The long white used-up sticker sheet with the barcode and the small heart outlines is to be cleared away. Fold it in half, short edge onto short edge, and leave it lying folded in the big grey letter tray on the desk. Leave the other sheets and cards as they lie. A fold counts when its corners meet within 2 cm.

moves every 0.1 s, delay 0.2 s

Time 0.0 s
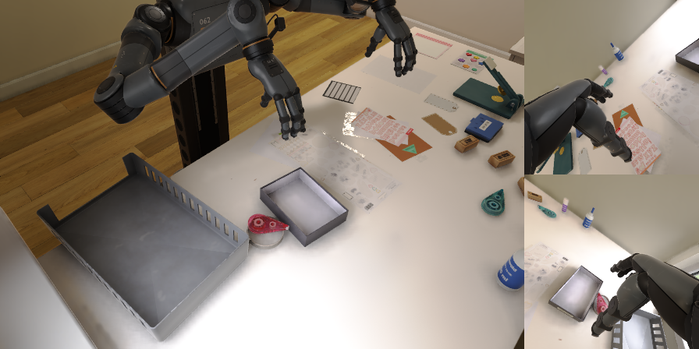C546 R510630420499600500561501421096t517487622i529606624m506607625r482607621e418629433 L586635489500600500439499579096t517513622i529394623m506393625r482393621e579634585

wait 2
R500501500e498498500 Le499498502
Re497496501 L500501500e498495504
Re496494501 Le498493505
Re495492501 Le498492506
Re495492502 Le497491506
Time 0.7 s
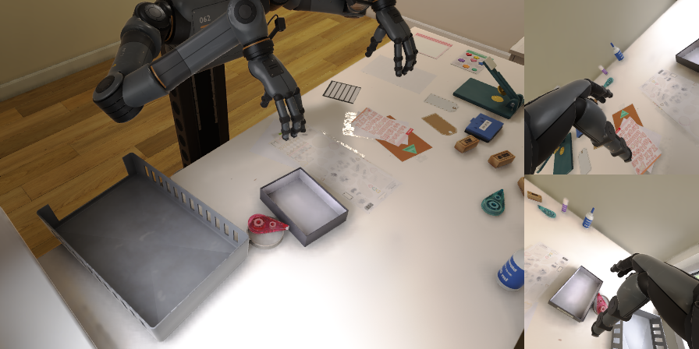C546 R511630420499600500561501421096t517487622i529606624m506607625r482607621e417627433 L586635489500600500439499579096t517513622i529394623m506393625r482393621e579632587

Re494490502 L500500500e496489507
Re493489502 Le496488507
R500500500e494490502 L499500500e497488506
Re496491502 Le497490505
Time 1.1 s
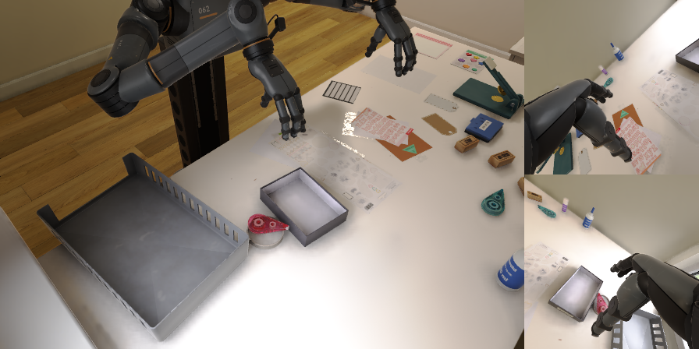C546 R511630420499600500561501421096t517487622i529606623m506607625r482607621e414623434 L586635489500600501439499579096t517513622i529394623m506393625r482393621e577627590

Re496493502 Le497492504
L500499500
hold
R500499500
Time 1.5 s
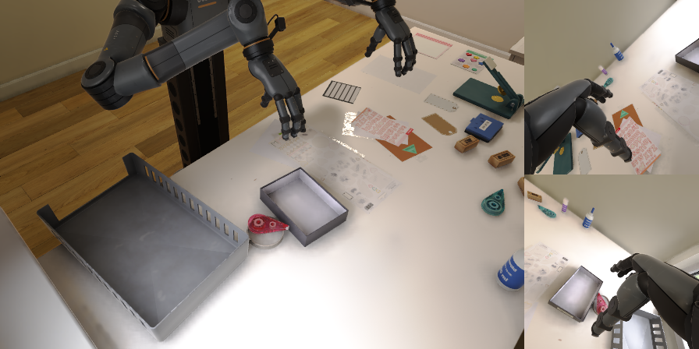C546 R510630420499600500561501421096t517487622i529606623m506607625r482607621e413620435 L586635489500600501439499579096t517513622i529394623m506393625r482393621e576624591

hold
hold
hold
Lm500502500
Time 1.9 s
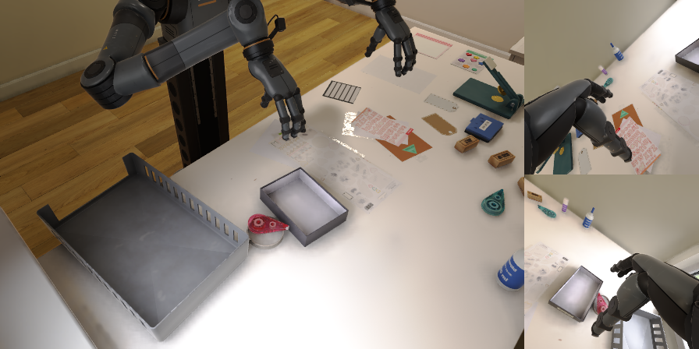C546 R510630420499600500561501421096t517487622i529606623m506607625r482607621e413620435 L586634489500600501439499579096t517513622i529394623m506393625r482393621e576624591

Lm500519499r501511502
Lm500544486r504542495
Li500501500m500556464r505563468
Lm500543457r504553450
Lm500520468r501526455
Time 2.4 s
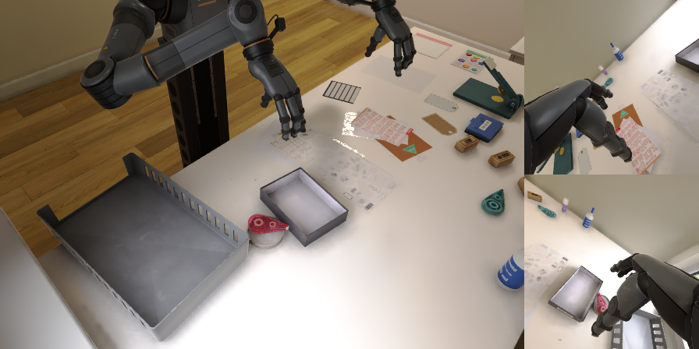C546 R510630420499600500561501421096t517487622i529606623m506607625r482607621e413620435 L586634489500600501439499579081t517513622i529394624m506436611r486435615e576624591

hold
Lm500502493
Li500501501m500500495r500499495
R501501501t500501500i500499500r500496500 L500502498t500494502i499511502
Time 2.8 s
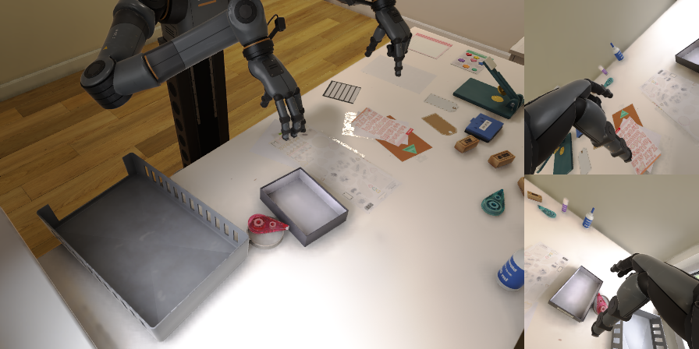C546 R510630420499600500561501421096t517487622i529606623m506607625r482607621e413620435 L586634489500600501439499579071t517513622i529395624m506456579r487461571e576624591

R504504503499500499500t500512503i500494502m500496500r501494500 L501505494t500489502i499517500
R509508506498499499500t500502501i500498501m500497500r500498500 L502510487500499501500t500488502i499514499
R513513509498499498500t500505501i499494501m500495500r500496500 L503515480t500489500i499510493
R517517512497499497500t500504500i500495500m500495500r500495500 L504520473501499501500t500490494i500510486
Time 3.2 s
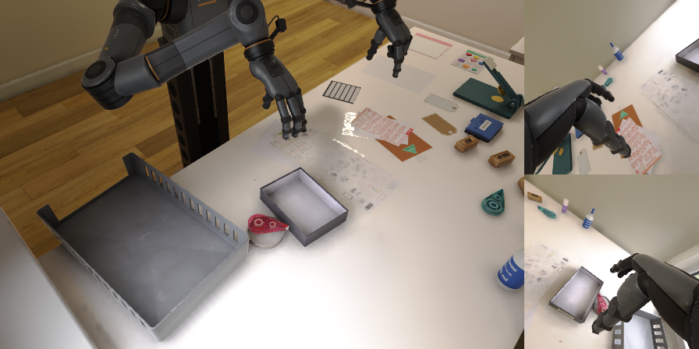C546 R512632421500600499561499421093t517494624i529603625m506604625r482602621e414621435 L586637486499600501438499579053t517503624i527411624m506456575r487460567e577625589

R519521514496498497500t500506500i500496500m500495500 L505524469t500491491i499511486
R521523515496498497500t500505500i500495498m500491500r500495500 L505526467501498500500t500489485i499510491
R521523515496499496500t500504500i500496498m500494500r500495500 L504526466501498501500t500489488i499509497
R521522516496499496500t500505500m500491500r500495500 L504526466501498501500t500489492i500503499
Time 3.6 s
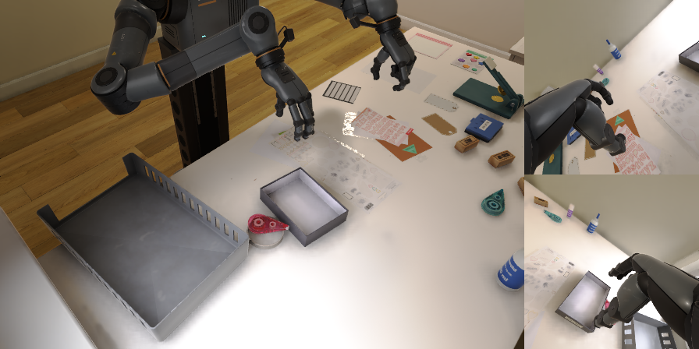C546 R521641427505600494563492423081t517499624i528594627m506598625r483597621e418626436 L589647473498600503437497577034t517490615i527424610m506456575r487460567e577629577

R521522516496498496500t500505500i500501499r500495500e512511505 L505526467t500495499i500501499
R522522516496498496500t500504500i500497500m500495500r501491500e512510505 L505526467500499501500t500494498i499509497m500500498r500500498
R522522516496498496500t500505500i500495500m500495500r500495500e513510505 L505527467500498501500t500499499i500503500m500501500r500501500
R521523515496498497500t500509500i499490500m500495500r501492500 L505527466500498501500t500497499i500501501m500500501r500501500
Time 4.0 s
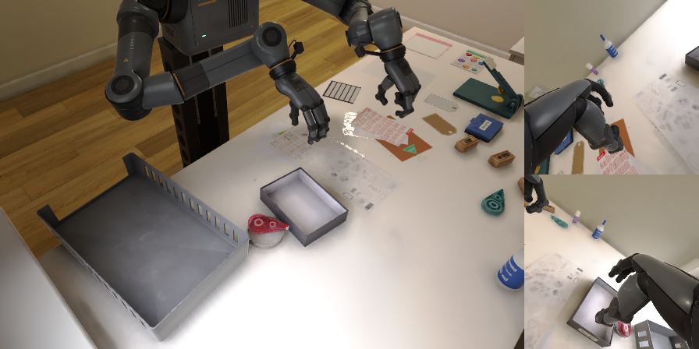C546 R530650434511599488564484425070t517504624i528591625m506589625r484590621e424631438 L591658458496600505435494576021t517480609i526429608m506456575r487460567e575632563

R521522515496498497500t500505500i500496500m500495500 L505526466501498501500t501493498i500505499m500500499r500500499
R521522516496499496500t500508500i499493500m500491500r501490500 L505526466t500499500i500498500m500499500r500499500
R521522515496499496500t500504500m500495500r500495500 L505526466500499500500
R521523515496498496500t500509500i499491500m500495500r500495500 L505526468500498500500t499502501m500500501r500500501
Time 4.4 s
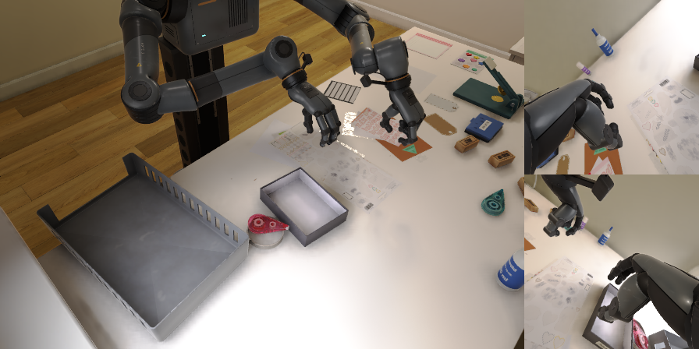C546 R540660440516597482564476427056t517511624i527583625m506583625r484581621e431637441 L593670444494600507433491574013t518475607i526435608m506456574r487460566e571634549

R520523515496498496500t500503500i500495500m500495500r500495500 L504527470500498501500i500498501
R518523514497498497500t500503500i500495500m500495500 L503528475500499501500
R515524511497499497500t500503500m500495500e510508508 L503527481500499500500
R510526507t500510499i499493499m500498500e506507507 L502525488
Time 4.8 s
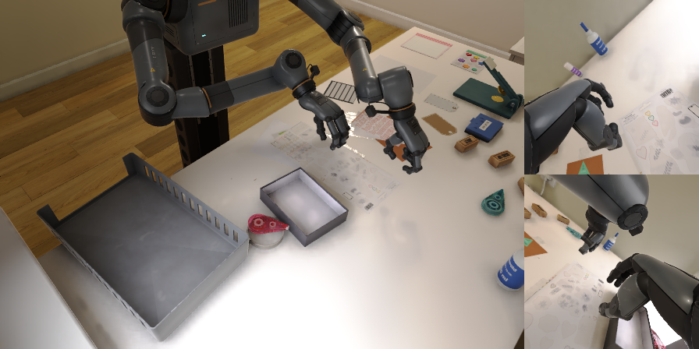C546 R549670446521595477565469431042t517517624i526575625m506576625r485575621e437642446 L595682431493599508432490573017t517477608i526430609m506456575r487460567e563634534

R506527504499499499500t500501500i500499500m500499500e502508506 L501521495
R502526502t500506499i500497499m500497499e500509506 L500517499
R500522501t500497500i500503500m500499500e499508505 L500512500
R500518501e499505504 L500506500
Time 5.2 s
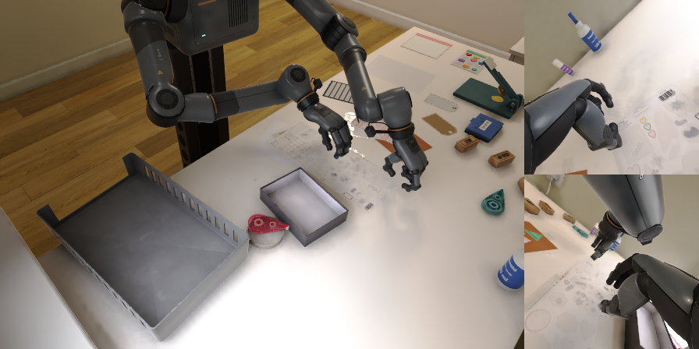C546 R552682449523594475565466432034t517522623i526571625m506573624r485574621e439645449 L596691428493599507431490572017t517477608i526430609m506456575r487460567e559635529

R500512500
R500506500m500501500
hold
hold
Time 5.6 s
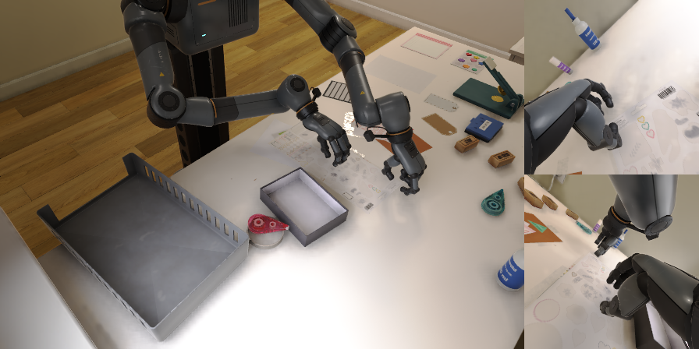C546 R552688449523594475565466432036t517520623i526573624m506573625r485574621e439647450 L596693428493600507431490572017t517477608i526430609m506456575r487460567e558636529

L500500500
R500502501 L500502501
R500504502 L500504501
R501507503 L500506502
R501509503 L500507503
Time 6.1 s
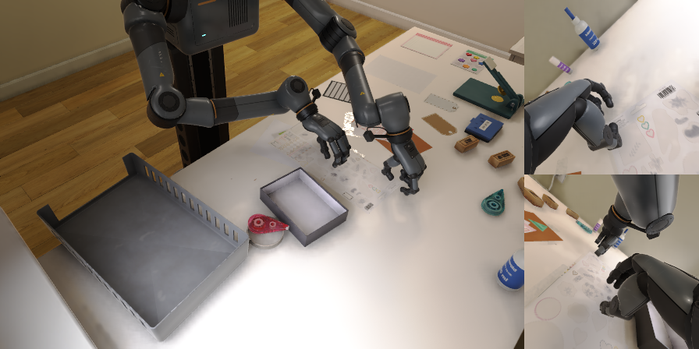C546 R552689449523594475565466432037t517520623i526573624m506573624r485574621e439647450 L596694428493600507431490572017t517477608i526430609m506456575r487460567e558636529

R501508503 L500508503
R501506502 L500509503
L500508503
R500501501 L500505502
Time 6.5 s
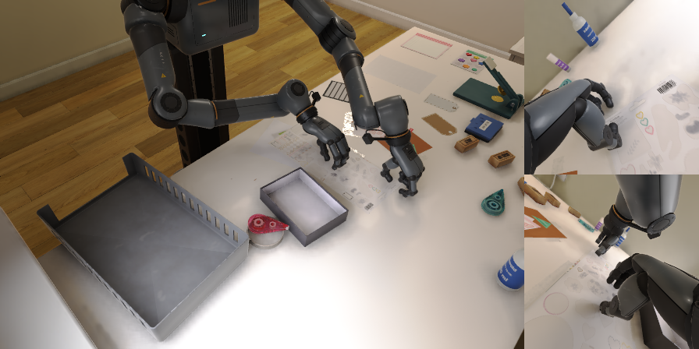C546 R553692450523594475565466432037t517520623i526573624m506573624r485574621e439649452 L596698429493600507431490572017t517477608i526430609m506456575r487460567e558637530

hold
L500504501501500501500
Rt500499501
Li500500501
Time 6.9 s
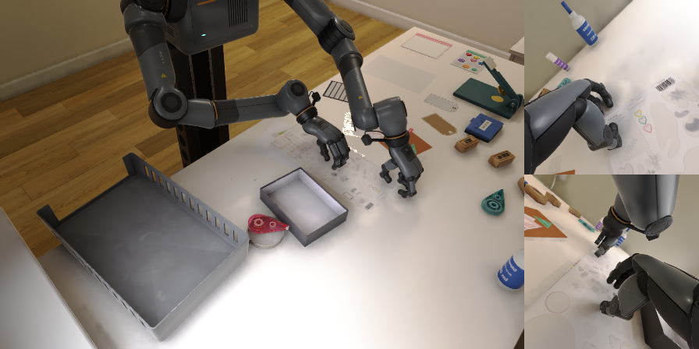C546 R553692451523594475565466432036t517521623i526573624m506573624r485574621e439649452 L596698429493600507432491572017t517477608i526430608m506456575r487460567e558638531

hold
Rt500498500 L500503502
L499503503
R500502499t500497500 L498502504i500501502
L498501505
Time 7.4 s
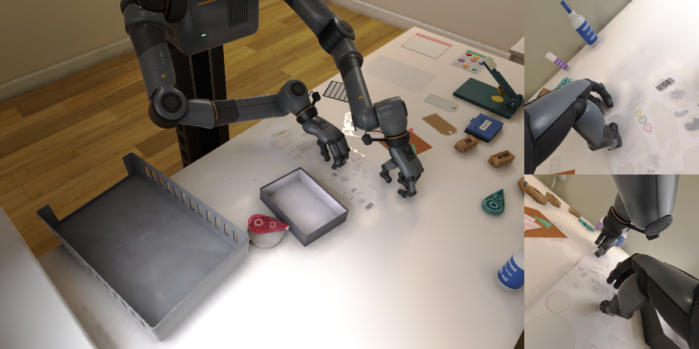C546 R553692451523594475565466432036t517521624i526573624m506573624r485574621e439649452 L596698430493600507432490572017t517477608i526430608m506456575r487460567e558638531

L497501505
L496502505
L496501505
L496499505
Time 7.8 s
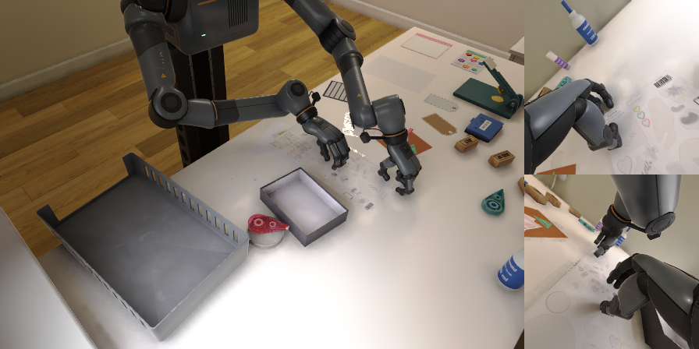C546 R553692451524594475565466432036t517521623i526573624m506573624r485574621e439649452 L594698431493600507432490572017t517477608i526430610m506456575r487460567e559639534

Rt500497500 L497495505502500501500i500500499
Rt500497501 L497490504502500502500
L497485503502500502500
Rt500497501 L497483503503500502500
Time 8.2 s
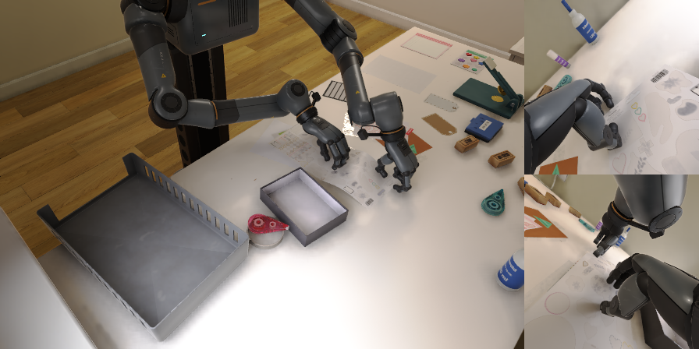C546 R553692451523594475565466432036t517521623i526573624m506573624r485574621e439649452 L593695433491599509432488572017t517477608i526430610m506456575r487460567e561639536

R500502500 L497479504503500503500i500501499
Rt500496500 L495477505504500504500t500501500e508489500
R500502500499501499500 L495476506504500504500
R499501500498501498500 L494477507504500504500
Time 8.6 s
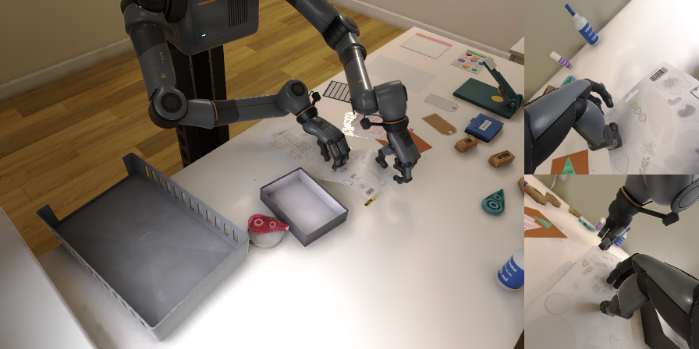C546 R553692451523594475565466432036t517521624i526573624m506573624r485574621e439649452 L591687435487598513432482571018t517477607i526430609m506456575r487460567e563636536

R499501501496500497500 L493477507504500503500i500501500
R499501501496500496500 L492477508504500503500
R498501501496500495500 L491479510
R498502501495500495500e497500500 L491482511
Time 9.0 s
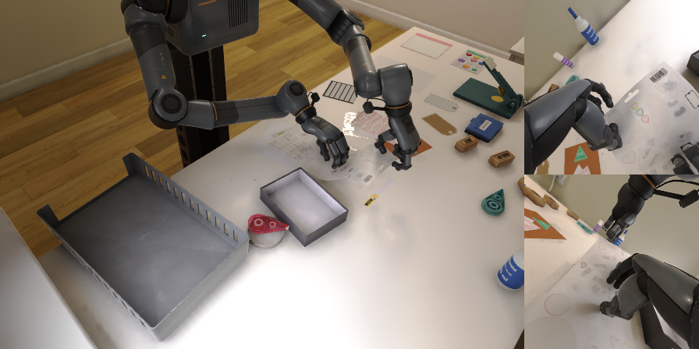C546 R553691451527592471563460433037t516520624i526573624m506573624r485574621e438650452 L588676439482597518433474570018t517477607i526430609m506456575r487460567e566633537

R498502502495500496500t501498500 L490484511500500500500
R499501501496500497500 L490486510499500499500
R499502501497500497500 L493490508499500499500
R499502500498500498500 L496494505499500499500
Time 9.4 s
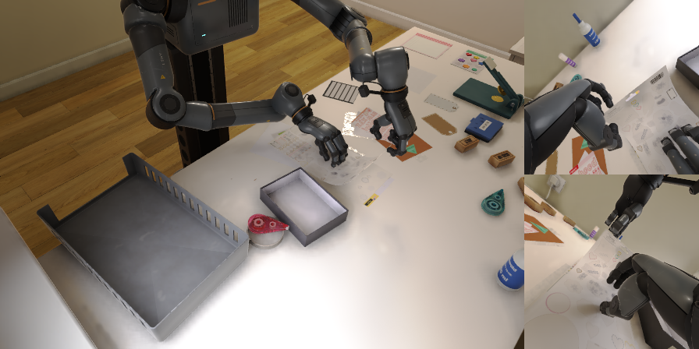C546 R552691451533588465560452436037t517520623i526573624m506573624r485574621e437650452 L583669443483597518433475570018t517477607i526431609m506456575r487460567e568633541

L498497502i500499500
hold
Rt500497501
hold
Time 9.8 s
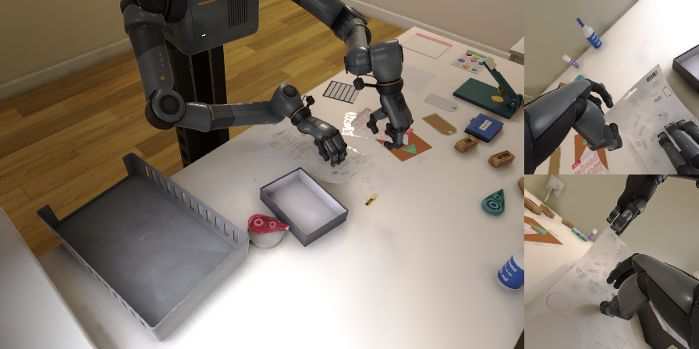C546 R552691451534587464560450437037t517520623i526573624m506573624r485574621e437651452 L582667445483597517433476570018t517477607i526430609m506456575r487460567e569633543

L500500500
R500502500499500499500 L498501502501503501500
R500501500498500498500 L496501506502505501500
R499501500497500497500 L493502510503509502500
R499502501496500496500t500497500 L490503514504512504500
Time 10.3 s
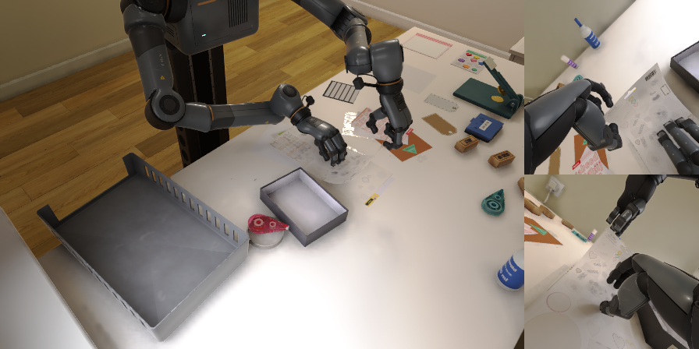C546 R552691451536586463559449438037t517520624i526573624m506573624r485574621e437651453 L581667446483597519436475572018t517477607i526430609m506456575r487460567e569633544

R499502501495500496500 L488505515505514504500
R499501501495500496500 L488507515504514502500
R499501501496500496500 L489510515503514501500
R499501502496500496500 L490513513501513501500
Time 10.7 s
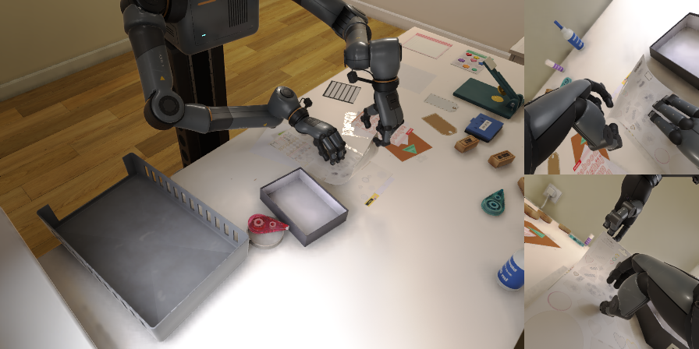C546 R552690452540581457556441441037t517520624i526573624m506573624r485574621e436652453 L576669453484595528452468582018t517477607i526430609m506456575r487460567e570634548

R498502502495500496500 L491514512500511501500
R498502501496500496500 L492515510500508500500
R499501501497500496500t500498500 L493516508501505500500
R499501500497500497500 L494515506i500501500
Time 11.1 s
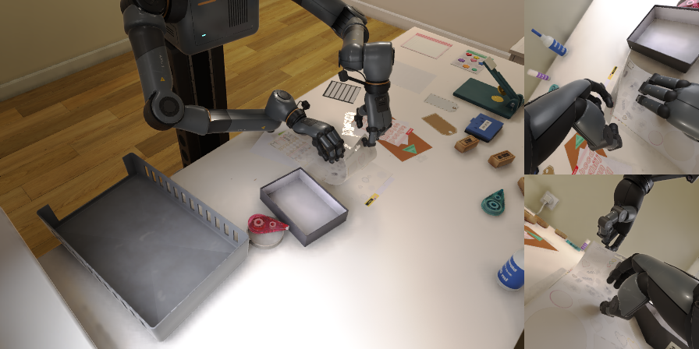C546 R551690452545576453552435445036t517520624i526573624m506573624r485574621e435653454 L572675458488594531467467588018t517477607i526430609m506456575r487460567e571637554

R500501500497500498500 L496511504500501500500
R500501500498500498500 L498507503500501500500i500501501e502500505
L499504502i500500501
hold
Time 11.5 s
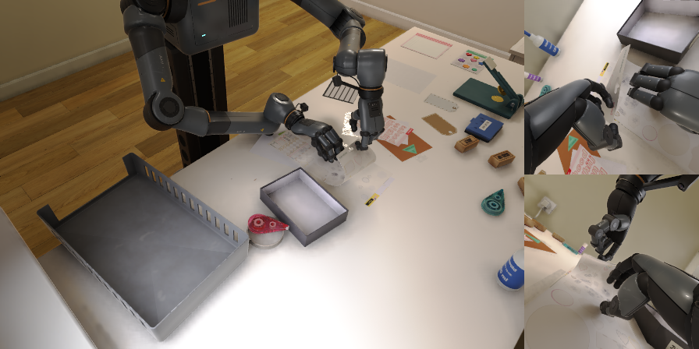C546 R551690453548572450550431448037t517520623i526573624m506573624r485574621e435654454 L570680460489594532469466589018t517477607i526431609m506456575r487460567e571639556

Rt500497501
hold
Rt500496501i500501500m500501500r500501500 Li500499500
R500498499
R499495499499500501500t500494500i500503500m500503500r500503500
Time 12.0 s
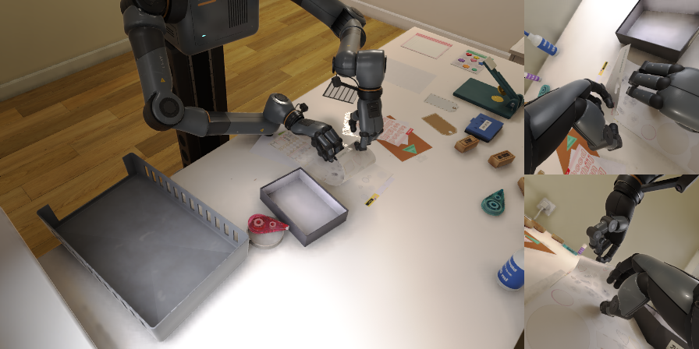C546 R551690453548572450550431448037t517520624i526573624m506573624r485574621e435654454 L570680461489594532470466589018t517477607i526431609m506456575r487460567e571639556

R498490500497498502500t500493500i500503500m500503500r500503500e499492493
R497484501496495503500t500497499 Li500500499
R496482502494492505500t500498499i500504500m500504500r500504500
R494482501492491507500m500503500
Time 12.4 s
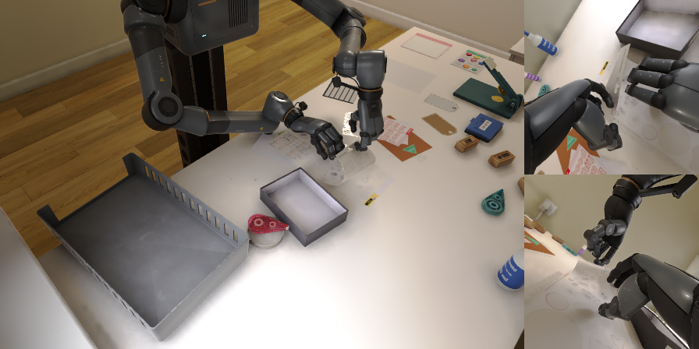C546 R550686453548572449554430452046t517514624i526576625m506577625r485577621e434651452 L570680460489594532470466589018t517477607i526430609m506456575r487460567e571638556

R496482500492491507500t500498500i500504500m500504500r500504500
R499483498493491507500
R508486493494493505500
R518490487496496503500e511486493 Li500500501
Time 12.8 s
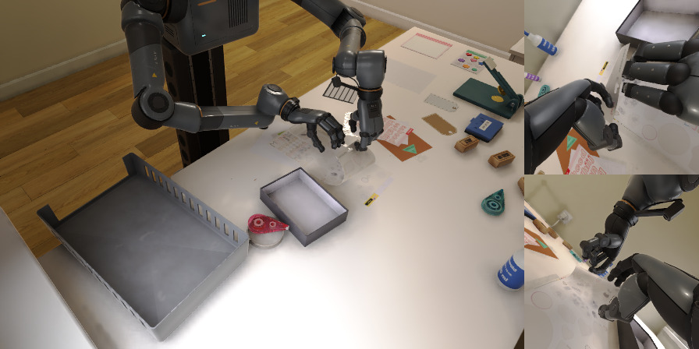C546 R549678453548571448566432469052t517513623i527580625m506581625r484581621e430644446 L570680460489594532470466589018t517477607i526430608m506456575r487460567e571639556

R524497483e516490497
R524504481500499501500t500504500i500497500m500497500r500497500e516496501
R519508482t500506500i500495500m500495500r500495500e513499502
R514507486t500506500m500495500 Li500499500
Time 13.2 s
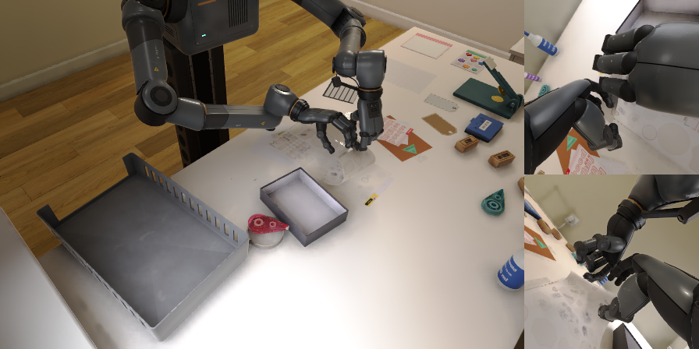C546 R558677446547570447570433474052t517513623i527580625m506581625r484581621e436640444 L570681460489594532470466589018t517477607i526430609m506456575r487460567e571638556

R509505491t500505500i500495500m500495500r500495500
R506503496t500504500i500496500m500495500r500495500
R503502498t500503500i500496500m500495500r500495500
R502502500500500500500t500503500i500496500m500495500r500495500
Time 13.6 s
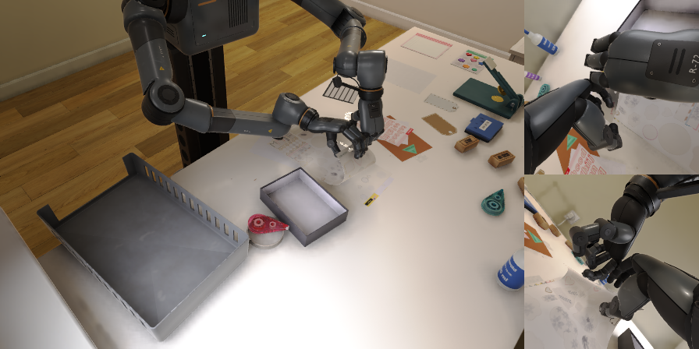C546 R562679441548570447569433474038t517519623i526573624m506574625r485574621e439640445 L570681461489594533469465589018t517477607i526430609m506456575r487460567e571639556

Rt500504500i500496500m500495500r500495500
Rt500504500i500496500m500495500r500495500
Rt500504500i500496500m500495500r500495500
Rt500504500i500496500m500495500r500495500 Li500501500
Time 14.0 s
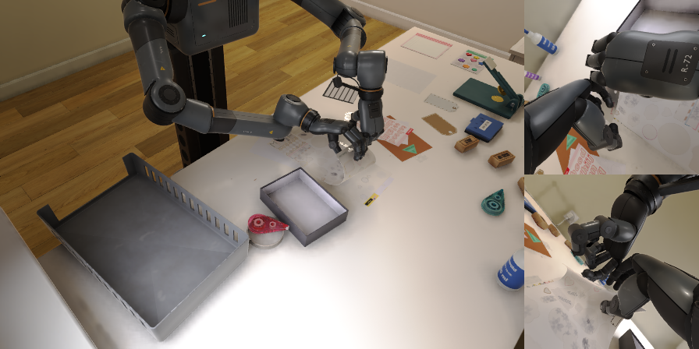C546 R563679441548570447569433474029t517523624i525568624m506568625r486568621e439640445 L570681461488594533469465589018t517477607i526430609m506456575r487460567e571639556

Rt500504500i500496500m500495500r500495500
Rt500504500i500496500m500495500r500494500
Rt500504500i500496500m500495500r500494500
Rt500505500i500496500m500495500r501494500
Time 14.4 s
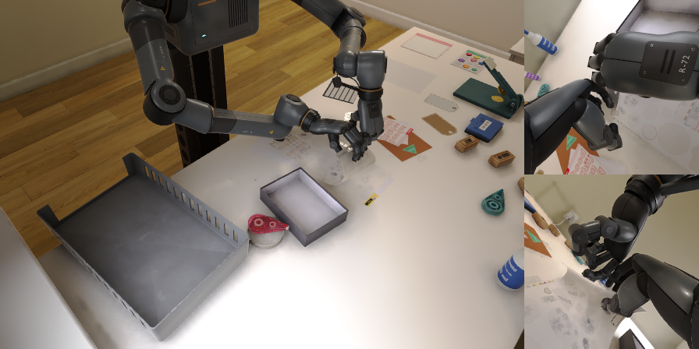C546 R563679441548570447569433474019t517527624i525563625m506562625r486562621e440640445 L570681461489594533469466589018t517477607i526431609m506456575r487460567e571639556

Rt500505500i500495500m500495500r501494500 Li500499500
Rt500505500i500495500m500495500r501494500
Rt500505500i500495500m500495500r500495500
Rt500505500i500495500m500495500
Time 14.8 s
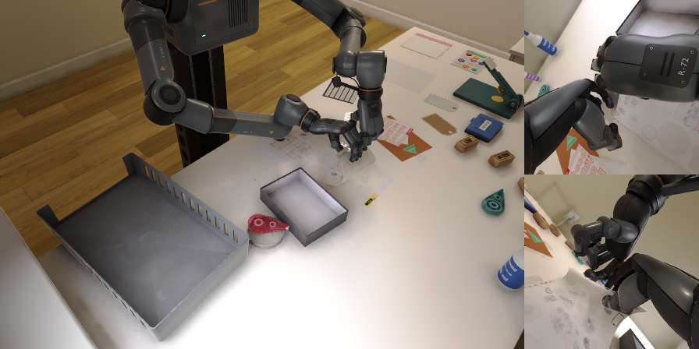C546 R563679441548570447569433474008t517533624i524558625m506556625r487555621e440640445 L570680460489594532469466589018t517477607i526431609m506456575r487460567e571639556

Rt500505500i500495500
Rt500505500i499495500m500494500r500495500
R500498500t500506499i499494499 L502499500
R500497499t500507500 L504497499
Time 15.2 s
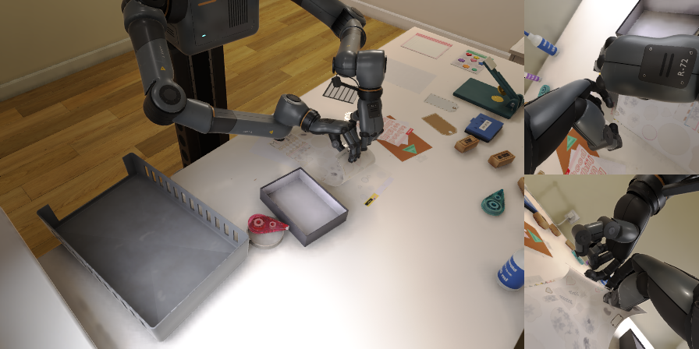C546 R563679441548570447569433474000t517537624i524553625m506552626r487551621e440640445 L570680460489594532470466589018t517477607i526430609m506456575r487460567e571639556

R500496499t500506498m500497498 L508493498
R501494499t501511497i499493498m500495497 L514491497
R501493499t501516494i499490496m500493496 L521490497
R501493499 L528490498
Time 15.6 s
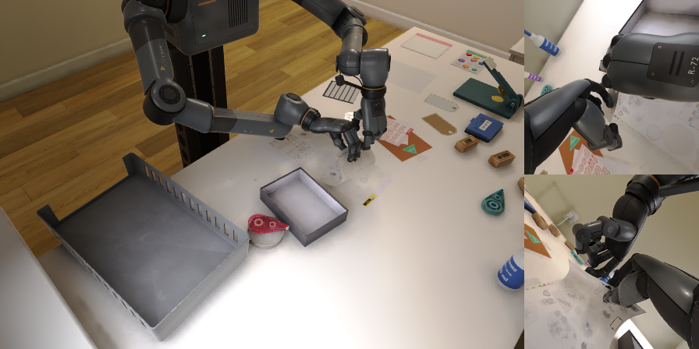C546 R563678441548570447569433474000t517537625i524552625m506551626r487547621e440640445 L574678459489594532470466589018t517477607i526430609m506456575r487460567e571637555

R501493498 L532490499
R501493498 L532490499
R501495499 L525493499
R501497500 L516495499
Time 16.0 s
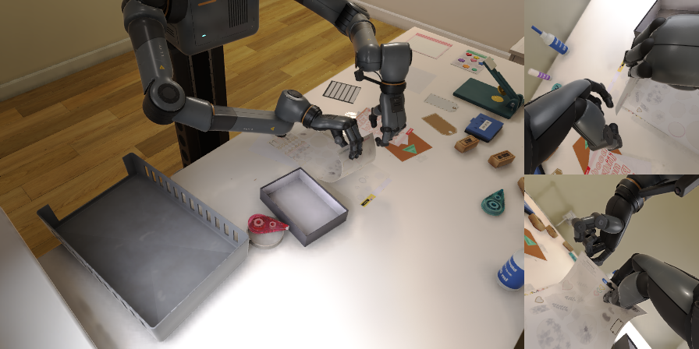C546 R563675440548570447569433474000t517537625i524552625m506551626r487547621e440639444 L587674459489594533470466589018t517477607i526430609m506456575r487460567e573633553

R500498500 L507497500
hold
hold
hold
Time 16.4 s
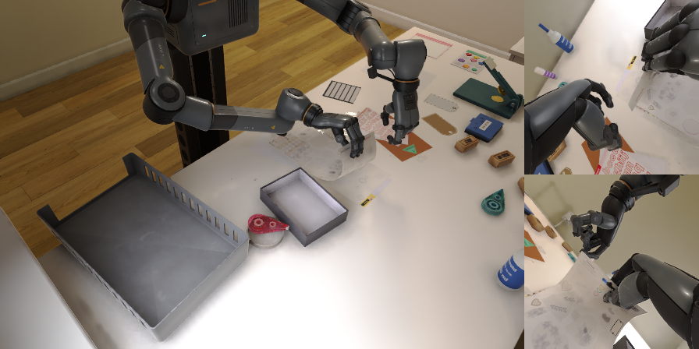C546 R564674440548570447569433474000t517537625i524552625m506551626r487547621e440639444 L591672459489594532470466589018t517477607i526430609m506456575r487460567e573631552

hold
Lt500502503i500496505m500500504r500500501
Lt500511512i501485514m500498520r500501513
L500500500t500525515i502472515m500478541r500487540
Lt500530511i503470508m500445544r497456552
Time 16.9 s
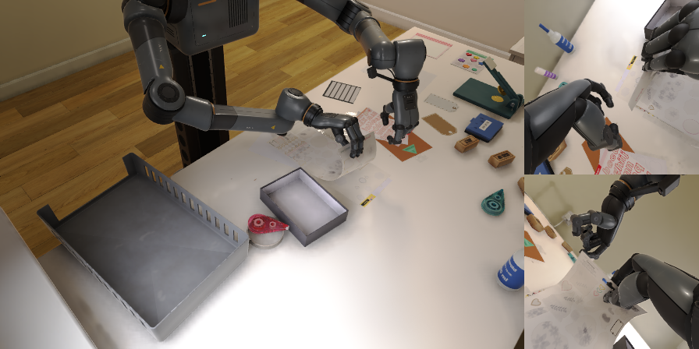C546 R564674440548570447569433474000t517537625i524552625m506551626r487547621e440639444 L591672459489594532469466589023t517480612i526425616m506457581r487461570e573631552

Lt500525503m500446529r495439541
Lm500462509r496450516
Li500498500m500481500r497471500
Li500499500r499487498
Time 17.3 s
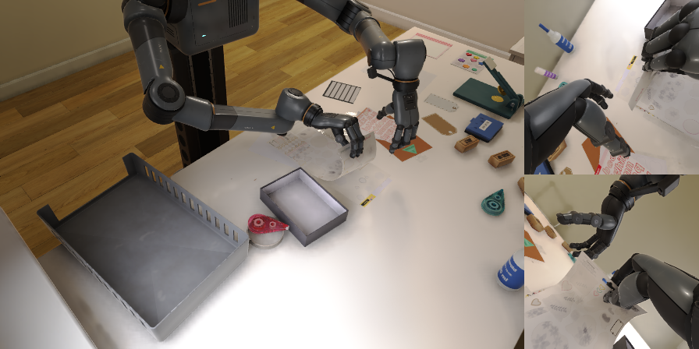C546 R564674440548570447569433474000t517537625i524552625m506551626r487547621e440639444 L591672459489594532469466589096t517511622i529395624m506403625r483406623e573631552

hold
L500500499499502500500t500488502i499509501m500508500r501506499
L501500497499504500500t500482502i499512501m500511500r501511500
L502499495498507500500t500483501i499511500m500511499r501511500
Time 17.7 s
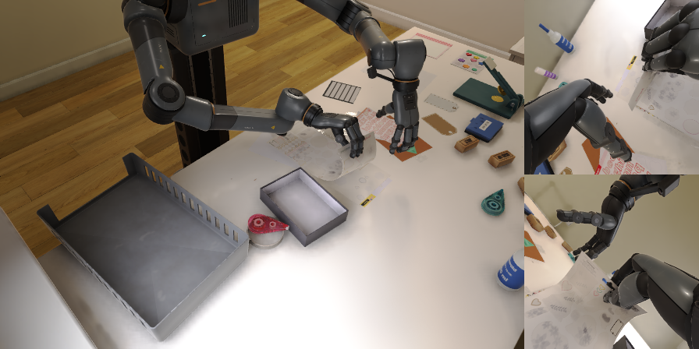C546 R564674440548570447569433474000t517537625i524552625m506551626r487547621e440639444 L591672458489594532471466589096t517511622i529396624m506395625r482395621e573631552

L503499492496511500500t500489500i499510500m500511500r501511500
L504499490495513500500t500489500i499512500m500512500r501511500
L504499489495515500500t500486500i499513500m500512500r501511500
L504499488495516500500t500486500i499512500m500512500r501511500
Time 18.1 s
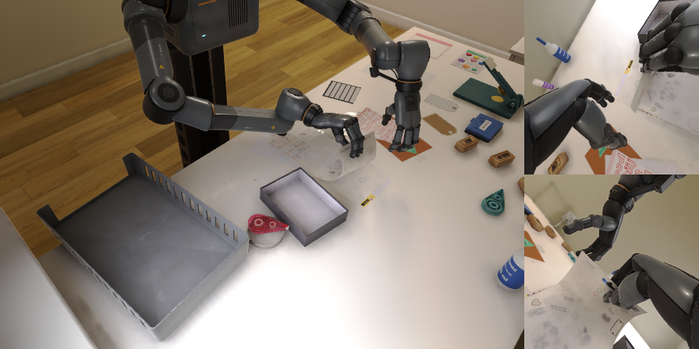C546 R564674440548570447569433474000t517537625i524552625m506551626r487547621e440639444 L593672455494596528484471594064t517492624i527412625m506411625r484411621e573631551

L505499488495515500500t500490500i499512500m500512500r501512500
L505499488495515500500t500499500i500505500m500511500r501512500
L505499489495516500500t500499500i500505500m500505500r500505500
L504498489495516500500t500501500i500501500m500500499r500504500
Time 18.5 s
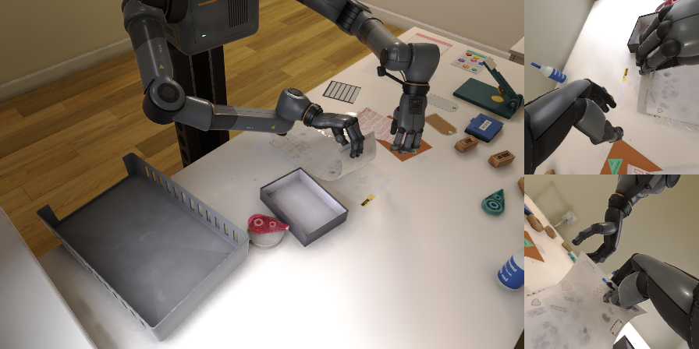C546 R564674440548570447569433474000t517537625i524552625m506551626r487547621e440639444 L595672450500598522507478597037t517479624i526426625m506426625r485425621e572629547

L504499488495515500500t500496499i500504499m500500499
L502500488495513500500t500499500i500502500m500502500
L499504488496511500500t500499500i500501500m500500501
L495508488497508500500t500495499i500502500m500501500
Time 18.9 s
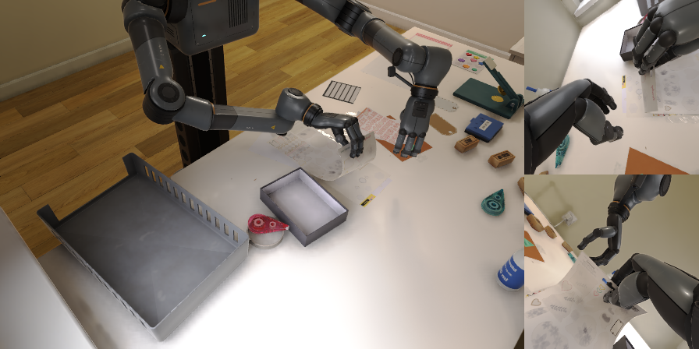C546 R564674440548570447569433474000t517537625i524552625m506551626r487547621e440639444 L597671444504599514529485594033t517478623i526429624m506427624r485429621e570627541

L490512488499504500500t500499500i500500501
L485514487t500496500i500502500m500502500
L484515487t500502500i500499500
L485517489t500501500
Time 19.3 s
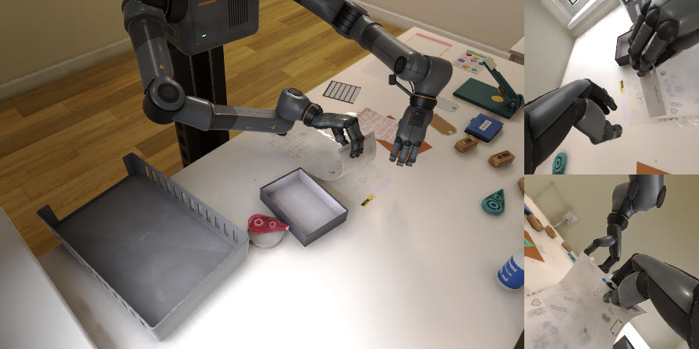C546 R564674440548570447569433474000t517537625i524552625m506551626r487547621e440639444 L593676439505599512537488592030t517476623i526430625m506428624r485429621e567628535

L486519491i500499500
L489521495
L491521498499500500500
L493520500
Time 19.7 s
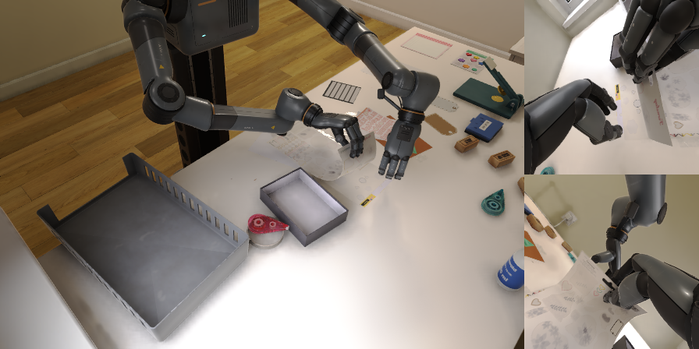C546 R564674440548570447569433474000t517537625i524552625m506551626r487547621e440639444 L587685435505599512537487592031t517477623i526429625m506429624r485429621e564631532

L495518501
L498513500
L500509500
R498500502500501499500
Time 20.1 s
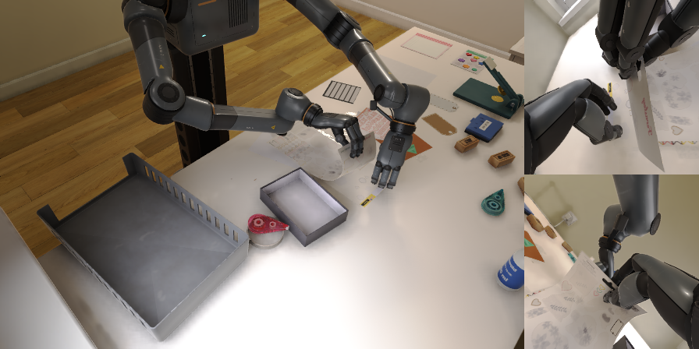C546 R564674440548570447569433474000t517537625i524552625m506551626r487547621e440639444 L585692434505599511537488592031t517477623i526429625m506429624r485429621e562634533

R494499505501503498500e498501500 L500501501
R487498509503505497500 L500501501
R481497514505508495500
R477496518505510493500
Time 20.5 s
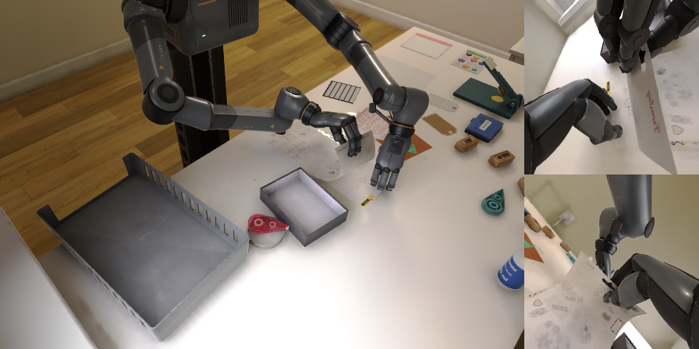C546 R561673442547570447566432470000t517537625i524552625m506551626r487547621e438639444 L585693435505599511537488592031t517477623i526430625m506429624r485429621e562635533

R476496519505511492500e491515508
R479497516505509493500
R485498512504507496500
R492498506502504498500
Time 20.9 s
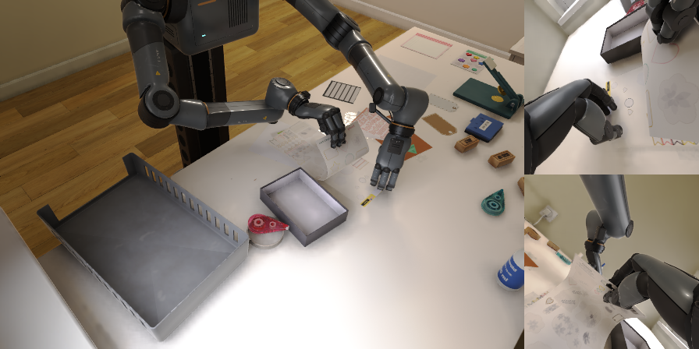C546 R551671450547569446553428455000t517537624i524552625m506551626r487547621e434646448 L585693435505599511537488592031t517477623i526430625m506429624r485429621e562635533

R497500502
hold
Li500499500
hold
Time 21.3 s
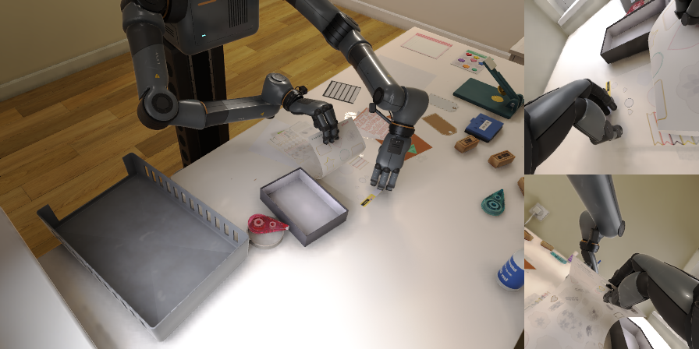C546 R548671451547569445550428452000t517537624i524552625m506551626r487547621e433648449 L585693435505599511537488592031t517477623i526430625m506429624r485429621e562635533

R498500503
R494502507
R488505513500500501500
R481507520500499502500e491504502
R475509525500499503500e488505502
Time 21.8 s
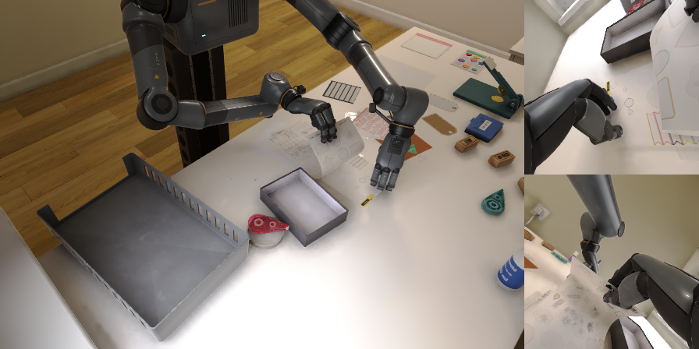C546 R546672454546570445551428452000t517537624i524552625m506551626r487547621e432649449 L585693435505599511537488592031t517477623i526429624m506429624r485429621e562635533

R473510527500499503500e488508505
R475511528501499503500e489509506
R478510525501500503500e491508507
R481509522501500502500e493508507 Li500499501
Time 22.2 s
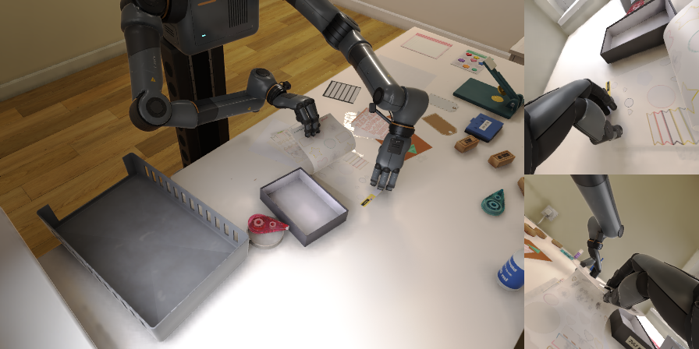C546 R534676466545572446554431453000t517537624i524552625m506551626r487547621e426652451 L585693435505599511537488592031t517477623i526429624m506429624r485429621e562635533

R484508520502500502500e495508507
R488507515
R492505510501500501500
R496503506
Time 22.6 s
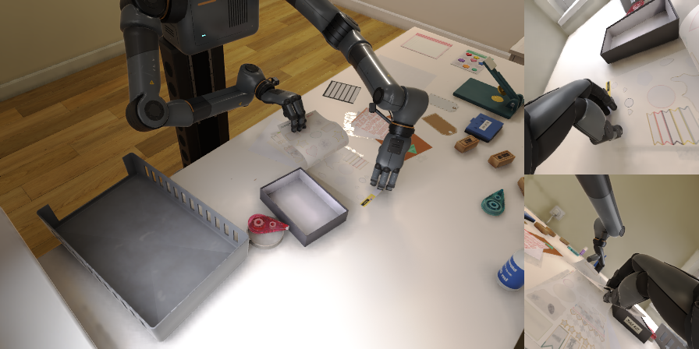C546 R527679475543574448556433451000t517537624i524552625m506551626r487548622e424655454 L585693435505599511537488592031t517477623i526429625m506429624r485429621e562635533

Li500499500
R500501500
hold
hold
R500500501501501499500
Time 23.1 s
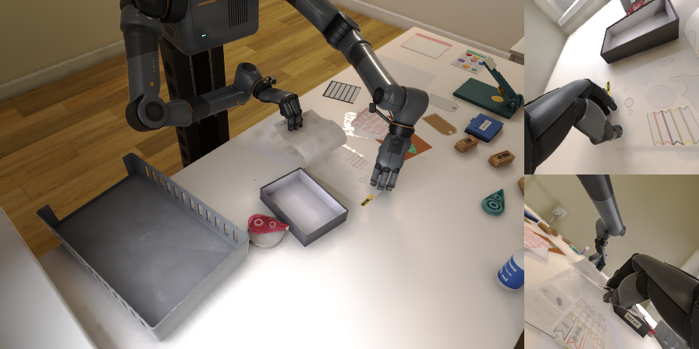C546 R526680476542574448557434451000t517537624i524552625m506551626r487548622e423656455 L585693435505599511537488592031t517477623i526430625m506429624r485429621e562635533

R501500503502502498500
R501499505502503497500 L499501499500501500500
R501499507503504496500 L498499498500502500500
R501499506503504497500 L495495495501504500500
R501499504502503498500 L491491492501506500500i500501500r500502500
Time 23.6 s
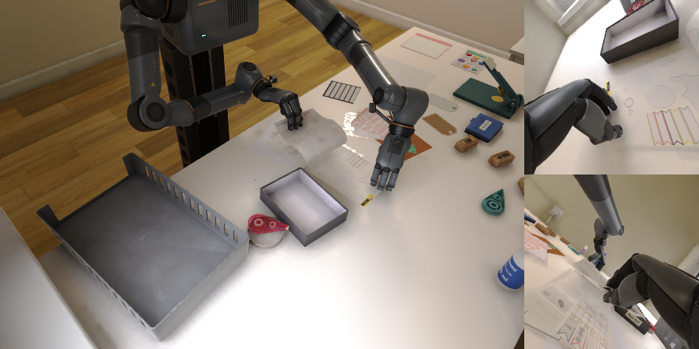C546 R526680478543574449552433447000t517537624i524552625m506551626r487548622e424658457 L585693434505599511537488592031t517477623i526430625m506429624r485429621e561634532

L488487492500505500500i500501500r500501500
R500500501500500499500 L486486495500501500500r500502500
L486486500501493500500t500496500i500503500m500501500r500505500
L486488504502486500500t500499500i500502500m500502500r500501500e510505517
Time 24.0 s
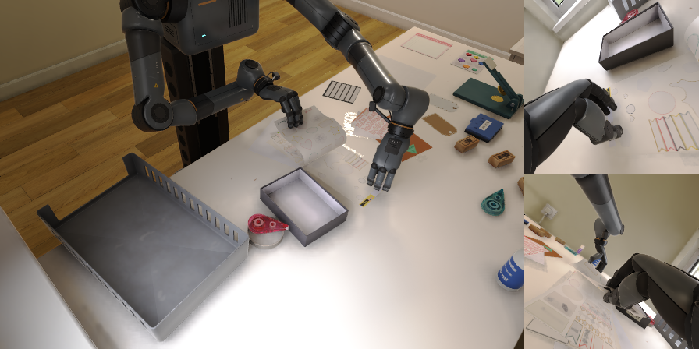C546 R526680479543574449549433444000t517537624i524552625m506551626r487548622e425660459 L580689431505599511543488589031t517477623i526430625m506429624r485430621e561633530

R500500500 L486488507501483500500t500497500i500503499m500501500
L486488507501482500500t500500501i500501500m500502500
L486489508501482501500m500501500
L485489507501482501500m500502500r500501500
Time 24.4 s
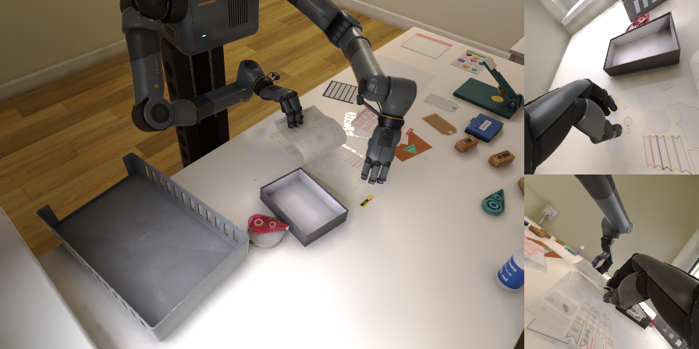C546 R526680479544574449548433444000t517537624i524552625m506551626r487548622e425660459 L574684433503599514524486596026t517474623i525433624m506431624r486432621e564636537

L486489507502482500500t500499500m500501500
L486489508502482500500i500501500m500501500
L486489508502482500500
L486489507502482501500t500498499m500501500r500501500
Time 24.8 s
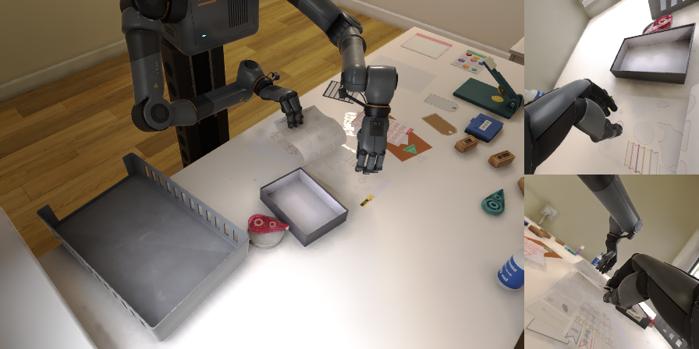C546 R526680479544574449548433444000t517537624i524552625m506551626r487548622e425660459 L568679436499599516497484599025t517474624i525433625m506433624r486432621e565638542

L486489507501482501500
L486489508501482500500i500501500m500501500r500502500
L486489508502482500500m500501500
L485489508502482501500
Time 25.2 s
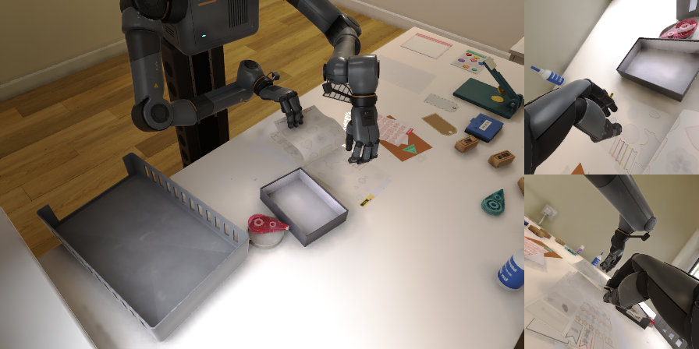C546 R526680479544574449548433444000t517537624i524552625m506551626r487548622e425660459 L561674440494598517470482594022t517472623i525433625m506433624r486433621e565641543

L483491512502484501500
L481493518502488500500
L478497527501492500500e501507514
L476502534
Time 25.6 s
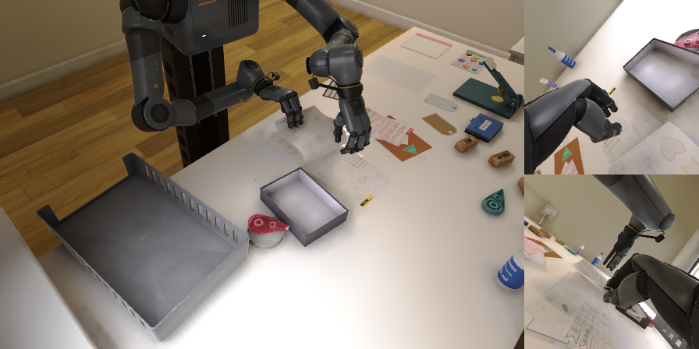C546 R526680479544574449548433444000t517537624i524552625m506551626r487548622e425660459 L554670445489598517448480583021t517472623i525434625m506434624r486435621e563643543

R500502501 L478509532501499500500
R500505501501500501500 L483515524
R500507500 L489520514
R499508500501500501500 L495523506
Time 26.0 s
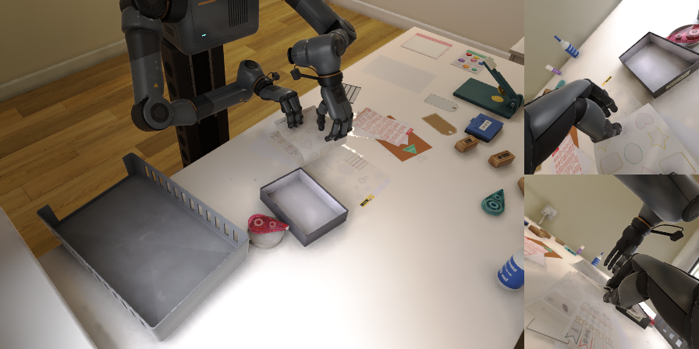C546 R526680480544574449549433444000t517537624i524552625m506551626r487548622e425660459 L544672458488598516443480580021t517472623i525434625m506434624r486435621e563648553

R499509500502500501500 L499519502
R500509500e501500500 L499513501
R500508500
R500505500501500501500 L500502500
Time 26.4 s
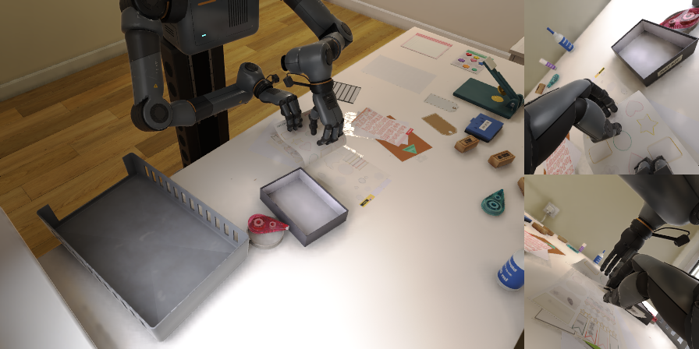C546 R526684480543576451550435443000t517537624i524552625m506551626r487548622e425660460 L542680460488598517443479580021t517472623i525434625m506434624r486435621e562651556

R500502500
hold
hold
R499500503
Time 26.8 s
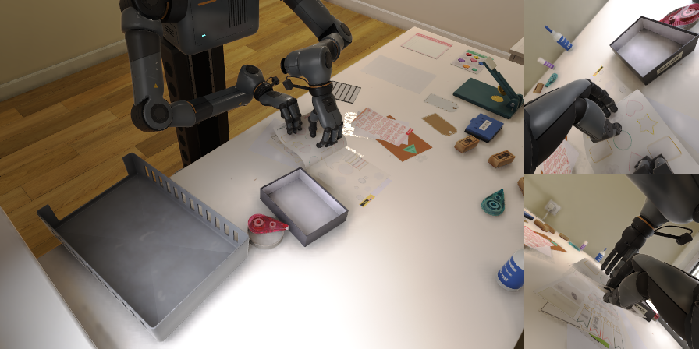C546 R526686480542577451550436442000t517537624i524552625m506551626r487548622e425660460 L542681460488598517444479580021t517472623i525434625m506434624r486435621e562651556

R498500504 L500501500
R497500505 L501501501500501500500
R497500504 L501503500500502500500
L501508497
R500501501 L501513495
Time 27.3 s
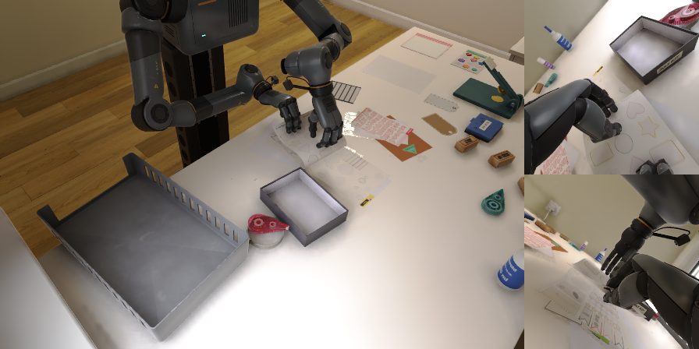C546 R525686482542577452550436442000t517537624i524552625m506551626r487548622e424661461 L542681461488598517444479580021t517472623i525434625m506434624r486435621e562651556

L502517491
R500500500 L503518489
L504515489
L505512492
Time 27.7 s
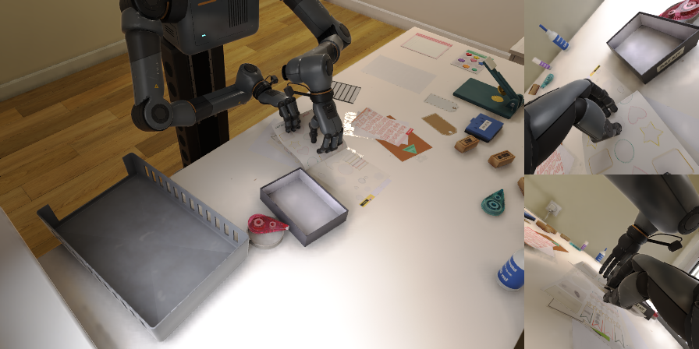C546 R525686482542577451550436442000t517537624i524552625m506551626r487548622e425661461 L543688458489598518445479581021t517472623i525434625m506435624r486435621e560652555

L504508495
L501503496m500499501
L495495495t500499501
L488489493
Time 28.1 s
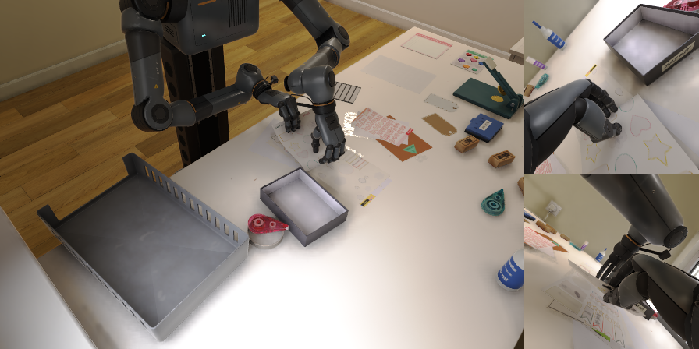C546 R525686482542577452550436442000t517537624i524552625m506551626r487548622e425661461 L545692455489598518445479581021t517472623i525434625m506435624r486435621e560652553

L479490487
L473496484
L480505487e493500485
L490511493
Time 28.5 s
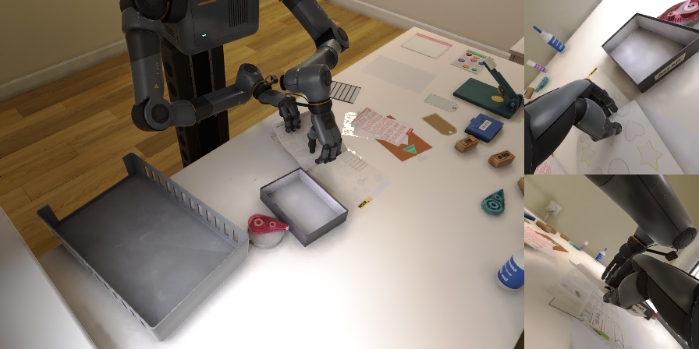C546 R525686482542577451550436442000t517537624i524552625m506551626r487547621e425661461 L538689450489598517445479581021t517472624i525434625m506434625r486435621e556652546

L497509497
L501503500
L506494504
L513488509
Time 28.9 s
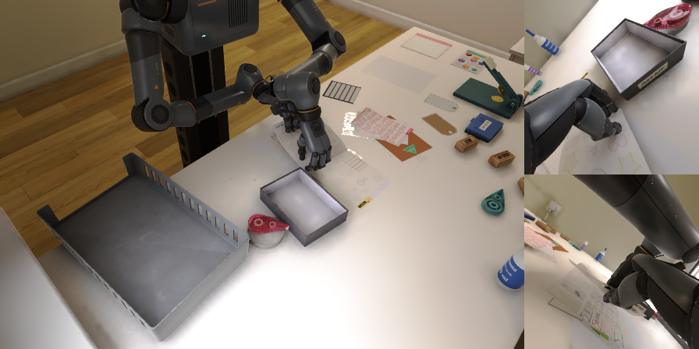C546 R525686482542577451550436442000t517537624i524552625m506551626r487547621e425661461 L534692447489598518445479581021t517472624i525434625m506434625r486435621e555652544

L524491516
L533496522
L535499525
L533500523500501500500
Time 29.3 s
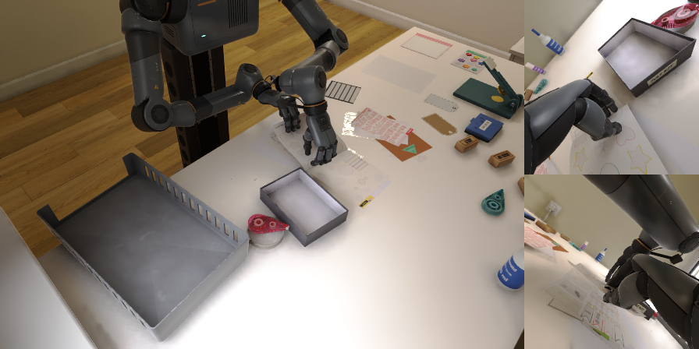C546 R525686482542577452550436442000t517537624i524552625m506551626r487548622e425661461 L542689452489598517445479581021t517471624i525434625m506434625r486435621e560651552

L524505516
L514510508500500500500e505497513
L506511503
L503506501
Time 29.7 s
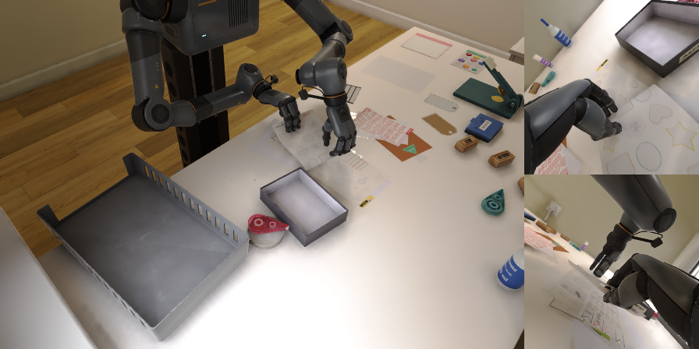C546 R525686482542577452550436442000t517537624i524552625m506551626r487548622e425661461 L554690461489598517446479581021t517471624i525434625m506434625r486435621e564650562

L502492501t500501499m500501499
L505478504
L510466509
L517460515
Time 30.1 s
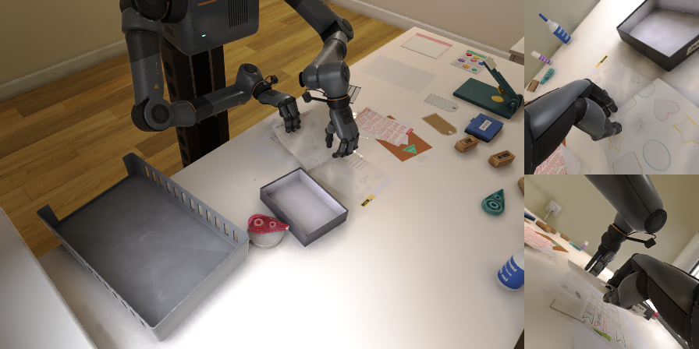C546 R525686482542577452550436442000t517537624i524552625m506551626r487548622e425661461 L556689462488598517445479581021t517472624i525434625m506435625r486435621e565649562

L523462520
L529469525
L533474528
L534477528
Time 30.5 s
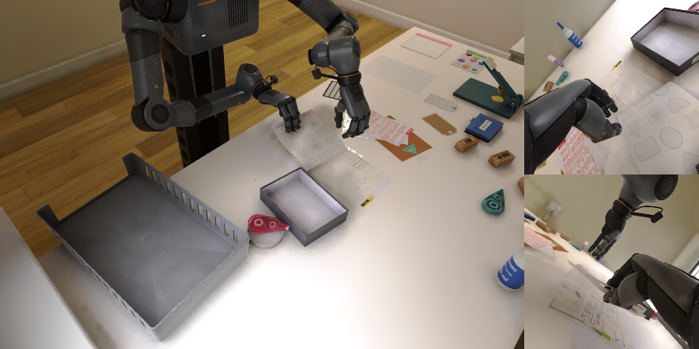C546 R525686482542577452550436442000t517537624i524552625m506551626r487548622e425661461 L564673469488598517445480581021t517472623i525434625m506435624r486435621e570643570

L528482523
L519488516
L510494508
hold
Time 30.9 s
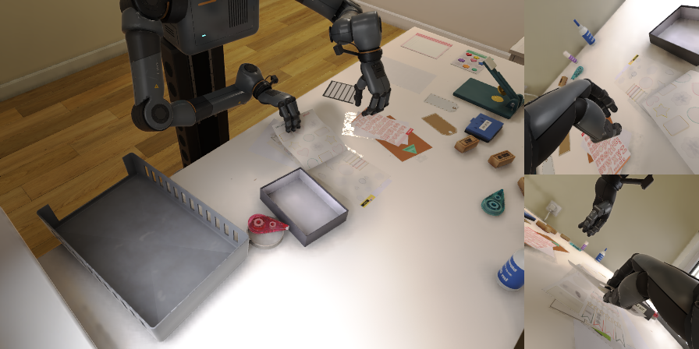C546 R525686482542577452550436442000t517537624i524552625m506551626r487548622e425661461 L577664480488598517445480581021t517472623i525434625m506435624r486435621e573638579

hold
hold
R501495498
R502489496
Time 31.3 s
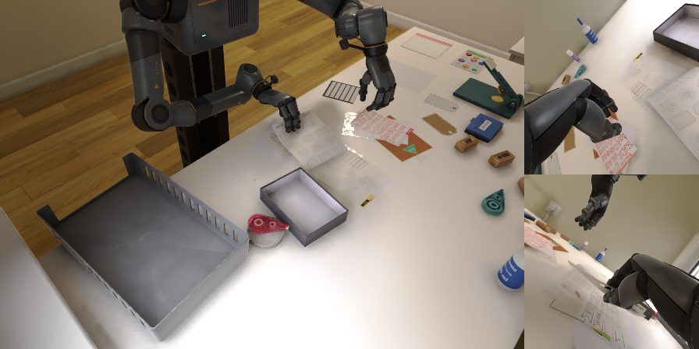C546 R525686482542577451550436442000t517537624i524552625m506551626r487548622e425661461 L579663481488598517445479581021t517472623i525434625m506435624r486435621e573638580

R504480493e504494493
R506472490e506492491 Le502496501
R508465486e506490490
R509462483e507489490
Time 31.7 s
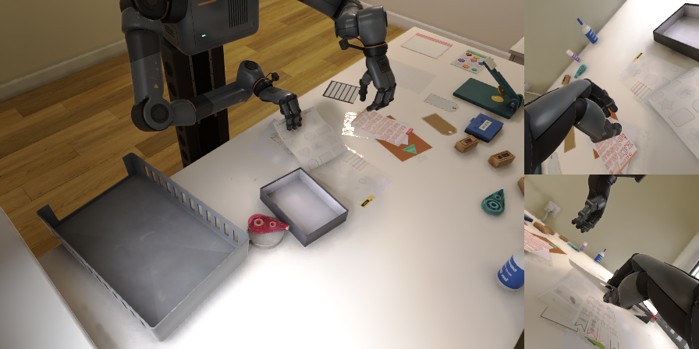C546 R526679480542577451550436442000t517537624i524552625m506551626r487548622e426659458 L579663481488598517445479581021t517472623i525434625m506435624r486435621e573637580

R509461480500501500500e507488489
R509463477e506487489
R510465473500502500500e505487488
R510467470500502500500e505486488
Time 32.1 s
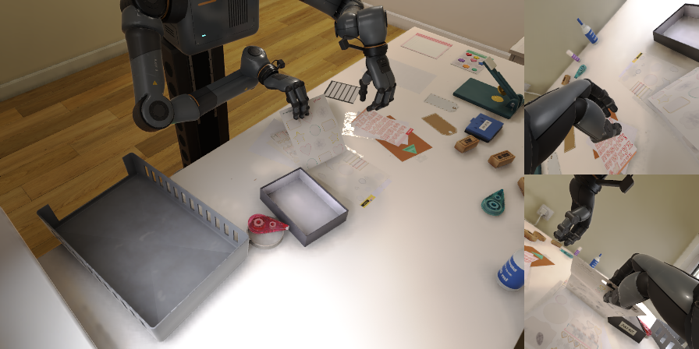C546 R530663472541577451550436441000t517537624i524552625m506551626r487547621e428654453 L579663481488598517445479581021t517472623i525434625m506435624r486435621e573637580

R509468469500502500500e504486488
R509468470500502500500e504486489
R508471473500502500500e505487491
R507476477e504488492
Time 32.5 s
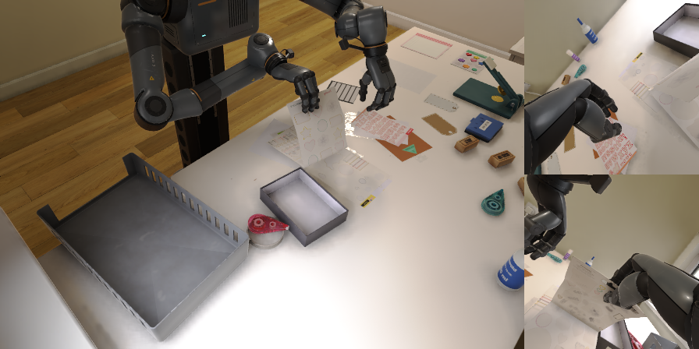C546 R535649458540577451549437440000t517537624i524552625m506551626r487547621e431647448 L579663481488598517445479581021t517472623i525434625m506435624r486435621e573637580

R505483484500501500500
R503489490
R502495495
R500498498
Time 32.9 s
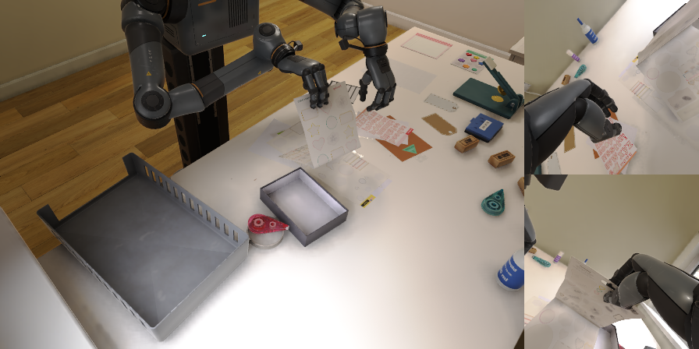C546 R538640449538578450548437439000t517537624i524552625m506551626r487547621e432644446 L579663481488598517445479581021t517472623i525434625m506435624r486435621e573637580

hold
hold
hold
hold
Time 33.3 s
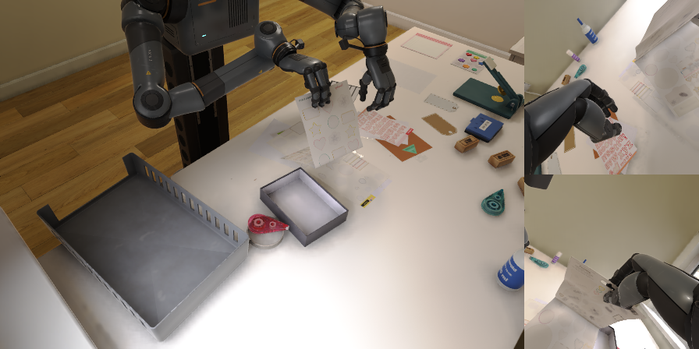C546 R538639448539578450548437439000t517537624i524552625m506551626r487547621e432643445 L579663481488598517445479581021t517472623i525434625m506435624r486435621e573637580

R500495499
R499488498
R498479496
R498471493e505488494
R497464491e505484492
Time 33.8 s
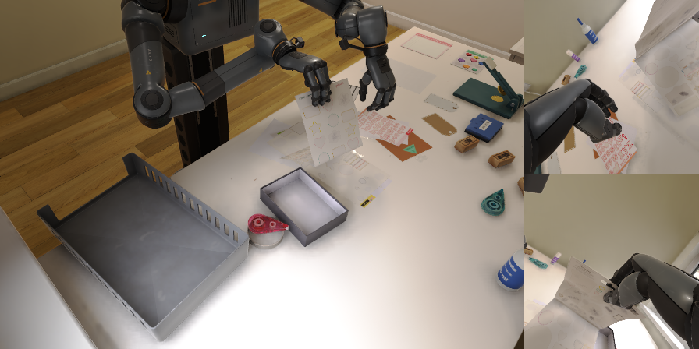C546 R538635448538578450548437439000t517537624i524552625m506551626r487547621e433642445 L579663481488598517445479581021t517472623i525434625m506435624r486435621e573637580

R494460489e504484492
R490462486e498486492
R485466483500499500500e490487492
R479472478501498500500e479490492
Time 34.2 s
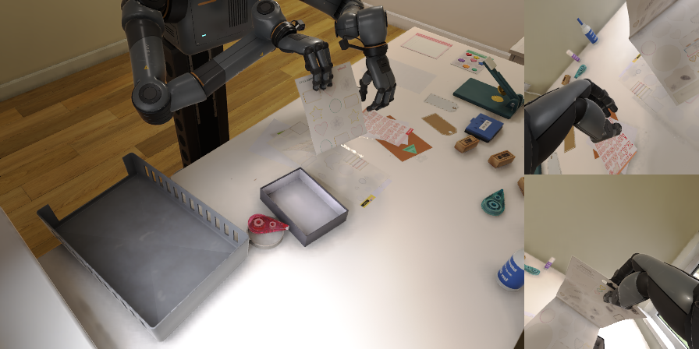C546 R536620443539578450548437439000t517537624i524552625m506551626r487547621e434635441 L579663481488598517445479581021t517472623i525434625m506435624r486435621e573637580

R474476475501497500500
R470479473500497500500
R470481473500497500500
R473484475500497500500
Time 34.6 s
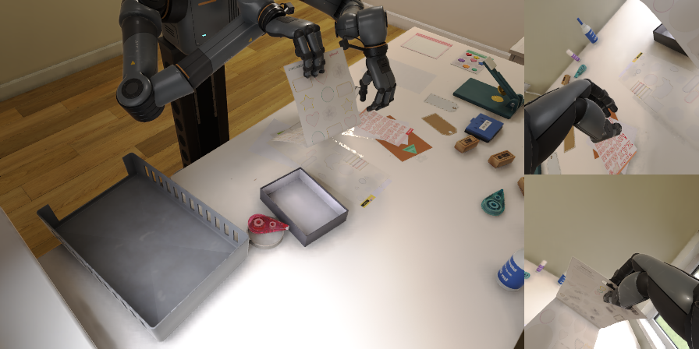C546 R526608433540578452550438440000t517537624i524552625m506551626r487547621e422632438 L579663481488598517445479581021t517472623i525434625m506435624r486435621e573637580

R477486479500498500500
R484490485500499500500e480494500
R490493491500499501500e488496500
R495497496e494498500
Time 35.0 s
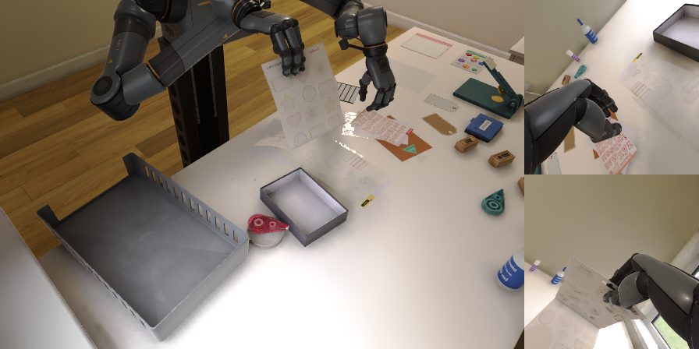C546 R515601423542578454553438442000t517537624i524552625m506551626r487547621e410630439 L579663481488598517445479581021t517472623i525434625m506435624r486435621e573637580

R499499499500500500500
R500500500
hold
hold
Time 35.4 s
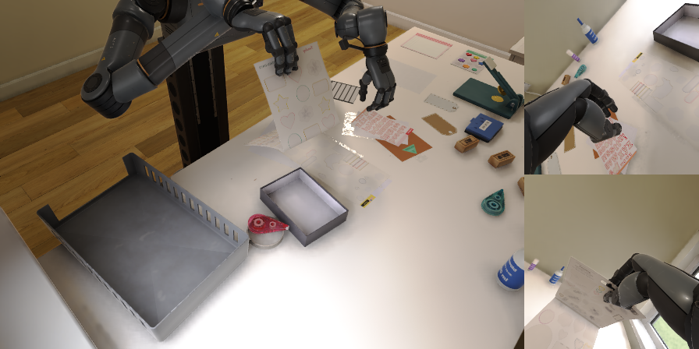C546 R513600421542579455553438442000t516537624i524552625m506551626r487547621e409630439 L579663481488598517445479581021t517472623i525434625m506435624r486435621e573637580

hold
hold
hold
hold
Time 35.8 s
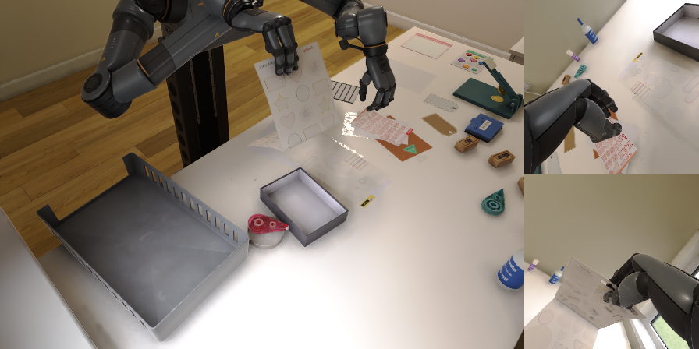C546 R513600421542579454553438442000t516537624i524552625m506551626r487547621e409630439 L579663481488598517445479581021t517472623i525434625m506435624r486435621e573637580

hold
hold
hold
hold
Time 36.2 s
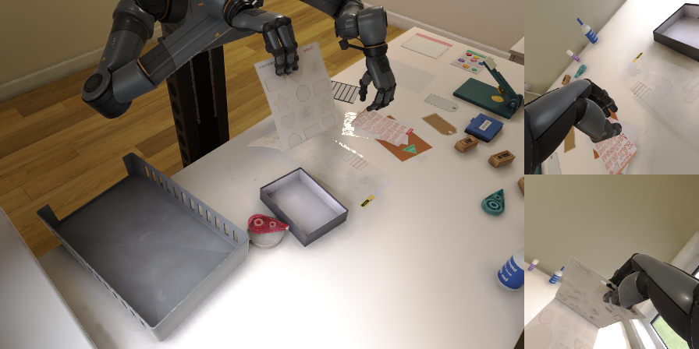C546 R513600421542579454553438442000t516537624i524552625m506551626r487547621e409630439 L579663481488598517445479581021t517472623i525434625m506435624r486435621e573637580

hold
hold
R495500496
R489501492501499500500
R480501486
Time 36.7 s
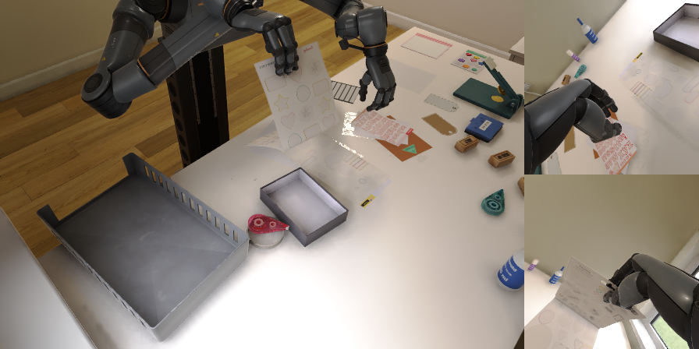C546 R513600421542579454553438442000t516537624i524552625m506551626r487547621e408630439 L579663481488598517445479581021t517472623i525434625m506435624r486435621e573637580

R472502480501499501500
R465502475501498501500
R460503471500498501500
R458503470500498501500
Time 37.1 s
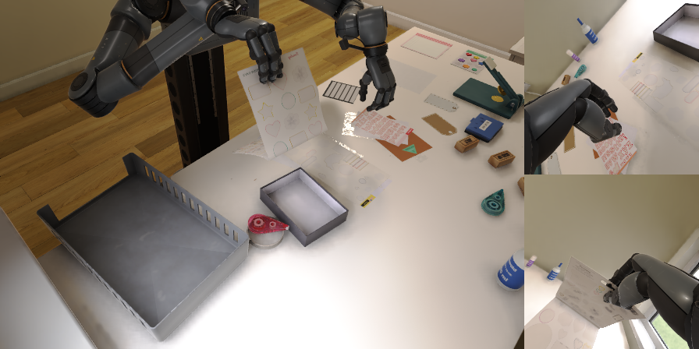C546 R501601412542580457555440443000t516537624i524552625m506551626r487547621e395632444 L579663481488598517445479581021t517472623i525434625m506435624r486435621e573637580

R459503470501498501500
R459503470501498501500
R459503469501498501500
R459503469501498502500
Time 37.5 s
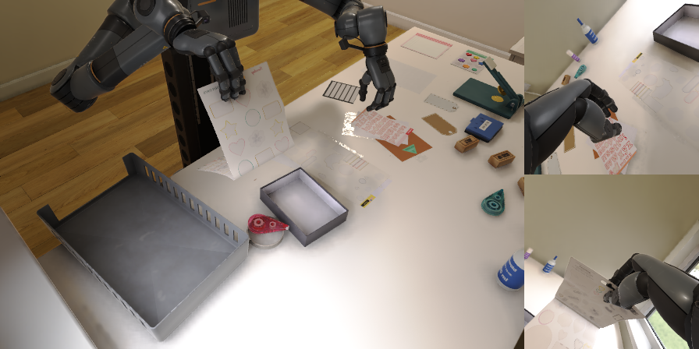C546 R483602399543581459558441444000t516538624i524552625m506551626r487547621e382635453 L579663481488598517445479581021t517472623i525434625m506435624r486435621e573637580

R459503470501498502500
R459502470501498501500
R459502470501498501500
R459503470501498501500
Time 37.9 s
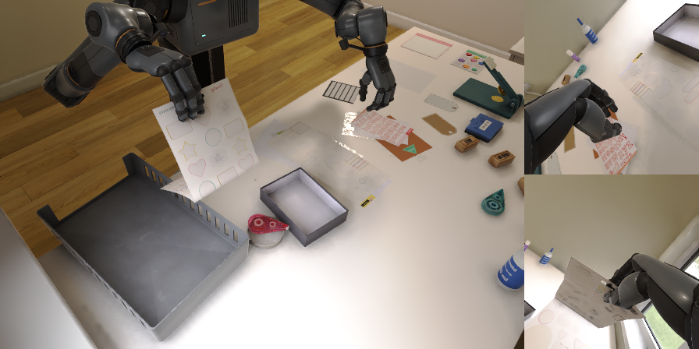C546 R465603386543582462561443445000t516538624i524552625m506551626r487547621e375636458 L579663481488598517445479581021t517472623i525434625m506435624r486435621e573637580

R460504471501498501500
R461508474501499502500
R463513479501499502500
R466521487
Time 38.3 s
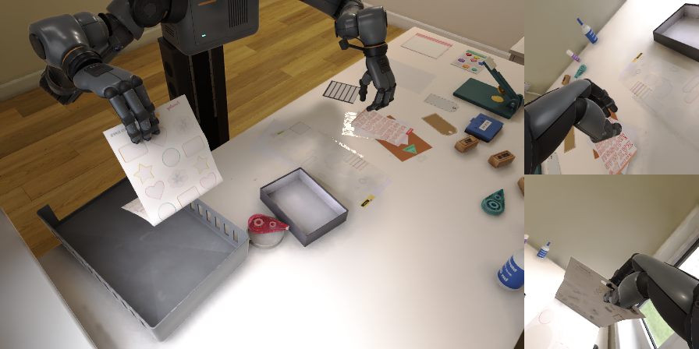C546 R447606373542583465564445446000t516538624i524552625m506551626r487547621e373635460 L579663481488598517445479581021t517472623i525434625m506435624r486435621e573637580

R470529494501500501500
R476536500501500502500
R482541504501500502500
R489543504501499501500
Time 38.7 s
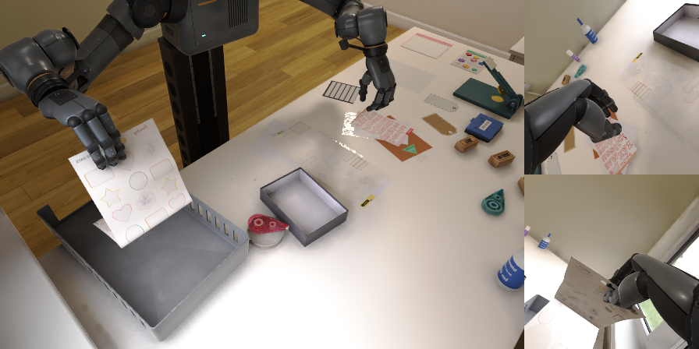C546 R434618370541585466565447446000t516538624i524552625m506551626r487547621e371641466 L579663481488598517445479581021t517472623i525434625m506435624r486435621e573637580

R494543502501499501500
R497544501501500501500
R499544500
R500543500501500501500
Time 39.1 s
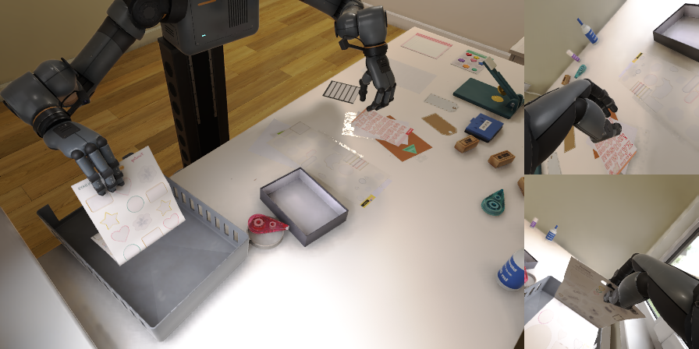C546 R430637371540585467566448446000t516538624i524552625m506551626r487547621e372649474 L579663481488598517445479581021t517472623i525434625m506435624r486435621e573637580

R500543501
R498541502501500501500
R496539504501500502500
R492535507502500502500
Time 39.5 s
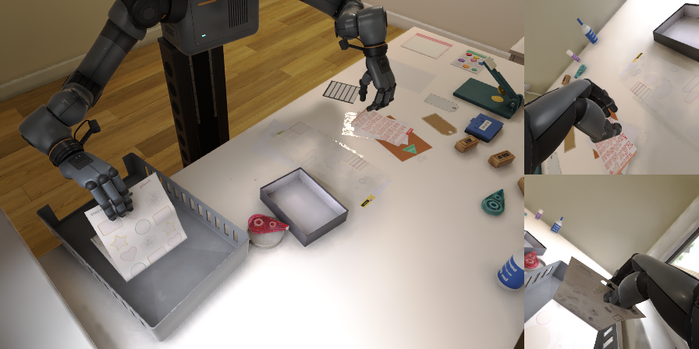C546 R430656371539586468567450446000t516538624i524552625m506551626r487547621e374655479 L579663481488598517445479581021t517472623i525434625m506435624r486435621e573637580

R489533509502500502500
R487530510502501503500
R487527510502500503500
R488525510502500503500
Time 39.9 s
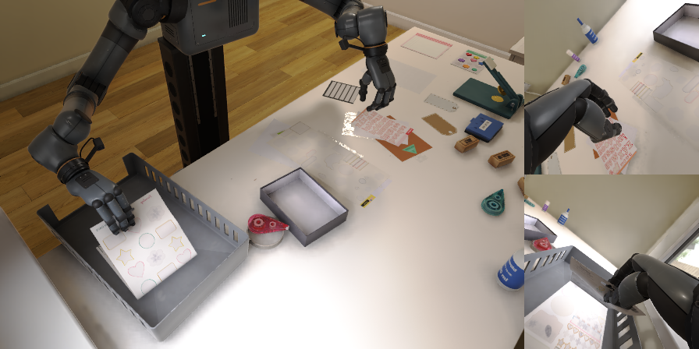C546 R425671375536588470568453444000t516538624i524552625m506551626r487547621e373658486 L579663481488598517445479581021t517472623i525434625m506435624r486435621e573637580

R490523509502500503500
R492520507502500502500
R493517505502500502500
R495513504
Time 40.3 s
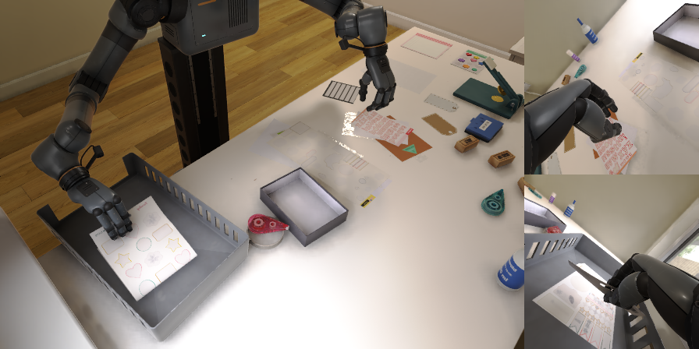C546 R420681379533590473570457443000t516538624i524552625m506551626r487548622e372659490 L579663481488598517445479581021t517472623i525434625m506435624r486435621e573637580

R497508503
hold
hold
hold
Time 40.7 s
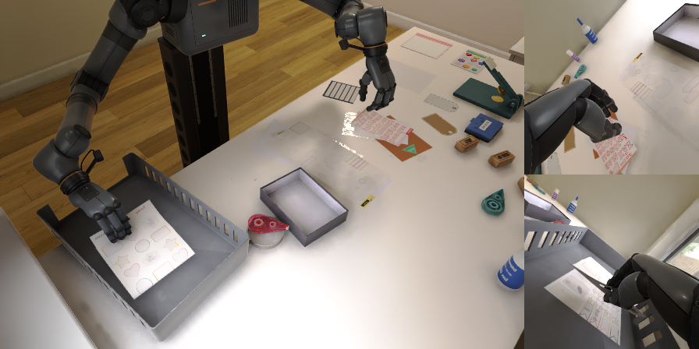C546 R419685380532591474571459442000t516538624i524552625m506551626r487548622e372659492 L579663481488598517445479581021t517472623i525434625m506435624r486435621e573637580

R500500500t501513496i499492497m500495497r500502500
Rt501503498i500502499m500504498r499508500
Rt501492499i501515501m500514499r498520502
Rt500488499i502516500r499514500
Rt500486500i501515499m500514499r499507498
Ri501507499m500507500r500505498
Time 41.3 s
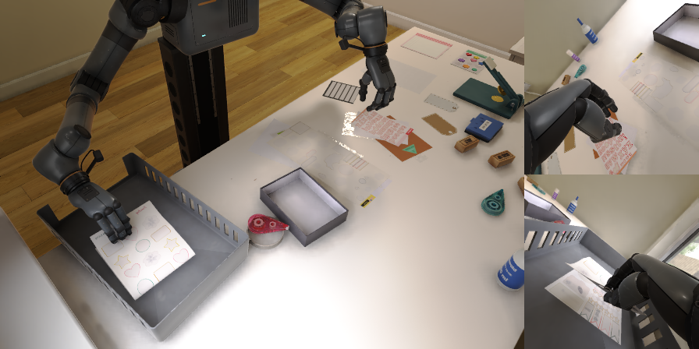C546 R419685380532591474571459442008t517535623i525560625m506559625r486560623e372659492 L579663481488598517445479581021t517472623i525434625m506435624r486435621e573637580

Rt500497500i500501499
hold
Rt500501500i500498500
Rt500501500
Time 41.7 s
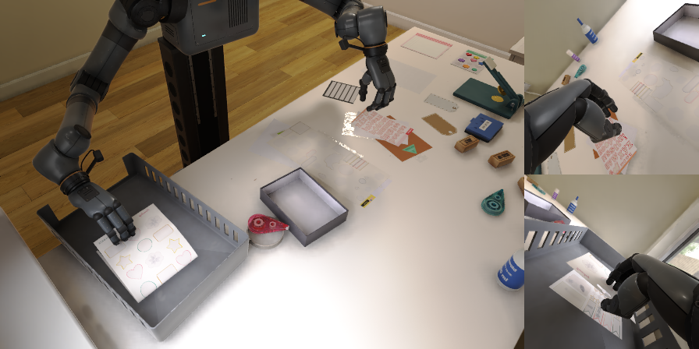C546 R419685380532591474571459442028t517524623i526569624m506569625r486567621e372659492 L579663481488598517445479581021t517472623i525434625m506435624r486435621e573637580

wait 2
R498498501
R496496503
R493494506m500499500
R490492509
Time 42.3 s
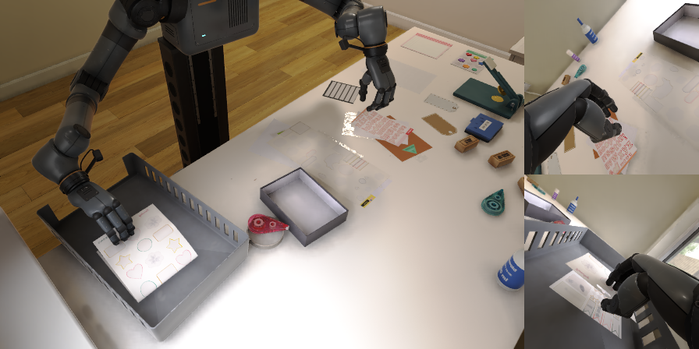C546 R418684381532591474571459442027t517525623i525568625m506569625r486568621e372659492 L579663481488598517445479581021t517472623i525434625m506435624r486435621e573637580

R488488510501500500500
R487484510
R491479507501500501500
R497472503502500503500
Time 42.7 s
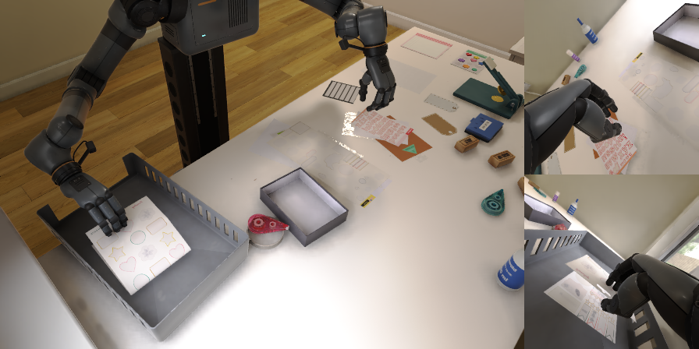C546 R413679385532591474571459442026t517525623i525568625m506568625r486568621e369657496 L579663481488598517445479581021t517472623i525434625m506435624r486435621e573637580

R506468496503500504500
R515469488503500503500
R518475485502500503500
R515483488502500502500
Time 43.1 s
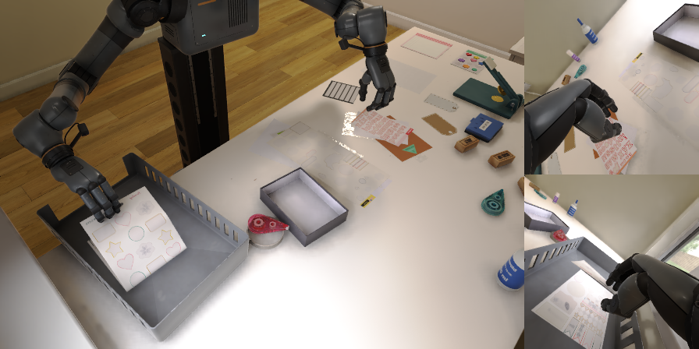C546 R415666383527594478572465441026t517525623i525568624m506568625r486568621e366652490 L579663481488598517445479581021t517472623i525434625m506435624r486435621e573637580

R509490492501500501500
hold
hold
hold
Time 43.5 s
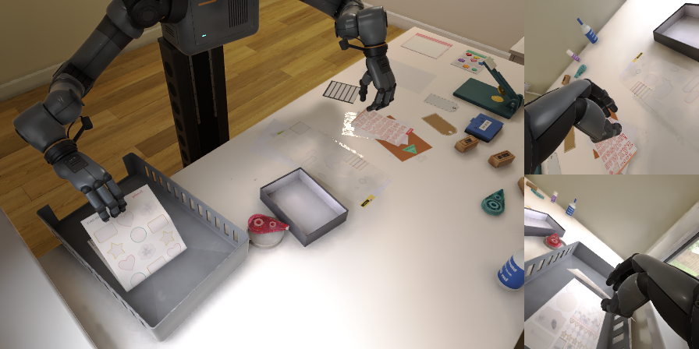C546 R420661380525595479573467440026t517525623i525568624m506568625r486568621e366649484 L579663481488598517445479581021t517472623i525434625m506435624r486435621e573637580

hold
R498498502
R496495504t500497500i500503500m500503500r500503500
R495490506501500501500m500504500
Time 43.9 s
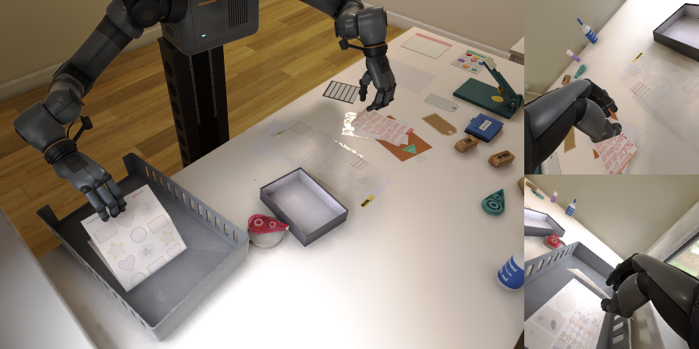C546 R419661380525594479573467440026t517525623i525568624m506568625r486568621e366649484 L579663481488598517445479581021t517472623i525434625m506435624r486435621e573637580

R495485506503501503500m500503500
R497480503505503506500t500497500i500503500m500503500r500503500
R499478501506504507500
R501480500505503506500
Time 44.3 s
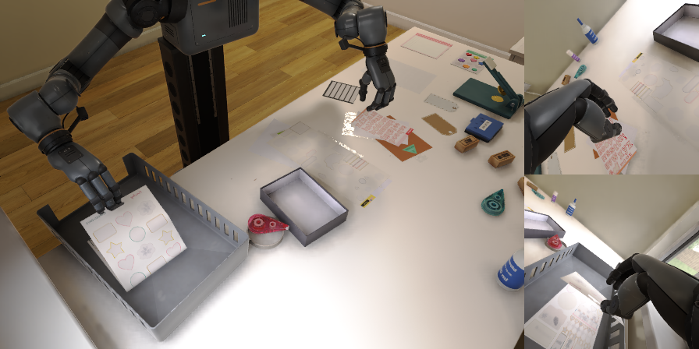C546 R417655382520596483573473437033t517522623i526571625m506571625r485571621e363646483 L579663481488598517445479581021t517472623i525434625m506435624r486435621e573637580

R501486500504502505500i500501500r500501500
R500493500
R500498500501501501500
hold
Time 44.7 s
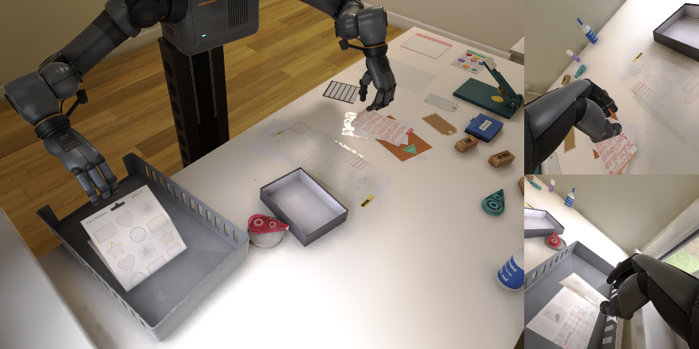C546 R417649382513598488572482433036t517521623i526573625m506573625r485573621e362640479 L579663481488598517445479581021t517472623i525434625m506435624r486435621e573637580

hold
hold
R501500499
R507501494501500501500
R516502487503500503500
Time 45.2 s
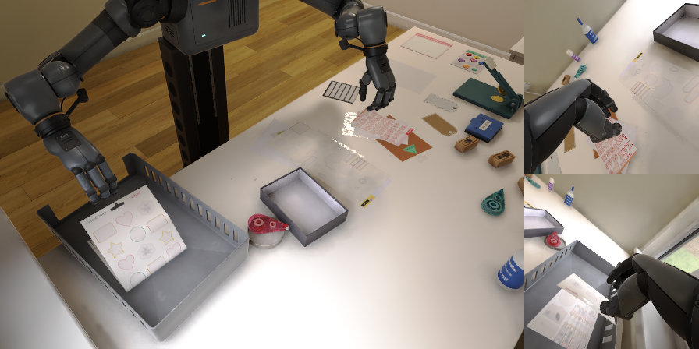C546 R417649382513599488572483433036t517520623i526573625m506573625r485573621e362640478 L579663481488598517445479581021t517472623i525434625m506435624r486435621e573637580

R527506478506501506500
R534510472507501508500
R535517470506501507500
R532525471505501505500
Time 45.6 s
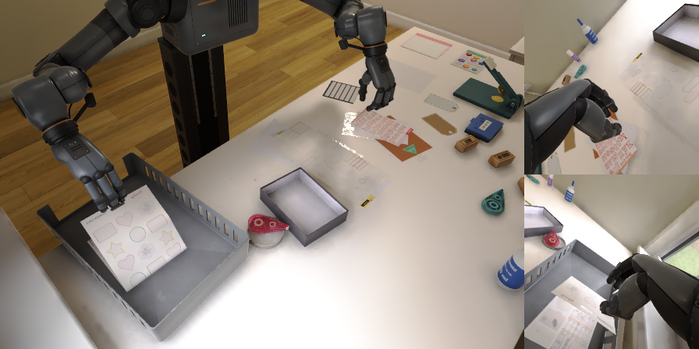C546 R425651375506600495572492432036t517520623i526573625m506573625r485573621e367633465 L578663481488598517445479581021t517472623i525434625m506435624r486435621e573637580

R529531473504500505500
R526534475503500504500
R520535481502500503500
R514535489502500503500
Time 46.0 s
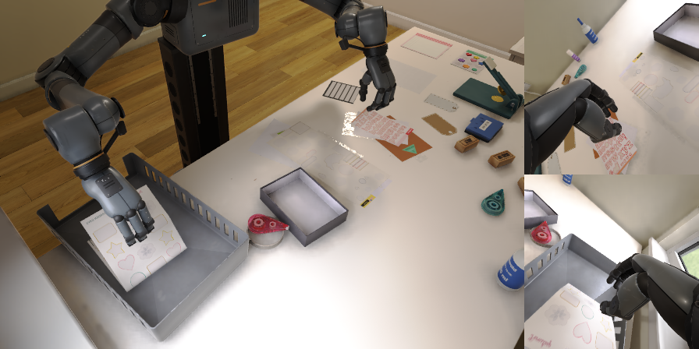C546 R438663363497600503572504431036t517520623i526573625m506573625r485573621e380631452 L579663481488598517445479581021t517472623i525434625m506435624r486435621e573637580

R506532497502500502500
R499528502501500501500
R494523506
R491519508
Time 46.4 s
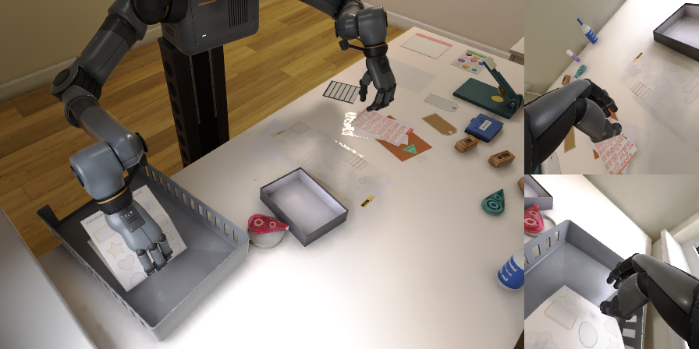C546 R443677359493600507572510431036t517520623i526573625m506573625r485573621e386635450 L579663481488598517445479581021t517472623i525434625m506435624r486435621e573637580

R491516509500500500500
R492515509
R494513507
R495511505
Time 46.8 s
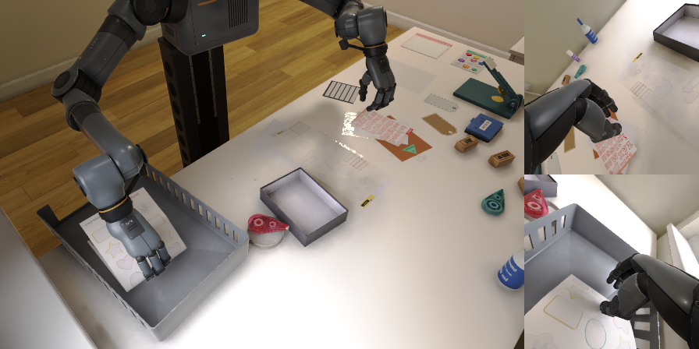C546 R439685363493599507572510431036t517520623i526573625m506573625r485573621e382638454 L579663481488598517445479581021t517472623i525434625m506435624r486435621e573637580

R497508503
R498506502
hold
hold
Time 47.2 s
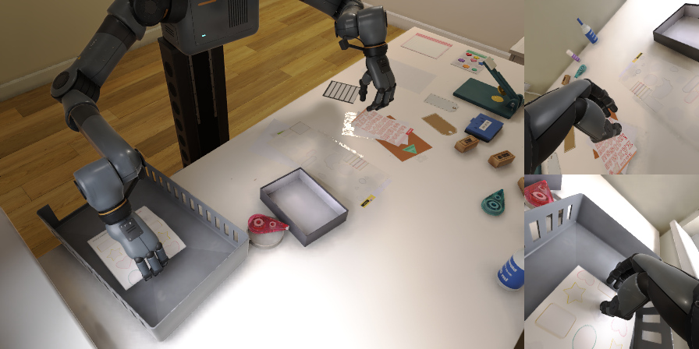C546 R437690365493599507572510431036t517520623i526573625m506573625r485573621e381639455 L579663481488598517445479581021t517472623i525434625m506435624r486435621e573637580

hold
Rt500502500i500499500m500499500r500495500
Rt500506499i500497499m500497499r501494500
R499499501500501501500t500504500i500496500m500496500r500497500
R498499502i500499500m500498500r500497500
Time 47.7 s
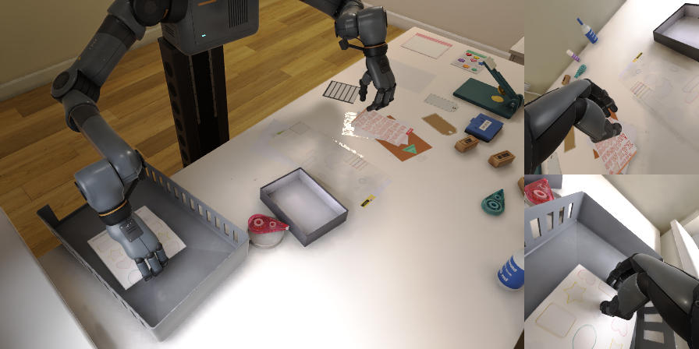C546 R437690365493599507572510431034t517522623i526572624m506572625r485570621e381639455 L579663481488598517445479581021t517472623i525434625m506435624r486435621e573637580

R498499502501501501500t500500501m500498500r500499500
R498500501i500501500r500497500
R499501501t500504499i500497500m500498499r500497500
R500503501t501509498i500494499m500497499r500496500
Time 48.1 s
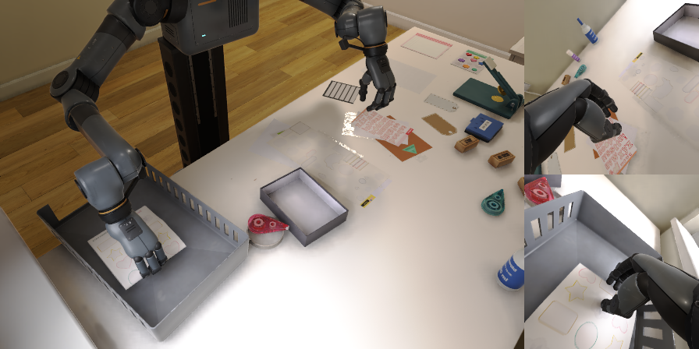C546 R436690366491599508571512430029t517524624i526571624m506569625r486567621e381639456 L579663481488598517445479581021t517472623i525434625m506435624r486435621e573637580

R500505500t501510497i499493499m500496499
R500508500t501508498
R500507500t500504499r500499500
R500506500t500500501r500498500
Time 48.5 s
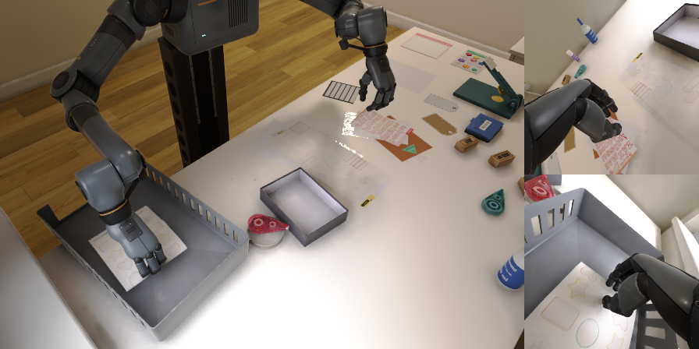C546 R436692366492599508571512430015t518533621i525565624m506565624r486563621e381639456 L579663481488598517445479581021t517472623i525434625m506435624r486435621e573637580

Rt500497501i500501500
Ri500501501m500500501r500498500
Rt500497501m500500501
Rt499497501i500502501
Rr500499500
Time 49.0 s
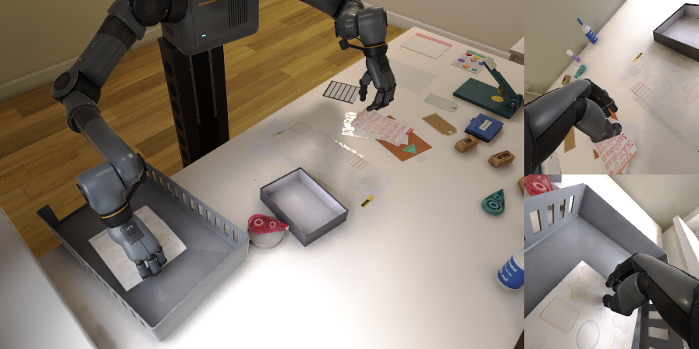C546 R436693366492599508571512430017t517531623i525564624m506565624r486561621e381640456 L579663481488598517445479581021t517472623i525434625m506435624r486435621e573637580

Rm500499500
R500502500r500499500
R500503500
R501504499
Rt500499500
hold
R500503500
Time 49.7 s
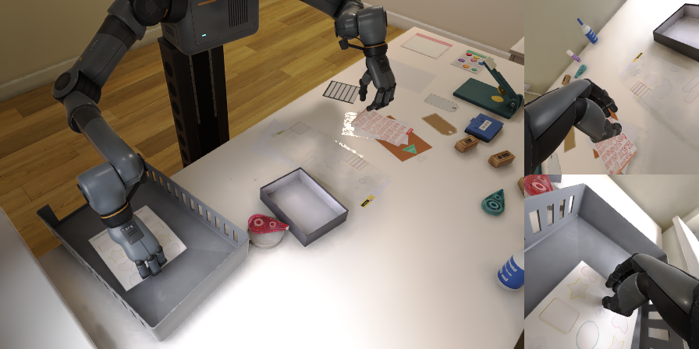C546 R437693366492599508571511430017t517529623i525563624m506563624r486560621e382640456 L579663481488598517445479581021t517472623i525434625m506435624r486435621e573637580

R500500500501500501500
R501493499502500502500
R502486499503500502500
R504482501502500502500
R506482503501500502500
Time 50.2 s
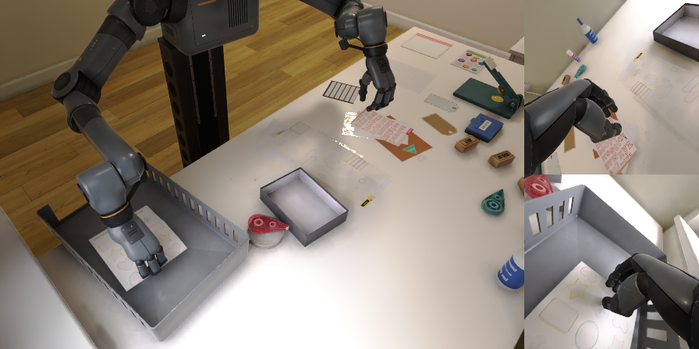C546 R437690365490599511570515431019t517529623i525565624m506564624r486560621e382639454 L579663481488598517445479581021t517472623i525434625m506435624r486435621e573637580

R510485508501500501500t500496500i500502500m500505500r499507500
R514489512
R515495515r499507500
R515500515
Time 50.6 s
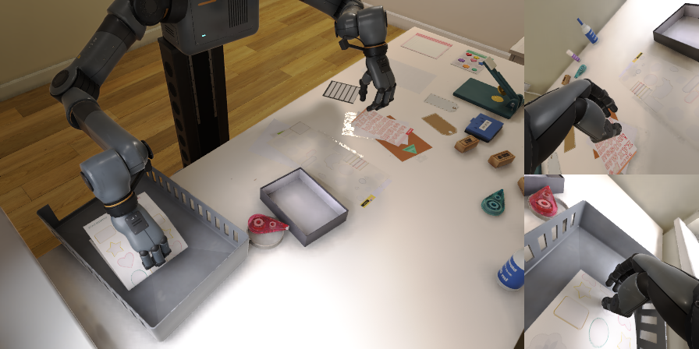C546 R441684369488599512570517431024t517526623i525567624m506567624r486565621e382637454 L579663481488598517445479581021t517472623i525434625m506435624r486435621e573637580

R513503513
R509503510
R505502505
hold
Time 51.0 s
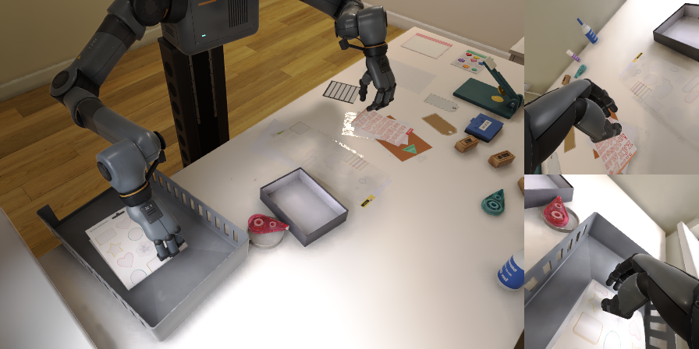C546 R447684374488599512570517431026t517525623i525568624m506568624r486568621e381638455 L579663481488598517445479581021t517472623i525434625m506435624r486435621e573637580

R500500500
hold
hold
hold
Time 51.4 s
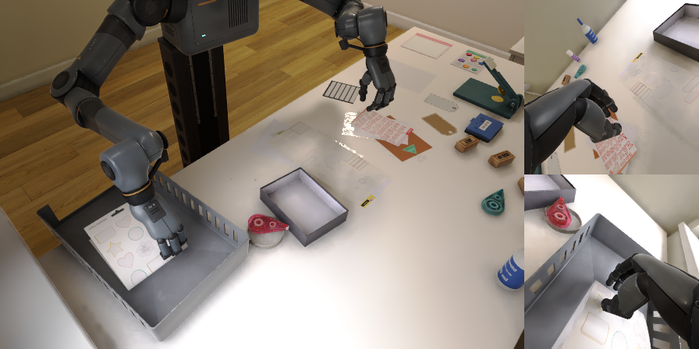C546 R447685375488599512570517431026t517525623i525568624m506568624r486568621e381639455 L579663481488598517445479581021t517472623i525434625m506435624r486435621e573637580

hold
hold
hold
hold
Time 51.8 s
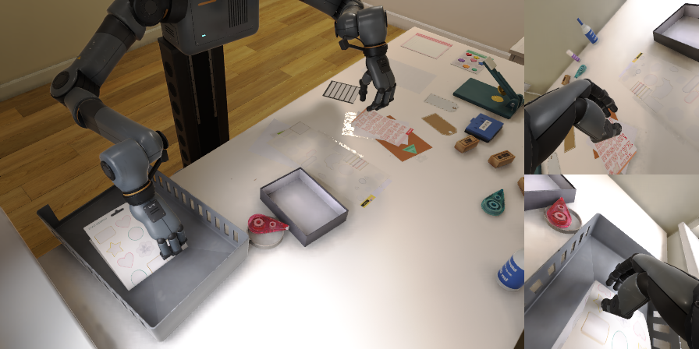C546 R447685375488599512570517431026t517525623i525568624m506568624r486568621e381639455 L579663481488598517445479581021t517472623i525434625m506435624r486435621e573637580

hold
R501507504
R502515507499500499500
R502519506e497505506
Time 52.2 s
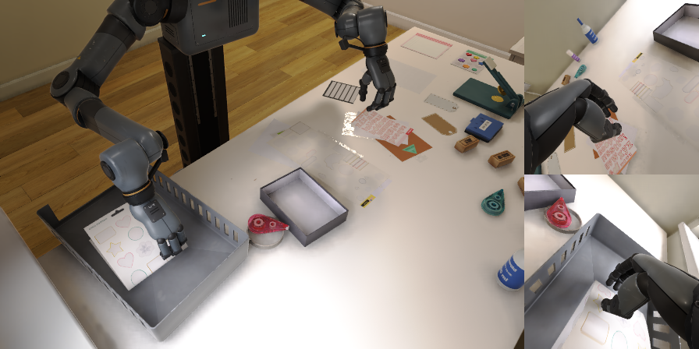C546 R447686375488599512570517431026t517525623i525568624m506568624r486568621e381639456 L579663481488598517445479581021t517472623i525434625m506435624r486435621e573637580

R501518504
R500514501
R500508500
R500500501t500500501m500500501
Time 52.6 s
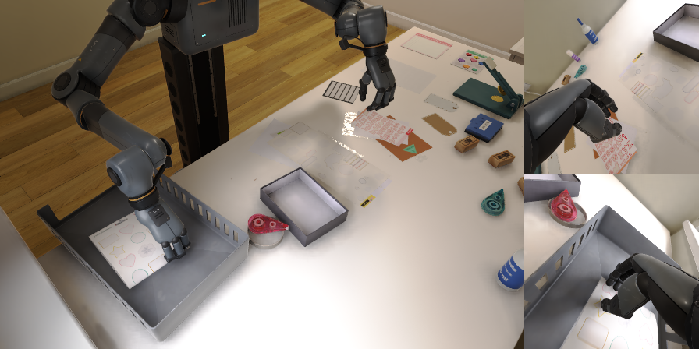C546 R448693377489599511570515431026t517525623i525567624m506568624r486568621e380641457 L579663481488598517445479581021t517472623i525434625m506435624r486435621e573637580

R499495500i500502501
R494490494i500502501
R488488489i500501500
R485495486
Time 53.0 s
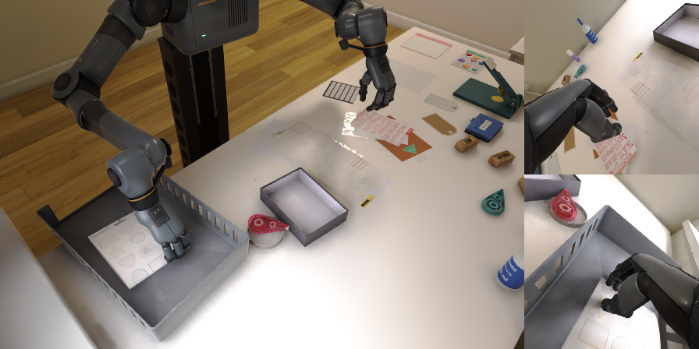C546 R447691376489599511570516431027t517525624i525568625m506568625r486568621e380640457 L579663481488598517445479581021t517472623i525434625m506435624r486435621e573637580

R486504486
R492506491
hold
hold
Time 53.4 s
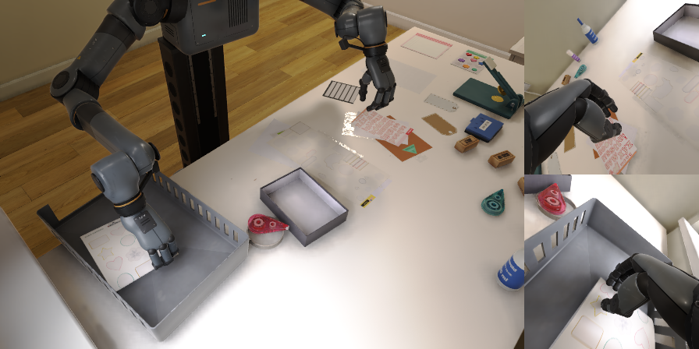C546 R441691371489599511570516431027t517525624i525568624m506568625r486568621e381639456 L579663481488598517445479581021t517472623i525434625m506435624r486435621e573637580

hold
hold
hold
R500502500
R500503501
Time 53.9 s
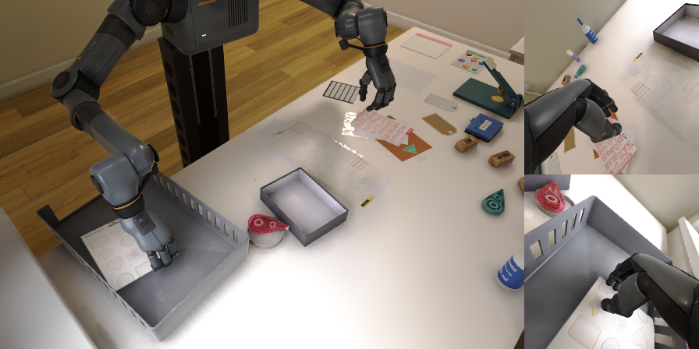C546 R442691371489599511570516431027t517525624i525568624m506568625r486568621e381639456 L579663481488598517445479581021t517472623i525434625m506435624r486435621e573637580

R502504503
R505503506
R507502508
R507501509
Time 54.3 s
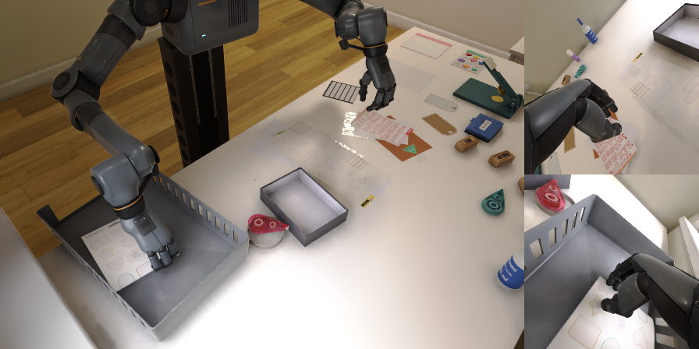C546 R442692371489599511570516431027t517525624i525568624m506568625r486568621e381640456 L579663481488598517445479581021t517472623i525434625m506435624r486435621e573637580

R507500509
R507500509m500501500
R505498506
R502495503
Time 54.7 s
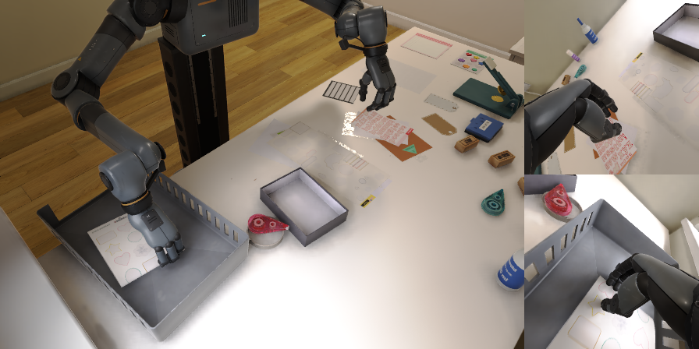C546 R445692375489599511570516431027t517525624i525568624m506568625r486568621e380641457 L579663481488598517445479581021t517472623i525434625m506435624r486435621e573637580

R500487501
R500480500
R499475498
R497474497
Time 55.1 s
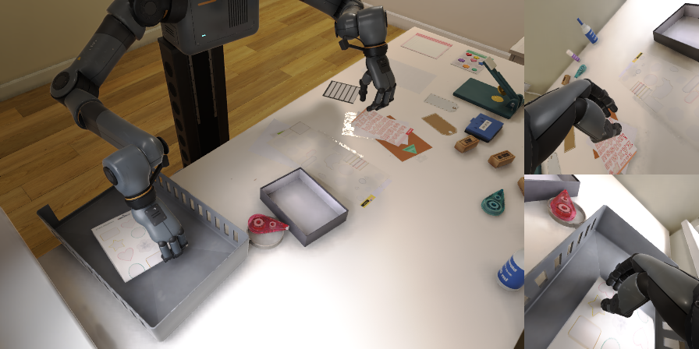C546 R446688377489599511570516431027t517525624i525568624m506568625r486568621e379639457 L579663481488598517445479581021t517472623i525434625m506435624r486435621e573637580

R493474492
R490475488
R490480488
R492486491
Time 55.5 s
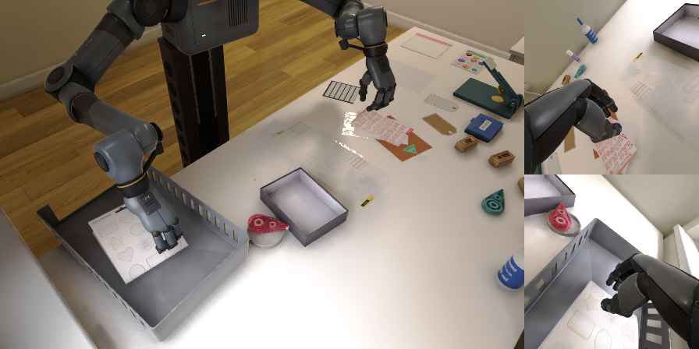C546 R444677374489599511570516431027t517525624i525568624m506568625r486568621e378635455 L579663481488598517445479581021t517472623i525434625m506435624r486435621e573637580

R496492495
hold
hold
hold
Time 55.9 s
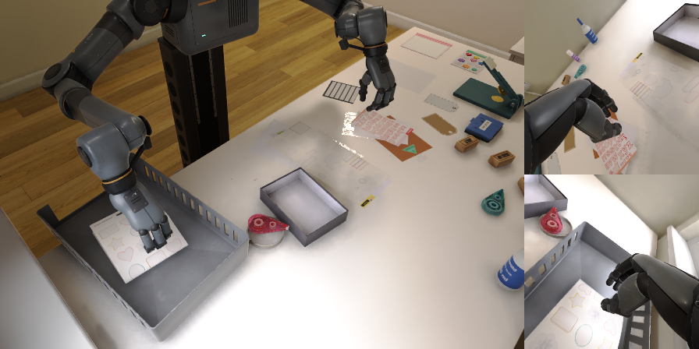C546 R441672371489599511570516431027t517525624i525568624m506568625r486568621e379633453 L579663481488598517445479581021t517472623i525434625m506435624r486435621e573637580

R501511504501503501500t500502500i500498500m500498500r500499500
R501522507501506501500t500505499m500499500
R501530508501507501500t500502500m500498500
R501533507501507501500
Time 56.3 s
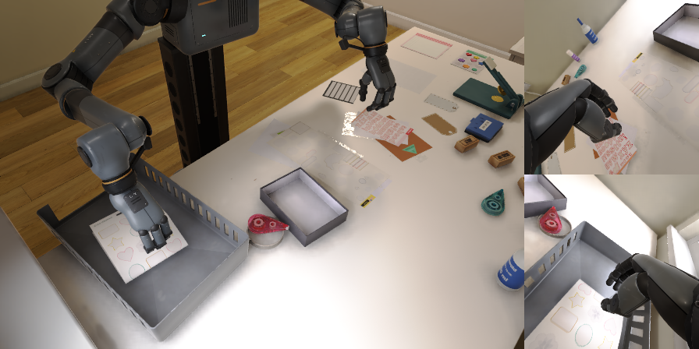C546 R442675372488599512568517429025t517526624i525568624m506568625r486568621e378634455 L579663481488598517445479581021t517472623i525434625m506435624r486435621e573637580

R501533505501504501500t500499500
R501528502
R500521500
R500514500
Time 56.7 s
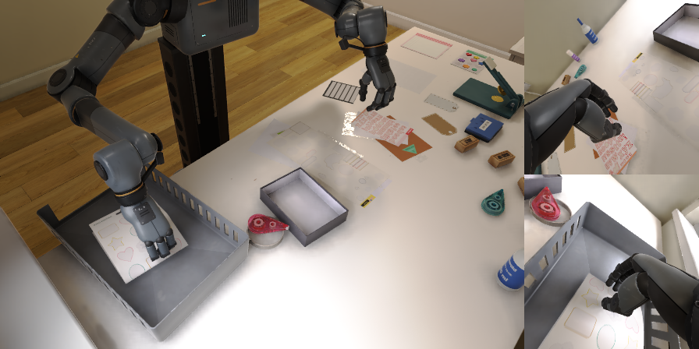C546 R442689374488598515562519424023t517528624i525566624m506566625r486567621e379640457 L579663481488598517445479581021t517472623i525434625m506435624r486435621e573637580

R500507500m500501500
R499503501
R499492501i500502501
R498480500i500502501m500503501
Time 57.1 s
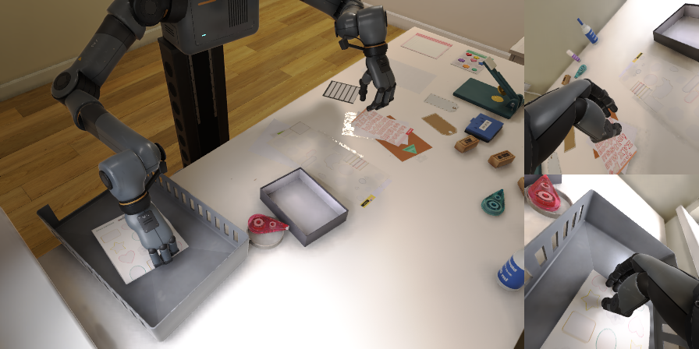C546 R442693374489598514562518424021t517527623i525565624m506565624r486567621e380641457 L579663482488598517445479581021t517472623i525434625m506435624r486435621e573637580

R493474495
R487477490m500500501
R481490485m500499500
R479504483i500499500
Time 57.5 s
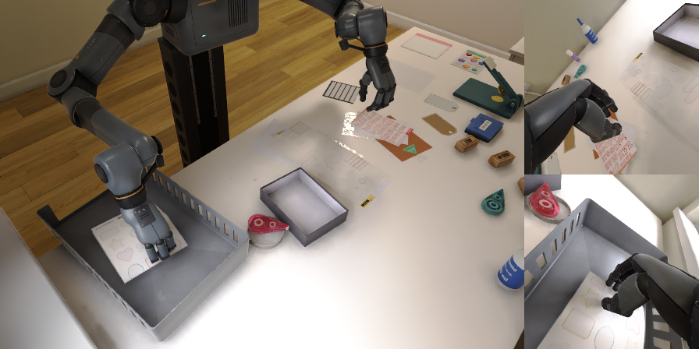C546 R440685373488598514562519424024t517527623i525567625m506568625r486567621e378637456 L579663481488598517445479581021t517472623i525434625m506435624r486435621e573637580

R487518488
R496524496
R500522500
R500516500
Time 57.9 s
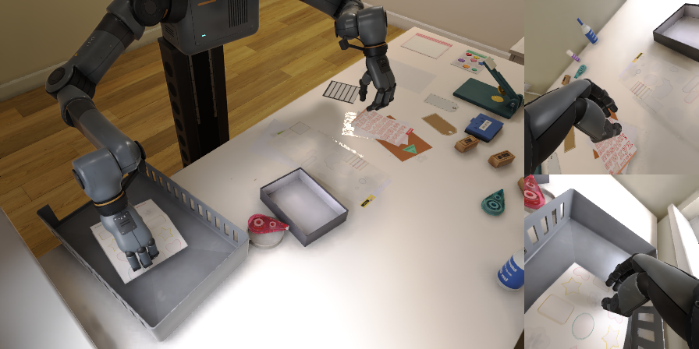C546 R433688367488598515562519424023t517527623i525566625m506567625r486567621e380638455 L579663481488598517445479581021t517472623i525434625m506435624r486435621e573637580

R500509501
R499505501i500502500
R499495501
R498484500i500503500
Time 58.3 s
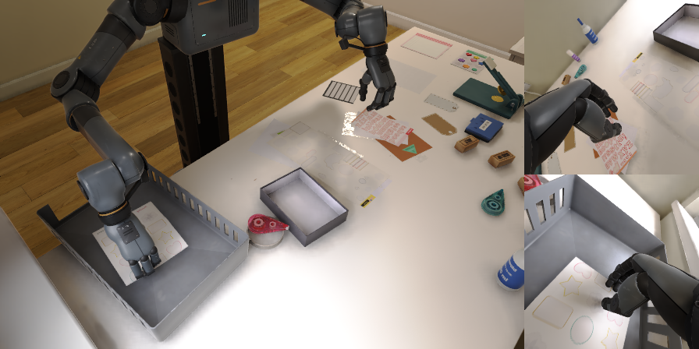C546 R434693367489598514562518424021t517527623i525564624m506565624r486567621e381639456 L579663482488598517445479581021t517472623i525434625m506435624r486435621e573637580

R494475496m500501500
R490475493
R486490490i500499500
R486508488
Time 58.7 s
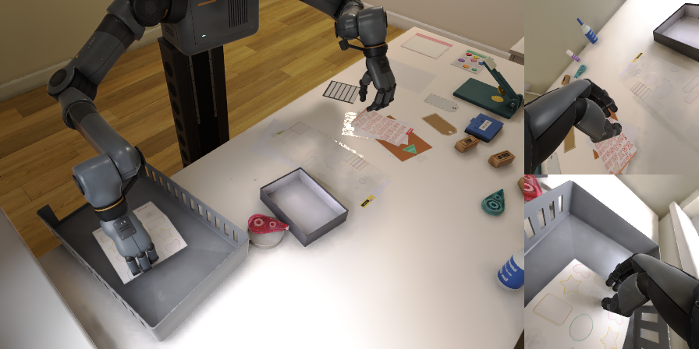C546 R432685366488598514562519424023t517527623i525567624m506567625r486567621e379635455 L579663481488598517445479581021t517472623i525434625m506435624r486435621e573637580

R490520491
R497524497
R500519500
R500512500
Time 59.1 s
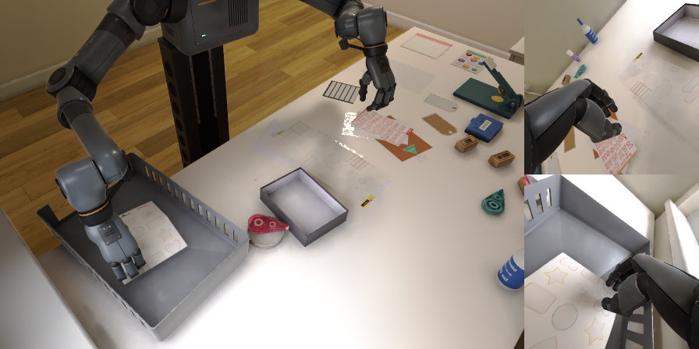C546 R427690362488598515562519424023t517527623i525566624m506567625r486567621e381637454 L579663481488598517445479581021t517472623i525434625m506435624r486435621e573637580

hold
R499502501i500502501
R499490501
R500476502i500503501
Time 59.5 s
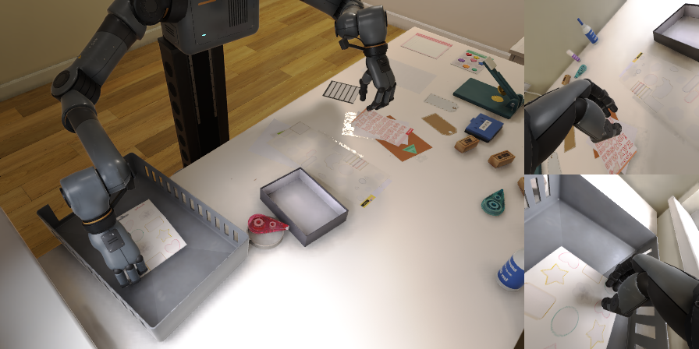C546 R427693362488598514562518424021t517527623i525565624m506566624r486567621e382638454 L579663482488598517445479581021t517472623i525434625m506435624r486435621e573637580

R503462504498500499500
R506455508496500497500i500501500
R507459510496500496500i500499500e484487506
R507468509497500497500
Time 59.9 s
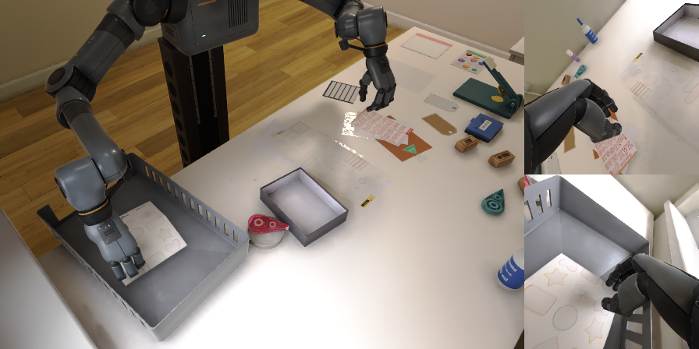C546 R428681363489599512562516423023t517527623i525568625m506567624r486567621e377634455 L579663481488598517445479581021t517472623i525434625m506435624r486435621e573637580

R504483505498500498500
hold
R500500500
hold
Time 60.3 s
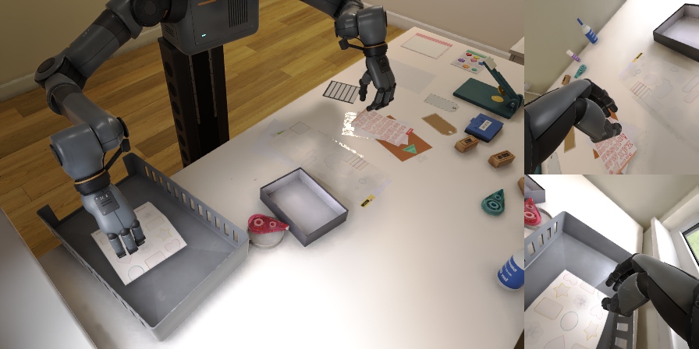C546 R430670366493599508563510423023t517527623i525567625m506567624r486567621e374631457 L579663481488598517445479581021t517472623i525434625m506435624r486435621e573637580

R500499500t500497500i500503500m500502500r500502500 Lt500503501i500497500m500496501r500496500
R500496501t500491500i501508500m500508500r499508500 Lt500509501i501491500m500490501r499491500
R501492502t500497500i500502500m500502500r500502500 Lt500503500i500497500m500497500r500497500
R501486505t500494500i501505500m500506500r499506500 Lt500506500i501494500m500494500r499494500
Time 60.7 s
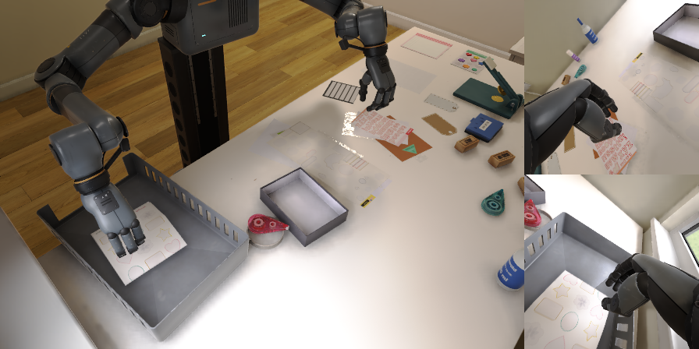C546 R430669366493599508563510423025t517526623i525568625m506568624r486568621e374631457 L579663481488598517445479581024t517474624i525433625m506433625r486433621e573637580

R502480507t500499500i500501500m500501500r500501500 Lt500509500i501492500m500491500r499491500
R503475508t500493500i501508500m500507500r499507500 Lt500515500i501486500m500485500r499487500
R504471510t500499500i500501500m500501500r500501500 Lt500517500i502483500m500483500r499485500
R507471513499499499500t500494500i501506500m500506500r499506500 Lt500518500i502482500m500483500r498482500
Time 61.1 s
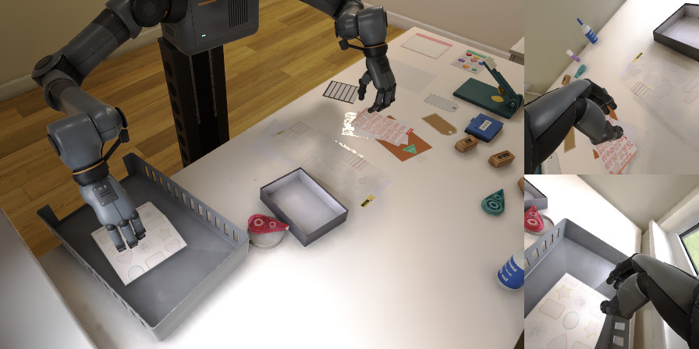C546 R431662368493599508563510423036t516520624i526573625m506573625r485574621e372628457 L579663481488598517445479581043t517483624i526424625m506423625r485423621e573637580

R509471515498499498500t500498500i500501500m500501500r500501500 Lt500518499i502482500m500482500r499484499
R511472517497499497500t500493500i501507500m500507500r499507500 Lt500517497i501488499m500483499r498482499
R513472518497498497500t500498500i500501500m500501500r500501500 Lt500511498i501491498m500489499
R514473519497498497500t500494500i501506500m500506500r499506500 Lr499494500
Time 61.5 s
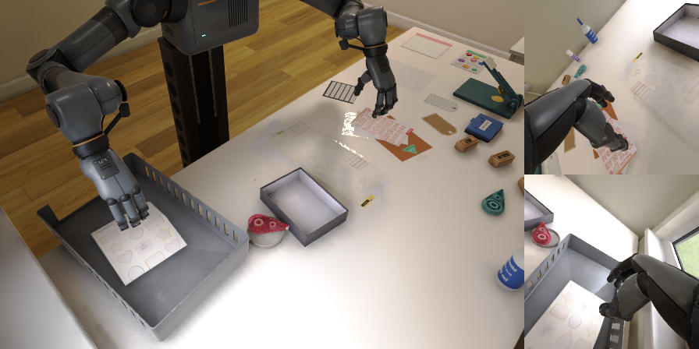C546 R434649374495600505564507423046t516516624i526578625m506578625r485578621e369626458 L579663481488598517445479581088t517505624i528400625m506401625r483403621e573637580

R513474518497498497500t500490500i501510500m500510500r499510500 Li500496499r500498500
R512477517497498497500t500485500i501515500m500515500r499515500
R510480514497499498500t500482500i502516500m500517500r498517500
R507486510498499498500t501482498i501513499m500518500r499516500
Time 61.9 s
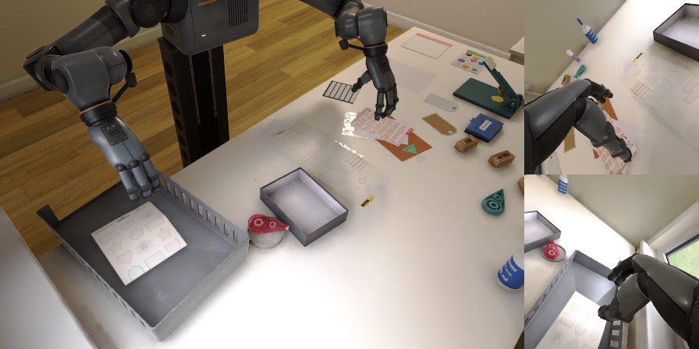C546 R440638382500600500566500425063t516507624i527587625m506587625r484587621e368625460 L579663481488598517445479581096t516513622i529394623m506393624r482393621e573637580

R505491506i501509499
R502495503i501506498r499506500
hold
R500500500
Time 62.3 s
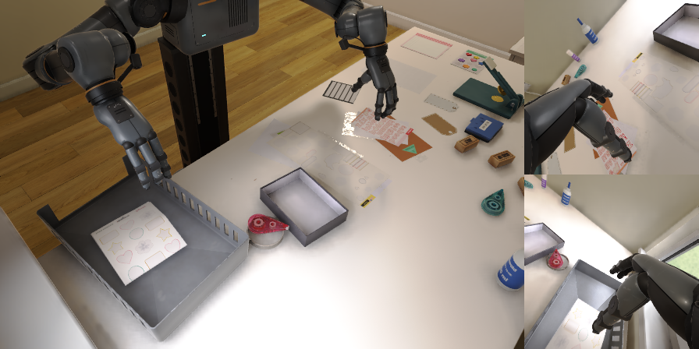C546 R443632385502600497567497426096t517488622i529603624m506606625r482605621e368625460 L579663481488598517445479581096t516513622i529394623m506393624r482393621e573637580

Ri500501500
hold
hold
hold
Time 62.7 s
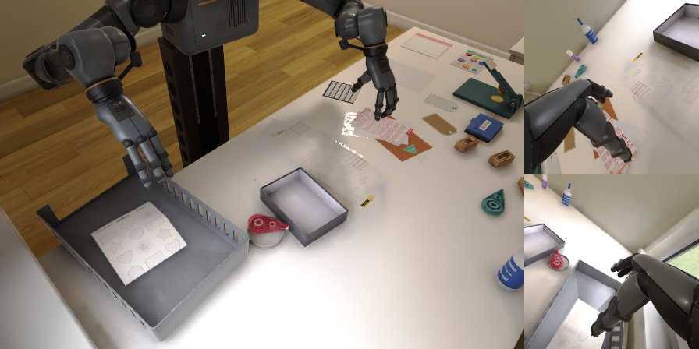C546 R443632385502600497567497426096t517487622i529607623m506607625r482607621e368625460 L579663481488598517445479581096t516513622i529394623m506393624r482393621e573637580

hold
hold
hold
hold
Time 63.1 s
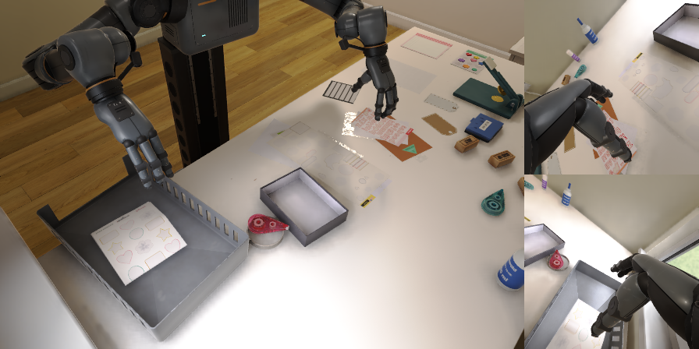C546 R443632385502600497567497426096t517487622i529606623m506607625r482607621e368625460 L579663481488598517445479581096t516513622i529394623m506393624r482393621e573637580

hold
hold
hold
hold
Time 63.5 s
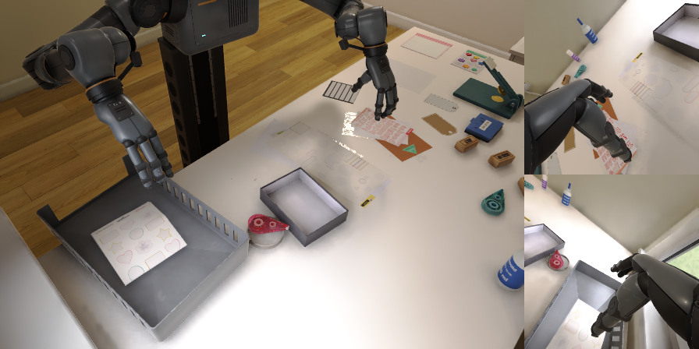C546 R443632385502600497567497426096t517487622i529606623m506607625r482607621e368625460 L579663481488598517445479581096t516513622i529394623m506393624r482393621e573637580

done
